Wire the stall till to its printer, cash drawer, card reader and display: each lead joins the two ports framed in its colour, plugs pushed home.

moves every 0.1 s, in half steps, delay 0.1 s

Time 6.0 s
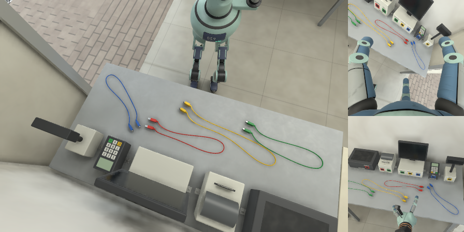C571 R501607400478559422403497525142t500418647i571541647m429541647e585580496

hold
B504501497
B514503490
B528507481
B541510473
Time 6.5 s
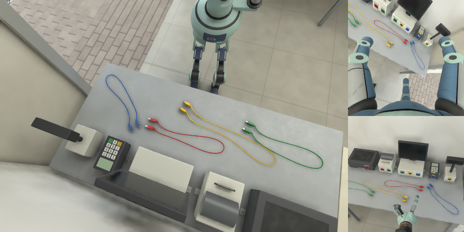C571 R499607397476558423404498528142t500418647i571541647m429541647e587580489

B550512467
B557512461
B559512460
B559513460
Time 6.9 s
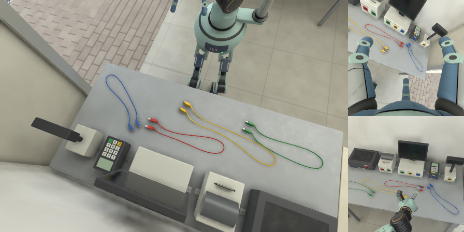C571 R494607380469559425407497537142t500418647i571541647m429541647e589580469

B554512463
B545510469
B534508477
B521505485
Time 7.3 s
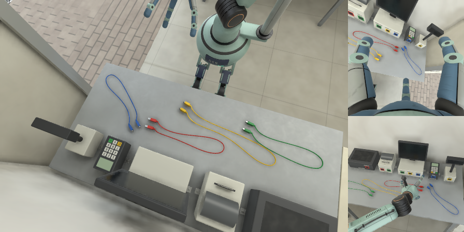C571 R486607363461559429411497546142t500418647i571541647m429541647e590580441

hold
hold
hold
hold
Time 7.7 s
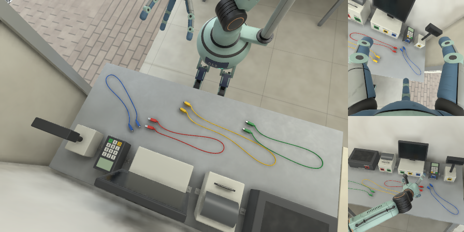C571 R484607362460559430412497548142t500418647i571541647m429541647e590580435

hold
hold
hold
R499506492494502503500t500507500i494497500m506497500
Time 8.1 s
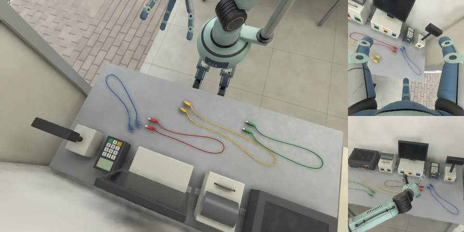C571 R484607362460559430412497548142t500418647i571541647m429541647e590580435

R498518480486506504500t500512500i490494500m510494500
R498538468480510502500t500511500i490494500m510494500
R497558458478514501500t500509499i491495499m509495499
R496572450480520498500t500506500i491495500m509495500
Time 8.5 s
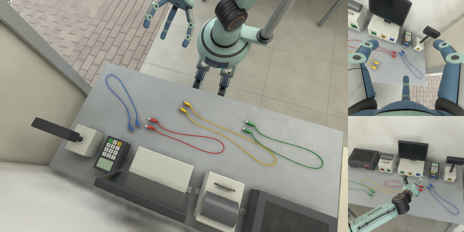C571 R483613356455550426415501553123t500430647i560535647m440535647e589580439

R496578446483522496500t500505500i490495500m510495500
R496582446491524495500t500505500i490494500m510494500
R495582444498526496500t500507500i490494500m510494500
R497580442506528497500t500508500i490494500m510494500
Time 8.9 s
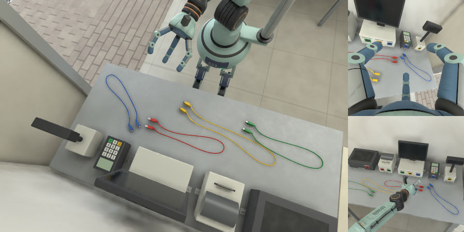C571 R481629345444544430425509566100t500438647i548528647m452528647e577576447

R497578444512530499500t500508500i490494500m510494500
R498576450518532500500t500508500i490494500m510494500
R496566452520530502500t500508500i490494500m510494500
R497560456523530503500t500509500i489494500m511494500
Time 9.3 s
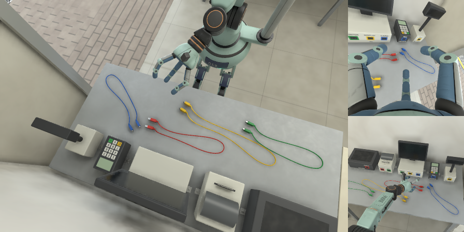C571 R480645334431550448442503581075t500448647i536521647m464521647e557573437

R497556460523530505500t500511500i489494500m511494500
R497552462523530505500t500512500i489494500m511494500
R496550464523528505500t500512500i489494500m511493500
R496546466521528506500t500513500i489494500m510494500
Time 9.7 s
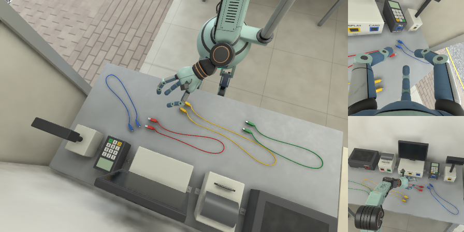C571 R478657326421555474461487591046t500462647i524514647m476514647e547576415

R498546468521530506500t500513500i495497500m505497500
R498546468519530506500t500513500i496497500m504498500
R496544468519530506500t500505500i497498499m503498499
R496542468517532506500t500511495i483490491m517490491
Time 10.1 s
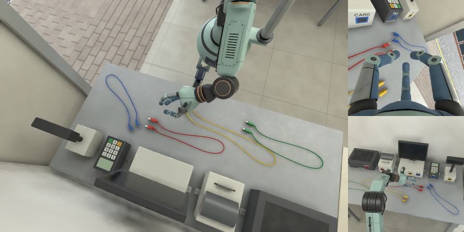C571 R477667319416554501483472595024t500478647i516509647m484509647e543585392

R496544468515534504500t500505500i499500500m501499500
R496546470515534504500t500510496i490494494m510494494
R496546470512534503500t500517491i482490487m518490487
R496546470508534501500t500498502i506503503m494504503
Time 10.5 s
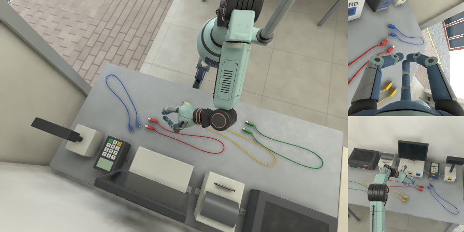C571 R476678313420550531511460591000t500490642i506502642m494502642e540605367

R494546470506534501500
R495544472504532500500
R495542476502528500500t500497501
R496536484502522498500
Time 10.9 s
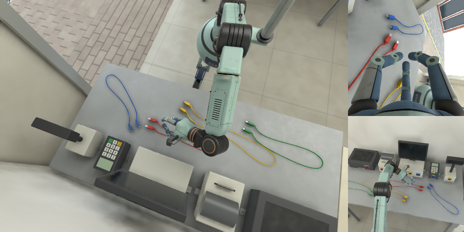C571 R475687308429550550530457585016t500484647i513507646m486508646e537621356

R499530490500514498500i501501500
R499516494500508500500
hold
R498500500
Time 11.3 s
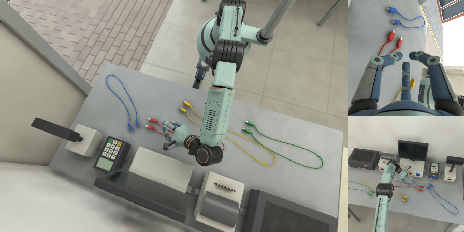C571 R475692306435550557538457582018t500483647i515508647m486508647e535634351

hold
hold
hold
R493514507500498500500
R486528514500496500500
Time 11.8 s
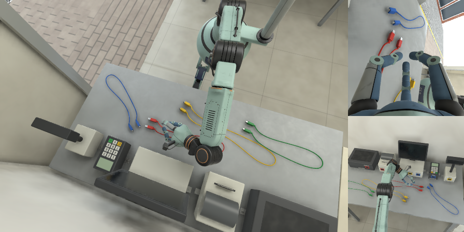C571 R475692306435550557538457582018t500483647i515508647m486508647e535634351

R484534514500496500500
R487532512
R493520507
R498506502
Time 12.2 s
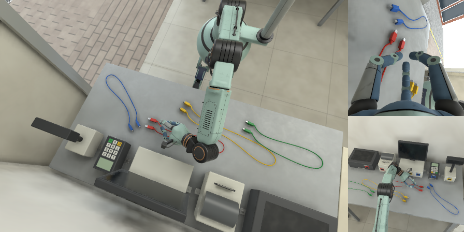C571 R472698309433550556536456582018t500483647i515508647m486508647e533634351

hold
R500500500
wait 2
R482502514
R465504528
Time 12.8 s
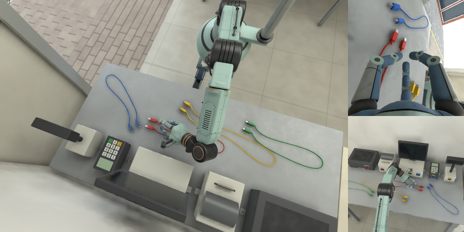C571 R472699309433550555536457583018t500483647i515508647m486508647e533634351

R463512531500498500500
R473520523
R484526514
R493530507
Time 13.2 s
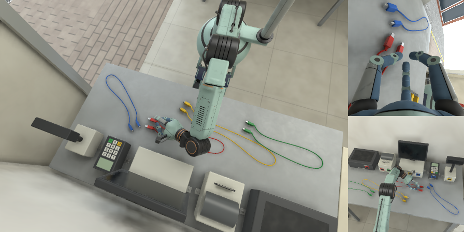C571 R465702315433550555535456583018t500483647i515508647m486509647e530631353

R498526502
R500522500
R502516500
R502512500t500505500i496498500m505497500
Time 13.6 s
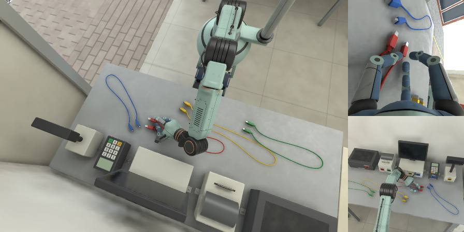C571 R464707316433550555535456583018t500483647i515508647m486509647e529633353

R500508500
R500506498t500505500i495497500m505497500
R500504500t500505500i495497500m505497500
R500504500t500505500i495497500m505497500
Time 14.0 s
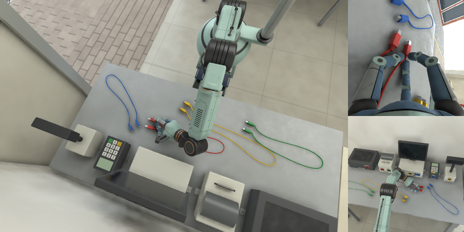C571 R464709316433550555535457583009t500488647i511506647m490506647e529634352

R500504500t500505500i495497500m506496499
R500504500t500505500i499499500m506496499
Rt500506499m503497498
Rt500507499
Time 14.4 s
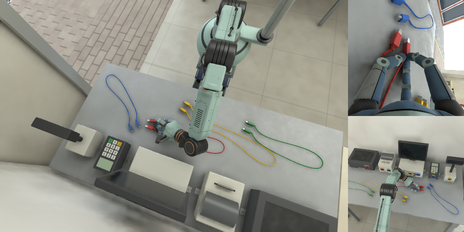C571 R464710316433550555535457583002t500492648i509505648m493506649e529635352

R498500500t500505497i492495496m508493495
R500494500t500507496i488493494m511491494
R500484500
R500474500
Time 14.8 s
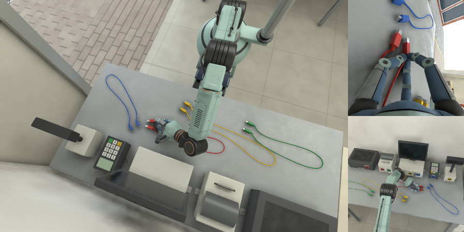C571 R464709316433550555535457583000t500493648i508504648m493506649e529634352

R500462500t500508496m512491493
R500454500m511492493
R500456500
R500464500m511492493
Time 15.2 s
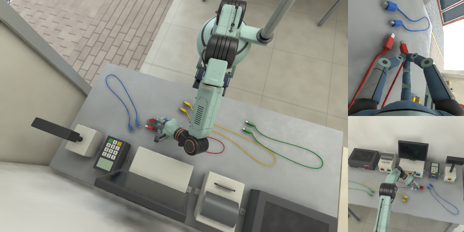C571 R464701316433550555535457583000t500493648i506503647m493506649e529629354

R500482500
R500494500
hold
hold
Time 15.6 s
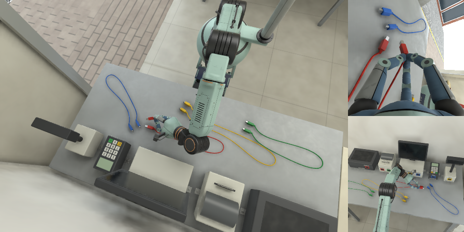C571 R464697316433550555535457583000t500493648i506503647m493506649e530627355

hold
R503486508
R504470514
R506464517
R506468515
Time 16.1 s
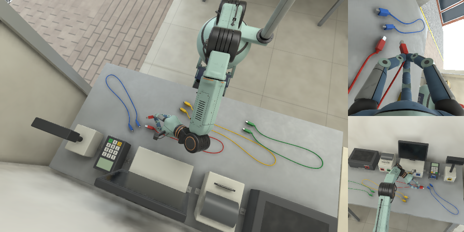C571 R465693318433550555535457583000t500493648i506503647m493506649e530622357

R503480508
hold
hold
hold
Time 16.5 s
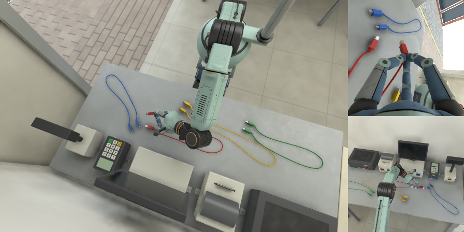C571 R465690319433550555535457583000t500493648i506503647m493506649e531620359

hold
B498502500
B496507500
B494513500
B492518500
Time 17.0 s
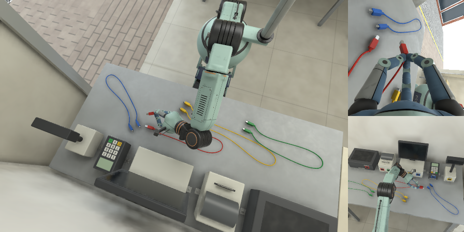C571 R466690320433550555535456583000t500493648i506503647m493506649e532620359

B490522500
B488525500
B487529500
B485532500
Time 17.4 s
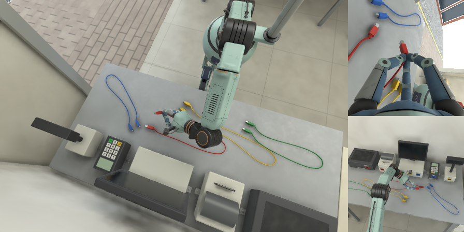C571 R476690320433550555535456583000t500493648i506503647m493506649e542620360

B484535500
B483536500
B483537500
B483537500
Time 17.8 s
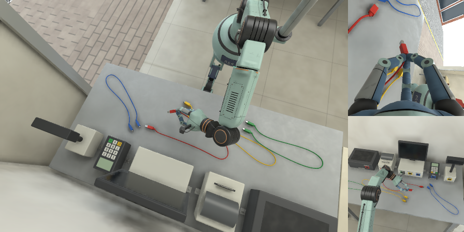C571 R493690322433550555535456583000t500493648i506503647m493506649e558620361

B483537500
B484536499
B485533499
B486531500
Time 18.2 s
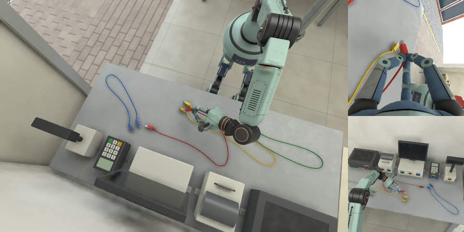C571 R510690323433550555535457583000t500493648i506503647m493506649e575620362

B487528500
B489524500
B491520500
B493515500
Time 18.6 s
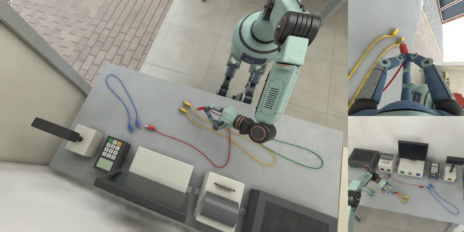C571 R523690324433550555536457583000t500493648i506503647m493506649e589620364

B495510500
B497505500
hold
hold
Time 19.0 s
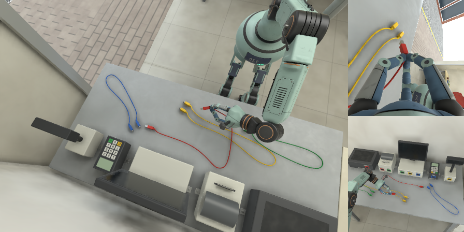C571 R529690325433550555536457583000t500493648i506503647m493506649e594620364

hold
hold
R502498500
R508496497496496497500
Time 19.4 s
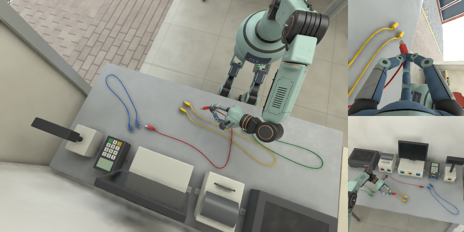C571 R529690325433550555536457583000t500493648i506503647m493506649e594620364

R517492494489490495500
R529492488483484492500
R537496486478482488500
R541498485474480485500
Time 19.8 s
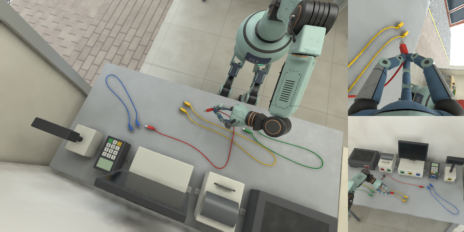C571 R534689322431559542524465590000t500493648i506503647m493506649e598611369

R542500483472480483500
R544500483470482483500
R544502483470484482500
R544502481470484482500
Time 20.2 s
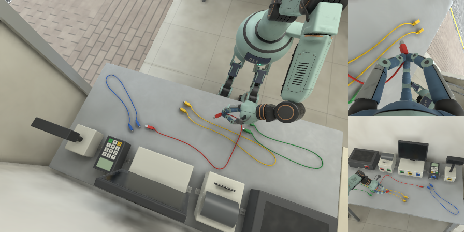C571 R543689318433572520509481598000t500493648i506503647m493506649e601602376

R544504481470486482500i491495495
R544504479470488482500t500509495i490494494m513491492
R544506479469488480500t500510494i489494493m514490491
R546506478467488480500t500511494i488493492m515490490
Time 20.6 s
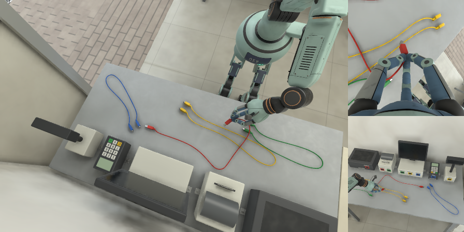C571 R553690313443582496498504600000t500493648i505502646m494505648e604594385

R546506478469490480500i491495494m514491491
R545506476469490478500t500512494i490494494m515490491
R543508473469492478500t500513493i489494493m516489489
R543508473469494478500t500514493i488493493m517489489
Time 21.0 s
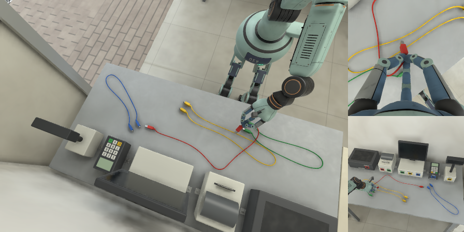C571 R563692307456585472492528596000t500492648i504502645m494505648e605588392

R547508470469492476500t500515492i487492491m518488487
R547510470471492475500i486492491m519488487
R545510468471494475500t500516491i485491490m520487486
R544510464471496475500t500517491i484491489m521486485
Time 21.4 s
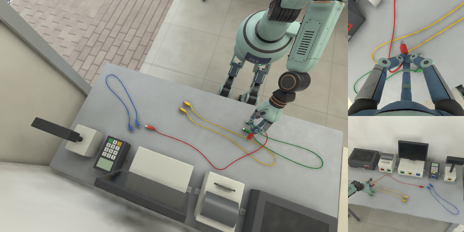C571 R575694298475582448495552585000t500493648i503502645m494505648e605587395

R544512462471496475500t500518490i483490488m522486484
R546514460471496473500t500519489i482489487m523485483
R543514457471496473500t500519488i481489486m524485481
R542516451471496473500t500520488i480488485m525484481
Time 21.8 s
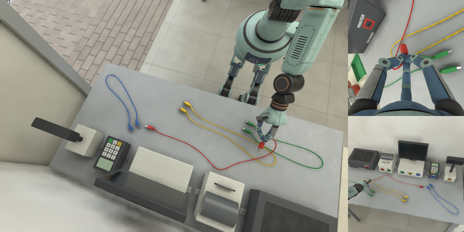C571 R584695289491572431504570572000t500493648i503502645m494505648e604589391

R538518445473496473500t500521487i480488484m526483479
R533518436471496475500i479487483m527483478
R529518424469496476500t500522486i478487482
R516518417474498481500t500523485i477486481m528482476
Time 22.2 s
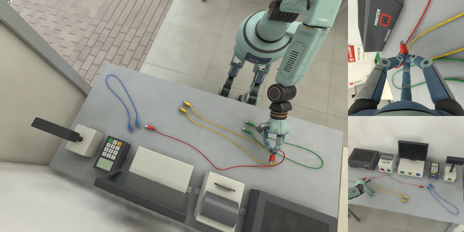C571 R591698277504558419515580558000t500493648i503502645m494505648e602595384

R502516417478498488500
R494514432483498494500t500520488i480488485m525484480
R492508453488500497500t500516490i485491489m520487485
R495504474t500512494i490494494m515490490
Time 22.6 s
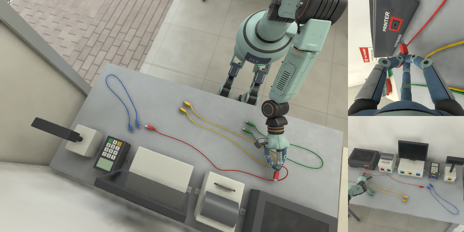C571 R592701261509545411521586546000t500493648i503502645m494505648e600607372

R497502492t500508496i494496497m510492494
hold
hold
hold
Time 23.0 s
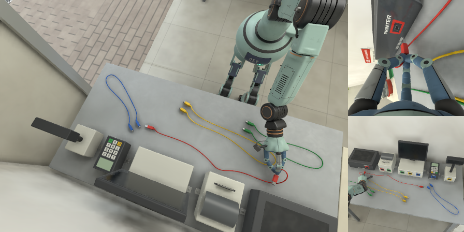C571 R591701259509544410521587544000t500492648i504502646m494505649e599609370

hold
R497500494498500502500
R493498489496498502500
R490498483494498501500
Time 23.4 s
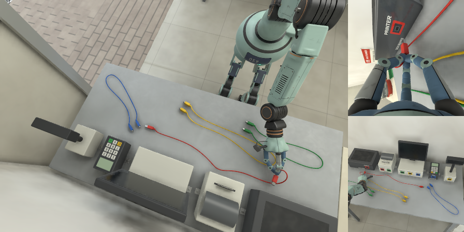C571 R591701258509543410520588544000t500492648i504502646m494505649e599609370

R487496479492498501500
R487498477492498503500
R487498477492498503500
R490498481
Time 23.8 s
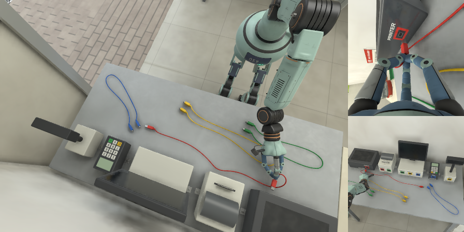C571 R588700254510539408518590540000t500492648i504502646m494505649e598613368

R490498485496500500500
R493498489496500500500
R497500490
R499502492
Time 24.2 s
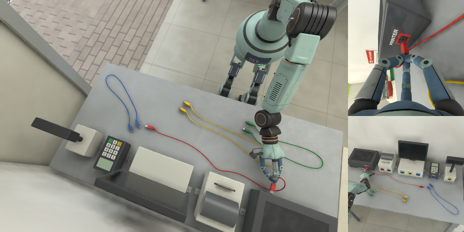C571 R586700250510536407517591537000t500492648i504502646m494505649e596615367

R501502492
R499502492
R499500494
Rm511492493
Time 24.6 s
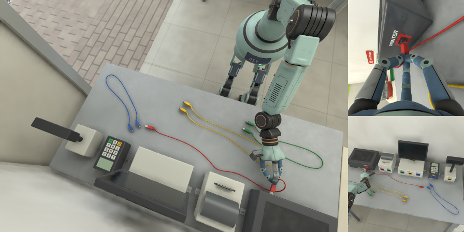C571 R586700249510536407517591537000t500492648i504503646m493505649e596617366

R498500496
hold
hold
hold
R500500504
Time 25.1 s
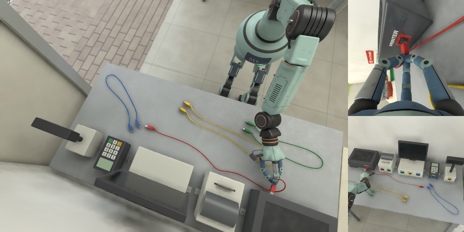C571 R586700249510536407517591537000t500492648i504503646m493505649e596617366

R503500512
R505500509
R506498503
R504500500
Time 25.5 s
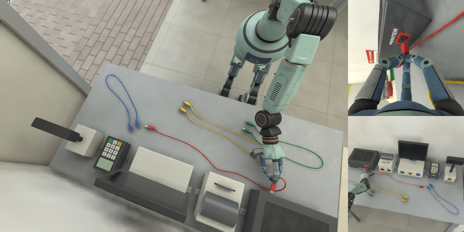C571 R587700250510536407517591537000t500492648i504503646m493505649e597616366

R500500498
R500500496
R499500494
R497500494
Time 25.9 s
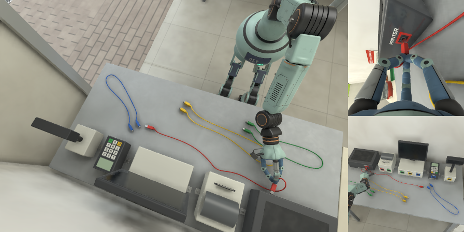C571 R587700250510536407517591537000t500492648i504503646m493505649e597616366

R497500494
R497500494
R499500494
hold
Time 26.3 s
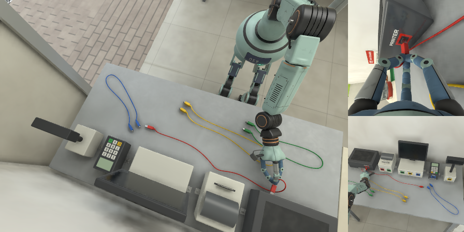C571 R587700249510536407517591537000t500492648i504503646m493505649e597617366

hold
R498500496
hold
hold
R501500506
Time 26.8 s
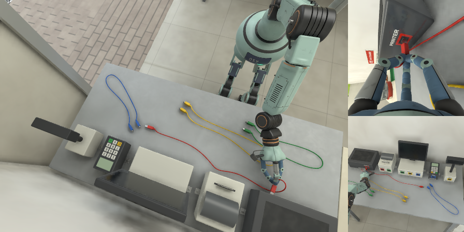C571 R587700249510536407517591537000t500492648i504503646m493505649e597617366

R503500512
R505500509
R506500503
R504500500
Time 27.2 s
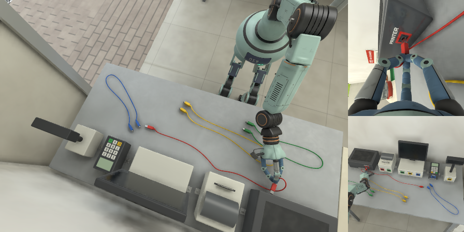C571 R587700250510536407517591537000t500492648i505503646m493505649e597616366

R502500498
R500500496
R497500494
R497500494
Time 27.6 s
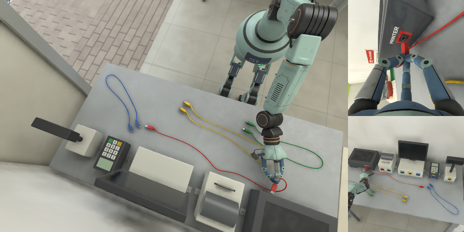C571 R588700250510536407517591537000t500492648i505503647m493505649e597616366

R497500494
R497500494
R497500494
R500500496
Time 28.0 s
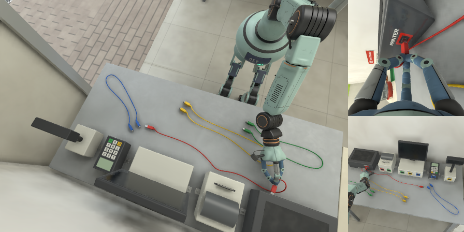C571 R587700248510536407517591537000t500492648i505503647m493505649e597617366

hold
hold
R492498497
R485498492
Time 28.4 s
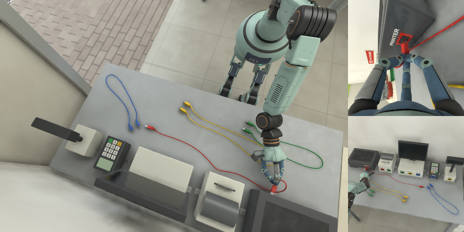C571 R587700248510536407517591537000t500492648i505503647m493505649e597617365

R484498482
R487498473
R486498469
R484498466
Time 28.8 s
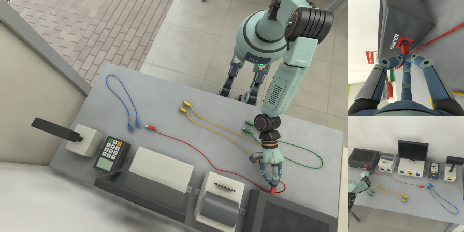C571 R585699246510536407517591537000t500493648i504504647m493507648e596618365

R488500469
R493500473
R498502484
R504504498
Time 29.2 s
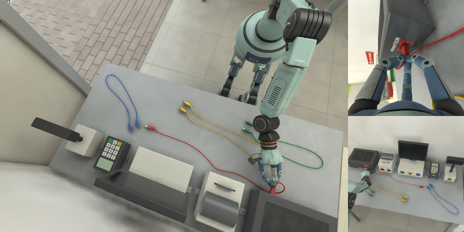C571 R584699246511537408517591538000t500494647i504505647m493509648e595619364

R504504503
R505502505
R504500503
hold
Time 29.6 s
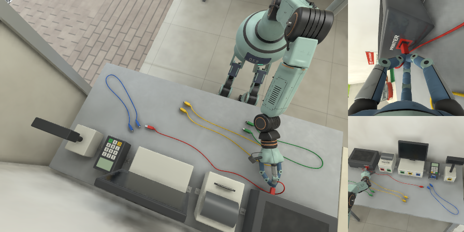C571 R585700247510536407517591537000t500493648i505503647m494506648e596618365

hold
R502500500t500506496i494497496m508493494
R502500498t500500498i500500498m502497497
Rt500493499i507504500m494501498
Rt500491500i509505501m492503499
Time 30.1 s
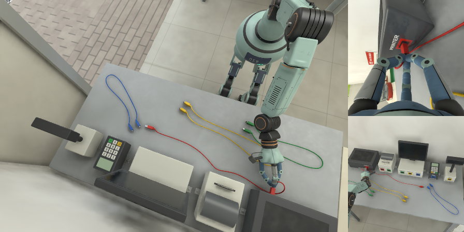C571 R585700246510536407517591537001t500491647i506503646m493506648e596618365

R500496504t500491500i508505501m491503499
R499494510t500495500m494502500
R498484516t500499500m498501500
R501472522
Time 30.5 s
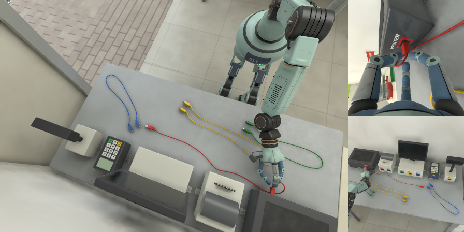C571 R585699248510536407517591537018t500482647i514508647m485509646e596617365

R502454532
R503440542
R504432548
R504430550
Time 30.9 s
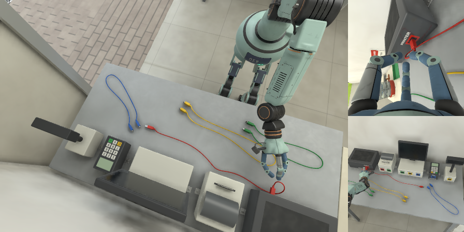C571 R586688256510536407517591537018t500483647i515509647m485509646e597608372

R504430550
R504430550
R504434546
R505442542
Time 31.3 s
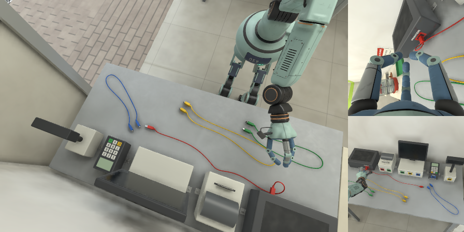C571 R587673267510536407517591537018t500483647i515509647m485509646e600595385

R504456532
R501466522
R499484510
hold
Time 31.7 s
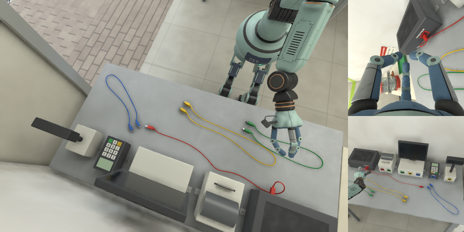C571 R588664273510536407517591537018t500483647i515509647m485509646e602587395

R500500500
R500500500
hold
B502496500
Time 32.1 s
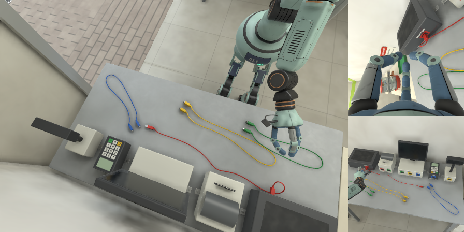C571 R588664273510536407517591537018t500483647i515509647m485509646e602587395

B506491500
B511484500
B515478500
B519473500
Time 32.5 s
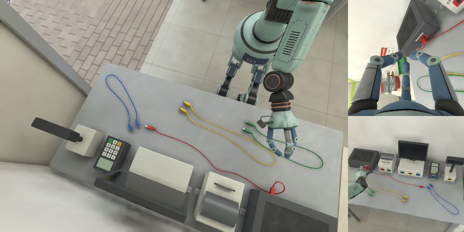C571 R581664271510536407517591537018t500483647i515509647m485509646e595587393

B521470500
B523467500
B524465500
B524465500
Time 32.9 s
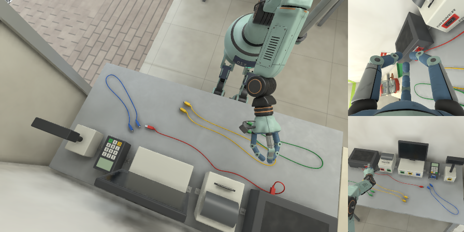C571 R564664267510536407517591537018t500483647i515509647m485509646e579587389

B523467500
B521470500
B518473501
B516477501
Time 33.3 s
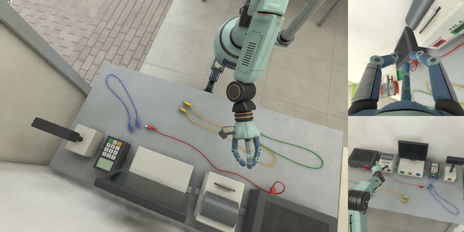C571 R548664263510536407517591537018t500483647i515509647m485509646e563587385

B512482500
B508489500
B503495500
hold
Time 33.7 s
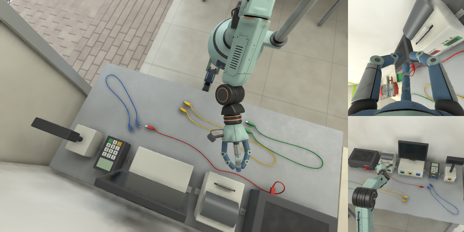C571 R541664261510536407517591537018t500483647i515509647m485509646e557587383

hold
hold
hold
R491498505503502506500
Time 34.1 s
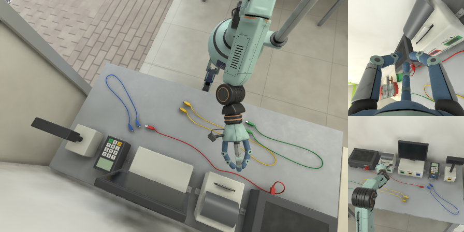C571 R542664261510536407517591537018t500483647i515509647m485509646e556587383

R481498510507504511500
R472500517512508519500
R464506520517510524500
R458512523521510526500
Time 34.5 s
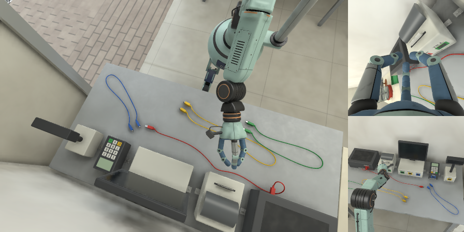C571 R536665265500544410508589544018t500483647i515509647m485509646e557585386

R455514524523510527500
R455514524525510527500
R455516526525510527500
R455516524525510527500
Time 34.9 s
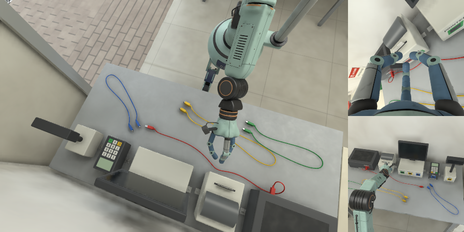C571 R527668269486557419496582558018t500483647i515509647m485509646e558584388

R455516524527510527500
R456518523527510525500
R455518524529510523500
R455518524529508523500
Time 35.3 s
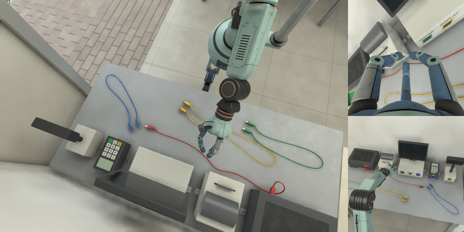C571 R517672275469567433487567573018t500483647i515509647m485509646e558584388

R456518523529508523500
R456518521529510523500
R456520521531510520500
R456520521530510518500
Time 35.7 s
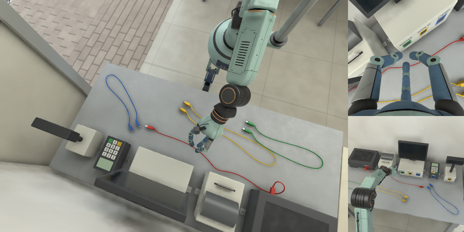C571 R505677282452575454483544588018t500483647i515509647m485509646e557588382

R456520521530510518500
R458520521532510518500
R458522521532510518500
R456522521532510518500
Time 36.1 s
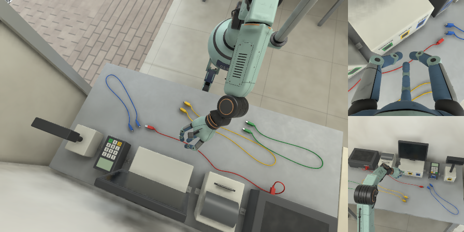C571 R496681287441576474486522596018t500483647i515509647m485509646e555591377

R456522521532512516500
R456524521532514516500
R458524521532514516500
R458524521532514514500
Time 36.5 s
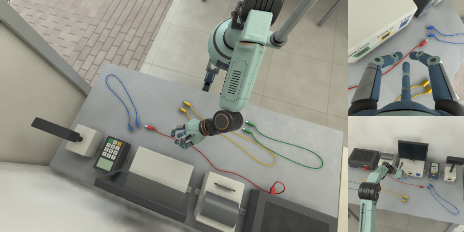C571 R487686292431572498493497600018t500483647i515509647m485509646e553599368

R456526519532514512500
R456528519532516512500
R456530521530518513500
R458530519527518511500
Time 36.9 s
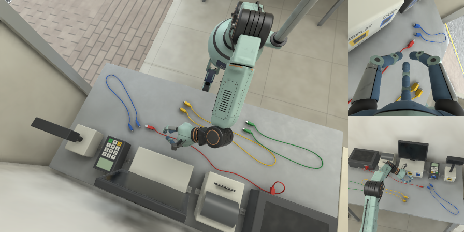C571 R476692298426562525508471595018t500483647i515509647m485509646e547615356

R464528516523516509500
R473528513519512508500
R481526510513508507500
R491516505506504503500
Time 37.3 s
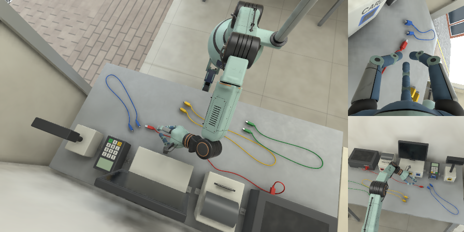C571 R470697302426554540519459589018t500483647i515509647m485509646e544626350

R496504500
R500500500
hold
hold
R481502510
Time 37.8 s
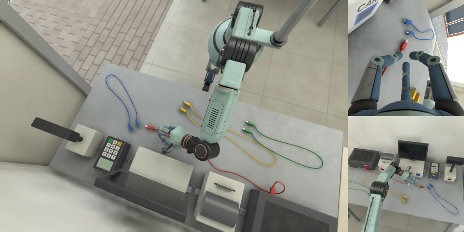C571 R469698302426553542520458588018t500483647i515509647m485509646e543629349

R462506521500498500500
R460514523
R470520518500496500500
R483528510
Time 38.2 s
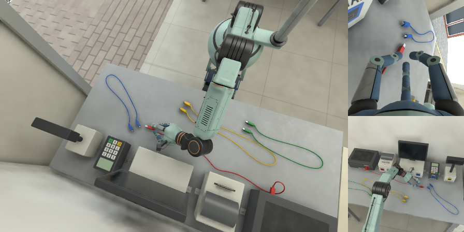C571 R462701306426553541519458589018t500483647i515509647m485509646e540629350

R493532505500498500500
R498528502500498500500
R500522500
R500514500
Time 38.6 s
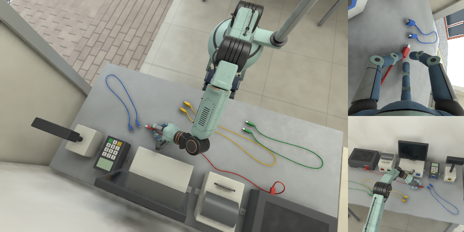C571 R461707307425553540517458589018t500483647i515509647m485509646e539631350

R500512500t500506500i495497500m504498501
R500508500
R500506500t500506500i495497500m504497500
R500504500t500506499i495497499m506496499
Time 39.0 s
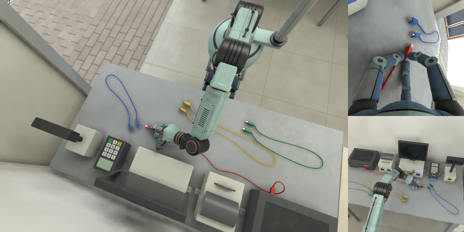C571 R461709307425553540517458589009t500488647i511506647m489507647e538632350

R500504500t500506500i495497500
R500504500t500506500i495497500m500499500
R500504500t500506499i499500499
Rt500508499
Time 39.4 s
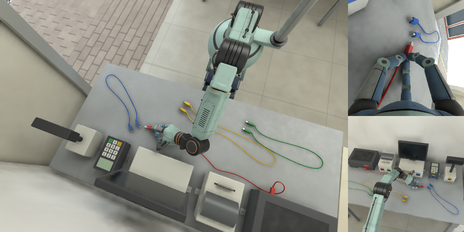C571 R461709307425553540517458589004t500492648i509506648m490506647e539633349

Rt500505497i493495496m505496497
R500500502t500507495i489492494m508493495
R500494502i488492494m509493495
R500484500
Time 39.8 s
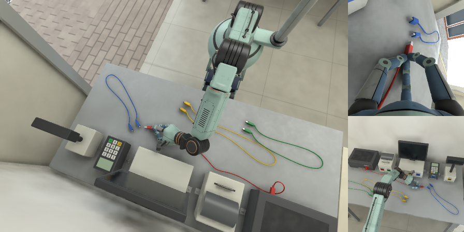C571 R461709307425553540517458589001t500495647i508505647m491506647e539632349

R500474498t500506497
R498462500t500507497i490493495m508495496
R498454500t500508496i489493494m509494495
R500458500t500509496i488492493m510494494
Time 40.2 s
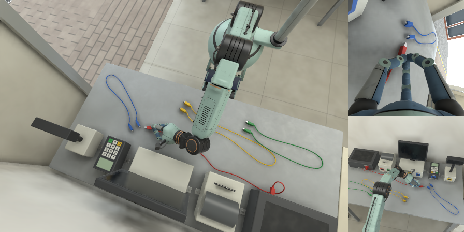C571 R461703307425553540517458589000t500495647i507505647m493505646e539629351

R500466498t500510495i487491492m511493493
R500480500t500511494i486491491m512492492
Ri485490490m513492492
R500500500t500512493i484490489m514491491
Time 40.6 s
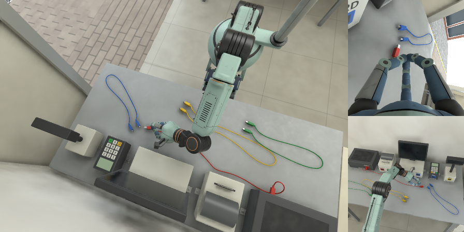C571 R461697307425553540517458589000t500495647i506505647m493505646e540625352

Rt500506497i491494495m506495496
Rt500503498i495496497m503498498
Ri495497497m503498498
Rt500503498i495497497m503498498
Rt500498499i499499498m500500499
Rt500489500i507504499m493504500
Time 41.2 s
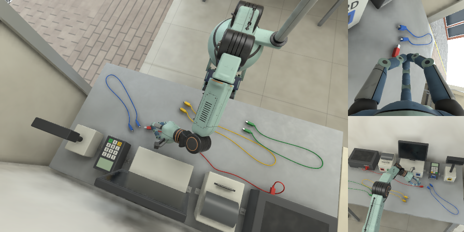C571 R461697307425553540517458589000t500494647i507505647m492505646e540626352

Rt500484500i512507500m489507501
Rt500486500i512507500m489506501
hold
Rt500498500
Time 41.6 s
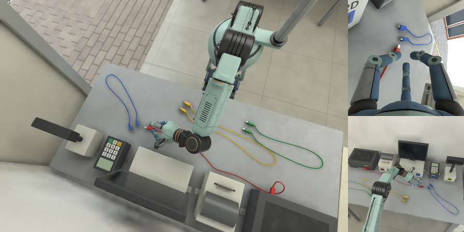C571 R461697307425553540517458589026t500478646i517511647m482511647e540626352

Ri501500500m499500500
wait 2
R502482504t500505500i496497500m505497500
R505462507
R510438513t500502500i498499500m502499500
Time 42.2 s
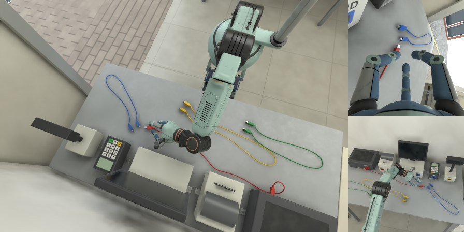C571 R461694307425553540517458589024t500480647i518510647m483510647e540623354

R512422517t500509496i489494494m512493494
R514412518500498500500t500501500i499499500m502499499
R516410518t500507497i491495496m510495495
R518406518502498502500t500497502i504502503m495503503
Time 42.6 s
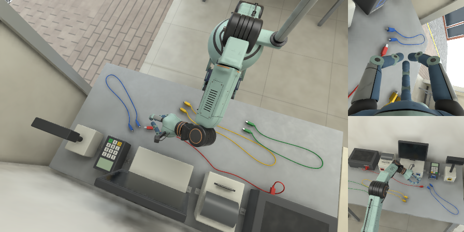C571 R463680310425553539516458589009t500486645i511507644m490506644e543613359

R520416516m495503502
R525460505502498502500m494503503
R527510491500496502500i502501501
R520556479500496504500
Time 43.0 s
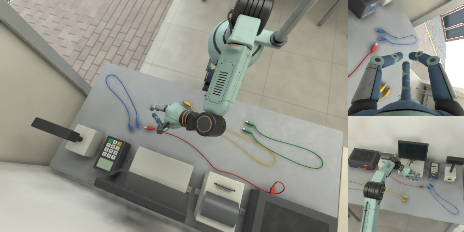C571 R468664313423552538515457589016t500484646i514508647m486508646e547604365

R511584476
R503594475502498502500
R501594478
R500586480
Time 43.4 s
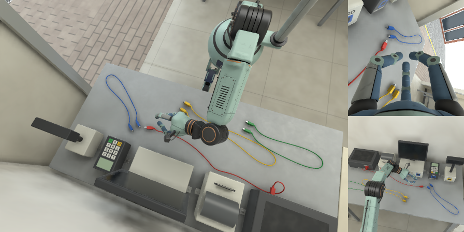C571 R471682308422550537514456589017t500483647i515508647m486508647e546614357

R500578482
R500560486
R499542490500498500500
R500522496
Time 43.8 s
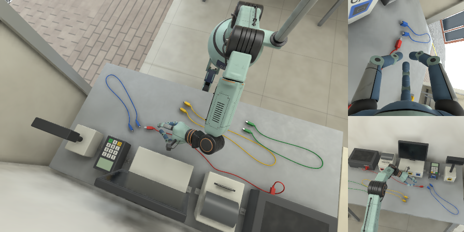C571 R471696304422550537514456589017t500483647i515508647m486508647e545622352

hold
hold
R500500500
hold
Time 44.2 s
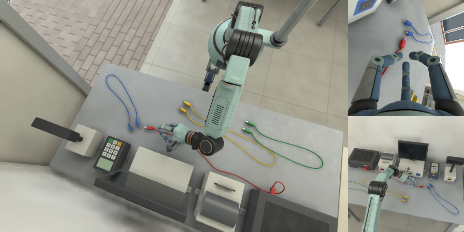C571 R471699304421550536513456589017t500483647i515508647m486508647e545624351

hold
R477502509
R456506515
R452516518500502500500
R463524514
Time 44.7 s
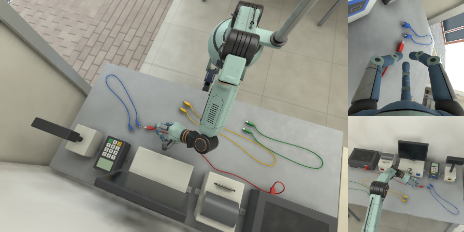C571 R465700306421550537514456589017t500483647i515508647m486508647e543624352

R477530509
R490534503
R498530500498502500500
R500522500
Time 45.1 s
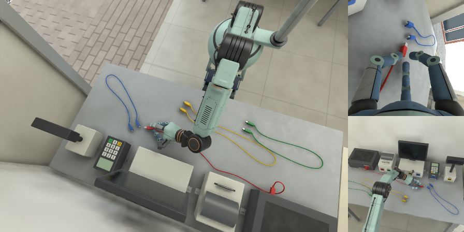C571 R460706308422550537514456589017t500483647i515508647m486508647e540628351

R500516500500500500500
R500510500t500505500i495497500m505497500
R502508500
R500508502t500504501i495497500m504497500
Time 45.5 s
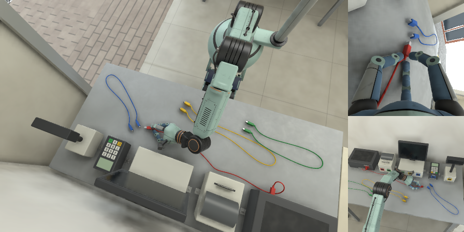C571 R460709308422550537515457589012t500487646i513507647m488508647e539631350

R500508502t500504501i495497500m504497500
R500508502t500504501i495497500m500499500
R500508500t500505500i499499499
R498510502t500506499
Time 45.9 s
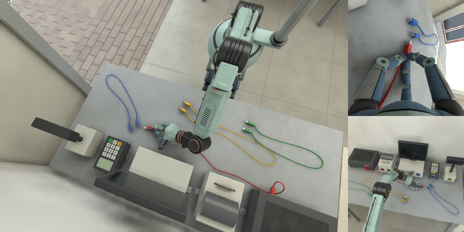C571 R461710307421550537515457589004t500492647i510506648m491507647e539631350

R498510502t500506499
Rt500503498i494496497m502495498
R500504502t500505497i489493495m507492496
R500498502
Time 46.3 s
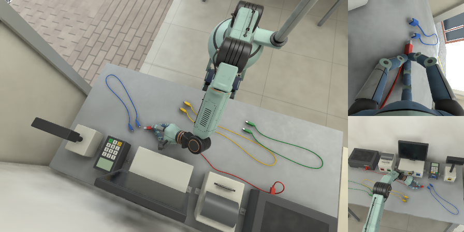C571 R461710307422550537515457589003t500495647i510507648m492508647e539631350

R498488502t500506497
R500476500
R500462500
R500454500
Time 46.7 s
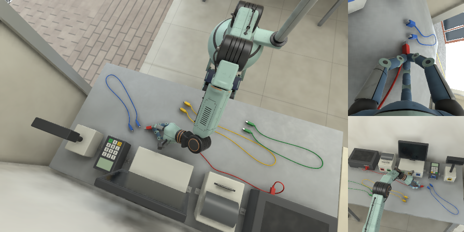C571 R461705308422550537515457589000t500495647i507505647m492506647e540628351

R500456500
R500464500
R500482500
R500494500
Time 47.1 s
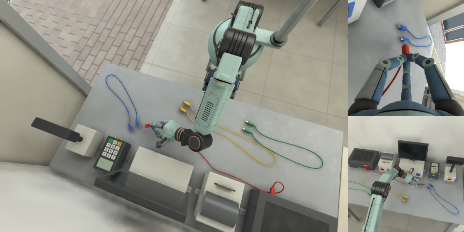C571 R461698308422550537515457589000t500495647i507505647m492506647e540624353

hold
hold
R503486506
R504470514
R506464517
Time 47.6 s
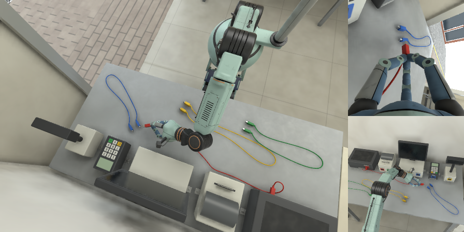C571 R461697308422550537515457589000t500495647i507505647m492506647e541623353

R504468516
R503480508
hold
R500500500
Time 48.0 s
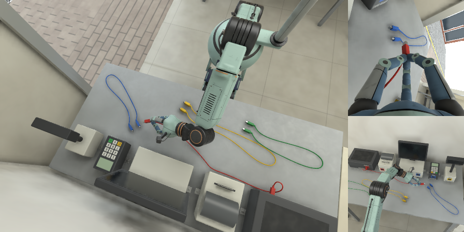C571 R462690311422550537515457589000t500495647i507505647m492506647e542617357

hold
hold
B497504500
B491511500
B485518500
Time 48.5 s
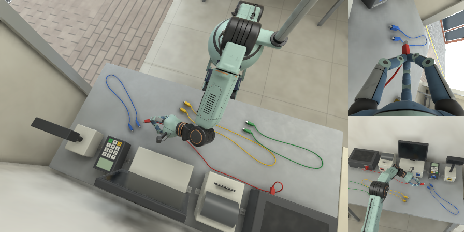C571 R463691311422550537515457589000t500495647i507505647m492506647e542617357

B479524500
B475529500
B473531500
B472533500
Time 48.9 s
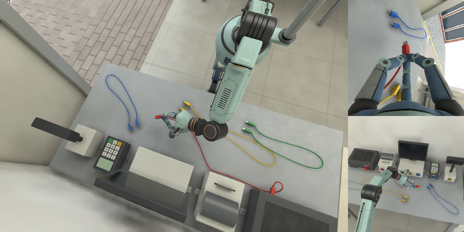C571 R476690317422550537515457589000t500495647i507505647m492506647e554617361

B473533500
B474531500
B478526500
B483520500
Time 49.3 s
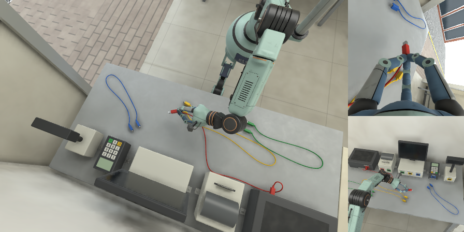C571 R494690323422550537515457589000t500495647i507505647m492506647e571617368

B488514500
B494507500
hold
hold
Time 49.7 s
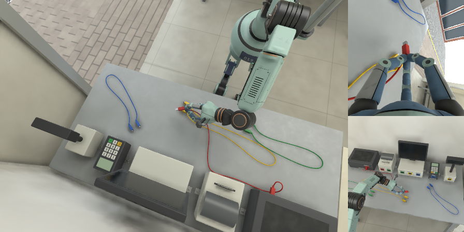C571 R500690325422550537515457589000t500495647i507505647m492506647e580617371

hold
hold
R508494497496496497500
R515492494491492493500
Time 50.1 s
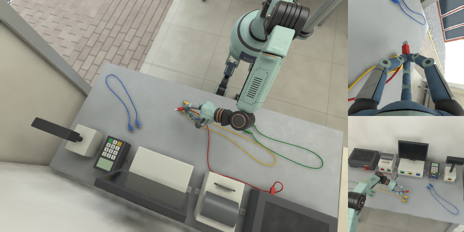C571 R500690325422550537514457589000t500495647i507505647m492506647e579617370

R525492491484486488500
R531496488480482484500
R535498486476482483500
R538500483474482481500
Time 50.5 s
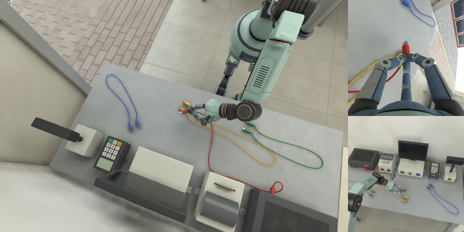C571 R505689322423561521501468595000t500495647i507505647m492506647e582609376

R540500483473482479500
R540502483473484479500
R538504481471484479500
R538504481471486479500
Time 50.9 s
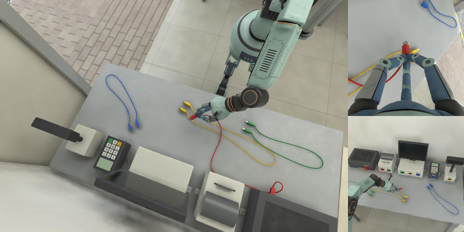C571 R515690317433574495483491598000t500495647i507505647m492506647e586597386

R538504481471486479500
R538506481472488481500
R540506479471488479500
R540508477471488479500
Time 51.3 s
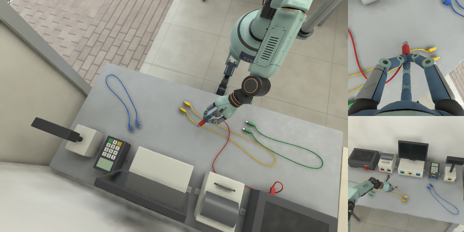C571 R524691312446579473474515595000t500495647i507505647m492506647e588592392

R540508477471488479500
R542508477469490478500
R539508475469490480500
R537510473471490479500
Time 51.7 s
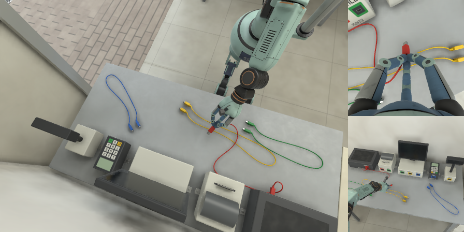C571 R532692307458578454471537588000t500495647i507505647m492506647e588590395

R539512469471492477500
R538512467471492477500
R540512465471492479500
R538514463471492479500
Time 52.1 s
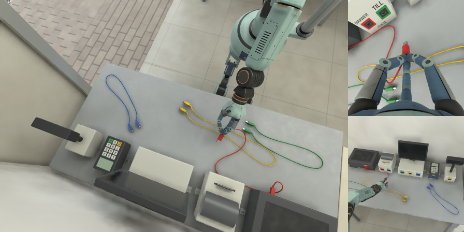C571 R541694299474571435473559576000t500495647i507505647m492506647e587590395

R535514459469492480500
R533514454469492478500
R530516444469492480500
R524518435468494482500
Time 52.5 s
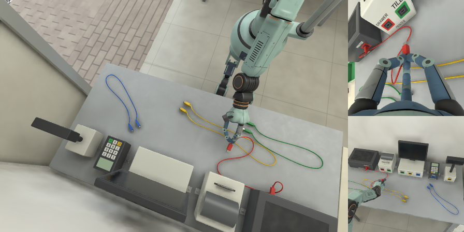C571 R549697289488558419480578559000t500495647i507505647m492506647e584595390

R513518426470494487500
R503516423475494491500
R496512436481496496500
R493508455488498499500
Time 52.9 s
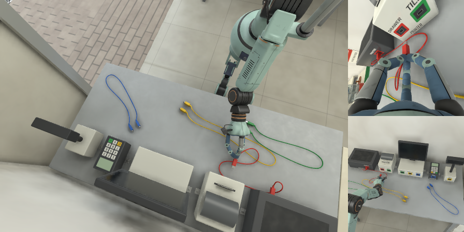C571 R551700273496542409485590542000t500495647i507505647m492506647e580606379

R495504476
R499502492
hold
hold
hold
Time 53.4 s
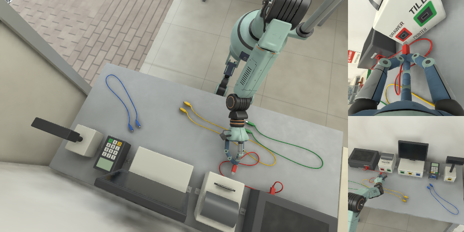C571 R550700269496538408485591538000t500495647i507505647m492506647e578611376

R498500496500498500500
R495498491498498500500
R492496487498496502500
R494496485498496502500
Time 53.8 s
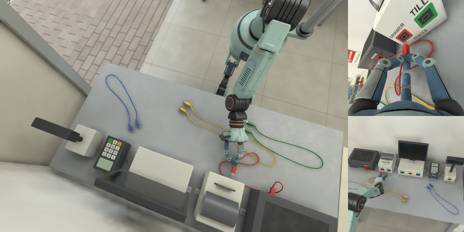C571 R549700267497538407484591537000t500495647i507505647m492506647e578611375

R494498487498496500500
R495498489498498500500
R495498491
R497498490
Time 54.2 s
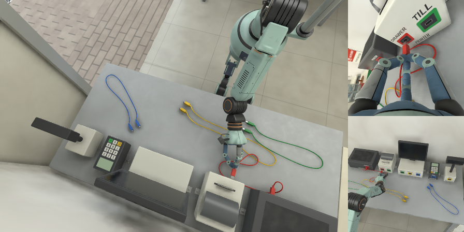C571 R548699265499537407482592536000t500495647i507505647m492506647e577613374

R499502492
R499504494
R499502494
R499500494
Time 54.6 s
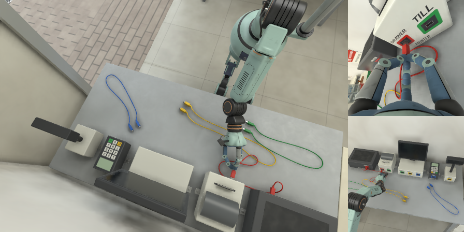C571 R548700263499537407482592536000t500495647i507505647m492506647e577614374

hold
hold
hold
R495498495
R493496491
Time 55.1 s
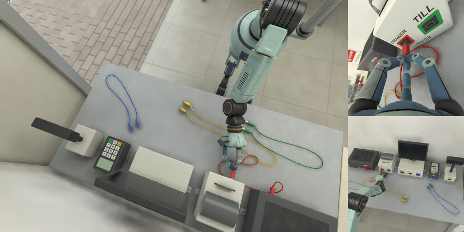C571 R547699262499537407482592536000t500495647i507505647m492507647e576615373

R490498481
R489500473
R488500467498500500500
R488500465t500506497i492494495m508493495
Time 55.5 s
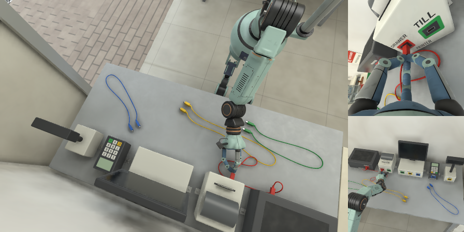C571 R546699260500537407482591537000t500496646i506505646m492508646e576616373

Ri494495497m507493497
Rt500504498
R496502484i495494497
R502502496
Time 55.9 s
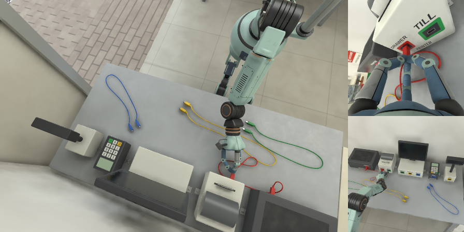C571 R546699260500537407482591537000t500496646i504506646m491509646e576617372

R504502502
R504502503
R502500504m507493496
R502500502
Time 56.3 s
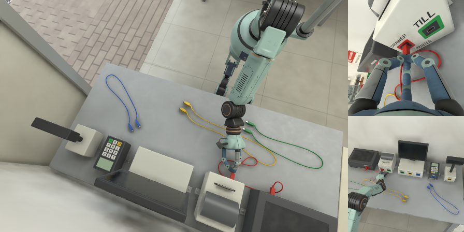C571 R546699260499536407482592536000t500495647i505504647m492507647e576616373

hold
hold
R502500500
R500500498t500502498i498498497m504496497
Rt500494499i504502499m498499499
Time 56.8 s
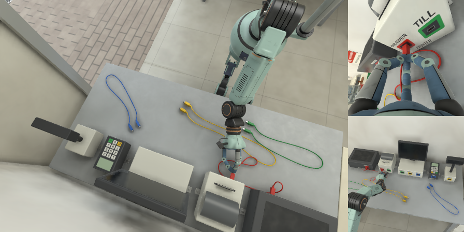C571 R546699260499536407482592536000t500495647i505504646m492507647e576616373

R500500500t500489500i509504500m494502500
R500498504t500488500i509505501m493502500
R501494510m493501500
R502484516t500498500m496501500
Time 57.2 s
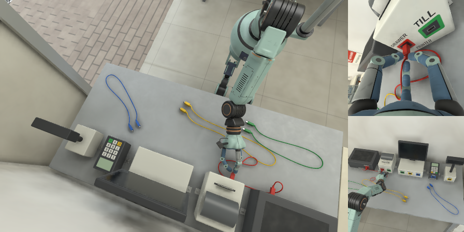C571 R547699261499536407482592536017t500483646i514508646m486508646e576615373

R503470522m499500500
R504454534
R505440544m501499500
R506432550
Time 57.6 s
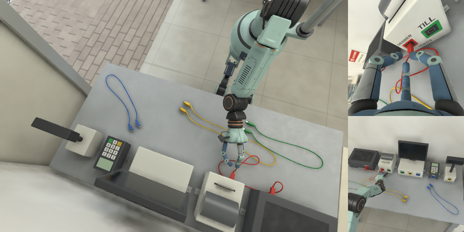C571 R547691267499536407482592535019t500483646i515509646m485509646e577610377

R508430549
R508428549
R506428550
R506434548
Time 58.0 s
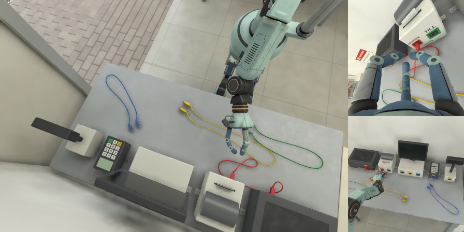C571 R549676278499536407482592535018t500483646i515509646m485508646e582597388

R507442541
R506456530
R503466522
R501484512
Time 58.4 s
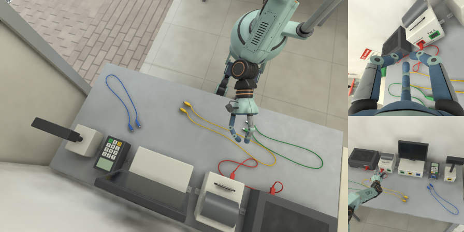C571 R551664287499536407482592536018t500483646i515509646m485508646e587587401

R500494504
hold
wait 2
B503496500
B506491500
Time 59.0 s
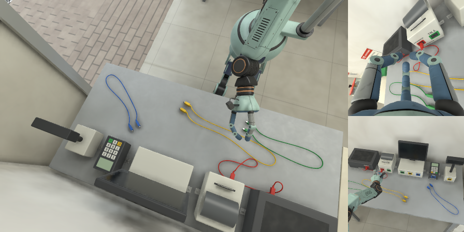C571 R551663287499536407482592536018t500483646i515509646m485508646e588586401

B511484500
B515478500
B518473500
B520470500
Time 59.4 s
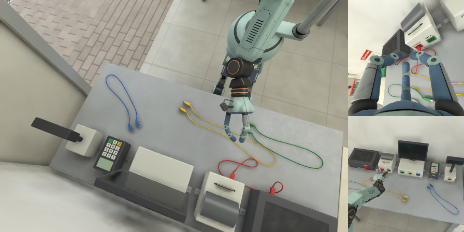C571 R544663285499536407482592536018t500483646i515509646m485508646e580586399

B522467500
B523466500
B523465500
B522466500
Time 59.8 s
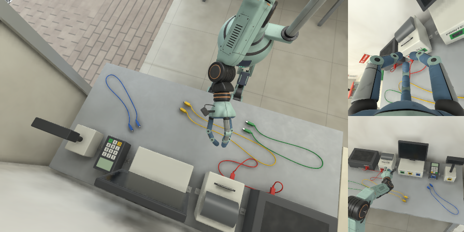C571 R527663281499536407482592536018t500483646i515509646m485508646e564586395

B522468500
B520472500
B516476499
B512482499
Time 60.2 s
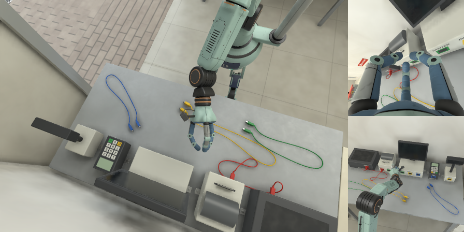C571 R509664276500536407482592536018t500483646i515509646m485508646e545586391

B508488500
R502500500 B504494501
hold
hold
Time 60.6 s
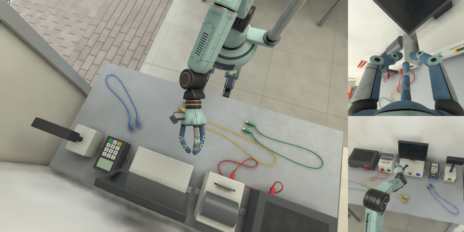C571 R504664275500536407482592536018t500483646i515509646m485508646e541586390

hold
hold
R491500507501496506500
R480498517500492514500
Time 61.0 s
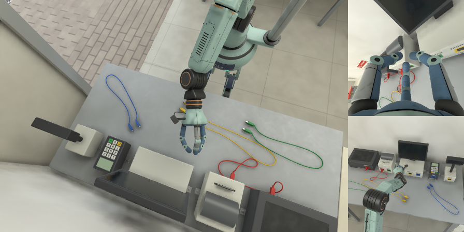C571 R504664275499536407482592536018t500483646i515509646m485508646e541586390

R469502524501490522500
R459510531501486528500
R454516536500484530500
R450518536500482532500
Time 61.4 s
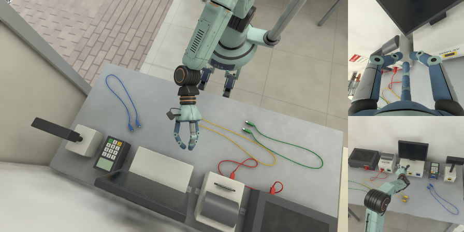C571 R498664280501537407466587534018t500483646i515509646m485508646e539586391

R450518536500482534500
R450520538500482534500
R452520536500482532500
R452520536500482532500
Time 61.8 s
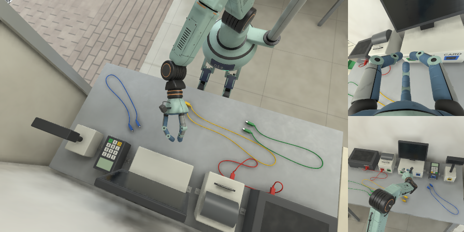C571 R487669290504538408438574527018t500483646i515509646m485508646e531589391

R452520538500482534500
R452522538500484534500
R450522538500484534500
R450522536500482534500
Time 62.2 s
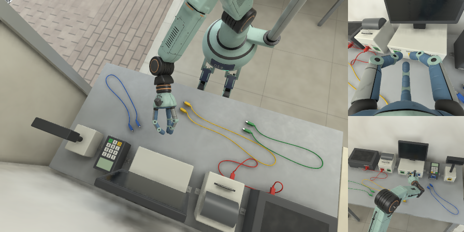C571 R478673297506539408421557520018t500483646i515509646m485508646e526591391

R452522536502482534500
R452522536502484534500
R452522538500484534500
R450524538500482534500
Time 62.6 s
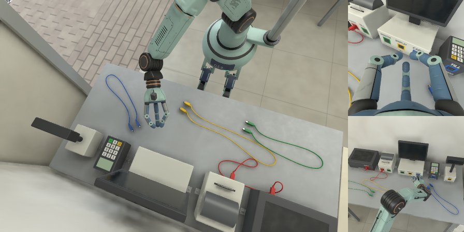C571 R466678306507542410405531507018t500483646i515509646m485508646e518595393

R452524536500482532500
R452526536500482532500
R452524538500484534500
R452524538502484534500
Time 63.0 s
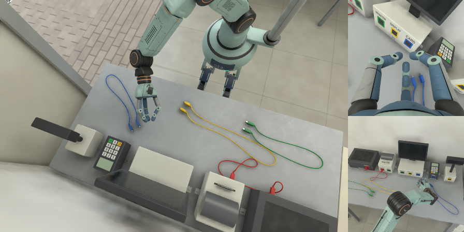C571 R457683314508544411401510496018t500483646i515509646m485508646e512599394

R454526538502482534500
R452526536500482534500
R452528536500484534500
R454530536500484532500
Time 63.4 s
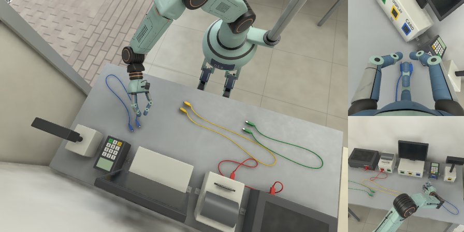C571 R446689322508547412403484483018t500483646i515509646m485508646e504603396

R458530535500484530500
R459530531501486528500
R470528522501490522500
R480526515500494514500
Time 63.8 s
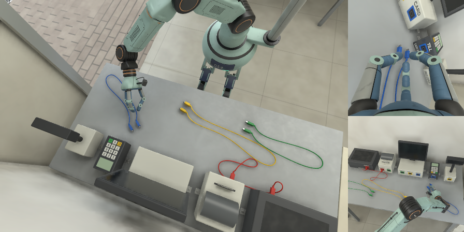C571 R437695330507549413412462471018t500483646i515509646m485508646e497609398

R489516507
R498506502500500502500
R502500500
hold
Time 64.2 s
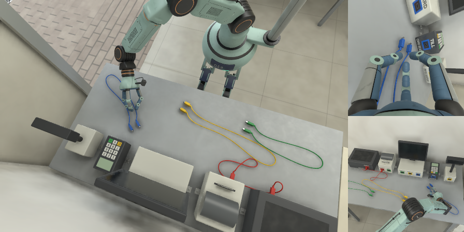C571 R434699332506550413415457469018t500483646i515509646m485508646e495612399

hold
R503502477500496500500
R505504455500492500500
R504514451500488500500
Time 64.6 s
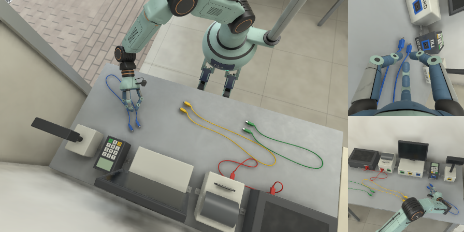C571 R434699330507550413416457468018t500483646i515509646m485508646e495613398

R504522463500486500500
R502528480500488500500
R499530492500490500500
R500526498
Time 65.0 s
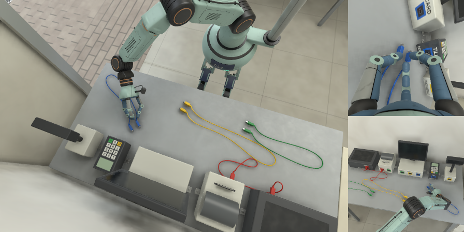C571 R435704322516550415419457460018t500483646i515509646m485508646e491621394

R500520500
R502514500
R500512500t500505500i496498500m504498500
R500508500
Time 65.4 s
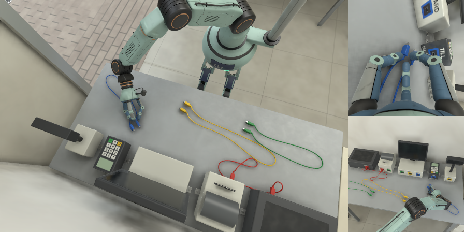C571 R435708322517550415420457458018t500483646i515509646m486509646e490623394

R500508500t500505500i496498500m503497500
R502508498t500505500i496498500m502496500
Rt500505500i496498500m502495500
R502506498t500505500i496497500m501495501
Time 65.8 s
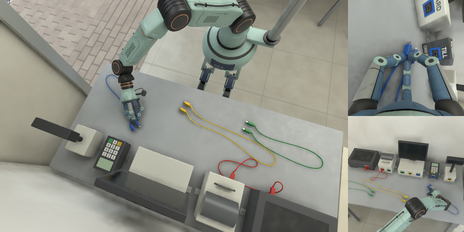C571 R435709322517550415420456459006t500490647i510506647m492508646e489624394

R502508500t500505500i499499500m498498501
Rt500506500m497498500
Rt500506500
R502502498t500503498i496497498m500495499
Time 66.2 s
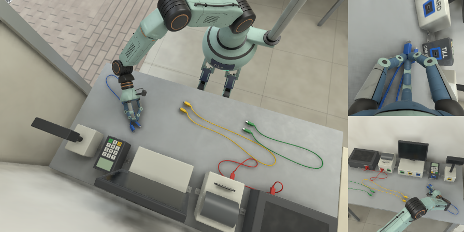C571 R435709322517550415420456459004t500494648i511507648m493509647e489624394

R502498498t500507496i489493495m507491496
R500486498
R500474500i490494495
R500462500
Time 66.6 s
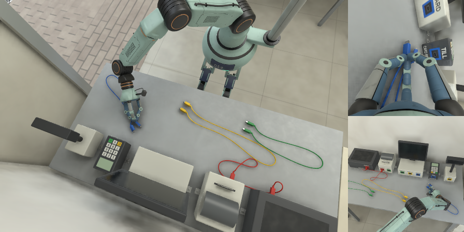C571 R435708322517550415420457459001t500495648i509505647m493507647e490623394

R500454500
R500456500
R500466500
R498480500
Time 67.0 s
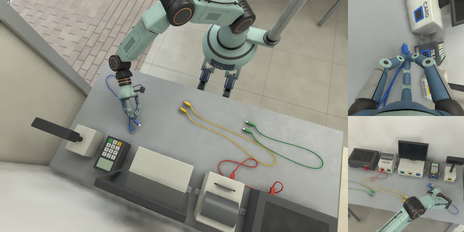C571 R435699322517550415420457458000t500495648i507505647m494507647e492618395

hold
hold
hold
R504496498499502494500
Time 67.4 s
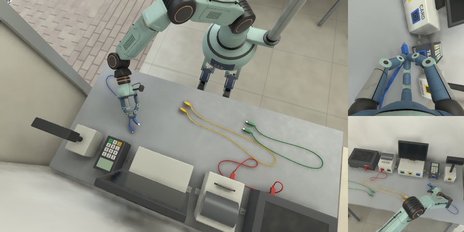C571 R435697322517550415420457458000t500495648i507505647m494507647e493617395

R508492497501506488500
R511492495502512480500
R513494494503514473500
R515496494502516469500
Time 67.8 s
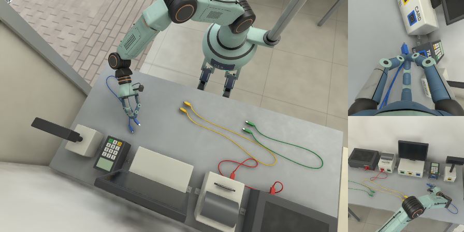C571 R437695321518548414412469464000t500495648i507505647m494507647e494616395

R517498492502518468500
R517498492502518468500
R517500492502518468500
R517500492502516468500
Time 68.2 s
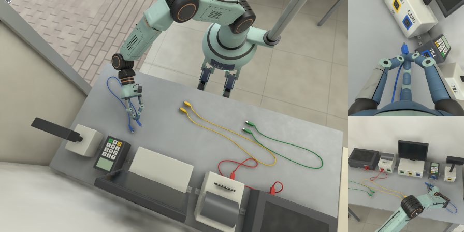C571 R441695319518546413404489475000t500495648i507505647m494507647e495614394

R517502494504516467500
R515500494504518467500
R517500492502518468500
R517500492502518469500
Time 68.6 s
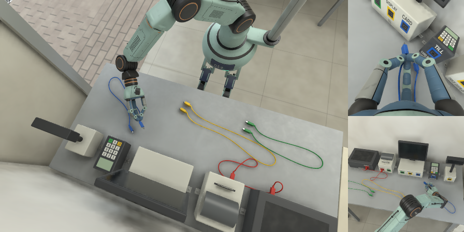C571 R444695318517543411402514488000t500495648i507505647m494507647e497613393

R517502492502516468500
R517502492502518468500
R517504492504518467500
R517502492502518468500
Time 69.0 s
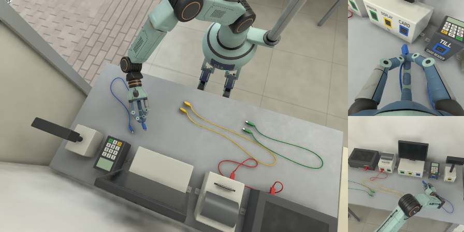C571 R448695316515540410407538501000t500495648i507505647m494507647e498612392

R517502492502516469500
R517502492502516469500
R517502492504518467500
R517502490504518467500
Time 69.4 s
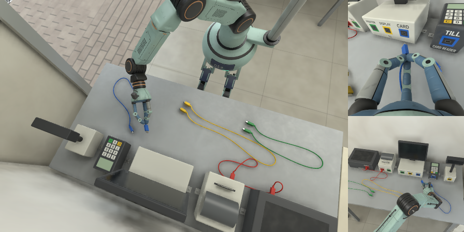C571 R451695314513538409420559513000t500495648i507505647m494507647e500611391

R515504490502518468500
R515504490502518468500
R517502490502518468500
R517502490502518469500
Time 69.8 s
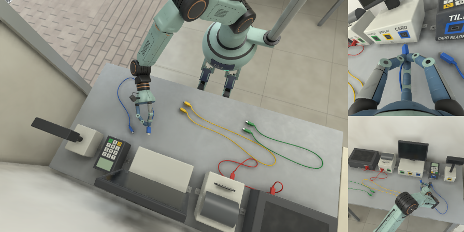C571 R455696312510537408440576524000t500495648i507505647m494507647e502609390

R517504490502516469500
R517504488502516468500
R516504486504518467500
R514504486504518467500
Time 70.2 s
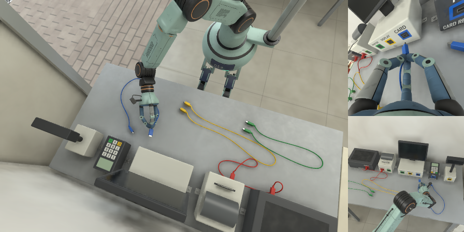C571 R458697309507536407463588531000t500495648i507505647m494507647e505608388

R514504486502518468500
R514506484502518468500
R514506480502518469500
R512508478503516471500
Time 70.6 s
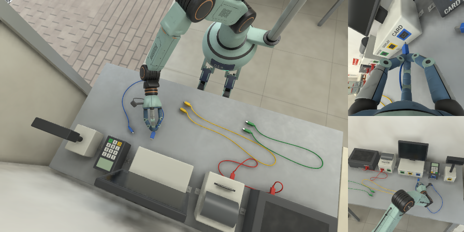C571 R461698306504537407490593536000t500495648i507505647m494507647e507607386

R509508477503514473500
R503510475502510480500
R499510476503508488500
R498506484501504494500
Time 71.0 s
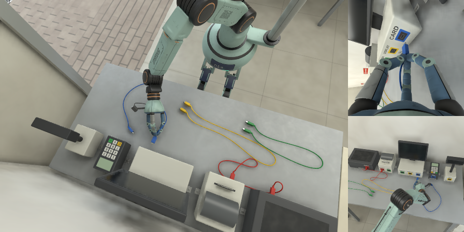C571 R462700300502538407511592538000t500495648i507505647m494507647e508609383

hold
R500500500
hold
hold
R495500493496498500500
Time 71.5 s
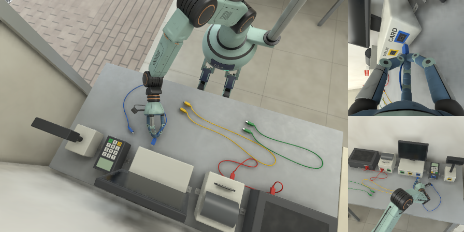C571 R462700299502538407512592537000t500495648i507505647m494507647e508609383

R492500487492494499500
R490500485492492497500
R492498485492492497500
R494498487
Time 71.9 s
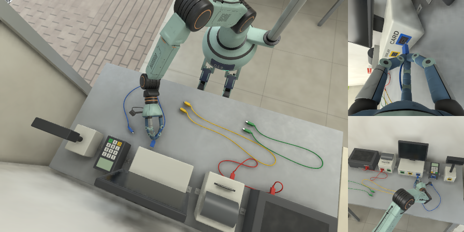C571 R461700296506533406511594533000t500495648i507505647m494507647e506613382

R495500491
R499502492
R501502492
R501500492
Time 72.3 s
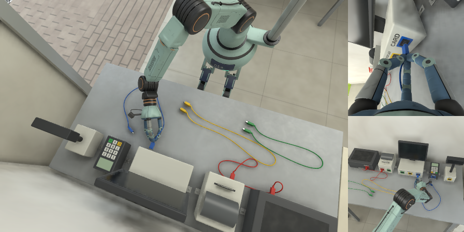C571 R460700294508531405511594532000t500495648i507505647m494507647e504615381

R499500494
hold
R498500496
hold
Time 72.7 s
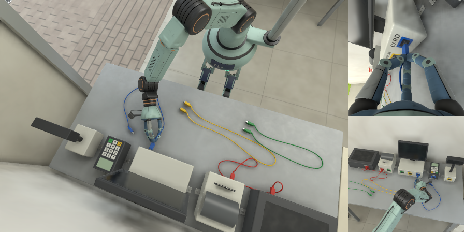C571 R460700294508531405511594532000t500495648i507505647m494507647e504615380

R500500496
hold
hold
R497498492
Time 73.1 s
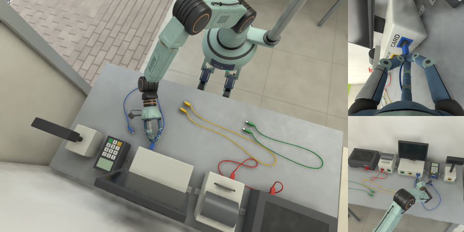C571 R460700293508532405511594532000t500495647i507505647m494507647e504615380

R495498489
R492498483498500500500t500507496
R489498475
R488498467
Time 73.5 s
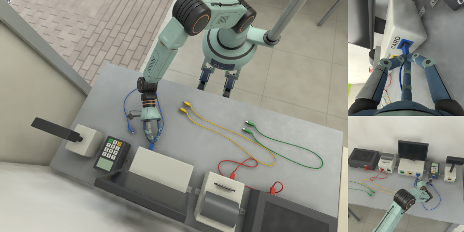C571 R459700292508531405511594532000t500495647i507505647m494508647e504616380

R490500467t500507496
R490500467t500507496i492493495m510490495
R492502471t500506497i494494496m509490496
R498502484
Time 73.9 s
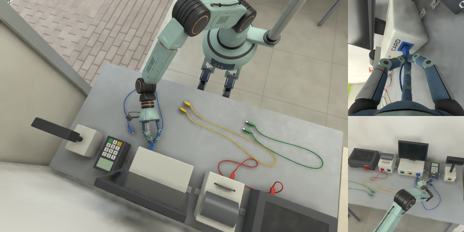C571 R458700291509532406511594533001t500497646i506506646m491510646e503617380

R503502496
R506502501
R504500503
R504500503
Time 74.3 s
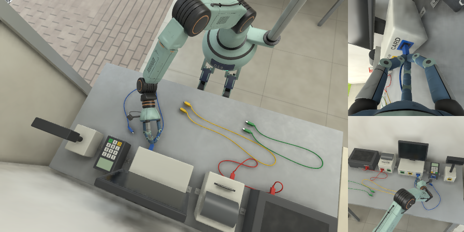C571 R459700292508531405511594532000t500496647i507505646m493508646e504616380

R502500502500500500500
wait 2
R500500498t500505497i494496496m506493496
Rt500498498i500499498m500497498
Rt500490500i506502500m494500500
Rt500488500i507503500m492502500
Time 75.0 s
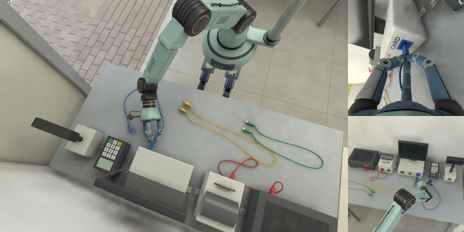C571 R459700292508531405511594532000t500494647i507505646m493507646e504616380

R500498504t500489501m492502501
R499494510t500495500m493502501
R498486520t500499500m495501501
R496478533m497501500
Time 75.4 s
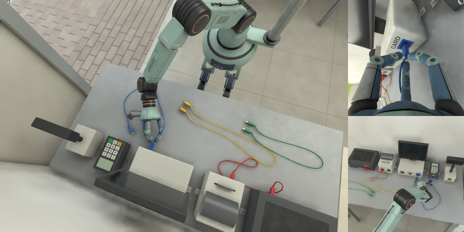C571 R459699293508531405511594532018t500482647i514508646m485508647e504616380

R496468547
R495462557
R494466549m501500500
R496476535m502499500
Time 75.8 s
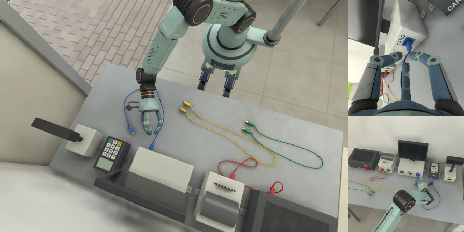C571 R458692304507531405511594532020t500482647i514508646m483509647e506608387

R498488518
Rm502499500
hold
hold
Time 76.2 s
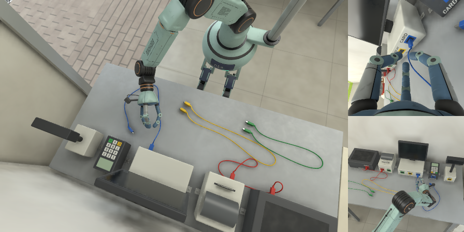C571 R458690307508531405511594532018t500482647i514508646m485508647e506606389

B500498500
B500492500
B500484500
B500476500
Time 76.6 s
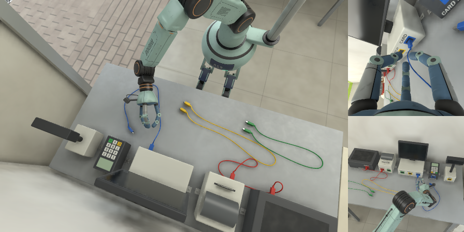C571 R456690308508531405511594532018t500482647i514508646m485508647e505606389

B501471500
B501470500
B500472500
B500477500
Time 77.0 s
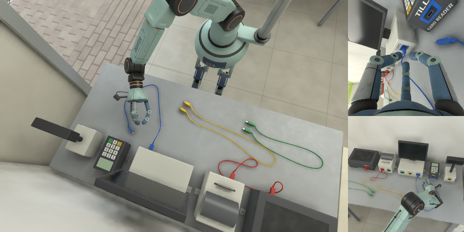C571 R444690312508531405511594532018t500482647i514508646m485508647e494606393

B500485500
B500493500
hold
hold
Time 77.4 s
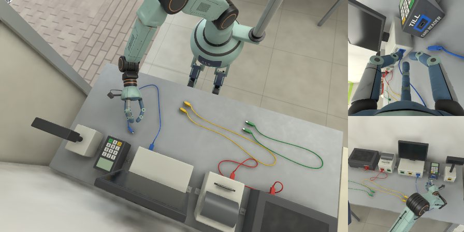C571 R439690314508531405511594532018t500482647i514508646m485508647e487606395

hold
hold
hold
R494502501502494502500
R486504504505488505500
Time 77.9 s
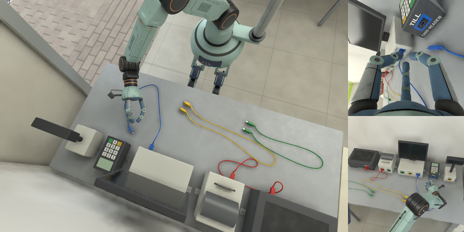C571 R439690314508531405511594532018t500482647i514508646m485508647e488606395

R477506507507482507500
R473506507509478509500
R469508508511474509500
R467508508513472510500
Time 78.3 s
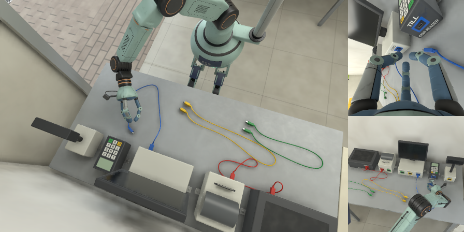C571 R435691315518537409502593538018t500482647i514508646m485508647e483610396

R467510508513472510500
R467510508511472511500
R467510508511472511500
R467510508511472511500
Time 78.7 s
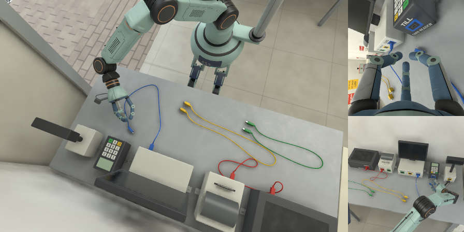C571 R429694317533547418486588545018t500482647i514508646m485508647e476619396

R470510506511474511500
R474510505511478509500
R480510504507484507500
R486510504505488505500
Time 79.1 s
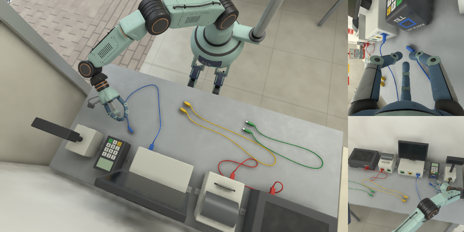C571 R422696320544557431470582549018t500482647i514508646m485508647e470631395

R492506501
R498500498500498502500
hold
R500500500500500500500
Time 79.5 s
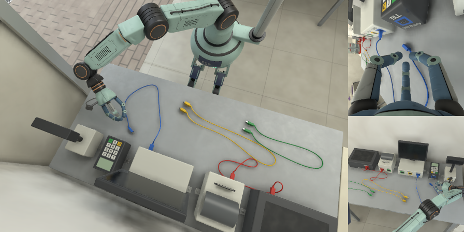C571 R420697320546560435465580549018t500482647i514508646m485508647e468636395

hold
hold
hold
R502500500497496504500
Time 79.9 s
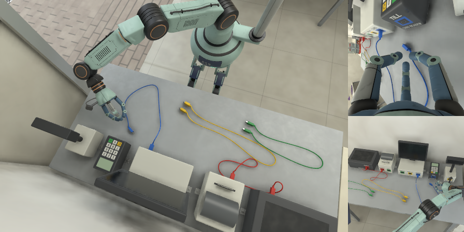C571 R420697320546560435465580549018t500482647i514508646m485508647e468636395

R502500502493492511500
R500500502490488517500
R500498502487486522500
R500500502485484524500
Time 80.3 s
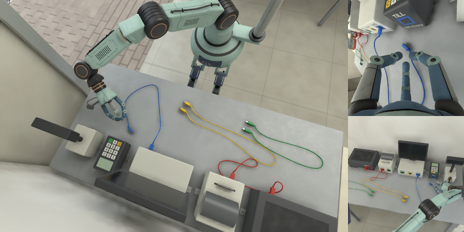C571 R421697320545561434454579542018t500482647i514508646m485508647e468634395

R502500502485482526500
R502500502485482526500
R500498502483482526500
R500500504483482526500
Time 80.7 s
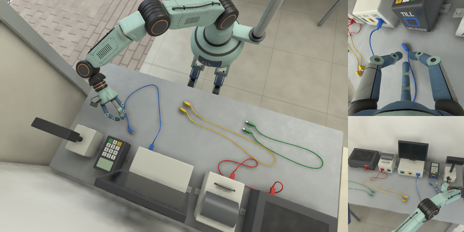C571 R421697321541561433435572526018t500482647i514508646m485508647e470631395

R500502504485484526500
R500500502485484526500
R502500502483482526500
R502500502483482526500
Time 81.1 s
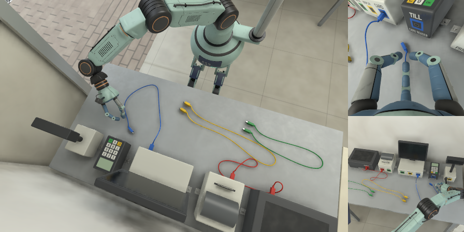C571 R421697321538561431420559508018t500482647i514508646m485508647e471628396

R500500502485482526500
R500500502485482526500
R500500502483482528500
R500500504483482528500
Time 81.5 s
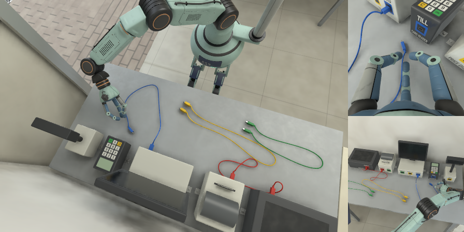C571 R421697322535560428410542490018t500482647i514508646m485508647e472625396

R500500504485482526500
R500502502485482526500
R500500502483482526500
R502500502483482526500
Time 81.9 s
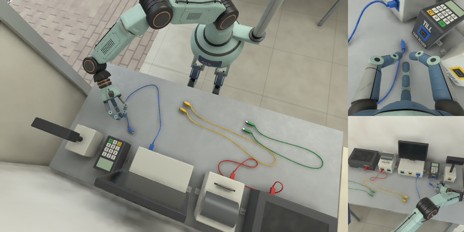C571 R421698322533558425406518472018t500482647i514508646m485508647e473623397

R502500504485482526500
R500502504485482526500
R500502502483482526500
R500502502483484526500
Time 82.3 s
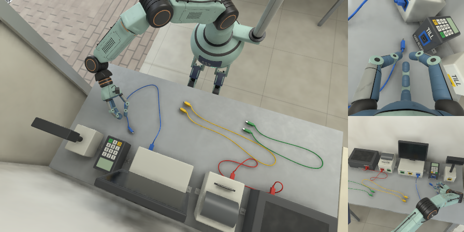C571 R421698323532556424408498460018t500482647i514508646m485508647e473622397

R500502502483482526500
R500502502485482526500
R500502502485482526500
R502502502485484524500
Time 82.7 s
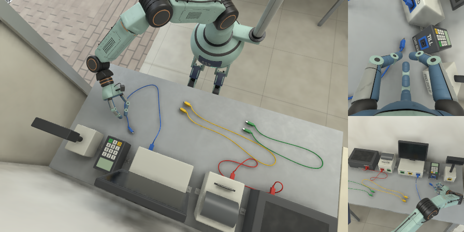C571 R421698323531553421417475450018t500482647i514508646m485508647e472623398

R502502502486486520500
R502504502490488517500
R500504502493492513500
R500502500
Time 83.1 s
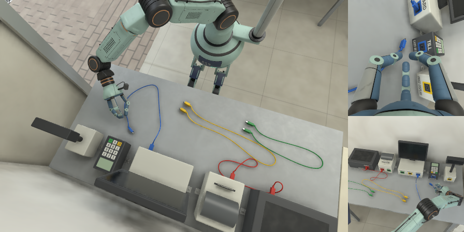C571 R422699323532551420427458445018t500482647i514508646m485508647e472623398

hold
hold
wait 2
R509502477
R519504455
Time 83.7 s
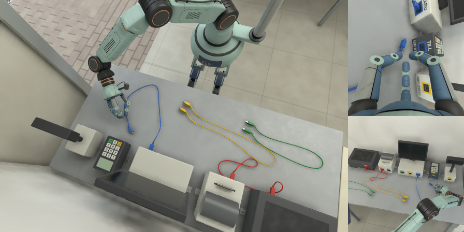C571 R422699323532550420428457445018t500482647i514508646m485508647e472623398

R521514453
R516522464
R510528479
R503530492
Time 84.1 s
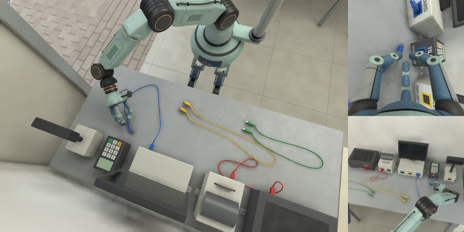C571 R425701314532550420428457445018t500482647i514508646m485508647e473625394

R500526498
R500520500
R502516500
R500512502t500505500i497498501m505498500
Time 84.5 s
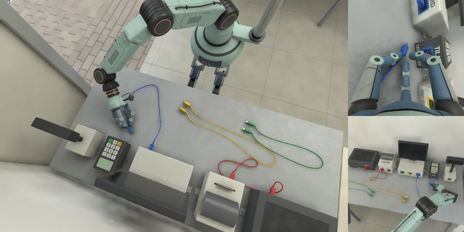C571 R426707313532550420428457445018t500482647i514508646m485508647e472629393

R500508502
R500506500t500505500i496498500m505497500
R500506500t500505500i495497500m505497500
Rt500505500i495497500m505497500
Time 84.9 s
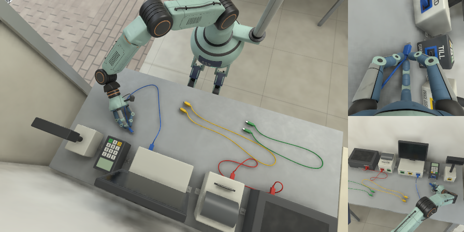C571 R426709313532550419428457445008t500488647i511506647m490507647e472630392

R500506500t500505500i499500499m500499499
Rt500506500
R500506500t500506499
Rt500506499
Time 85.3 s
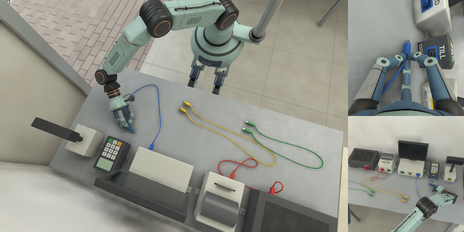C571 R426709313532550419428457445005t500493647i511508648m491508647e472630392

R500502498t500504497i494495497m504494497
R500496498t500506496i491493495m508492495
R500484500
R500472500
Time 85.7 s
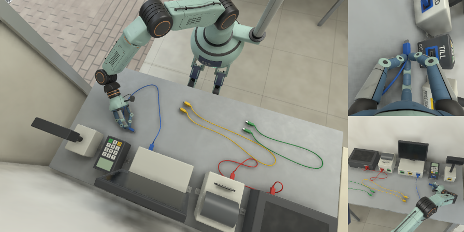C571 R426709313532550419428457445004t500494647i511507647m492508647e472630392

R500460500m507493496
R500454500
R498456500
R498466500
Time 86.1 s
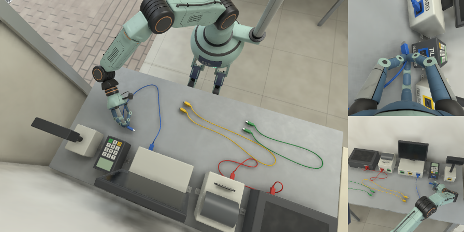C571 R426701313531550420428457445001t500494647i507504645m493508647e474625393

R500480498t500507497
hold
hold
hold
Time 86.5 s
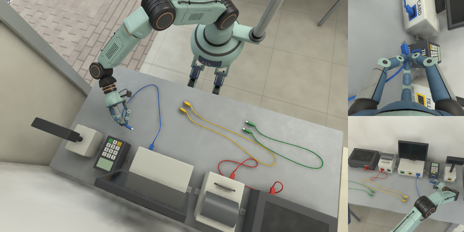C571 R426697313531550420428457445001t500494647i507504645m493508647e475623394

R500496500499504494500
R500492500503508488500
R500492500504512483500
R500496500505516477500
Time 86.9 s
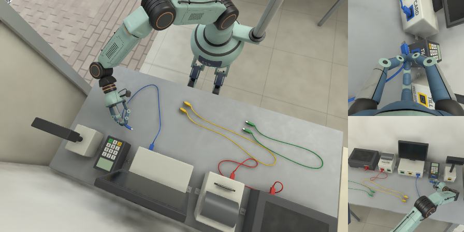C571 R426695313531549419422464448001t500494647i507504645m493508647e475622394

R502498500507520473500
R502500500509520471500
R502500500509520471500
R500500500509520471500
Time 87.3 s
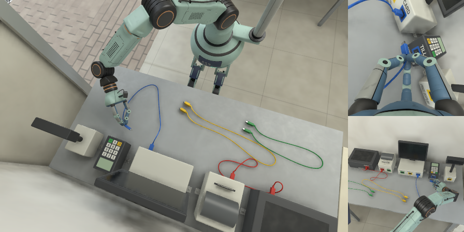C571 R426695313529547417410484460001t500494647i507504645m493508647e476621394

R502500500507520473500
R502502500507520473500
R502502500509520471500
R500504500509522471500
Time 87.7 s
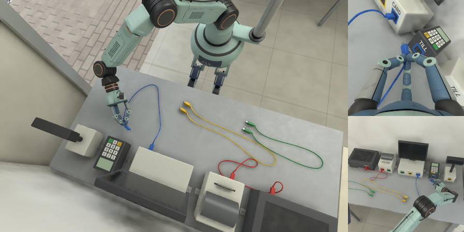C571 R426695313526546415404506473001t500494647i507504645m493508647e476620394

R500502500509522471500
R502502500509520471500
R502502500507520471500
R502502500507520473500
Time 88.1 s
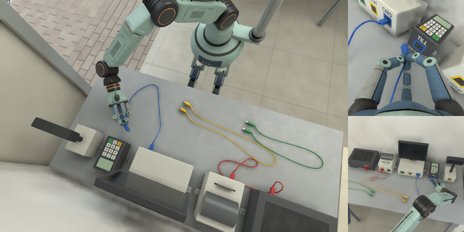C571 R427696313524546414404526488001t500494647i507504645m493508647e477619394

R502502500509520473500
R502504500509520471500
R500504500507522471500
R500504500507522471500
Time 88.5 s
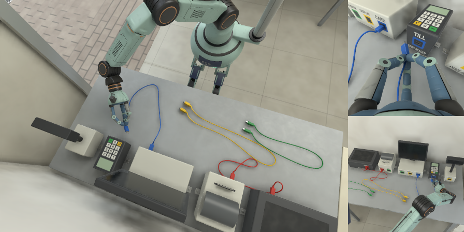C571 R427697313519545413413549506001t500494647i507504645m493508647e478617394

R502502500509520473500
R502502500509520473500
R502502500509520471500
R502502500507520471500
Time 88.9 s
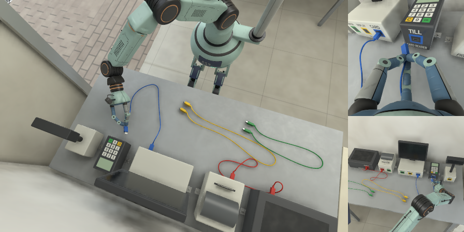C571 R427697313516547413425563520001t500494647i507504645m493508647e479616394

R500504500507520471500
R500504500509520473500
R502504500509520473500
R504502498509522471500
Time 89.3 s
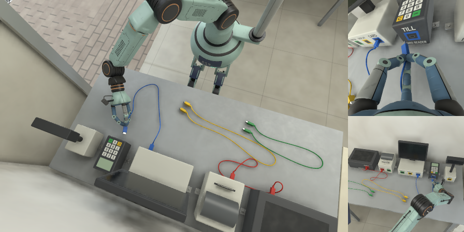C571 R427698312513548413444576534001t500494647i507504645m493508647e480615394

R502502498509522471500
R500502498507520473500
R500504500507520473500
R502504500509520471500
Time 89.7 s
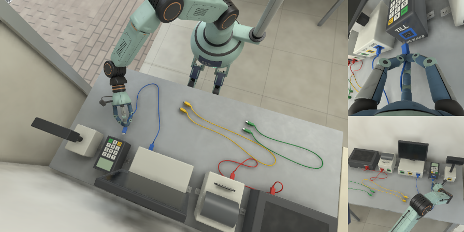C571 R427699312510550414468583545001t500494647i507504645m493508647e482614394

R502504498507518473500
R500504498505516477500
R500504498506514483500
R500502498505510487500
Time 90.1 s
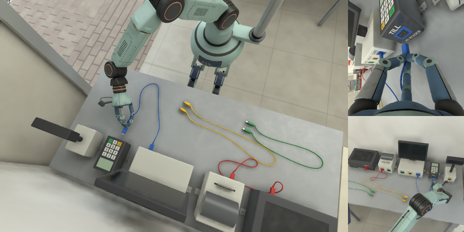C571 R427700312509552415491585551001t500494647i507504645m493508647e482613393

R500500498
hold
R500500500500500500500
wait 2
R498500496500498498500
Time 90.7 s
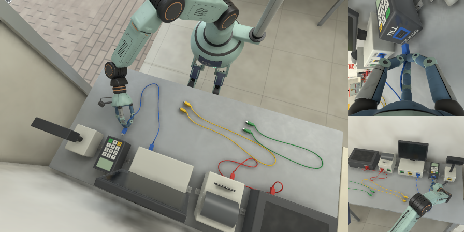C571 R427700311509553416496585553001t500494647i507504645m493508647e483613393

R495500491498496498500
R492500487498492498500
R492498485496490498500
R492498487496492498500
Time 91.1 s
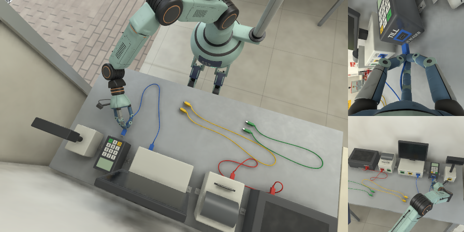C571 R426699309513552416494585552001t500494647i507504645m493508647e481615392

R495498489498494500500
R497498490
R497500490
R497502490
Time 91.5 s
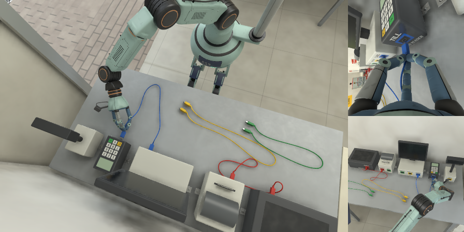C571 R425699307516551415493586550001t500494647i507504645m493508647e479619392

R501504492
R501502494
R499500492
hold
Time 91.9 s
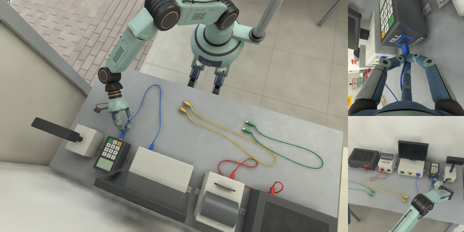C571 R425700306516551415493586550000t500495647i507505645m493508647e479620391

hold
hold
R497498492
R495496489
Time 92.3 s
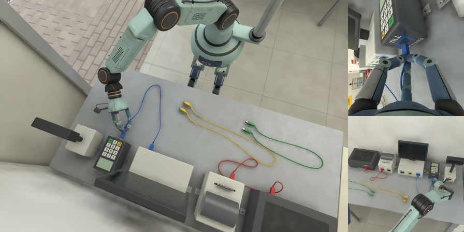C571 R425700306516551415493586550000t500495647i507505645m493508647e479620391

R492496481i496496498
R491498473
R490502467
R491502463
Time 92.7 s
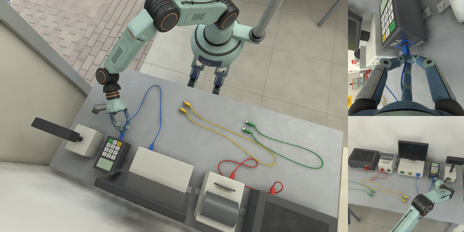C571 R423699304517551416493586551000t500496646i505506644m492510647e478622390

R492500469498502500500
R495502474
R500504486
R504504500
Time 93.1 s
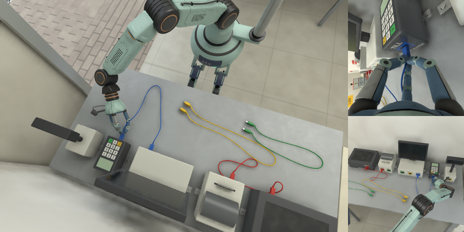C571 R423699303517551416493586551002t500497646i503508644m490512647e478623390

R506504503
R507502505
R504502503
hold
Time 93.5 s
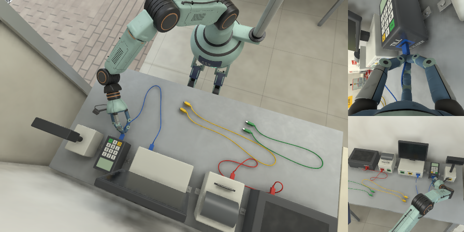C571 R424699304516551415493586550000t500495647i505505645m492508647e479621390

hold
R502500498
Rt500502498i500498499m504494497
Rt500494499i505501501m498498499
R500498500t500489500i509504502m493500500
R500496502t500489500m493501500
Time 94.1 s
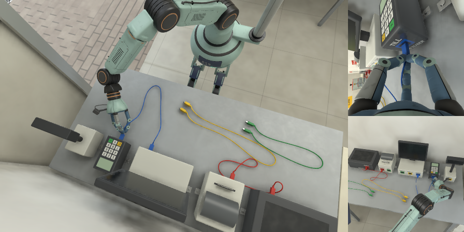C571 R424700304516551415493586550003t500492646i508504645m492508647e479621390

R499492508i507504502m493501500
R498488518500498504500i505502501m497501500
R501480526501494510500i502501500m499500500
R507476525500486518500
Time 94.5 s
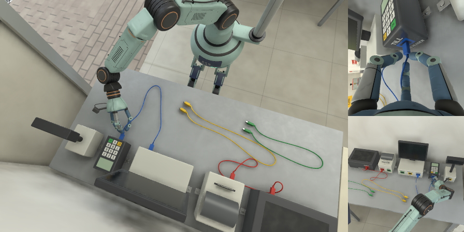C571 R424698306516551415492586550018t500483646i515509647m485509647e479619391

R513480523501478522500
R514484518501474524500m501500500
R516488514501472526500
R517490510501472526500
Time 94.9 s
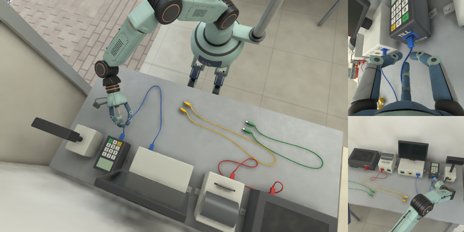C571 R427694311520554418472583548019t500483646i515509646m485509647e481615394

R517492510499470524500
R519494508499470524500m500499499
R517494506499470524500
R519494506499470522500m500499500
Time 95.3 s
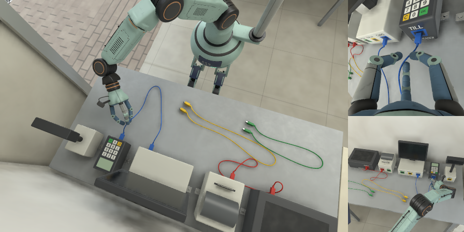C571 R431692313526559423447575539019t500483646i515509646m486509647e482613394

R517496506499470522500
R517496506499470522500
R519494504499468522500
R519496504499468522500
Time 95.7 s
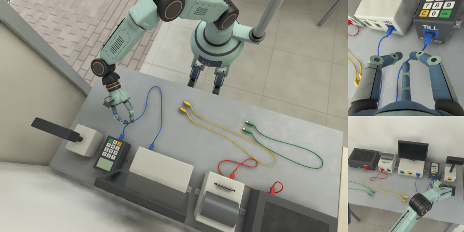C571 R435691315532563429427564524018t500483646i515509646m485508647e483612394

R519498504498468520500
R518498502496468521500
R518496502496468521500
R518496502498468520500
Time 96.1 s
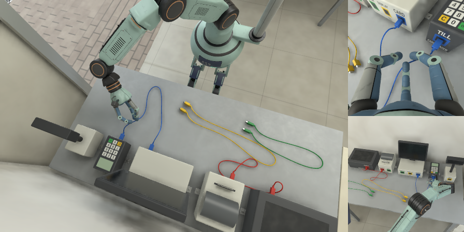C571 R439691316537568436414551504018t500483646i515509646m485508647e484612393

R518498502498466520500
R518500502496466519500
R518498502496468517500
R520498502496466517500
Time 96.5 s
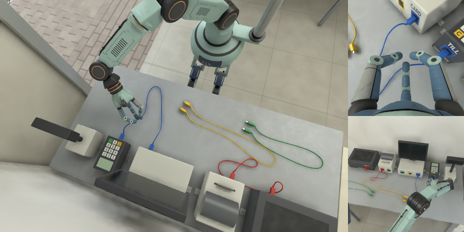C571 R443690316541573445409537482018t500483646i515509646m485508647e486611391

R520498502498466516500
R518500502498466516500
R518498502496466517500
R520500502496464517500
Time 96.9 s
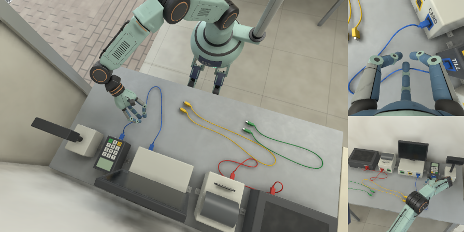C571 R447690317544577454413525458018t500483646i515509646m485508647e487611389

R520500500498464514500
R518498500497466512500
R518498500495466513500
R520500500496464515500
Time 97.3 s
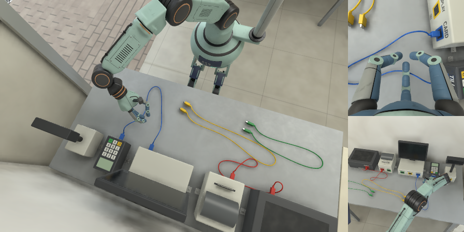C571 R451690317546581464425515436018t500483646i515509646m485508647e489612387

R520500500497462512500
R520500500497464512500
R518500502497464510500
R520498502497464510500
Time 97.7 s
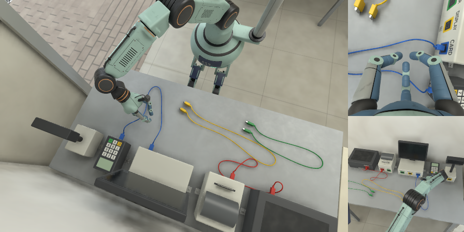C571 R456690318546585475444506418018t500483646i515509646m485508647e491612385

R520500500497464510500
R520500500499462508500
R520500500499462508500
R520502500499464508500
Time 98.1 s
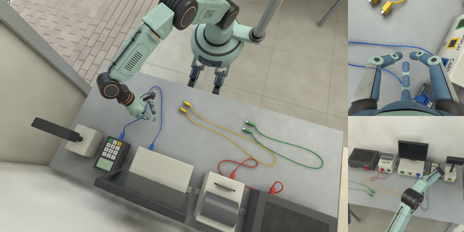C571 R460690318545588488472501404018t500483646i515509646m485508647e494612382

R522500499499464506500
R520500500499462506500
R520502498499462506500
R520502500499462506500
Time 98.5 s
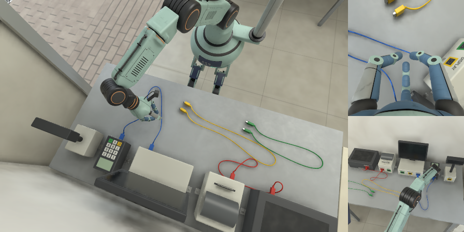C571 R464690318543590498496499400018t500483646i515509646m485508647e496613380

R522502499500462504500
R522500499500462504500
R520502500500462504500
R520502500500462502500
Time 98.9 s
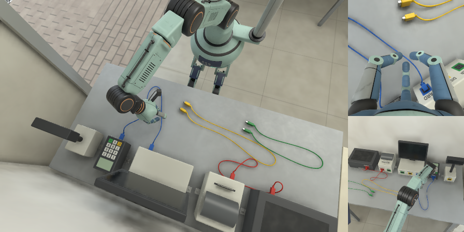C571 R469691318538592509525500403018t500483646i515509646m485508647e499613377

R522502499502462502500
R522500499502462502500
R522500497502462500500
R520502500504462500500
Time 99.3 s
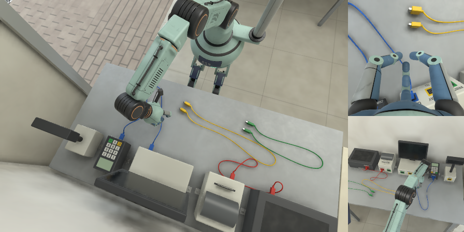C571 R473691319533592520551501414018t500483646i515509646m485508647e502614374

R520504500504462500500
R522502499504462500500
R520502500504464500500
R512502499504478500500
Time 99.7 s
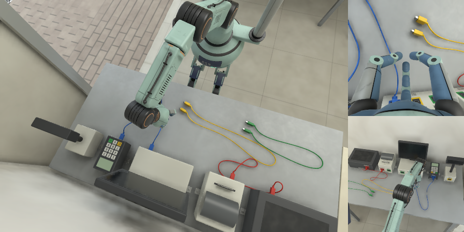C571 R477691319526591531573503432018t500483646i515509646m485508647e506616370

R504500500
hold
hold
R510502501502484498500
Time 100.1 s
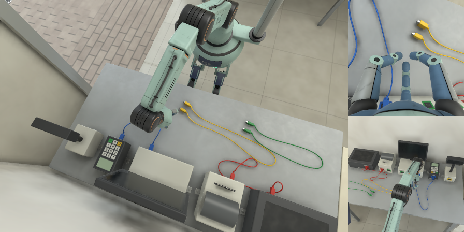C571 R479691319522591535580504439018t500483646i515509646m485508647e507616369

R518502500506468497500
R522504499508462497500
R522504497508462497500
R522502499507464495500
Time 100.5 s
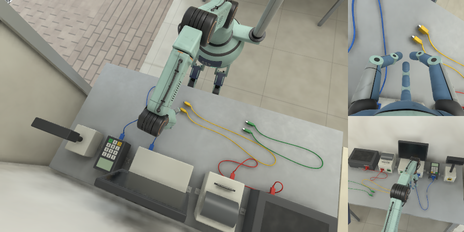C571 R482692319517589542590504456018t500483646i515509646m485508647e510617367

R522502499507462495500
R522502499509464495500
R522504499511464495500
R522504499511464495500
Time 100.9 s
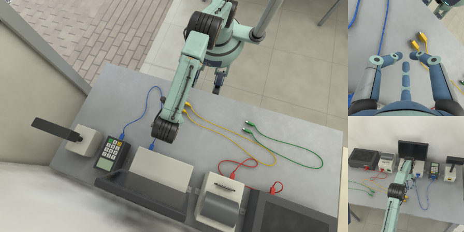C571 R486692319507586551598502482018t500483646i515509646m485508647e515619364

R522504499511464495500
R524504499513464494500
R522504499513464494500
R522504499515466492500
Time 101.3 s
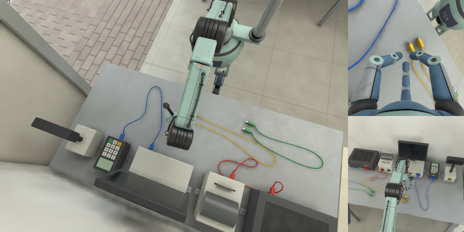C571 R491693319496581559600498509018t500483646i515509646m486508647e519621361

R522506499517466492500
R522506499517466494500
R522504499517466494500
R522506501517468492500
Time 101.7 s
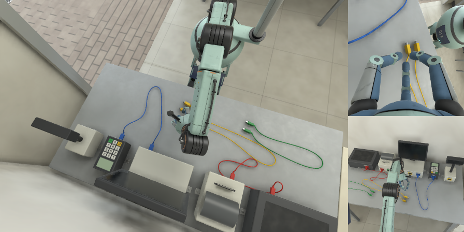C571 R495694319484574566594490534018t500483646i515509646m486508647e525624358

R522506501519468492500
R522506499519468492500
R524508499521470493500
R522508499521470493500
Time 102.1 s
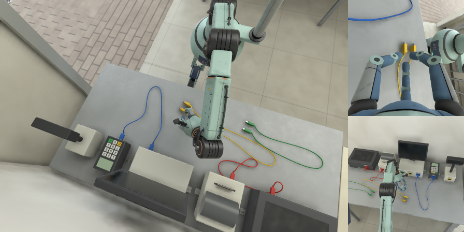C571 R500695319470565570580477555018t500483646i515509646m486508647e531627355

R522510499523470493500
R520510502523474493500
R518512502519478494500
R514512500515482494500
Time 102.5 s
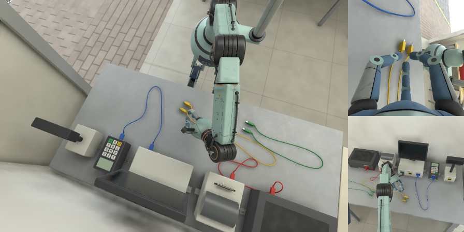C571 R504697319459554573566463565018t500483646i515509646m486508647e537631353

R510512501512488497500
R504508500506494499500
hold
hold
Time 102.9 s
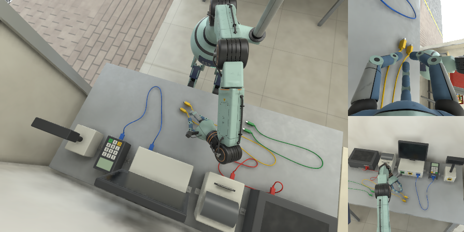C571 R506699319454550573560457567018t500483646i515509646m486508647e538633352

hold
hold
R486500516496502497500
R472502532491502493500
R470506536485504492500
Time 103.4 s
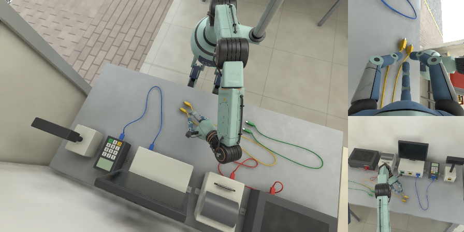C571 R504699321455552573560457568018t500483646i515509646m485508647e536628354

R477512527483504490500
R488518516483504490500
R495520505485504492500
R498520500491502495500
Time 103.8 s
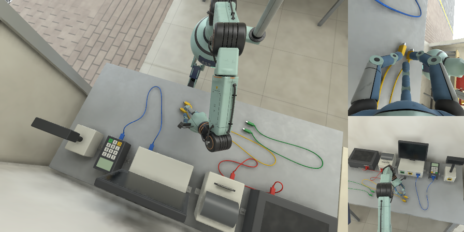C571 R500702326460562567559461571018t500483646i515509646m485508647e533621358

R498518500
R500514500500500498500
R500510500t500505500i496498500m504498500
R500508500
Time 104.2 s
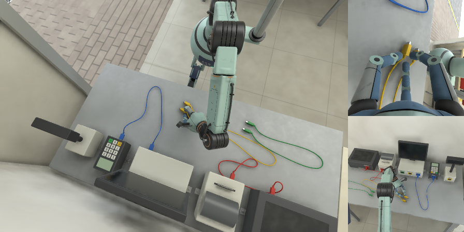C571 R500706326462566565559462572018t500483646i515509646m485508647e532620358

R500506500t500505500i496498500m505498500
R500506500t500505500i496498500m505497500
Rt500505500i496498500m505497500
R500504500t500505500i496497500m505497500
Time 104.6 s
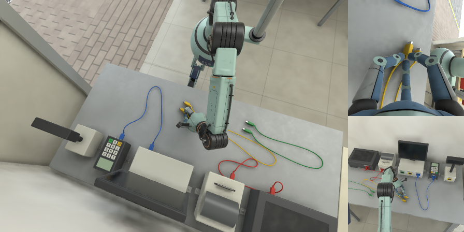C571 R500707326463566565559462572006t500490647i510506647m491505647e532621358

Rt500505500i496497500m505497500
R500504500t500505500i500500499m506497499
Rt500506500i500500499m507496499
R500500502t500506499
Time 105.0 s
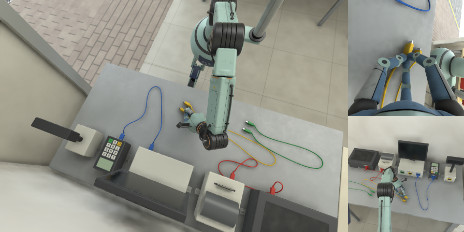C571 R500707326463566565559462572001t500494647i510506648m494504648e532622358

R500492502t500506496i491495496m509494494
R500482500t500508495i488493495m512492492
R500474500t500509495i488493495m513490491
R500462500t500510495i489493494m513490491
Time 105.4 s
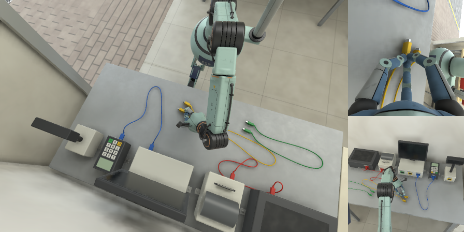C571 R500706326463566565559462572000t500495647i508505646m495505649e532620358

R500454500t500511494i488493493m515489490
R500458498t500507496i492495496m509493493
R500466498i491495495m510492492
R500482500t500509495i489494494m511491491
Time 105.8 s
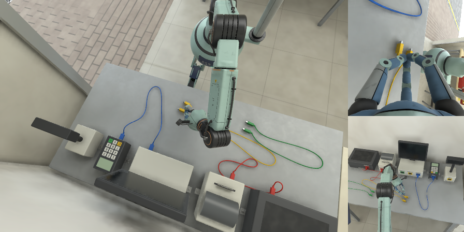C571 R500696326463566565558462572000t500495647i508504647m495505649e533615361

R500494500
Rt500504498i495498498m505495496
hold
Rt500504497
Ri495498497m506495496
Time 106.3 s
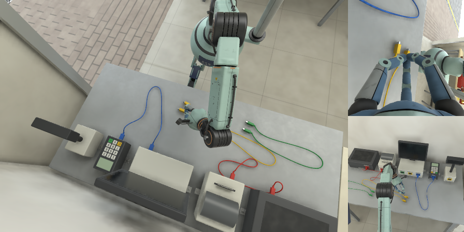C571 R500694326463566565559462572000t500494647i508504647m494505648e533615362

hold
Rt500499499i499501499m501498498
Rt500490500i507505500m492503499
Rt500484500i511507500m487507499
Rt500486500i511507500m487507500
Ri507504500
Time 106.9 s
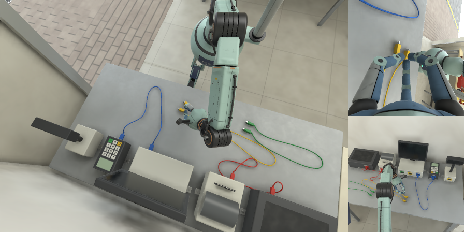C571 R500694326463566565559462572013t500485647i513508646m489507647e533615362

Rm496502500
Rm499500500
Rt500501500
Ri500499500
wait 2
R506502497502494504500t500505500i496498500m505497500
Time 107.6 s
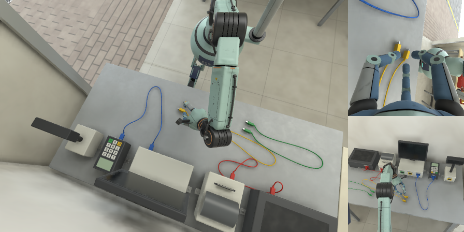C571 R500694326463566565559462572028t500478646i519511646m481512647e533615362

R511504493507488505500
R519508490511482507500i496498500
R525512487511478511500t500508496i489494495m511493494
R526512485511478511500t500501500i499499500m500499500
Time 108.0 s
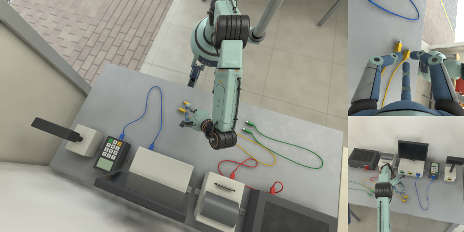C571 R502696324454560565553460575018t500483646i515509646m485509647e537618359

R527512487513480510500t500498501m498501501
R521512489511484509500
R513512492507488505500
R505508495504492503500
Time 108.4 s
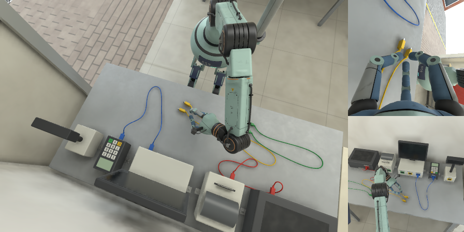C571 R507698321441551562545457578017t500483646i514508646m486508647e542623356

hold
R500500500500500500500
hold
hold
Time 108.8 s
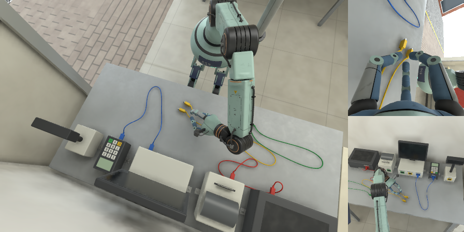C571 R507698321439550562544457579018t500483646i515508646m486508647e543623356

hold
R482502516
R466506532500502500500
R464514535500504500500
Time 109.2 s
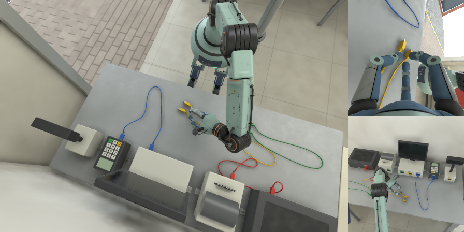C571 R505699323439550562544457579018t500483646i515508646m486508647e542622357

R471524528500504500500
R484530516500504500500
R493534507
R498530502500502500500
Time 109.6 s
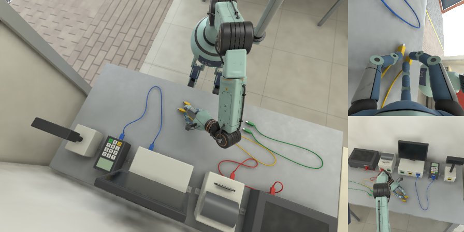C571 R500704328441550564547457577018t500483646i515508646m486508647e538621358

R500522500
R500516498
R500512500t500505500i496498500m504497500
R500508500
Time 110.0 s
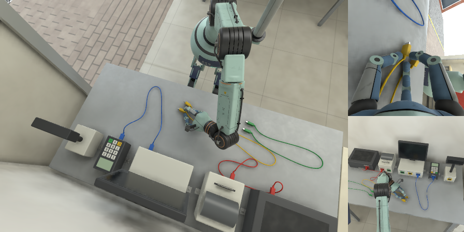C571 R500709328441550564547457577016t500484646i514508646m488510646e538624356

R500508500t500505500i496498500m503496500
Rt500505500i500500499m503495500
R500508500t500505500i500500499m503495500
R498508502t500505500m503495500
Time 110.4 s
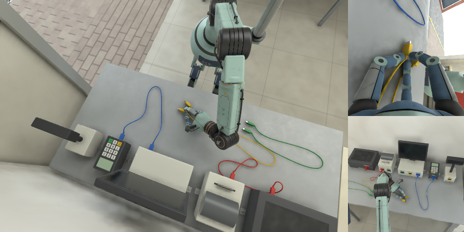C571 R500709328441550564547457577009t500490647i515509647m493508647e538625355

R498508502t500505500m498497500
R498508502t500503499i496497498m503494498
Rt500506497i491494496m508491495
R498504502i490493496
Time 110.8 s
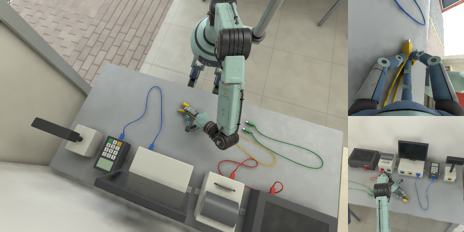C571 R500710328441550564547457577008t500493647i515510647m494509647e538625355

R500498502
R498488502t500506497
R498476500
R500460500
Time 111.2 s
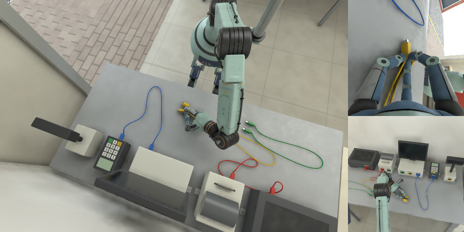C571 R500708328441550564547457577005t500492647i512507646m494507647e538624356

R500454500
R500456500
R500466500m508492495
R500480498
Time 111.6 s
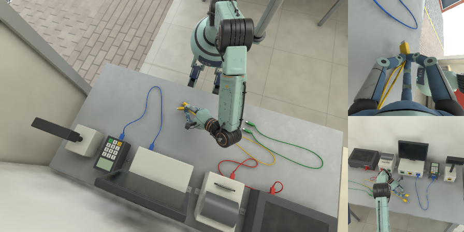C571 R500699328441550564547457577001t500492647i508504644m494507647e538619359

hold
hold
hold
R500494500494496499500
R500486500489490495500
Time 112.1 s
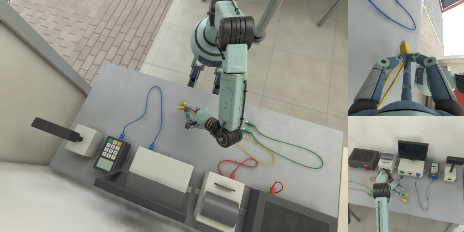C571 R500697328441550564547457577001t500492647i508504644m494507647e538618359

R498484502483484492500
R496486500477480491500
R496486500473478489500
R494488501473478489500
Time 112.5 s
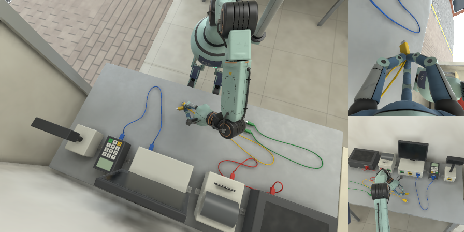C571 R499694328437561548534467588001t500492647i508504644m494507647e539604369

R494488499472478487500
R494490497472478487500
R494490497470480487500
R494490497470482485500
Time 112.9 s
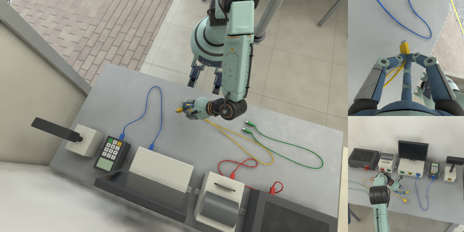C571 R498693327437573526518482597001t500492647i508504644m494507647e538595379

R491490495470482483500
R491492493470482485500
R491492491470482485500
R489492489468482486500
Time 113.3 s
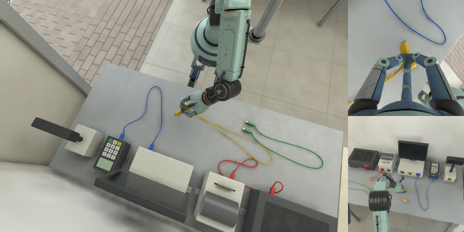C571 R496691325443582500504503600001t500492647i508504644m494507647e536586392

R488492487468484484500
R488494485468484484500
R486494482470484483500
R485494480470486483500
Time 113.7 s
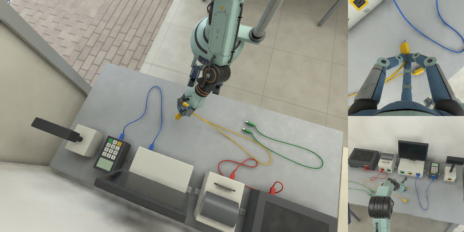C571 R494690322453584473493527596001t500492647i508504644m494507647e535581402

R485496476470486482500
R484498472468484482500
R480498468468484482500
R480498464470484482500
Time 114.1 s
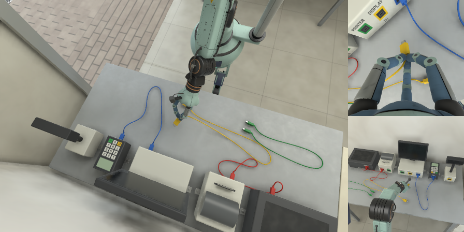C571 R491689316468580450487549586001t500492647i508504644m494507647e533580406

R479500460471484479500
R479504456471484479500
R476510451471484479500
R475516447471482479500
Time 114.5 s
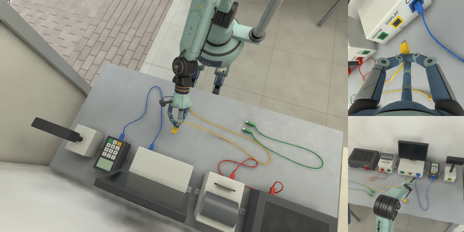C571 R486690305488569428486570570001t500492647i508504644m494507647e524585399

R475528447476482481500
R478538450482486484500
R485544461488490487500
R493538477495494493500
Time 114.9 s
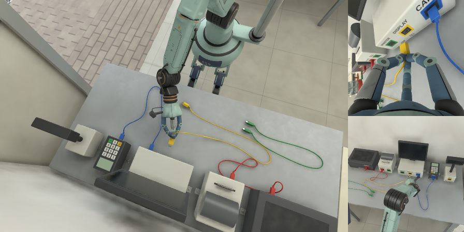C571 R482695295505558419488581557001t500492647i508504644m494507647e515593389

R497522490
hold
hold
hold
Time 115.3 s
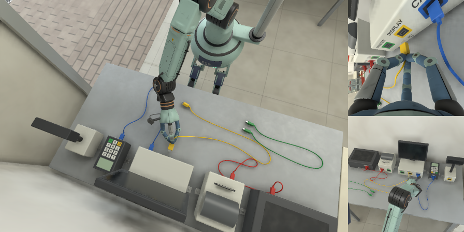C571 R481700292509556418489583555001t500492647i508504644m494507647e511598385

hold
R496500497
R493500493
R490502487500498498500
R490502485500496498500
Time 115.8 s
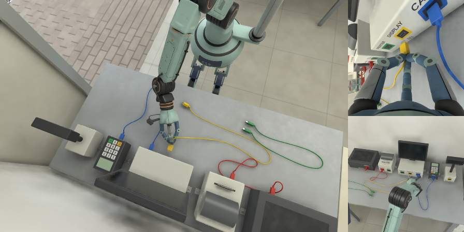C571 R480700291509556418489583555001t500492647i508504644m494507647e510598385

R490500487
R493502491
R493500491
R495500491
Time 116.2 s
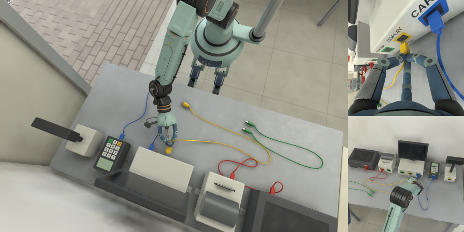C571 R478700288511556418489583555001t500492647i508504644m494507647e509600383

R499502492
R501504492
R501502492
R499502494
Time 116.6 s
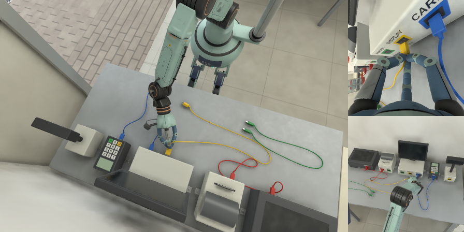C571 R478701286511556418489583555001t500492647i508504644m494507647e508602382

Rt500507497
hold
hold
R497498492m508491495
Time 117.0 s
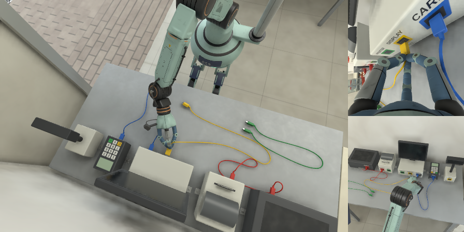C571 R478701286511556418489583555001t500493647i508504644m494508647e508602382

R493498489
R492498483
R489498475
R488500469
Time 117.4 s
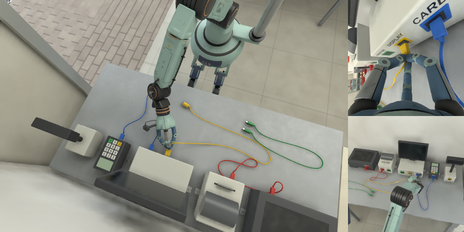C571 R477700285511556418489583555001t500494647i507505644m495509647e508602382

R490502467
R488500471498500500500
R491502475
R497504488
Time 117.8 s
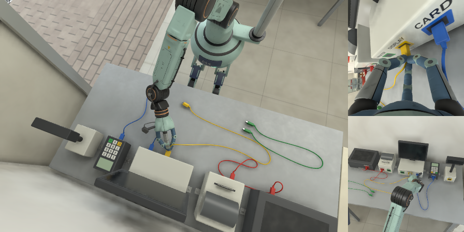C571 R477700283512557419489582556002t500496646i505507643m491513649e507604381

R500504500
R503504506
R503502508
R503502506
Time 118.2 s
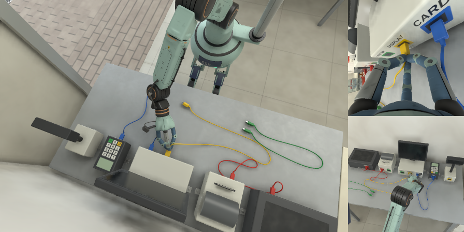C571 R477700284511556418489583555001t500494646i507505644m493508648e508603381

Ri498498499
Rt500506497
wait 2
R500500496
R499500490
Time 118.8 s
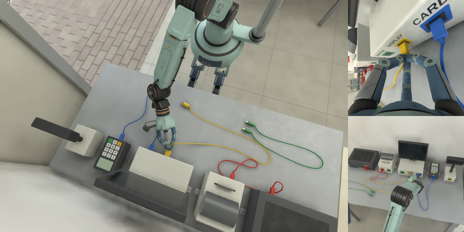C571 R477701285511556418489583555000t500493647i507505644m493507648e508603381

R496500484
R491500477
R490500469
R488502463
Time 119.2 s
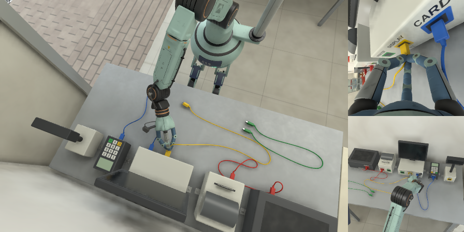C571 R477700284512556418489583555001t500495646i507506644m493510648e507603381

hold
R490504471
R497506490t500503499i501493500m513483492
R505508507t500504498i501492500m515481490
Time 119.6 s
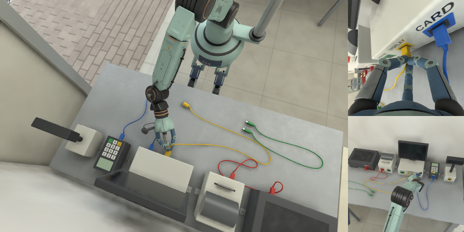C571 R476700282512556418489583555004t500498644i502510642m490516650e507604380

R505506511i499492499m515481490
R507506511t500508496i496493497m515483489
Rt500506497i500497499m509488493
R502502504
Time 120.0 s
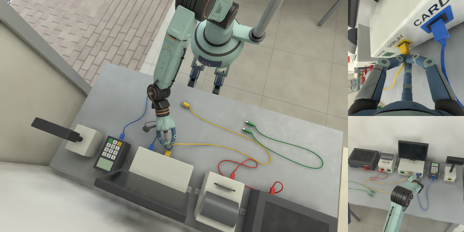C571 R477701285511556418489583555000t500493647i505504644m495508648e508603381

hold
hold
R502500500i499499500
R500500498t500503498i501501501m504494496
Rt500496499i505503502m496498498
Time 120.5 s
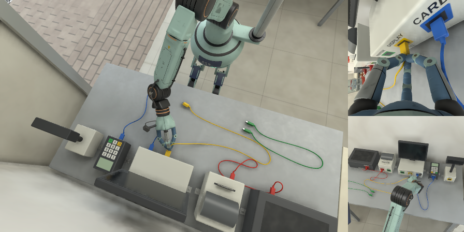C571 R477701285511556418489583555000t500492647i507504644m495508648e508603381

R500500502t500491500i508504503m491501499
R500496504t500491500i507504502m490501500
R499492510m492502500
R498484520502504502500t500498500m497501500
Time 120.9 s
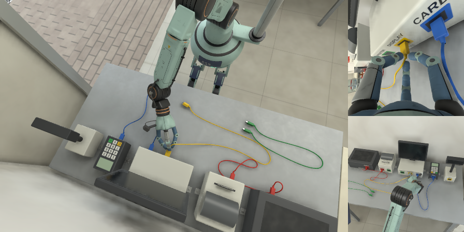C571 R477700285511556418489583555016t500484647i514508646m487508647e508602381

R502474532505508505500
R509468543511514511500
R516468548518518516500
R522474548522520519500
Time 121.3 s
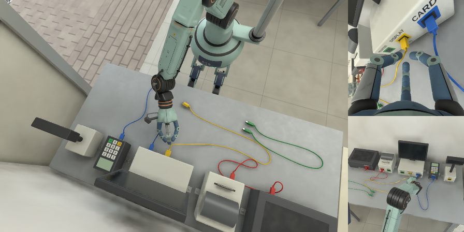C571 R478695293502561421489579560019t500483647i515508647m485509646e513595387

R527480543524520519500
R529488539526520519500
R528492535527520521500
R530494533527518521500
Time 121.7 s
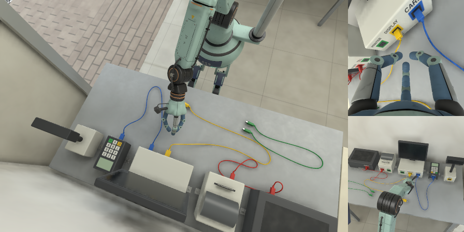C571 R484691303478574436489563577019t500483647i515508647m485509646e526584398

R532496530528518519500
R532500528530518518500
R532502528532518518500
R529502527532516518500
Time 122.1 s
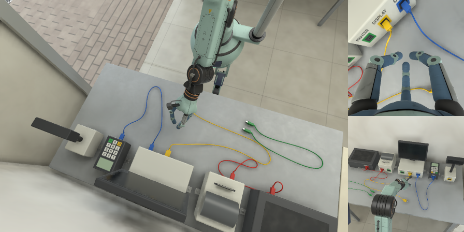C571 R490690310460581458493544590019t500483647i515508647m485509646e532583400

R529504525530516517500
R529504521530518515500
R526504519532518514500
R524504519532518514500
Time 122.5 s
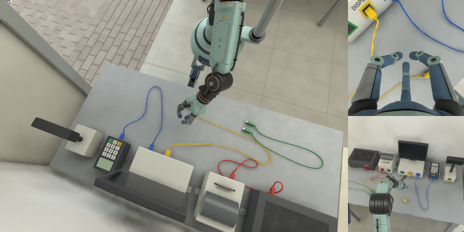C571 R495691315449583479500525597019t500483647i515508647m485509646e535584396

R524506519532518514500
R524508519532518514500
R524508517534518512500
R522508515532518512500
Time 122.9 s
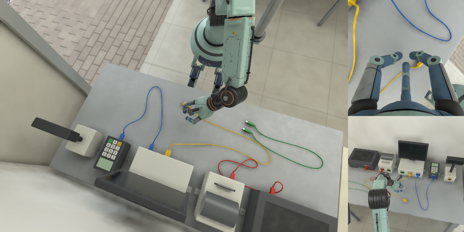C571 R502692321439579510514499599019t500483647i515508647m485509646e539591384

R520508516532520512500
R520510516531520510500
R520512514531520510500
R520512514531520510500
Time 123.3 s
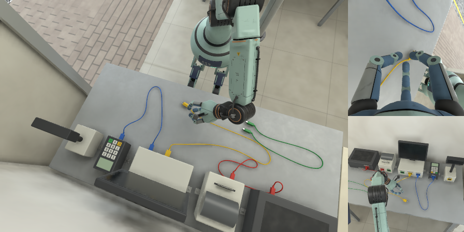C571 R505694324437570533527480594019t500483647i515508647m485509646e541598375

R518512512529520511500
R516514512527520509500
R513516510525518507500
R511518509521512506500
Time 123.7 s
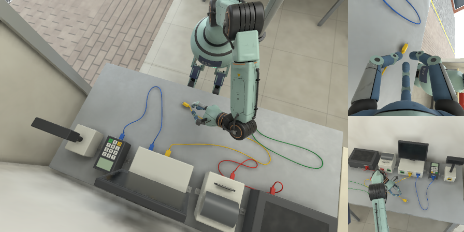C571 R510696328440557556542463583019t500483647i515508647m485509646e543610364

R507518505515508504500
R502512504508504501500
hold
hold
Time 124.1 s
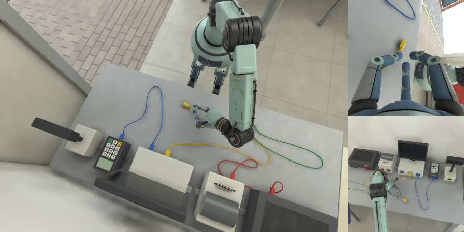C571 R511699329442550564547456577019t500483647i515508647m485509646e543618359

hold
hold
R483502512500504500500
R469504526500508500500
R465514526500512500500
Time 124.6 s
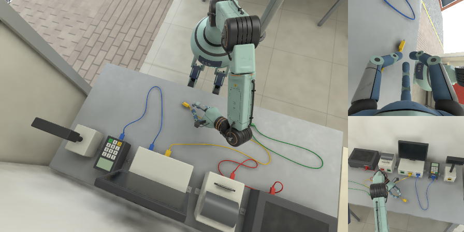C571 R509699331443550565549456576019t500483647i515508647m485509646e542618359

R472522521500514500500
R483530512500514500500
R493532505500512500500
R500528500
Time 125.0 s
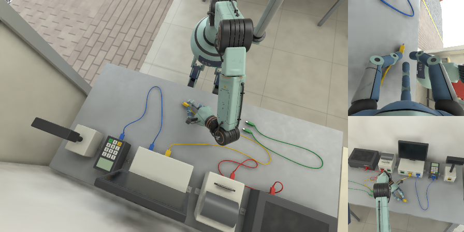C571 R504704335450550571556456570019t500483647i515508647m485509646e538619359

R500522500
R500514500
R500510500t500506500i496498500m504498500
R500508500
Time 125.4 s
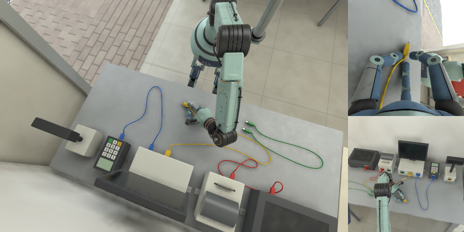C571 R504708335451550571557456570018t500483647i515508647m485508646e537622357

R500506500t500506500i495498500m504498500
R500504500t500506500i495497500m504498500
R500504500t500506500i500499500m504497500
R500506500t500506499m504497500
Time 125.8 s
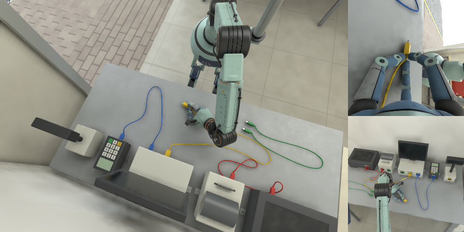C571 R504709335451550571557456570007t500490647i511507647m490506647e537623356

Rt500501499m504497500
Rt500504498i495497498m503497498
Rt500508496i490494495m508494495
R500502500t500509496i489493495m509494494
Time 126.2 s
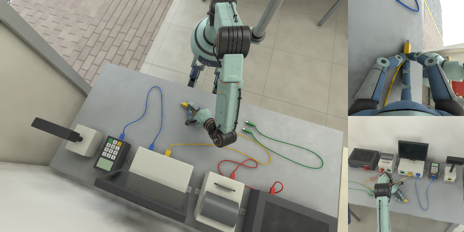C571 R504710335451550571557457570005t500492647i511507647m492506647e537624356

R500496500t500510495i489493494m510493494
R500484502t500510495i488492493m511492493
R500472500t500511494i487491492m512491492
R500462500m511492492
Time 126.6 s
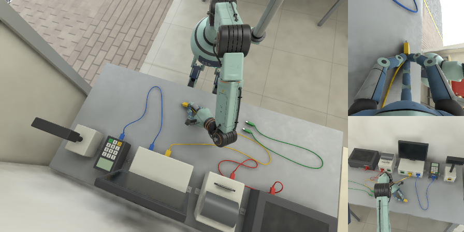C571 R504707335451550571557456570003t500493647i508508647m492506647e537623357

R500454500i490491493
R500456500t500508496i495494496m507494495
R500464498t500507497i496495497m507495496
R500482498
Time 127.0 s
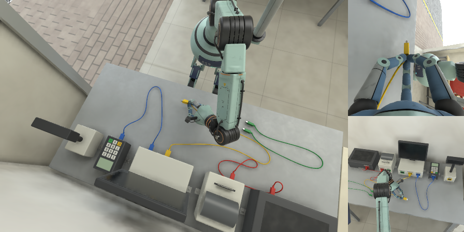C571 R504698335451550571557456570001t500493647i506506646m492506647e537617360

R500494500
hold
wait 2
B500497500
B500491500
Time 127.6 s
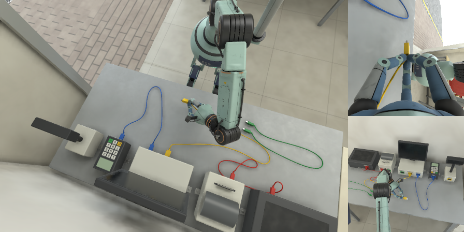C571 R504697335451550571557456570002t500493647i507506646m492507647e537616360

B500485500
B500479500
B500473500
B500469500
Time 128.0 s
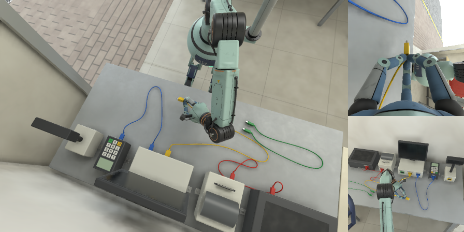C571 R497697337451550571557456570002t500493647i507506646m492507647e532616362

B500467500
B500465500
B500465499
B499466499
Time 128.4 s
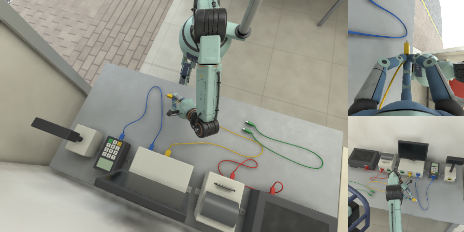C571 R483697342451550571557456570002t500493647i507506646m492507647e519616367

B499469500
B500472500
B500475500
B500479500
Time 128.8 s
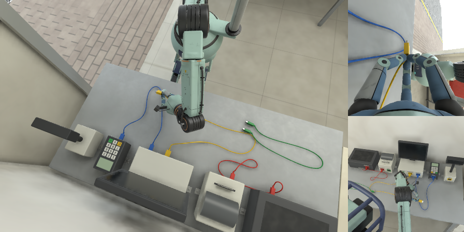C571 R471697347451550571557456570002t500493647i507506646m492507647e506616372

B500486500
B500493500
hold
hold
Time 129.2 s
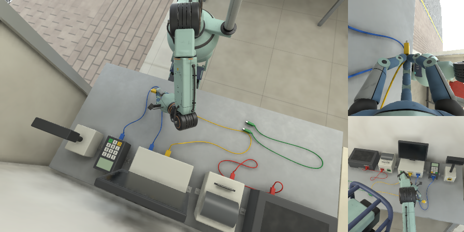C571 R466697349451550571557456570002t500493647i507506646m492507647e499616374

hold
hold
hold
R488492503502494502500
R475486507504486502500
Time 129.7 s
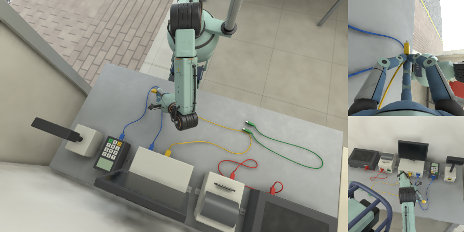C571 R466697349451550571557456570002t500493647i507506646m492507647e499616375

R461486511508478503500
R451488514511472505500
R447490514511468505500
R443490513513466505500
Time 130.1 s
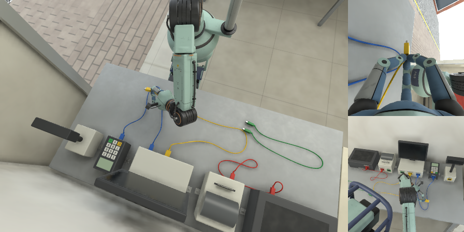C571 R456694351438544565545453576002t500493647i507506646m492507647e498611378

R445492511513466505500
R445494509513464507500
R447494508511464507500
R446494506511466505500
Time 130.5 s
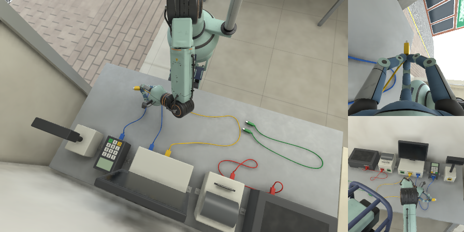C571 R444692353421535550527447580002t500493647i507506646m492507647e497607382

R448494504513466505500
R448496500513466507500
R449496498513466507500
R449496496513464505500
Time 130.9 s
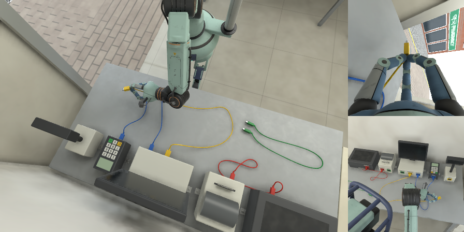C571 R433691354410529534511441580002t500493647i507506646m492507647e495604384

R451496494511464505500
R451496492511466505500
R452496490513466505500
R454496485513466505500
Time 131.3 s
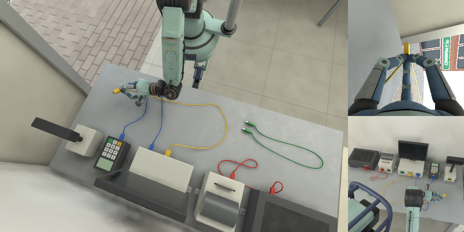C571 R422689352403523512494434575002t500493647i507506646m492507647e491601388

R453498481513464505500
R453500479511466505500
R455500475511466505500
R456502471513464505500
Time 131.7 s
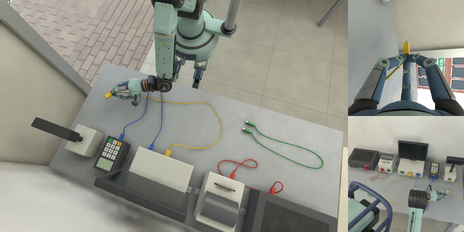C571 R410689347403519487477426563002t500493647i507506646m492507647e484600391

R456504467513464507500
R457506463511466507500
R456510453511466505500
R460516448513466505500
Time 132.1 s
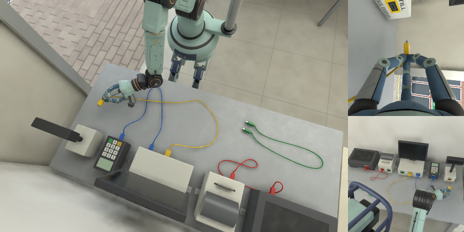C571 R402689340407517466467420550002t500493647i507506646m492507647e479601392

R463528444511468505500
R469538447508472503500
R479540460506482501500
R489536475502492502500
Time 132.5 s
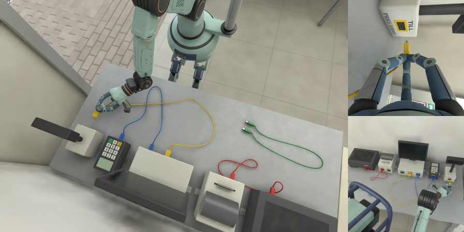C571 R394695328417518448460415534002t500493647i507506646m492507647e471607391

R497522488
R500508496500498500500
hold
hold
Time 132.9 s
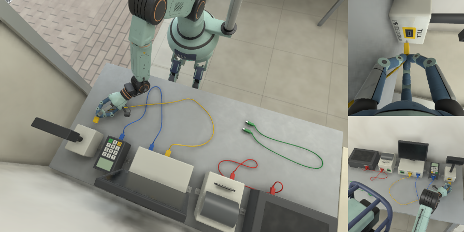C571 R393700324418518445459414532002t500493647i507506646m492507647e468611388

hold
R499500494
R499498488498500498500
R498498484
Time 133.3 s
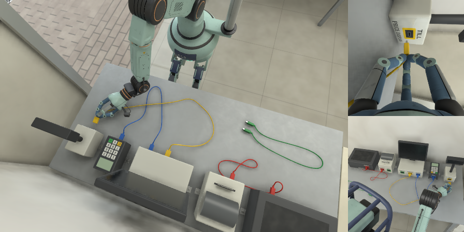C571 R393700324419519445459414532002t500493647i507506646m492507647e468611388

R498498482498498498500
R498498484498498498500
R496498486
R497500488
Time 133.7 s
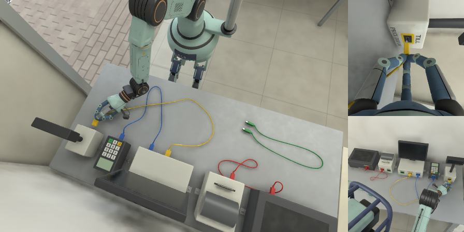C571 R392699320419519444458416533002t500493647i507506646m492507647e468612387

R497500490
R495500493
R493500495
R496500497
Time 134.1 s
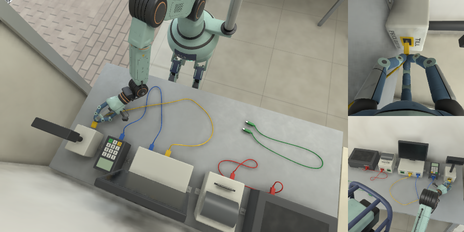C571 R391700318419519444458416533002t500493647i507506646m492507647e468613387

R498500496
hold
hold
hold
R499506492
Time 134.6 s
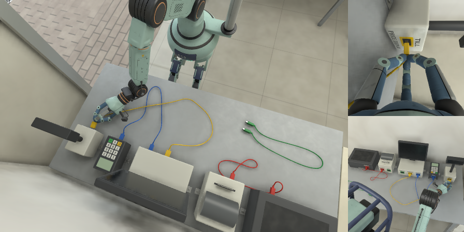C571 R391699318419519444458416533002t500493647i506507646m492507647e468613387

R499510488
R497508478
R492502471
R489498463
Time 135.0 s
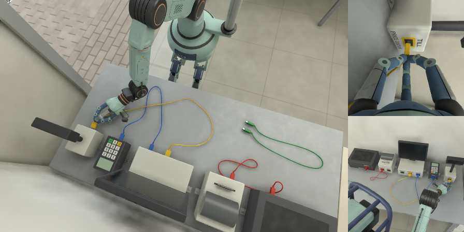C571 R391701317419519445458416533002t500494646i505508645m490507647e467615386

R487498455
R487496455t500506497i496491497m511493494
Rt500506497i495490497m512492493
R490496471t500507496i494489496m513491492
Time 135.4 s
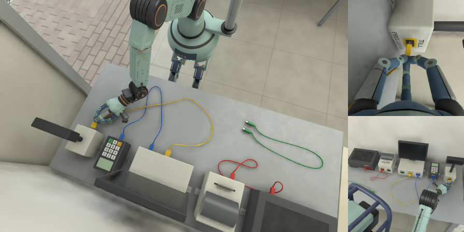C571 R391701317419520445458416533002t500496646i504510644m489507647e468615385

R494496483t500508496i493489496m514490492
R495496489t500509495i492488494m515490491
R497496492498498500500t500510495m517490491
R497498492t500511494i490488493m518489490
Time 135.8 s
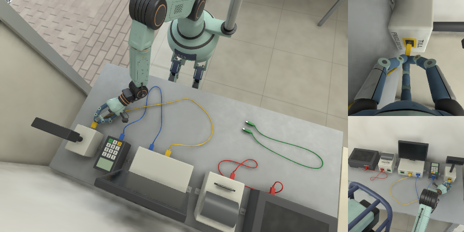C571 R391701317419519445458416533002t500495646i504509645m489507647e467614385

Rt500512494i489487492m519489489
Rt500511494i492489493m516491490
Rt500507497i497492497m511494494
Rt500505497i498493498m509495495
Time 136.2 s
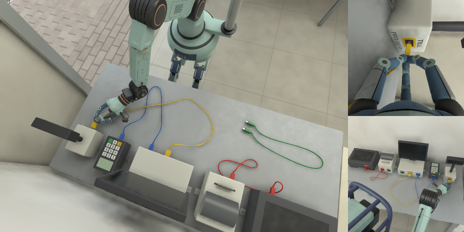C571 R391701317419519444458416533001t500495646i504508645m490506647e467614386

hold
R497498494
R500498500
R501500506
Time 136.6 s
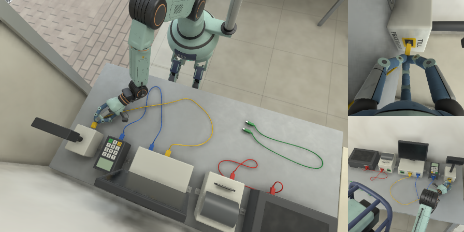C571 R391701317419519444458416533001t500494646i504507645m489506648e467614386

R503500512
R504500518
R503500512
hold
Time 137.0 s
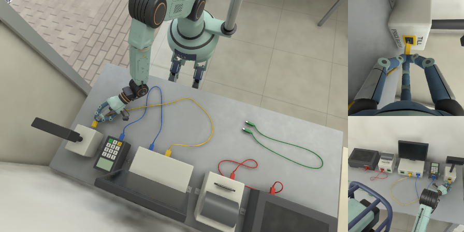C571 R392701320419519444457416533000t500494646i504504645m489506648e467613387

hold
R502500502504500502500
R505498505509500505500
R505498507511500507500
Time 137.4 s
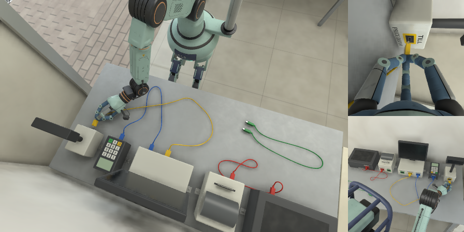C571 R392701320419519444458415531000t500494646i504504645m489506648e468613387

R505498509513500508500
R505498507513500507500
R505498505509500505500
R502498504504500503500
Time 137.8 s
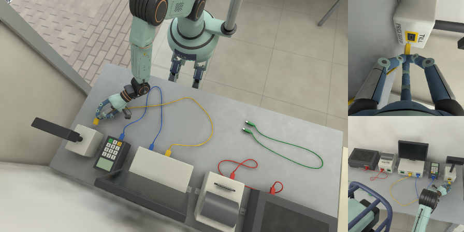C571 R393700322418520446463410524000t500494646i504504645m489506648e469612387

hold
hold
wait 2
R500490502496504497500
R502478504491508491500
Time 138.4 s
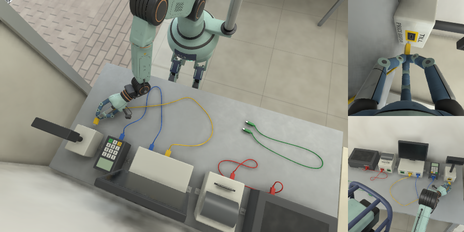C571 R393700323418520447464410523000t500494646i504504645m489506648e469611387

R502468504484512484500
R503462506479514480500
R503462506477516479500
R503464506475516479500
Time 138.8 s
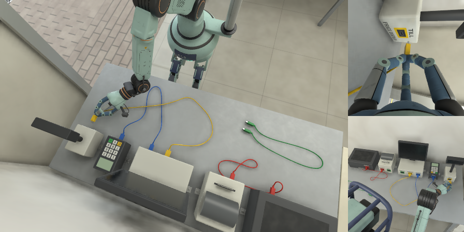C571 R394693324416523451456419538000t500494646i504504645m490506648e472606390

R503464506473516477500
R503466508473518477500
R503470506475518477500
R502472504475516477500
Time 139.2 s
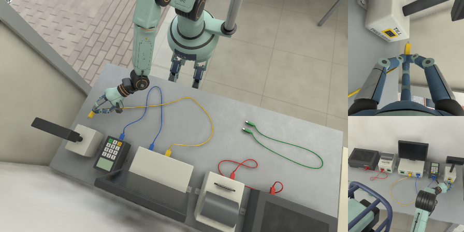C571 R395686326414528457450436558000t500494646i504504645m490506648e476600395

R501472506473516479500
R501474506473516479500
R502476504473516477500
R502476504473516477500
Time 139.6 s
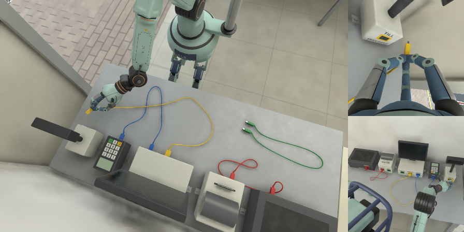C571 R395680327415534460449459575000t500494646i505504645m490506647e479595399

R501478506475516479500
R500478504473516479500
R500478504473514479500
R500480504473514477500
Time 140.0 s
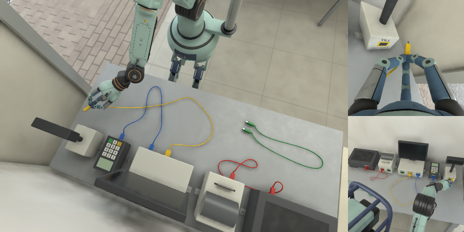C571 R395676328416540462453483587000t500494646i505504645m490506647e481592403

R500480504473516477500
R500482504473516479500
R502482504473516479500
R500484504475514479500
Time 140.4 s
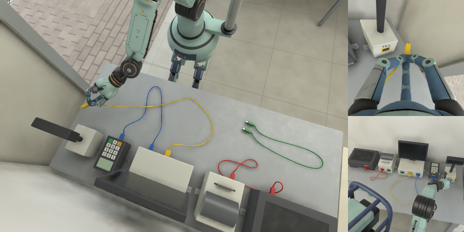C571 R395672329419545463463509592000t500494646i505504645m490506647e483589407

R500484504473514477500
R500486504473516477500
R500486504473516479500
R500486502473516479500
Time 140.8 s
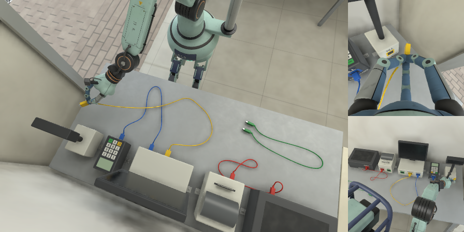C571 R396669330423551462477533591000t500494646i505504645m490506647e484586410

R500486502473516477500
R500488502473514477500
R500488504473514477500
R500488504473516479500
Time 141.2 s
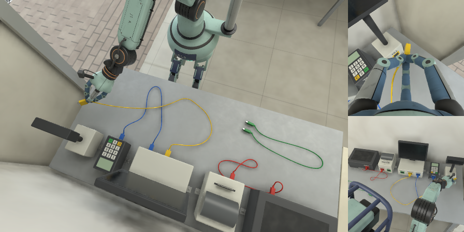C571 R396666330428555459496556583000t500494646i505504645m490506647e485584414

R500490502473516479500
R500490502473516477500
R498490504475516477500
R498490504475514479500
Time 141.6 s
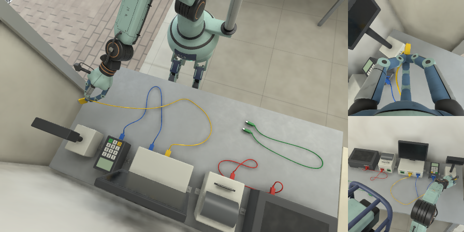C571 R396664331431558456513570571000t500494646i505504645m490506647e485583416

R500492502473514479500
R500494502473516477500
R500494502475516477500
R500494502475516477500
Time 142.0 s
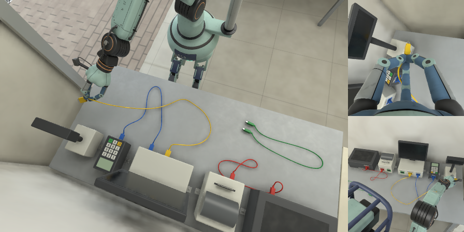C571 R396662331436559451535579551000t500494646i505504645m490506647e486582418

R498494502473516477500
R498496502473516477500
R500496502475514477500
R500496502475516477500
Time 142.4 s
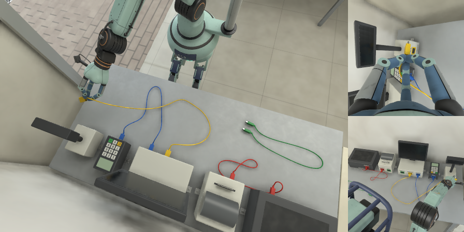C571 R396662332440560447551580532000t500494646i505504645m490506647e486582419

R498498502475516477500
R500500502475516477500
R500500502475514477500
R500500502475514477500
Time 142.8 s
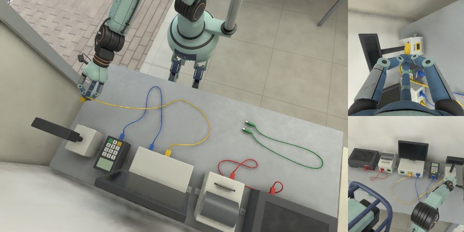C571 R397661332443558442566574510000t500494646i505504645m490506647e485581420

R498500502475516477500
R500500500475516475500
R500500500475516477500
R498502500475516477500
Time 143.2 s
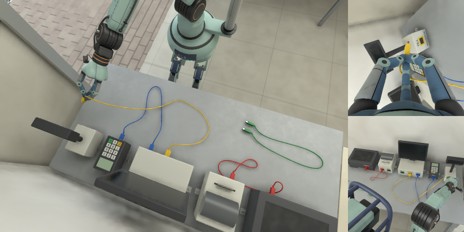C571 R397661332446556437579559486000t500494646i505504645m490506647e485581421

R498504500475516477500
R500504500475514477500
R500502500475516477500
R500504502475516477500
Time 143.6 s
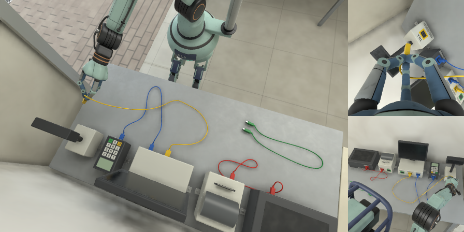C571 R396662332448552432585541466000t500494646i505504645m490506647e484582421

R500506502475516475500
R498506500475514477500
R498506498475516477500
R500506498475516477500
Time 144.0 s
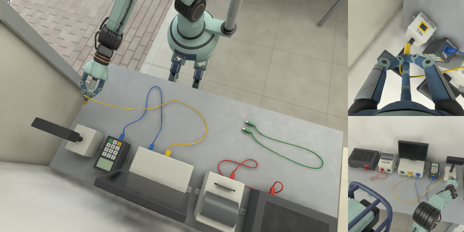C571 R396663332449548429586520452000t500494646i505504645m490506647e483582420

R500508500475516475500
R498508500477514477500
R500506500484508486500
R500502500
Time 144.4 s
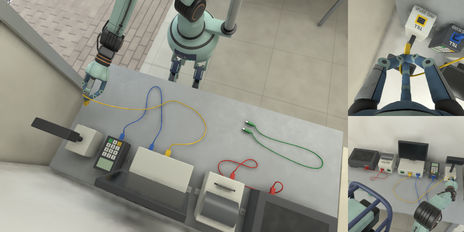C571 R396664332449544426581496442000t500494646i505504645m490506647e481583419

hold
hold
R500504500491508491500
R500508498479514480500
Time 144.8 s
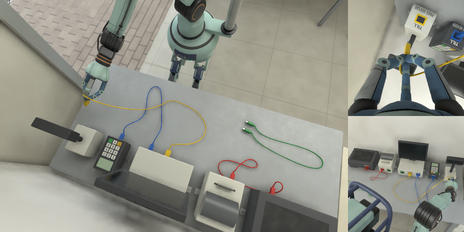C571 R396664332449543426581494441000t500494646i505504645m490506647e481583419

R500512498475516477500
R500512498475516477500
R500512498475516477500
R500512498475514477500
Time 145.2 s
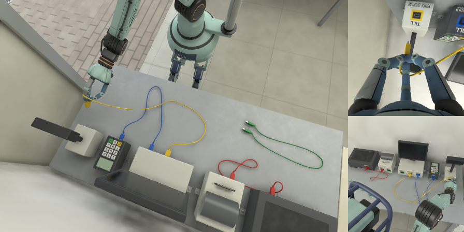C571 R396667331447538424570469436000t500494646i505504645m490506647e479584418

R500514498475514477500
R498516498475516477500
R498518498475516477500
R500518496473516477500
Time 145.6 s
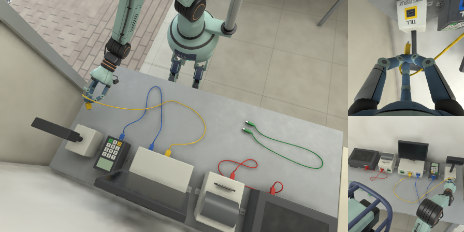C571 R396670330444533424555446437000t500494646i505504645m490506647e477586415

R500518496473516479500
R500518496475518479500
R500520496475516479500
R500522496473516479500
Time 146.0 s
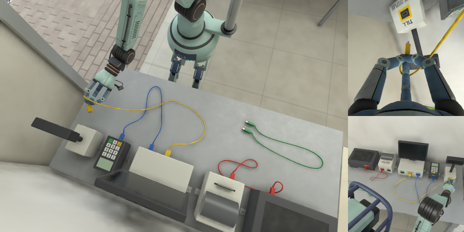C571 R395673330440527425537426444000t500494646i505504645m490506647e475589411

R498524496473518479500
R499526494473518479500
R499526494473518479500
R499528494474516481500
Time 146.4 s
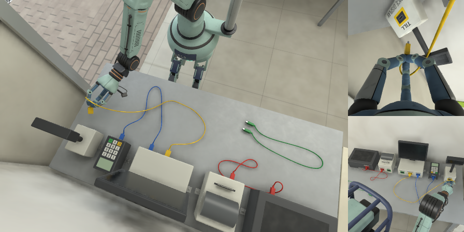C571 R395679328433521429515410459000t500494646i505504645m490506647e472594405

R499532494472518481500
R499532492472518481500
R499534492472518483500
R499536492472518485500
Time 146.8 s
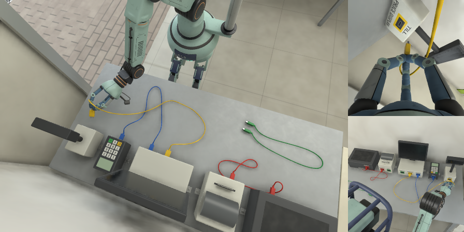C571 R394685327428517433500403476000t500494646i505504645m490506647e470599400

R497540490472520485500
R497542490472518485500
R499540490472516487500
R499538490475516491500
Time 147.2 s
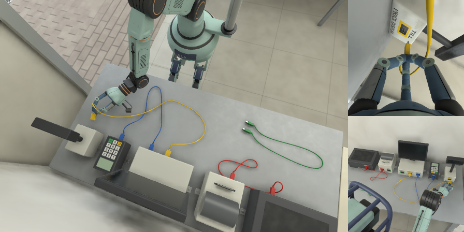C571 R393695325420511441486401501000t500494646i505504645m490506647e468610389

R499534492481514494500
R499526494485510496500
R500514498
hold
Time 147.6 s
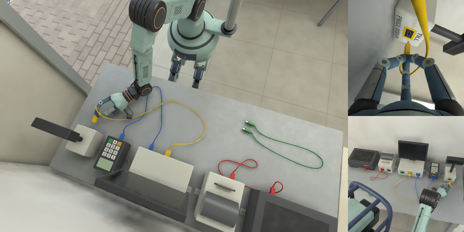C571 R393700324416507446484402513000t500494646i505504645m490506647e467617384

hold
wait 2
R500500496
R499502490
R498504484
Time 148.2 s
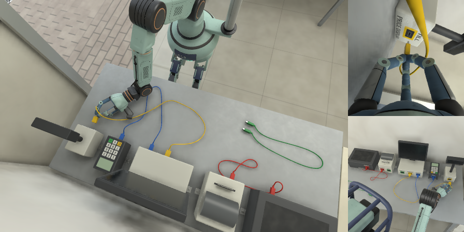C571 R393700324416507446484402513000t500494646i505504645m490506647e467617384

R498502482498498502500
R498502482
R498502486
R499502490
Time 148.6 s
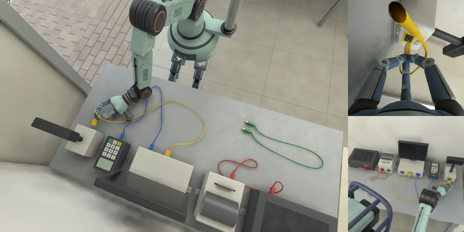C571 R392701320416506446484402513000t500494646i505504645m490506647e467619383

R497502492
R495500493
R493498493
R495500495
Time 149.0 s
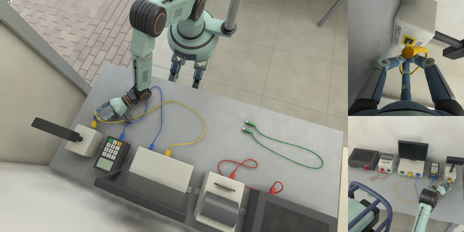C571 R392701318416506445484402513000t500494646i505504645m490506647e467620382

R498500496
R498500496
hold
hold
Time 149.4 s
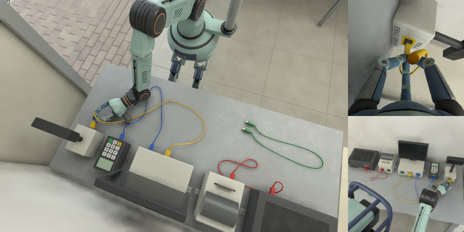C571 R391701317416506446484402513000t500494646i505504645m490506647e466620382

R500500498
hold
hold
R503500506
R506500513
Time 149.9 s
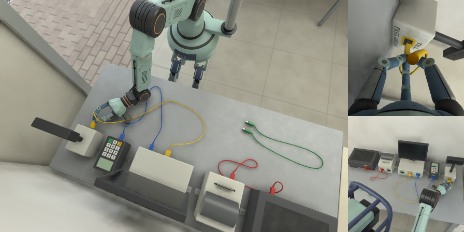C571 R391701317416506445484402513000t500494646i505504645m490506647e466620382

R503502512
R501504506
R498504500
hold
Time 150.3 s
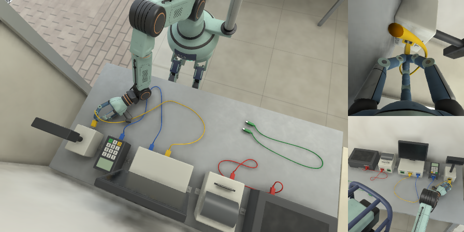C571 R392701319416506445484402513000t500494646i505504645m490506647e466620382

R500500496
R499500494
R497500494
R497500494
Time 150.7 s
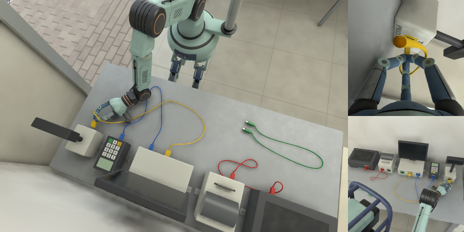C571 R391701318416506445484402513000t500494646i505504645m490506647e466620382

R497500494
R499500494
hold
hold
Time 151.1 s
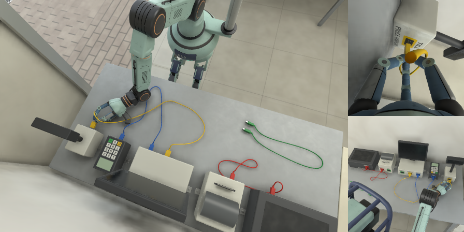C571 R391701318416506446484402513000t500494646i505504645m490506647e466620382

hold
R500502504
R503500512
R505500511
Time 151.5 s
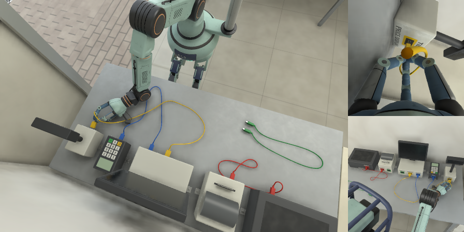C571 R391701318416506445484402513000t500494646i505504645m490506647e466620382

R506500503
hold
R502500498
R500498496
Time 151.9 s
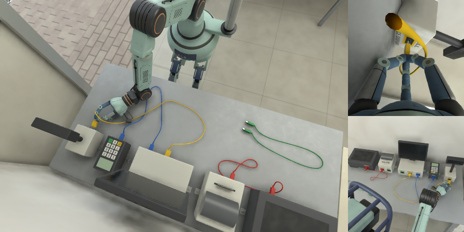C571 R392701319416506445484402513000t500494646i505504645m490506647e467620382

R497498494
R497500494
R497502494
R497500494
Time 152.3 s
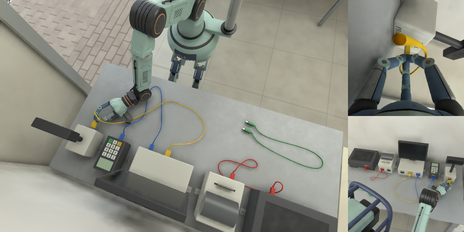C571 R392701318416506445484402513000t500494646i505504645m490506647e467620382

R499500494
R500500496
hold
Ri498497498
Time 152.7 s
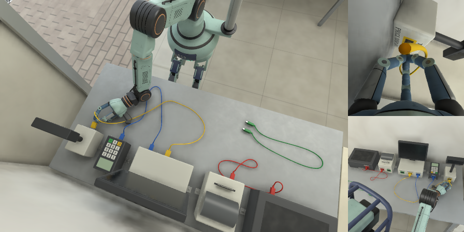C571 R392701317416506446484402513000t500494646i504504645m490506647e467620382

hold
hold
R502500504
R503500512
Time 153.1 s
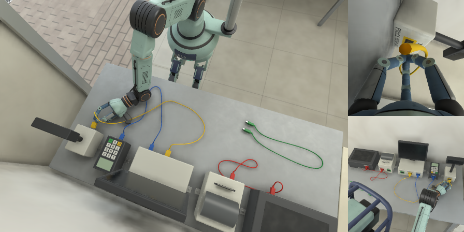C571 R392701318416506446484402513000t500494646i505504645m490506647e467620382

R501498512
R501496506
R500496500
hold
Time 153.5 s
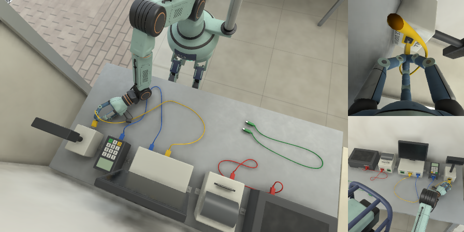C571 R392701319416506445484402513000t500494646i505504644m490506647e467619382

R500500496
R499502494
R497502494
R497500494
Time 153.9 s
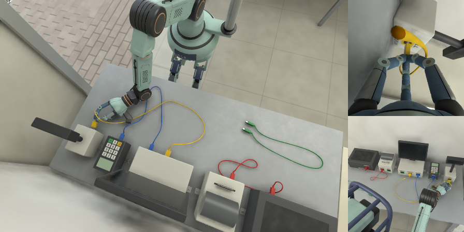C571 R392701318416506445484402513000t500494646i505504644m490506647e467620382

R497498494
R499500494
R500500496
hold
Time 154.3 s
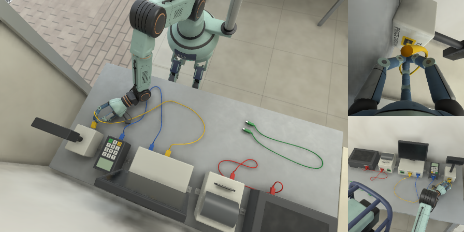C571 R392701317416506446484402513000t500494646i505504644m490506647e467620382

hold
hold
R500500502
R503500508
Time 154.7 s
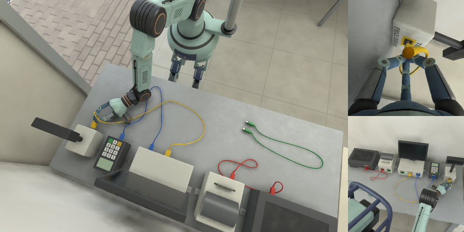C571 R392701317416506446484402513000t500494646i505505645m490506647e467620382

R501500508500504500500
R499500506500508500500
R498500502500508500500
R498500500
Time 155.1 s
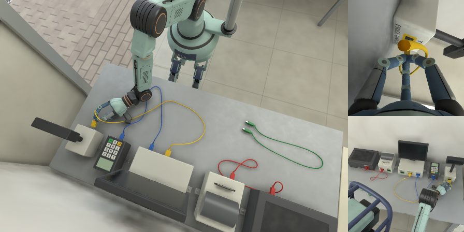C571 R392701319415506448485402514000t500494646i505504645m490506647e467620382

R498500496
R497500494
R497500494
R497500494
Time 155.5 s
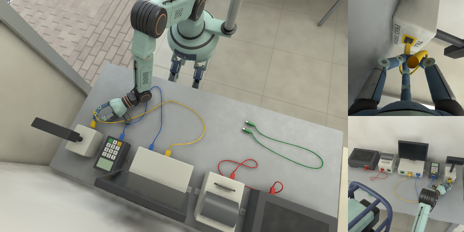C571 R391701318414506449485402514000t500494646i505504644m490506647e468620381

R499500494
R499500494
hold
hold
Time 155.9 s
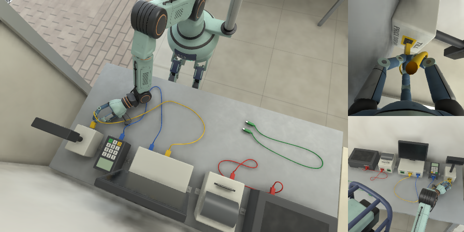C571 R391701317414506449485402514000t500494646i505504644m490506647e468621381

hold
R498500498502500500500
R498502496504500500500
R500502496506500499500
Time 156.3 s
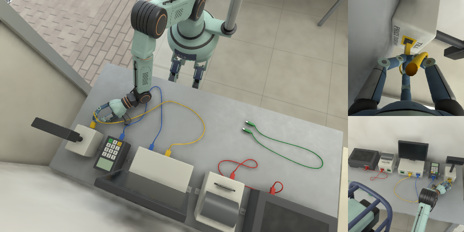C571 R391701317414506450485402513000t500494646i505505644m490506647e468620381

R500504496506500497500
R498504496508500497500
R498504496508498497500
R498504496508498497500
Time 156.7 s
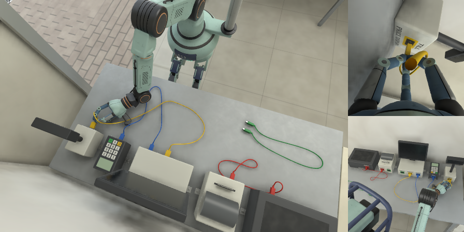C571 R391701317414510450484402509000t500494646i504504644m490506647e468619382

R498504496506500497500
R498504496504500498500
R497504494504500500500
hold
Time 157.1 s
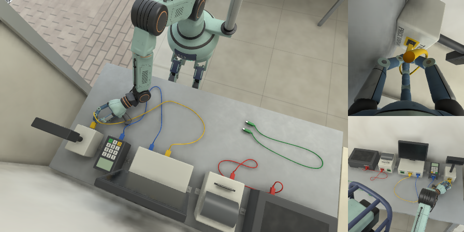C571 R391702317414513450482402505000t500494646i504505644m490506647e468618382

hold
hold
R498502496499500494500
R499502494497500488500
R499502494496500486500
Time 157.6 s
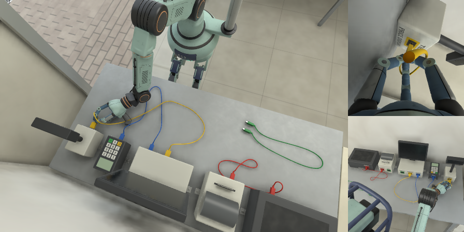C571 R391702317414514450481402505000t500494646i504505644m489505647e468618383

R499502492497500488500
R497502488497500492500
R496500484500500496500
R494502481
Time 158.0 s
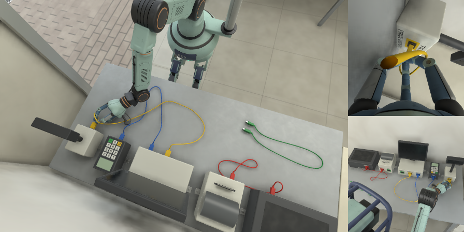C571 R391702316416519450473404508000t500494646i503504643m489505648e469616383

R491500475
R491502473
R492500471
R490502471
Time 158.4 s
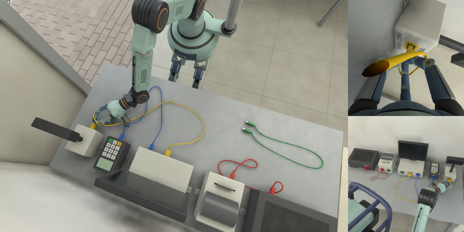C571 R391702315415520451473404508001t500494646i501504642m486505648e469617383

R491502475
R494502487
R498502500
R501504506
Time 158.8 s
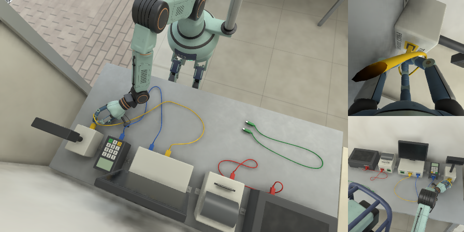C571 R391702315415520450473404508001t500494646i502505643m487505648e469616383

R501502508
R501502506
hold
hold
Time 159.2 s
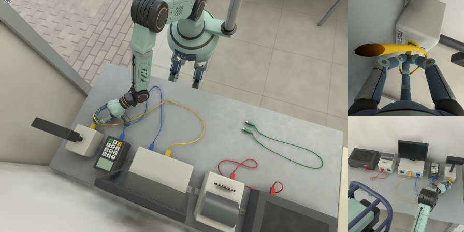C571 R391702316416520450473404508000t500494646i504505644m490505647e469616384

hold
R500500500502500498500t500505498i499497499m508496496
R500500500502500496500t500500499i503499501m504499498
R500498500503500494500t500494500i508502502m499501499
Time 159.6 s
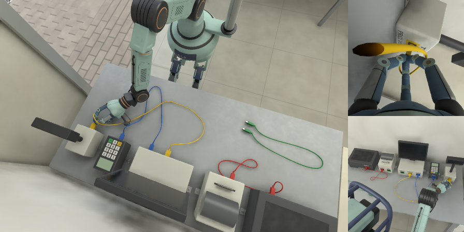C571 R391702316416521450472404507000t500493647i504505644m490505647e469616384

R500496500507500491500t500492500i509502503m497502500
R502494502507500489500t500492500m497502499
R504494502507500489500t500496500i508503503m496502500
R506494503t500499500i508503502m496502500
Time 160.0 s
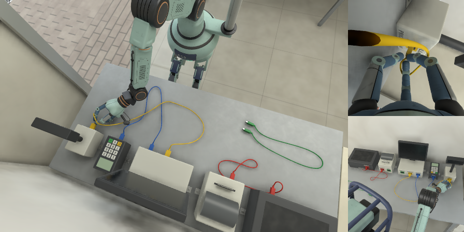C571 R391702316418528451466406503009t500485647i509506645m489506646e470613386

R513492507502500496500i507503502m496502501
R524490515503500496500i506502502
R535484524503500496500
R550476532503500494500m497502502
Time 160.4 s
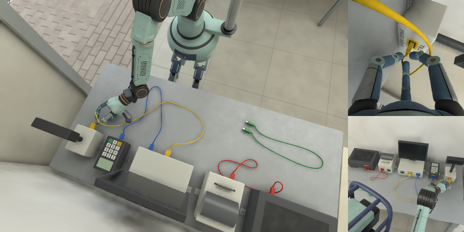C571 R395700318419533451462407501016t500485647i516509647m487508646e472609388

R559470535505500491500i498499499m500500501
R557464537507500491500i496499499m501499500
R550458534505502491500
R542450531505502491500
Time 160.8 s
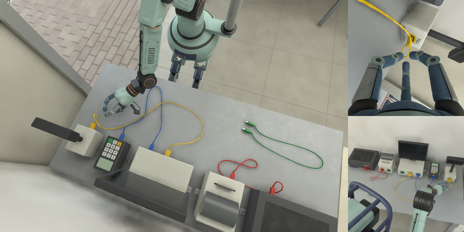C571 R408693326421539452457410498016t500485647i515508647m486508647e479598395

R534448528505500491500m501500500
R525454521505500493500
R516464514
R507480507502500498500
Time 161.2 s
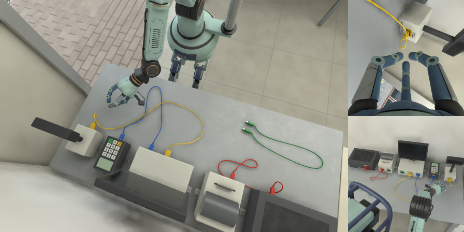C571 R415683331423544454452412495015t500485647i513508647m487508647e486588407

R500492502
hold
hold
hold
B500501500
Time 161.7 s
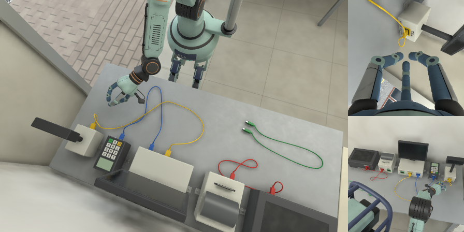C571 R415681332424545454451413495015t500485647i513508647m487508647e488586409

B500503500
B500505500
R502500500 B500508500
B500510500
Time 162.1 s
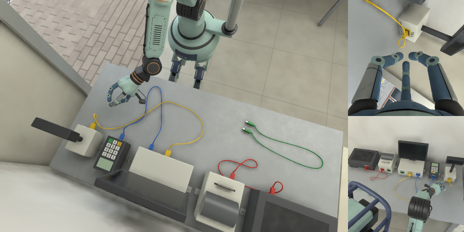C571 R416681331424545454451413495015t500485647i513508647m487508647e489586409

B500513500
B500516500
B500518500
B500520500
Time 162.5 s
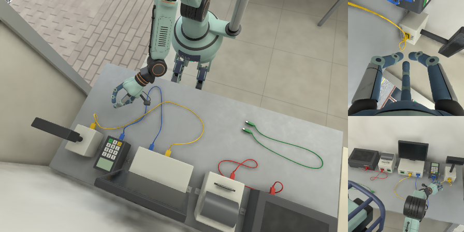C571 R422681329424545454451413495015t500485647i513508647m487508647e494586407

B500523500
B500525500
B500527501
B500529501
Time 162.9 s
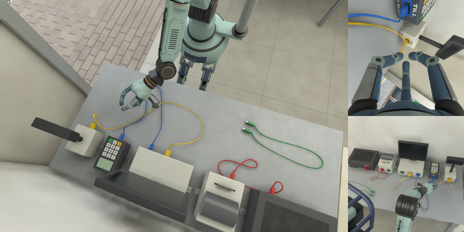C571 R432681326424545454451413495015t500485647i513508647m487508647e503586404

B500530500
B500532500
B500534500
B500536500
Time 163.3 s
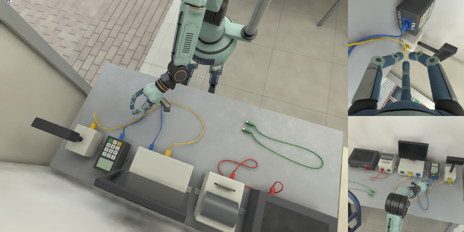C571 R444681321424545454451413495015t500485647i513508647m487508647e515586399

B500537500
B500538500
B500538500
B500539501
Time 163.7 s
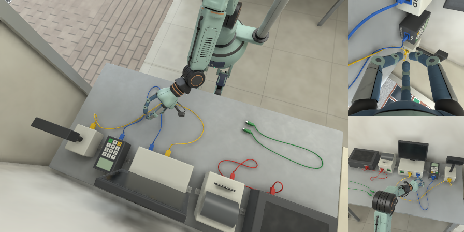C571 R460681316424545454452413495015t500485647i513508647m487508647e530586394

B500540501
B500540500
B500540500
B500540500
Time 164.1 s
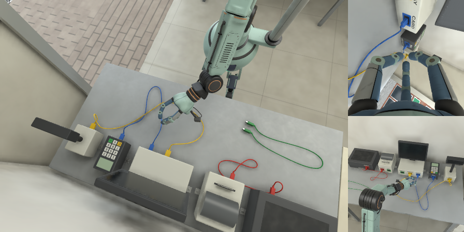C571 R476681310424545454451413495014t500485647i513508647m487508647e546586388

B500540500
B500539500
B500539501
B500538501
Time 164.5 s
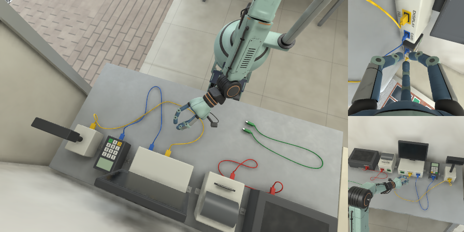C571 R493681304424545454452413495014t500485647i513508647m487508647e563586382

B500538500
B500537500
B500535500
B500533500
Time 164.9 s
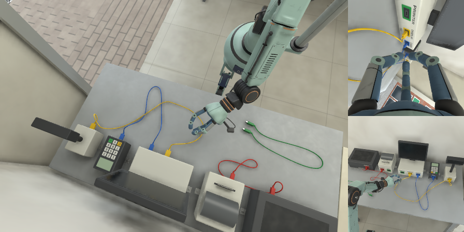C571 R508681298424545454452413494014t500485647i513508647m487508647e578586376

B500532500
B500530500
B500529500
B500527501
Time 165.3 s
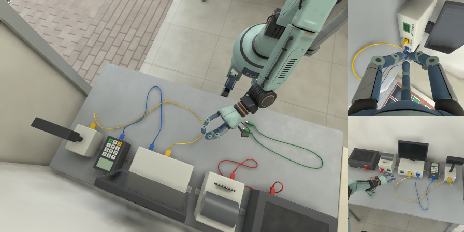C571 R522681293424545454452413495014t500485647i513508647m487508647e594586371

B500525501
B500522500
B500520500
B500518500
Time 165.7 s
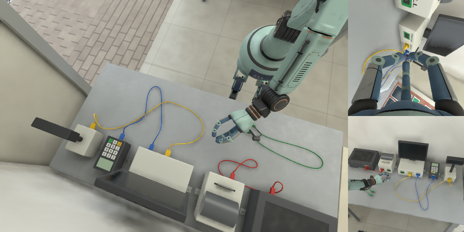C571 R532681290424545453452413494014t500485647i513508647m487508647e604586367

B500515500
B500513500
B500510500
B500507500
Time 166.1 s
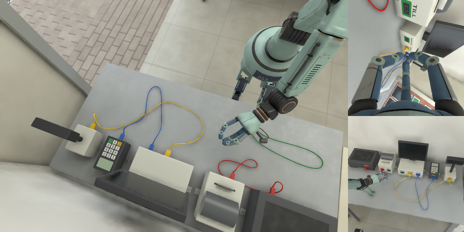C571 R537681288424545453452413494014t500485647i513508647m487508647e609586365

B500505500
hold
hold
hold
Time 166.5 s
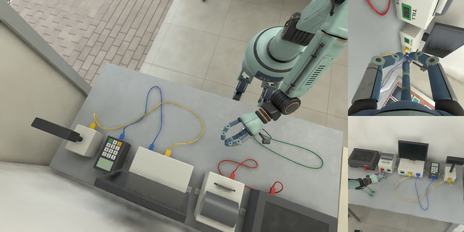C571 R539681287424545453452413494014t500485647i513508647m487508647e610586365

R504496500496506500500t500498500i502501500m499501500
R512494501494514501500
R520496500490522501500
R524500501488528501500m499500500
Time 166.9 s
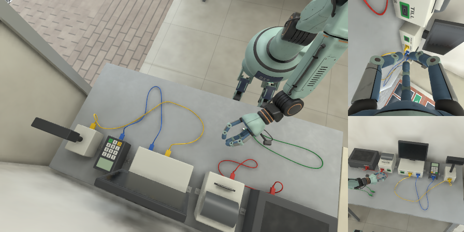C571 R540680288421544457452412501017t500483647i515508647m486508647e611586364

R528504501486532504500
R528506501486534504500
R528506501484534504500
R528506501484534502500
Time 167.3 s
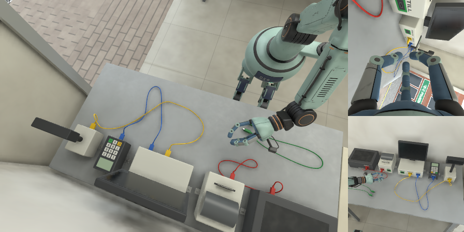C571 R545681288412538473456413521018t500483647i515509647m485508647e614589358

R530508500484534502500
R528508501486532504500
R528510499486534504500
R528510499484534502500
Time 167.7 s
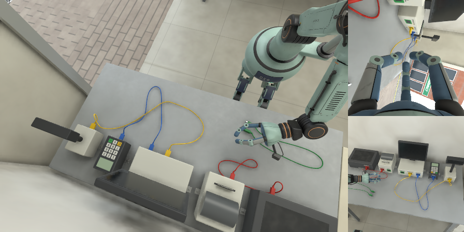C571 R551683289407535492465416541018t500483647i515509647m485508647e617595350

R528510501484534502500
R526508501484534504500
R526508499484534504500
R526510499484534502500
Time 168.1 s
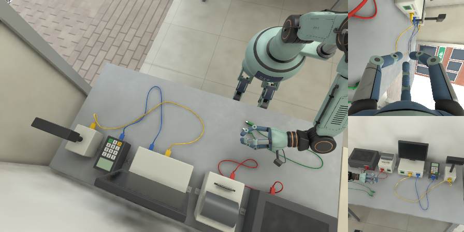C571 R557685289406533512480421558018t500483647i515509647m485508647e619601342

R526510501486532502500
R526510501486534504500
R526510499484534504500
R526512499484534502500
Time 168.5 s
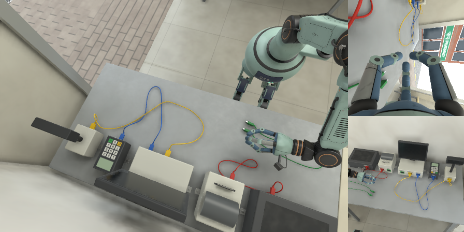C571 R563687290411534531497428570018t500483647i515509647m485508647e621608336

R526512501484534502500
R526510501486534502500
R526512501486534502500
R524512501484534504500
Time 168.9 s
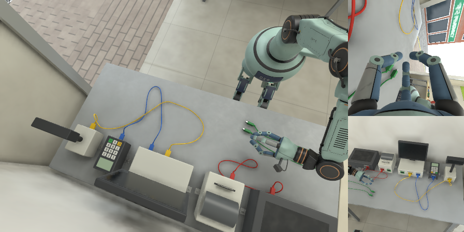C571 R570690290423538551519438576018t500483647i515509647m485508647e622617330

R524512501484532504500
R524514501484532502500
R524516501484534502500
R524516501486534502500
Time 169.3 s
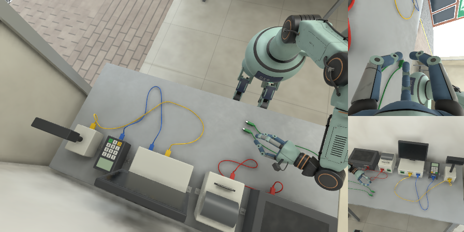C571 R575692291434543562537447576018t500483647i515509647m485508647e621622327

R524516501488530501500
R520518502488528501500
R514520502490522501500
R510518501494514501500
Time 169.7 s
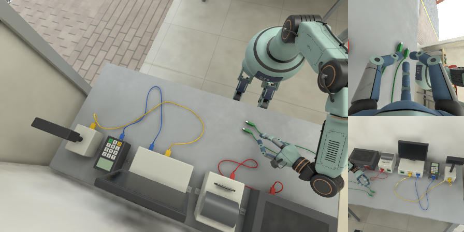C571 R580696291449549571554455571018t500483647i515509647m485508647e620628324

R506512499496508500500
R502506500
hold
hold
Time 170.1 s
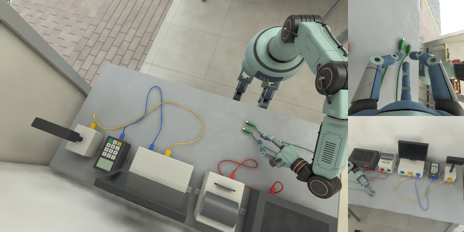C571 R582699291452550572558457569018t500483647i515509647m485508647e619630323

hold
R488502520500496500500
R476504537500492500500
R475514541500488500500
R482526532500486500500
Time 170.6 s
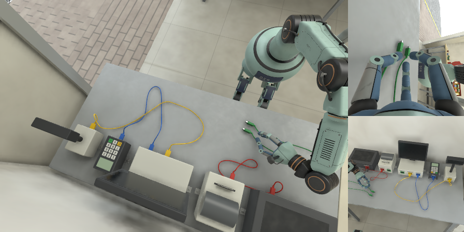C571 R579699295450550571556457571018t500483647i515509647m485508647e618625325

R490534517500488500500
R497536506500490500500
R500530502
R500524502
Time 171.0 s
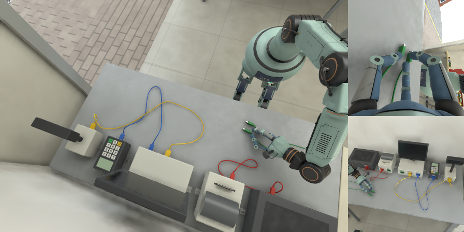C571 R576706299444550566549457575018t500483647i515509647m485508647e618623327

R500516500
R500512500t500505500i495497500m505497500
R500508500
R500508500t500505500i495497500m503496500
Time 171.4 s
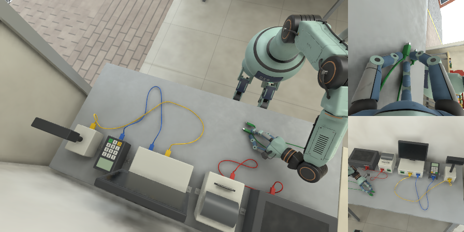C571 R577710299443550566549456576013t500486646i513508647m489509647e618625326

R498508500t500505500i495497499m503495499
R498508500i495497500m503495500
Rt500504500i498499499m498497500
R498508500t500505500
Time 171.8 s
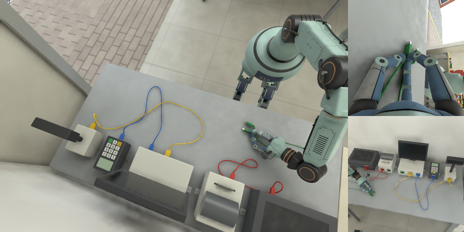C571 R577710299443550566549456576006t500491647i511507648m493508647e618626325

Rt500505500
Rt500505500
R500502502m497496500
R500498502t500506497i491493495m504492497
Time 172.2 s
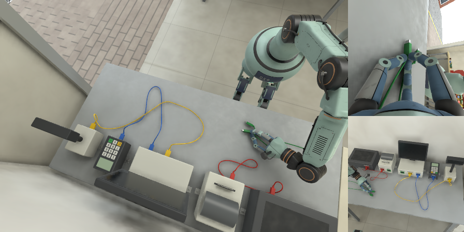C571 R576711299443550566549456576005t500495648i512508648m494510647e618626325

R500486502t500507496i489493495m506491496
R500474502m506491496
R500462500
R500454500m506492496
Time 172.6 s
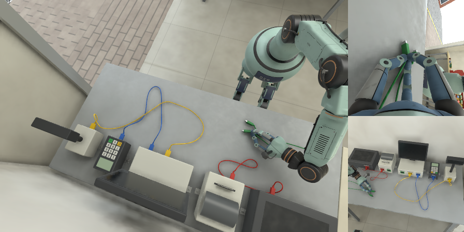C571 R576707300443550565549457576000t500495647i508505646m494508647e618622327

R500456500t500508496i493496496
R500466500
R500482498
R500494498
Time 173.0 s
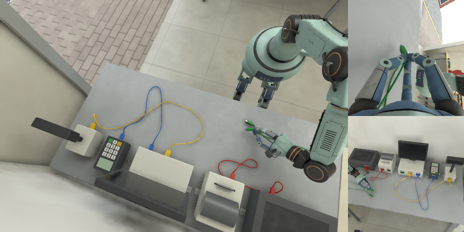C571 R576699300443550565549457576000t500495647i508505647m494508647e618619329

hold
hold
R498500502500498500500
R494494503494496499500t500511494i489493493m510489493
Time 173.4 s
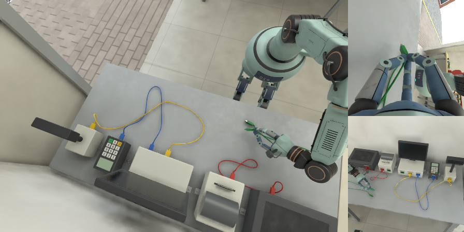C571 R576698299443550565549457576000t500495647i508505647m494508647e618618329

R490486503488494497500t500514492i485491490m514487490
R485484506479492496500
R479486507473488495500
R475486507469488496500
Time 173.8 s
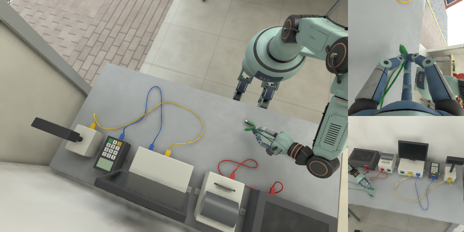C571 R574696300441556558545463581000t500495647i507504646m494508646e618612334

R473488507467488494500
R472490505465488492500
R474490505465488492500t500517490i483490488m517485487
R474490505467490492500t500519488i482489486m520484484
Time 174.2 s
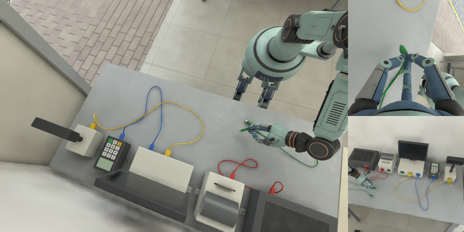C571 R569694301439570537536482592000t500495647i505503645m494508646e617599346

R474490503465492492500t500518489i483490488m519485486
R472492503465494492500t500519488i482489486m520484484
R472494501465494492500t500521486i480488484m522483482
R474494499465494492500t500520488i482488486m521484484
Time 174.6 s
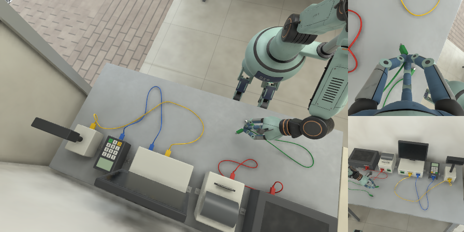C571 R562692301442581511529508595000t500495647i504504645m494508646e615587361

R474494499465494490500t500514492i488492492m514487490
R472492499467494490500t500515491i487491491m516487489
R471492495465494490500t500514492i488492492m514487490
R473494493465496490500
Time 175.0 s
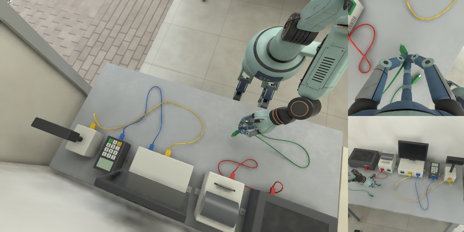C571 R557691300447584490526528593000t500495648i504504645m494508647e614583369

R473496491467496490500t500516490i486491490m516487488
R471496489467496490500t500515492i488492492m514488490
R472498487466496488500
R472498485466496488500
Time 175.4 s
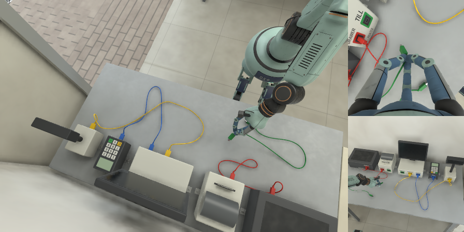C571 R551690298453582467526549584000t500495648i504504645m494508647e613581374

R470496483464496488500
R469496480466494486500
R471500477466494486500
R473502475468492484500t500515491
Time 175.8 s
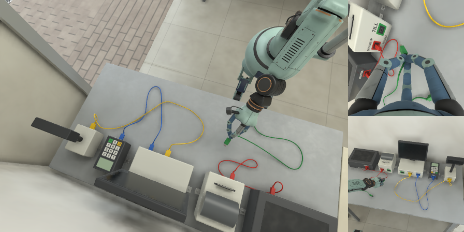C571 R545689293464574443529567568000t500495648i504504645m494508647e608582374

R470500471468492484500
R472504469470492483500
R472508467470490483500
R473514463470488483500t500517490i485491489m518486487
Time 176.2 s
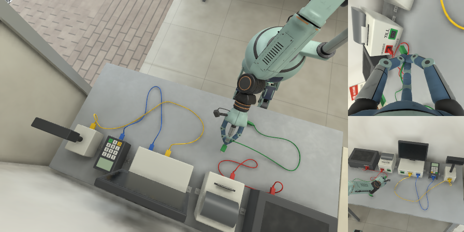C571 R540689287474564427533577555000t500495648i504503645m494508647e601586370

R475520461470488483500t500516490i487491490m516487488
R477528458472488483500
R479536460478488485500t500519488i484489487m519485485
R486540469487490490500t500521487i481488485m522483482
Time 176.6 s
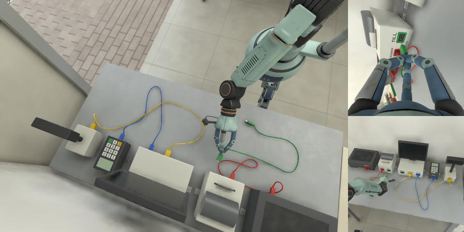C571 R535693279489549413539582541000t500495648i504504645m494507647e587596363

R492538481493494493500t500524484i478486482m525482479
R497522492t500523485i479487483m523483480
R498508498t500517491i486491491m516487488
R500500500t500515492i488492492m514488490
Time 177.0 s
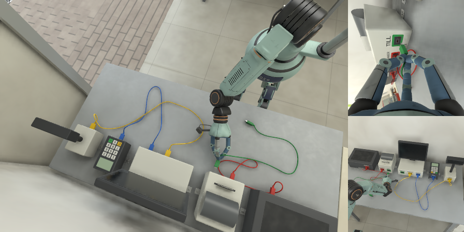C571 R533700274496544410542583538000t500495647i504504645m494507647e580605359

hold
hold
R500498496500498504500
R497498492501496506500
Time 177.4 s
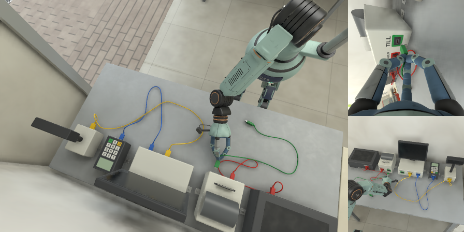C571 R533700274496544410541583538000t500495648i504504645m494508647e580605359

R495498489503494508500
R494498487503492508500
R496498486503492508500
R497500490503494506500
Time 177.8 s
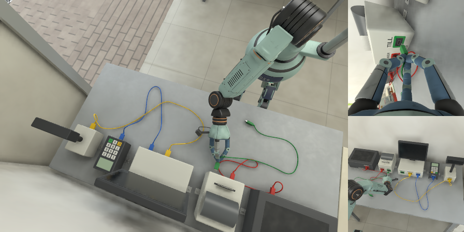C571 R532699272498545411535584541000t500495648i504504645m494508647e579605358

R497498490
R497500490500500502500
R499500492
R501500492
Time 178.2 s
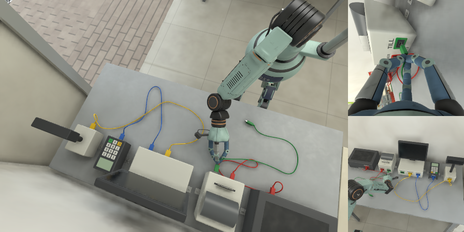C571 R531699269498546411532584543000t500495648i504504645m494507647e579606357

R501500492
R499502494
Rt500518489i485490489m518486486
Rt500520487i482488486m521484483
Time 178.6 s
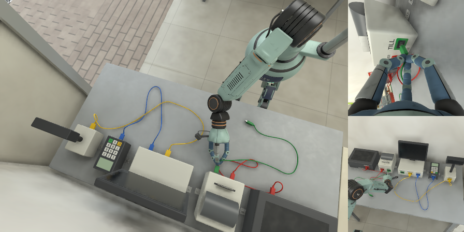C571 R531700268498546411532585543000t500495648i504504645m494508647e579607357

Rt500522485i479487483m523482480
Rt500525483i477485480m526481477
Rt500527481i474484477m528479474
Rt500528480i473483475m530479472
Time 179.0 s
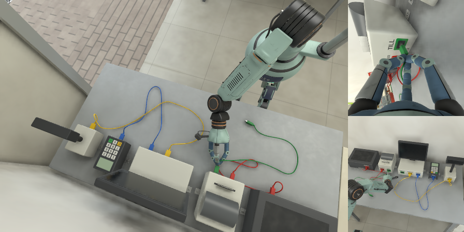C571 R531700268498546411532585543000t500495647i504504645m494508647e579607357

R498500496
R497498494
R495498489
R492498481
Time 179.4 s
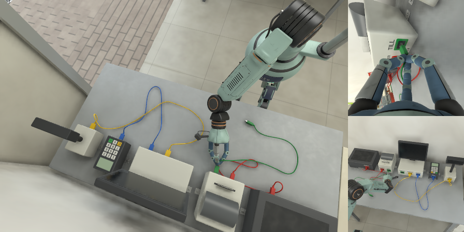C571 R531699268498546411532584543000t500495647i504504645m494508646e579607357

R489500475
R488500467
R489502463
R490500469
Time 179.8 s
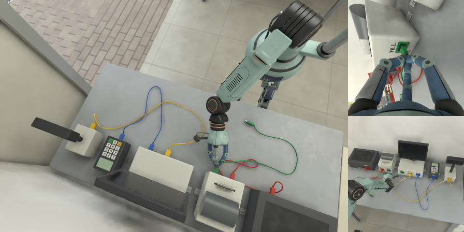C571 R530699266499547412532584544000t500496647i504505645m494509646e579608356

R491500473m529476473
R496502484t500525481
R502502496
R504502503
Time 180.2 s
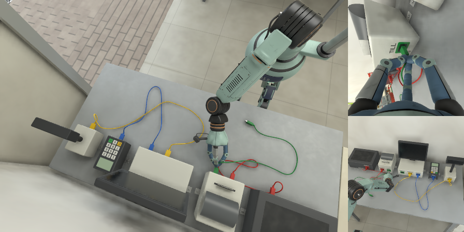C571 R530699266499547412531584544000t500497647i504506645m494510646e579608356

R505502505
hold
R502500504
hold
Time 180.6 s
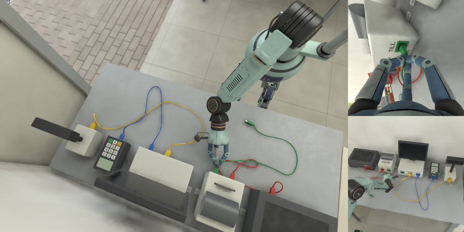C571 R530699267498546411531585543000t500496647i504504644m494508646e579607356

Rt500525482i475484478m527479475
Rt500522486i480486484m523482481
Rt500518489i484489488m519485485
Rt500516491i487490491m516487488
R500500500t500509493i492494494m511490491
Rt500497497i502500499m500496497
R500500500t500489499i510504502m492501500
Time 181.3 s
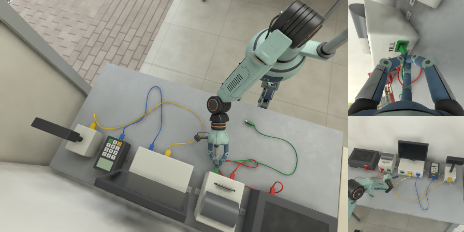C571 R530699267498546411532585543000t500495647i504504645m494508646e579607356

Rt500489500i511506503m491502501
R500496504t500492500m491502501
R501494510t500497500i504502501m495501501
R503486522504502502500m499500500
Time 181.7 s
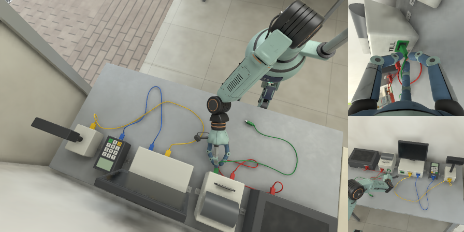C571 R530699267498546411532585543017t500483646i514508646m486508646e579607356

R508476533508506503500
R519470542515512508500
R530472545522516513500t500501500
R537478540526516517500
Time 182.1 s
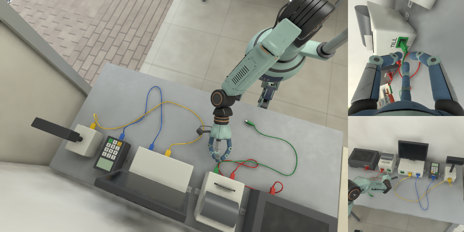C571 R532695274492551414531583546019t500482646i515508647m485509647e585600361

R538484534530514517500
R542488529532512516500
R544490527532512518500
R545492523532510518500
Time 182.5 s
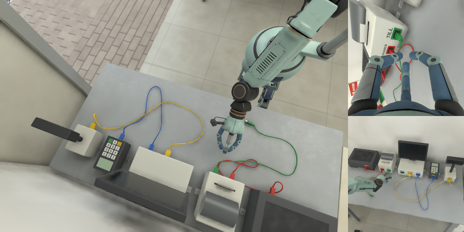C571 R541691282475567430527574562018t500483646i515508647m485509647e602587368

R545494521532508518500
R545496519532508518500
R547500519534508516500
R547502519536508514500
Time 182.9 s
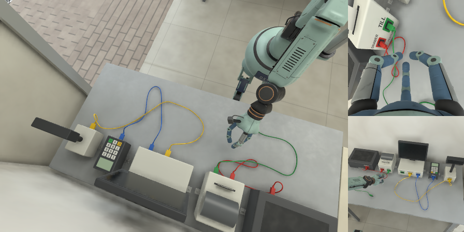C571 R549690287462576447523563574018t500483646i515508647m485509647e609583371

R546504517536506514500
R542502515536506514500
R542502515536508512500
R542502513536508512500
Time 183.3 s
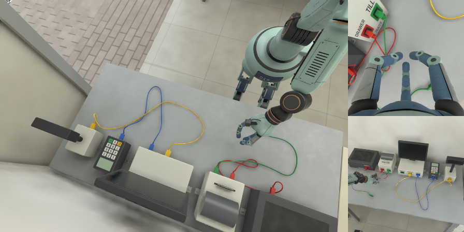C571 R559691291452582470522544587018t500483646i515508647m485509647e614583370

R540504511535506510500
R537504510535508510500
R537504510535508510500
R537506510535508510500
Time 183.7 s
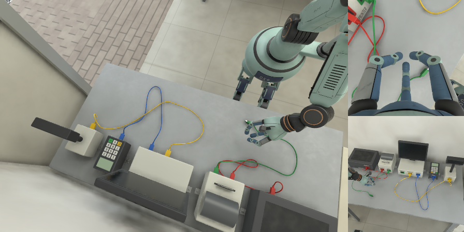C571 R567692294444583495524522594018t500483646i515508647m485509647e617586363

R537506510537510508500
R535506508537510508500
R533508508535510508500
R531510508535512508500
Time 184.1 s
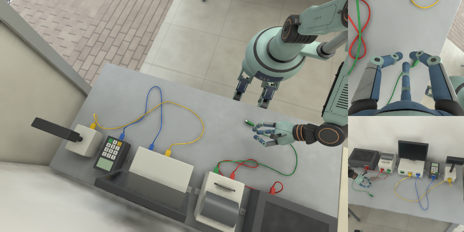C571 R575693297440577521530498595018t500483646i515508647m485509647e619593352

R533510506535512508500
R531510506535514508500
R531512506535514506500
R527514507531512504500
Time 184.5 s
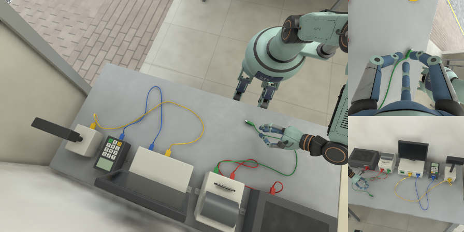C571 R583695299440564548541473587018t500483646i515508647m485509647e623606337

R523516505527510505500
R517518504523510503500
R510518503516508502500
R504510502508504501500
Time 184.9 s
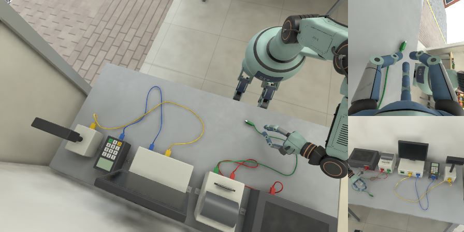C571 R588698300443552564548458577018t500483646i515508647m485509647e624616330

hold
hold
R500500500
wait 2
R482502518
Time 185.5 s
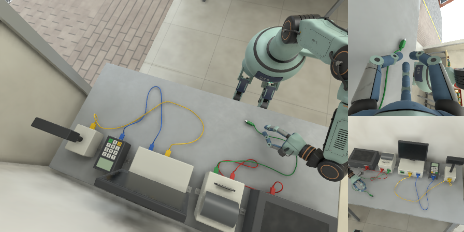C571 R588699301444550565549457576018t500483646i515508647m485509647e624617330

R466506536500502500500
R464514537500504500500
R471524528500506500500
R484534516500506500500
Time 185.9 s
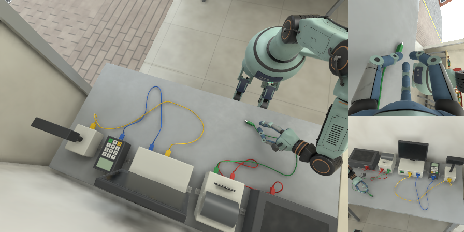C571 R582701307445550566550457575018t500483646i515508647m485509647e620615331

R495538509
R498532502
R500522500
R500514500
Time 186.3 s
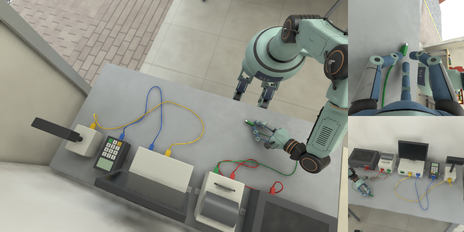C571 R581708309446550568552457574018t500483646i515508647m485509647e619618329

R500512500t500504500i495498500m504498500
R500508500
R500506500t500504501i495497500m504497500
R500506500t500504501i495497500m504497500
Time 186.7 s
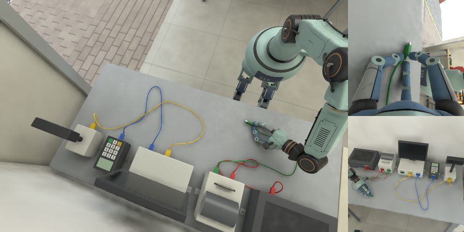C571 R581710309446550568552457574012t500487646i512507647m488508647e619619329

Rt500504501i495497500m503497500
R500506500t500504500i499499499m504497500
R500508502t500505500m504496500
Rt500506499m505495499
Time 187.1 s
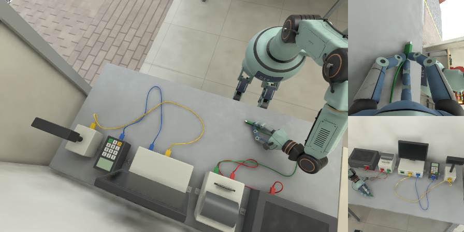C571 R581710308446550568552457574005t500491647i511507648m491507647e619620328

Rt500501499i496497498m502497498
R498502502t500506496i489493495m509492494
R500496502
R500486500i489493495
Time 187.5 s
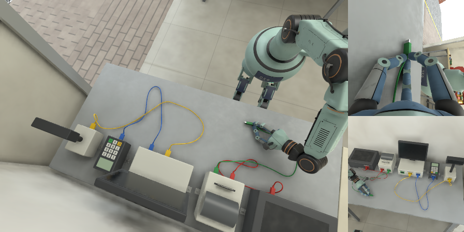C571 R581711309446550568552457574004t500493647i512507648m493507647e619620328

R500474500
R500462500
R500454500t500507497i493496496
R500456498i493497496
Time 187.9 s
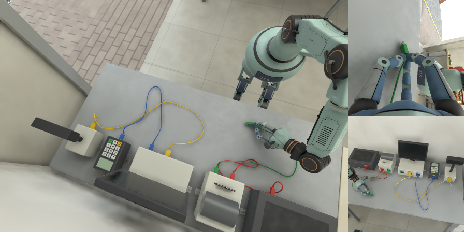C571 R581705309446550568552457574000t500493647i507504646m493506647e619617330

R500466498
R500480500
hold
hold
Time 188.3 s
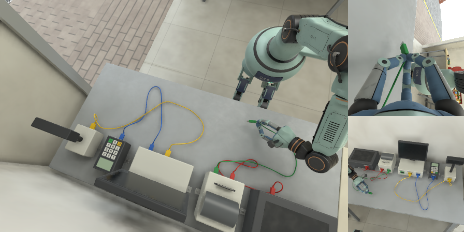C571 R581698309446551567552457574000t500494647i507504646m493506647e619612333

hold
R490494501494498501500
R479488507486496502500
R465484512478492501500
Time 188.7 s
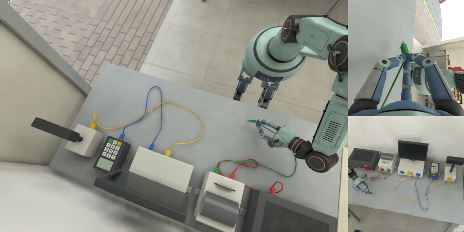C571 R579697309445552565551459576000t500494647i507504646m493506647e619609336

R457486513474488499500
R451488514470488500500
R447490514466488498500
R445490515464488498500
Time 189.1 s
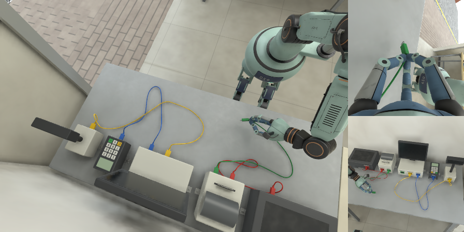C571 R570695311441564549545476586000t500494647i507504646m493506647e616597347

R447490514464488498500
R449490512465490496500
R447492510465492496500
R445492509465492496500
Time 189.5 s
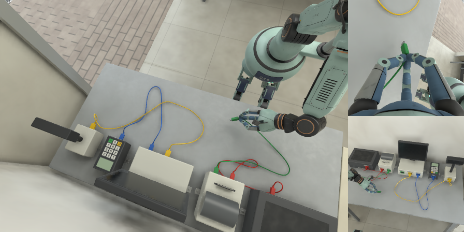C571 R558693314439575525538499593000t500494647i507504646m493506647e614588361

R446492506465492496500
R446494504463492496500
R444494505463492496500
R444494503463492494500
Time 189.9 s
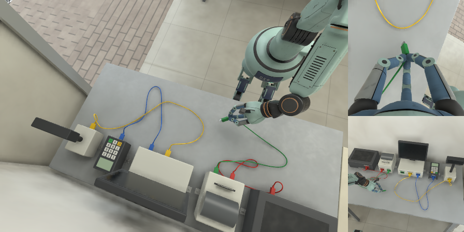C571 R548692315439579504533520592000t500494647i507504646m493506647e613584369

R445494499465492494500
R445494495465492494500
R443496493465492492500
R444496489465490490500
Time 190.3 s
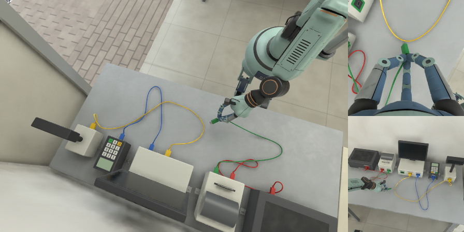C571 R536690314443580480529542586000t500494647i507504646m493506647e610581375

R444496485465490490500
R446496482469488490500
R445494478468486488500
R447496476468484486500
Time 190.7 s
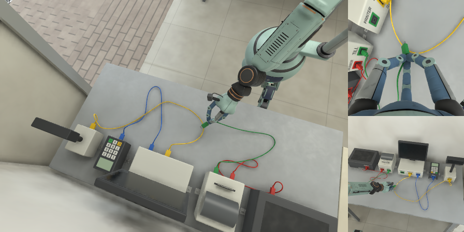C571 R524690311451576456526561575000t500494647i507504646m493506647e604583376

R450498474470482485500
R454500467470480487500
R455504465472480487500
R457506463474478487500
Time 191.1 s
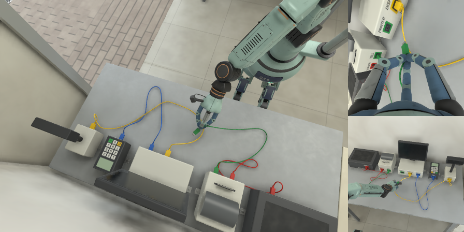C571 R513689303468567433524574562000t500494647i507504646m493506647e588591373

R459508461474476487500
R463514458476474487500
R466520456478472488500
R470528453481474490500
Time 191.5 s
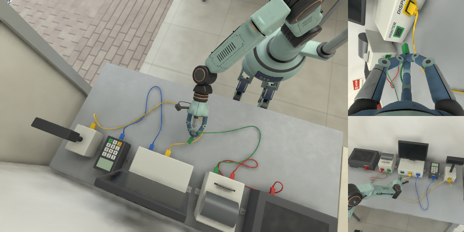C571 R506691296486558419521581554000t500494647i507504646m493506647e576599370

R475534457483478492500
R484538466487484495500
R491536479494490497500
R497520490
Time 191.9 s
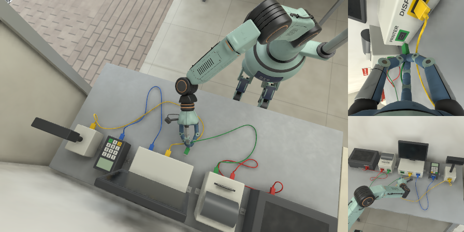C571 R501697287503548413518586548000t500494647i507504646m493506647e563615366

hold
R500500500
hold
hold
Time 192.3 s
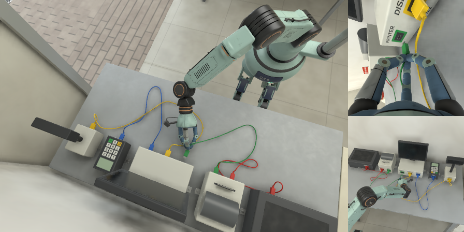C571 R500700286505547412517586548000t500494647i507504646m493506647e561619366

R498500496498496502500
R497498492495494505500
R495498491493492507500
R493498489491490509500
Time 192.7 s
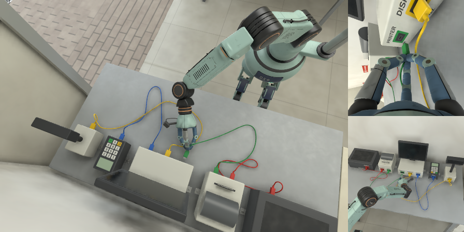C571 R500700285507546411514588546000t500494647i507504646m493506647e560620365

R495500489493490509500
R495498489495492507500
R497500490496496502500
R497500490
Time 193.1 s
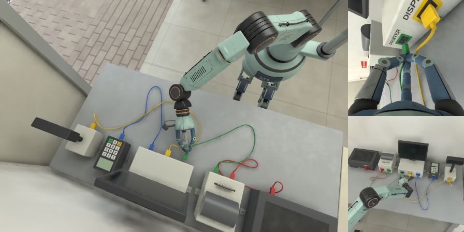C571 R498699282510542410506590543000t500494647i507504646m493506647e558624365

R499500492
R501502492
R499502494
R497502494
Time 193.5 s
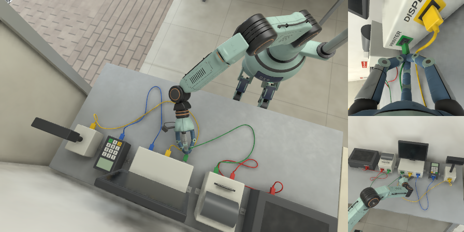C571 R498700280510542410506590542000t500494647i507504646m493507647e558625364

hold
R500500496
hold
hold
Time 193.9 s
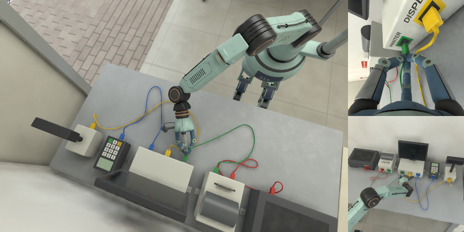C571 R498700280510542410506590542000t500494647i507504646m493507647e558625364

hold
R497500492
R495500489
R492500483
R491498475
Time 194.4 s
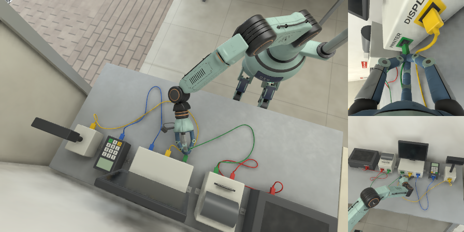C571 R498699280511542410506590542000t500494647i507504646m493507647e557626364

R490500469
R492500467
R492502469i495495497
R495502472
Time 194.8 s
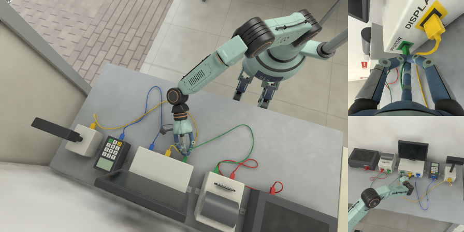C571 R496699278511542410506590543001t500496646i505506645m491510647e557628363

R500504486
R504504498
R506504503
R507504505
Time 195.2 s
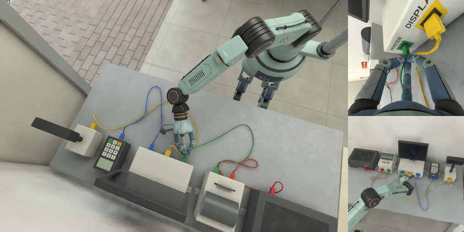C571 R497699278511542410506590543000t500496646i506506646m492508647e557627363

hold
hold
R502500500
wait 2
R502500498t500504497i495496497m508493495
Rt500498499i500499499m502497497
Rt500491500i506503500m495501499
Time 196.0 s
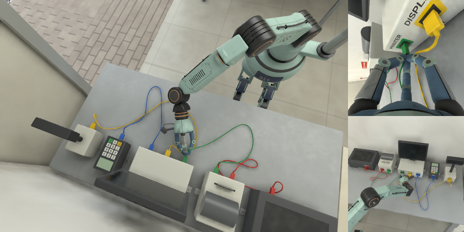C571 R497700279510542410506590542000t500494647i506505646m493506648e557626363

Rt500490500i508504500m493503499
R500496504t500490501i507504501m492503500
R499494510i505503501
R496490519t500494500i506503501m494503500
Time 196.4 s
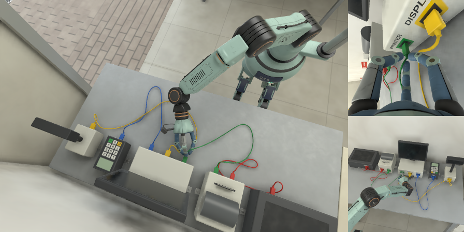C571 R498699279510542410506590542017t500483647i513508646m486509646e558626364

R495484527
R493474541
R492462549
R492448553
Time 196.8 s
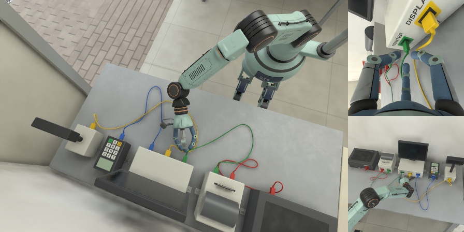C571 R497695286510542410506590542027t500478646i518511647m481511646e558620368

R492438551
R493434545
R494438535
R497450525
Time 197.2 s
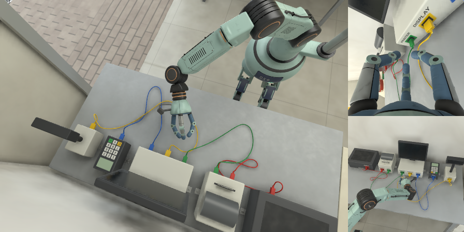C571 R495683296510542410506590542028t500478646i519511647m481511646e561613373

R496460519
R499478508
hold
hold
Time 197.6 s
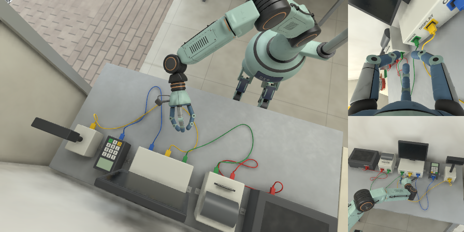C571 R495674300510542410506590543028t500478646i519511647m481511646e563609376

hold
hold
hold
hold
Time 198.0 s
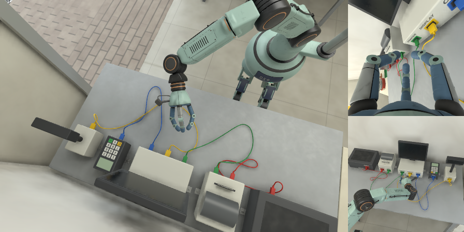C571 R495675300510542410506590543028t500478646i519511647m481511646e563609376

hold
hold
hold
hold
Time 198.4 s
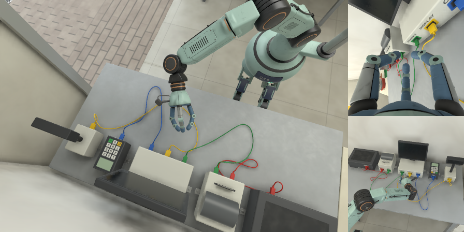C571 R495675300510542410506590543028t500478646i519511647m481511646e563609376

done
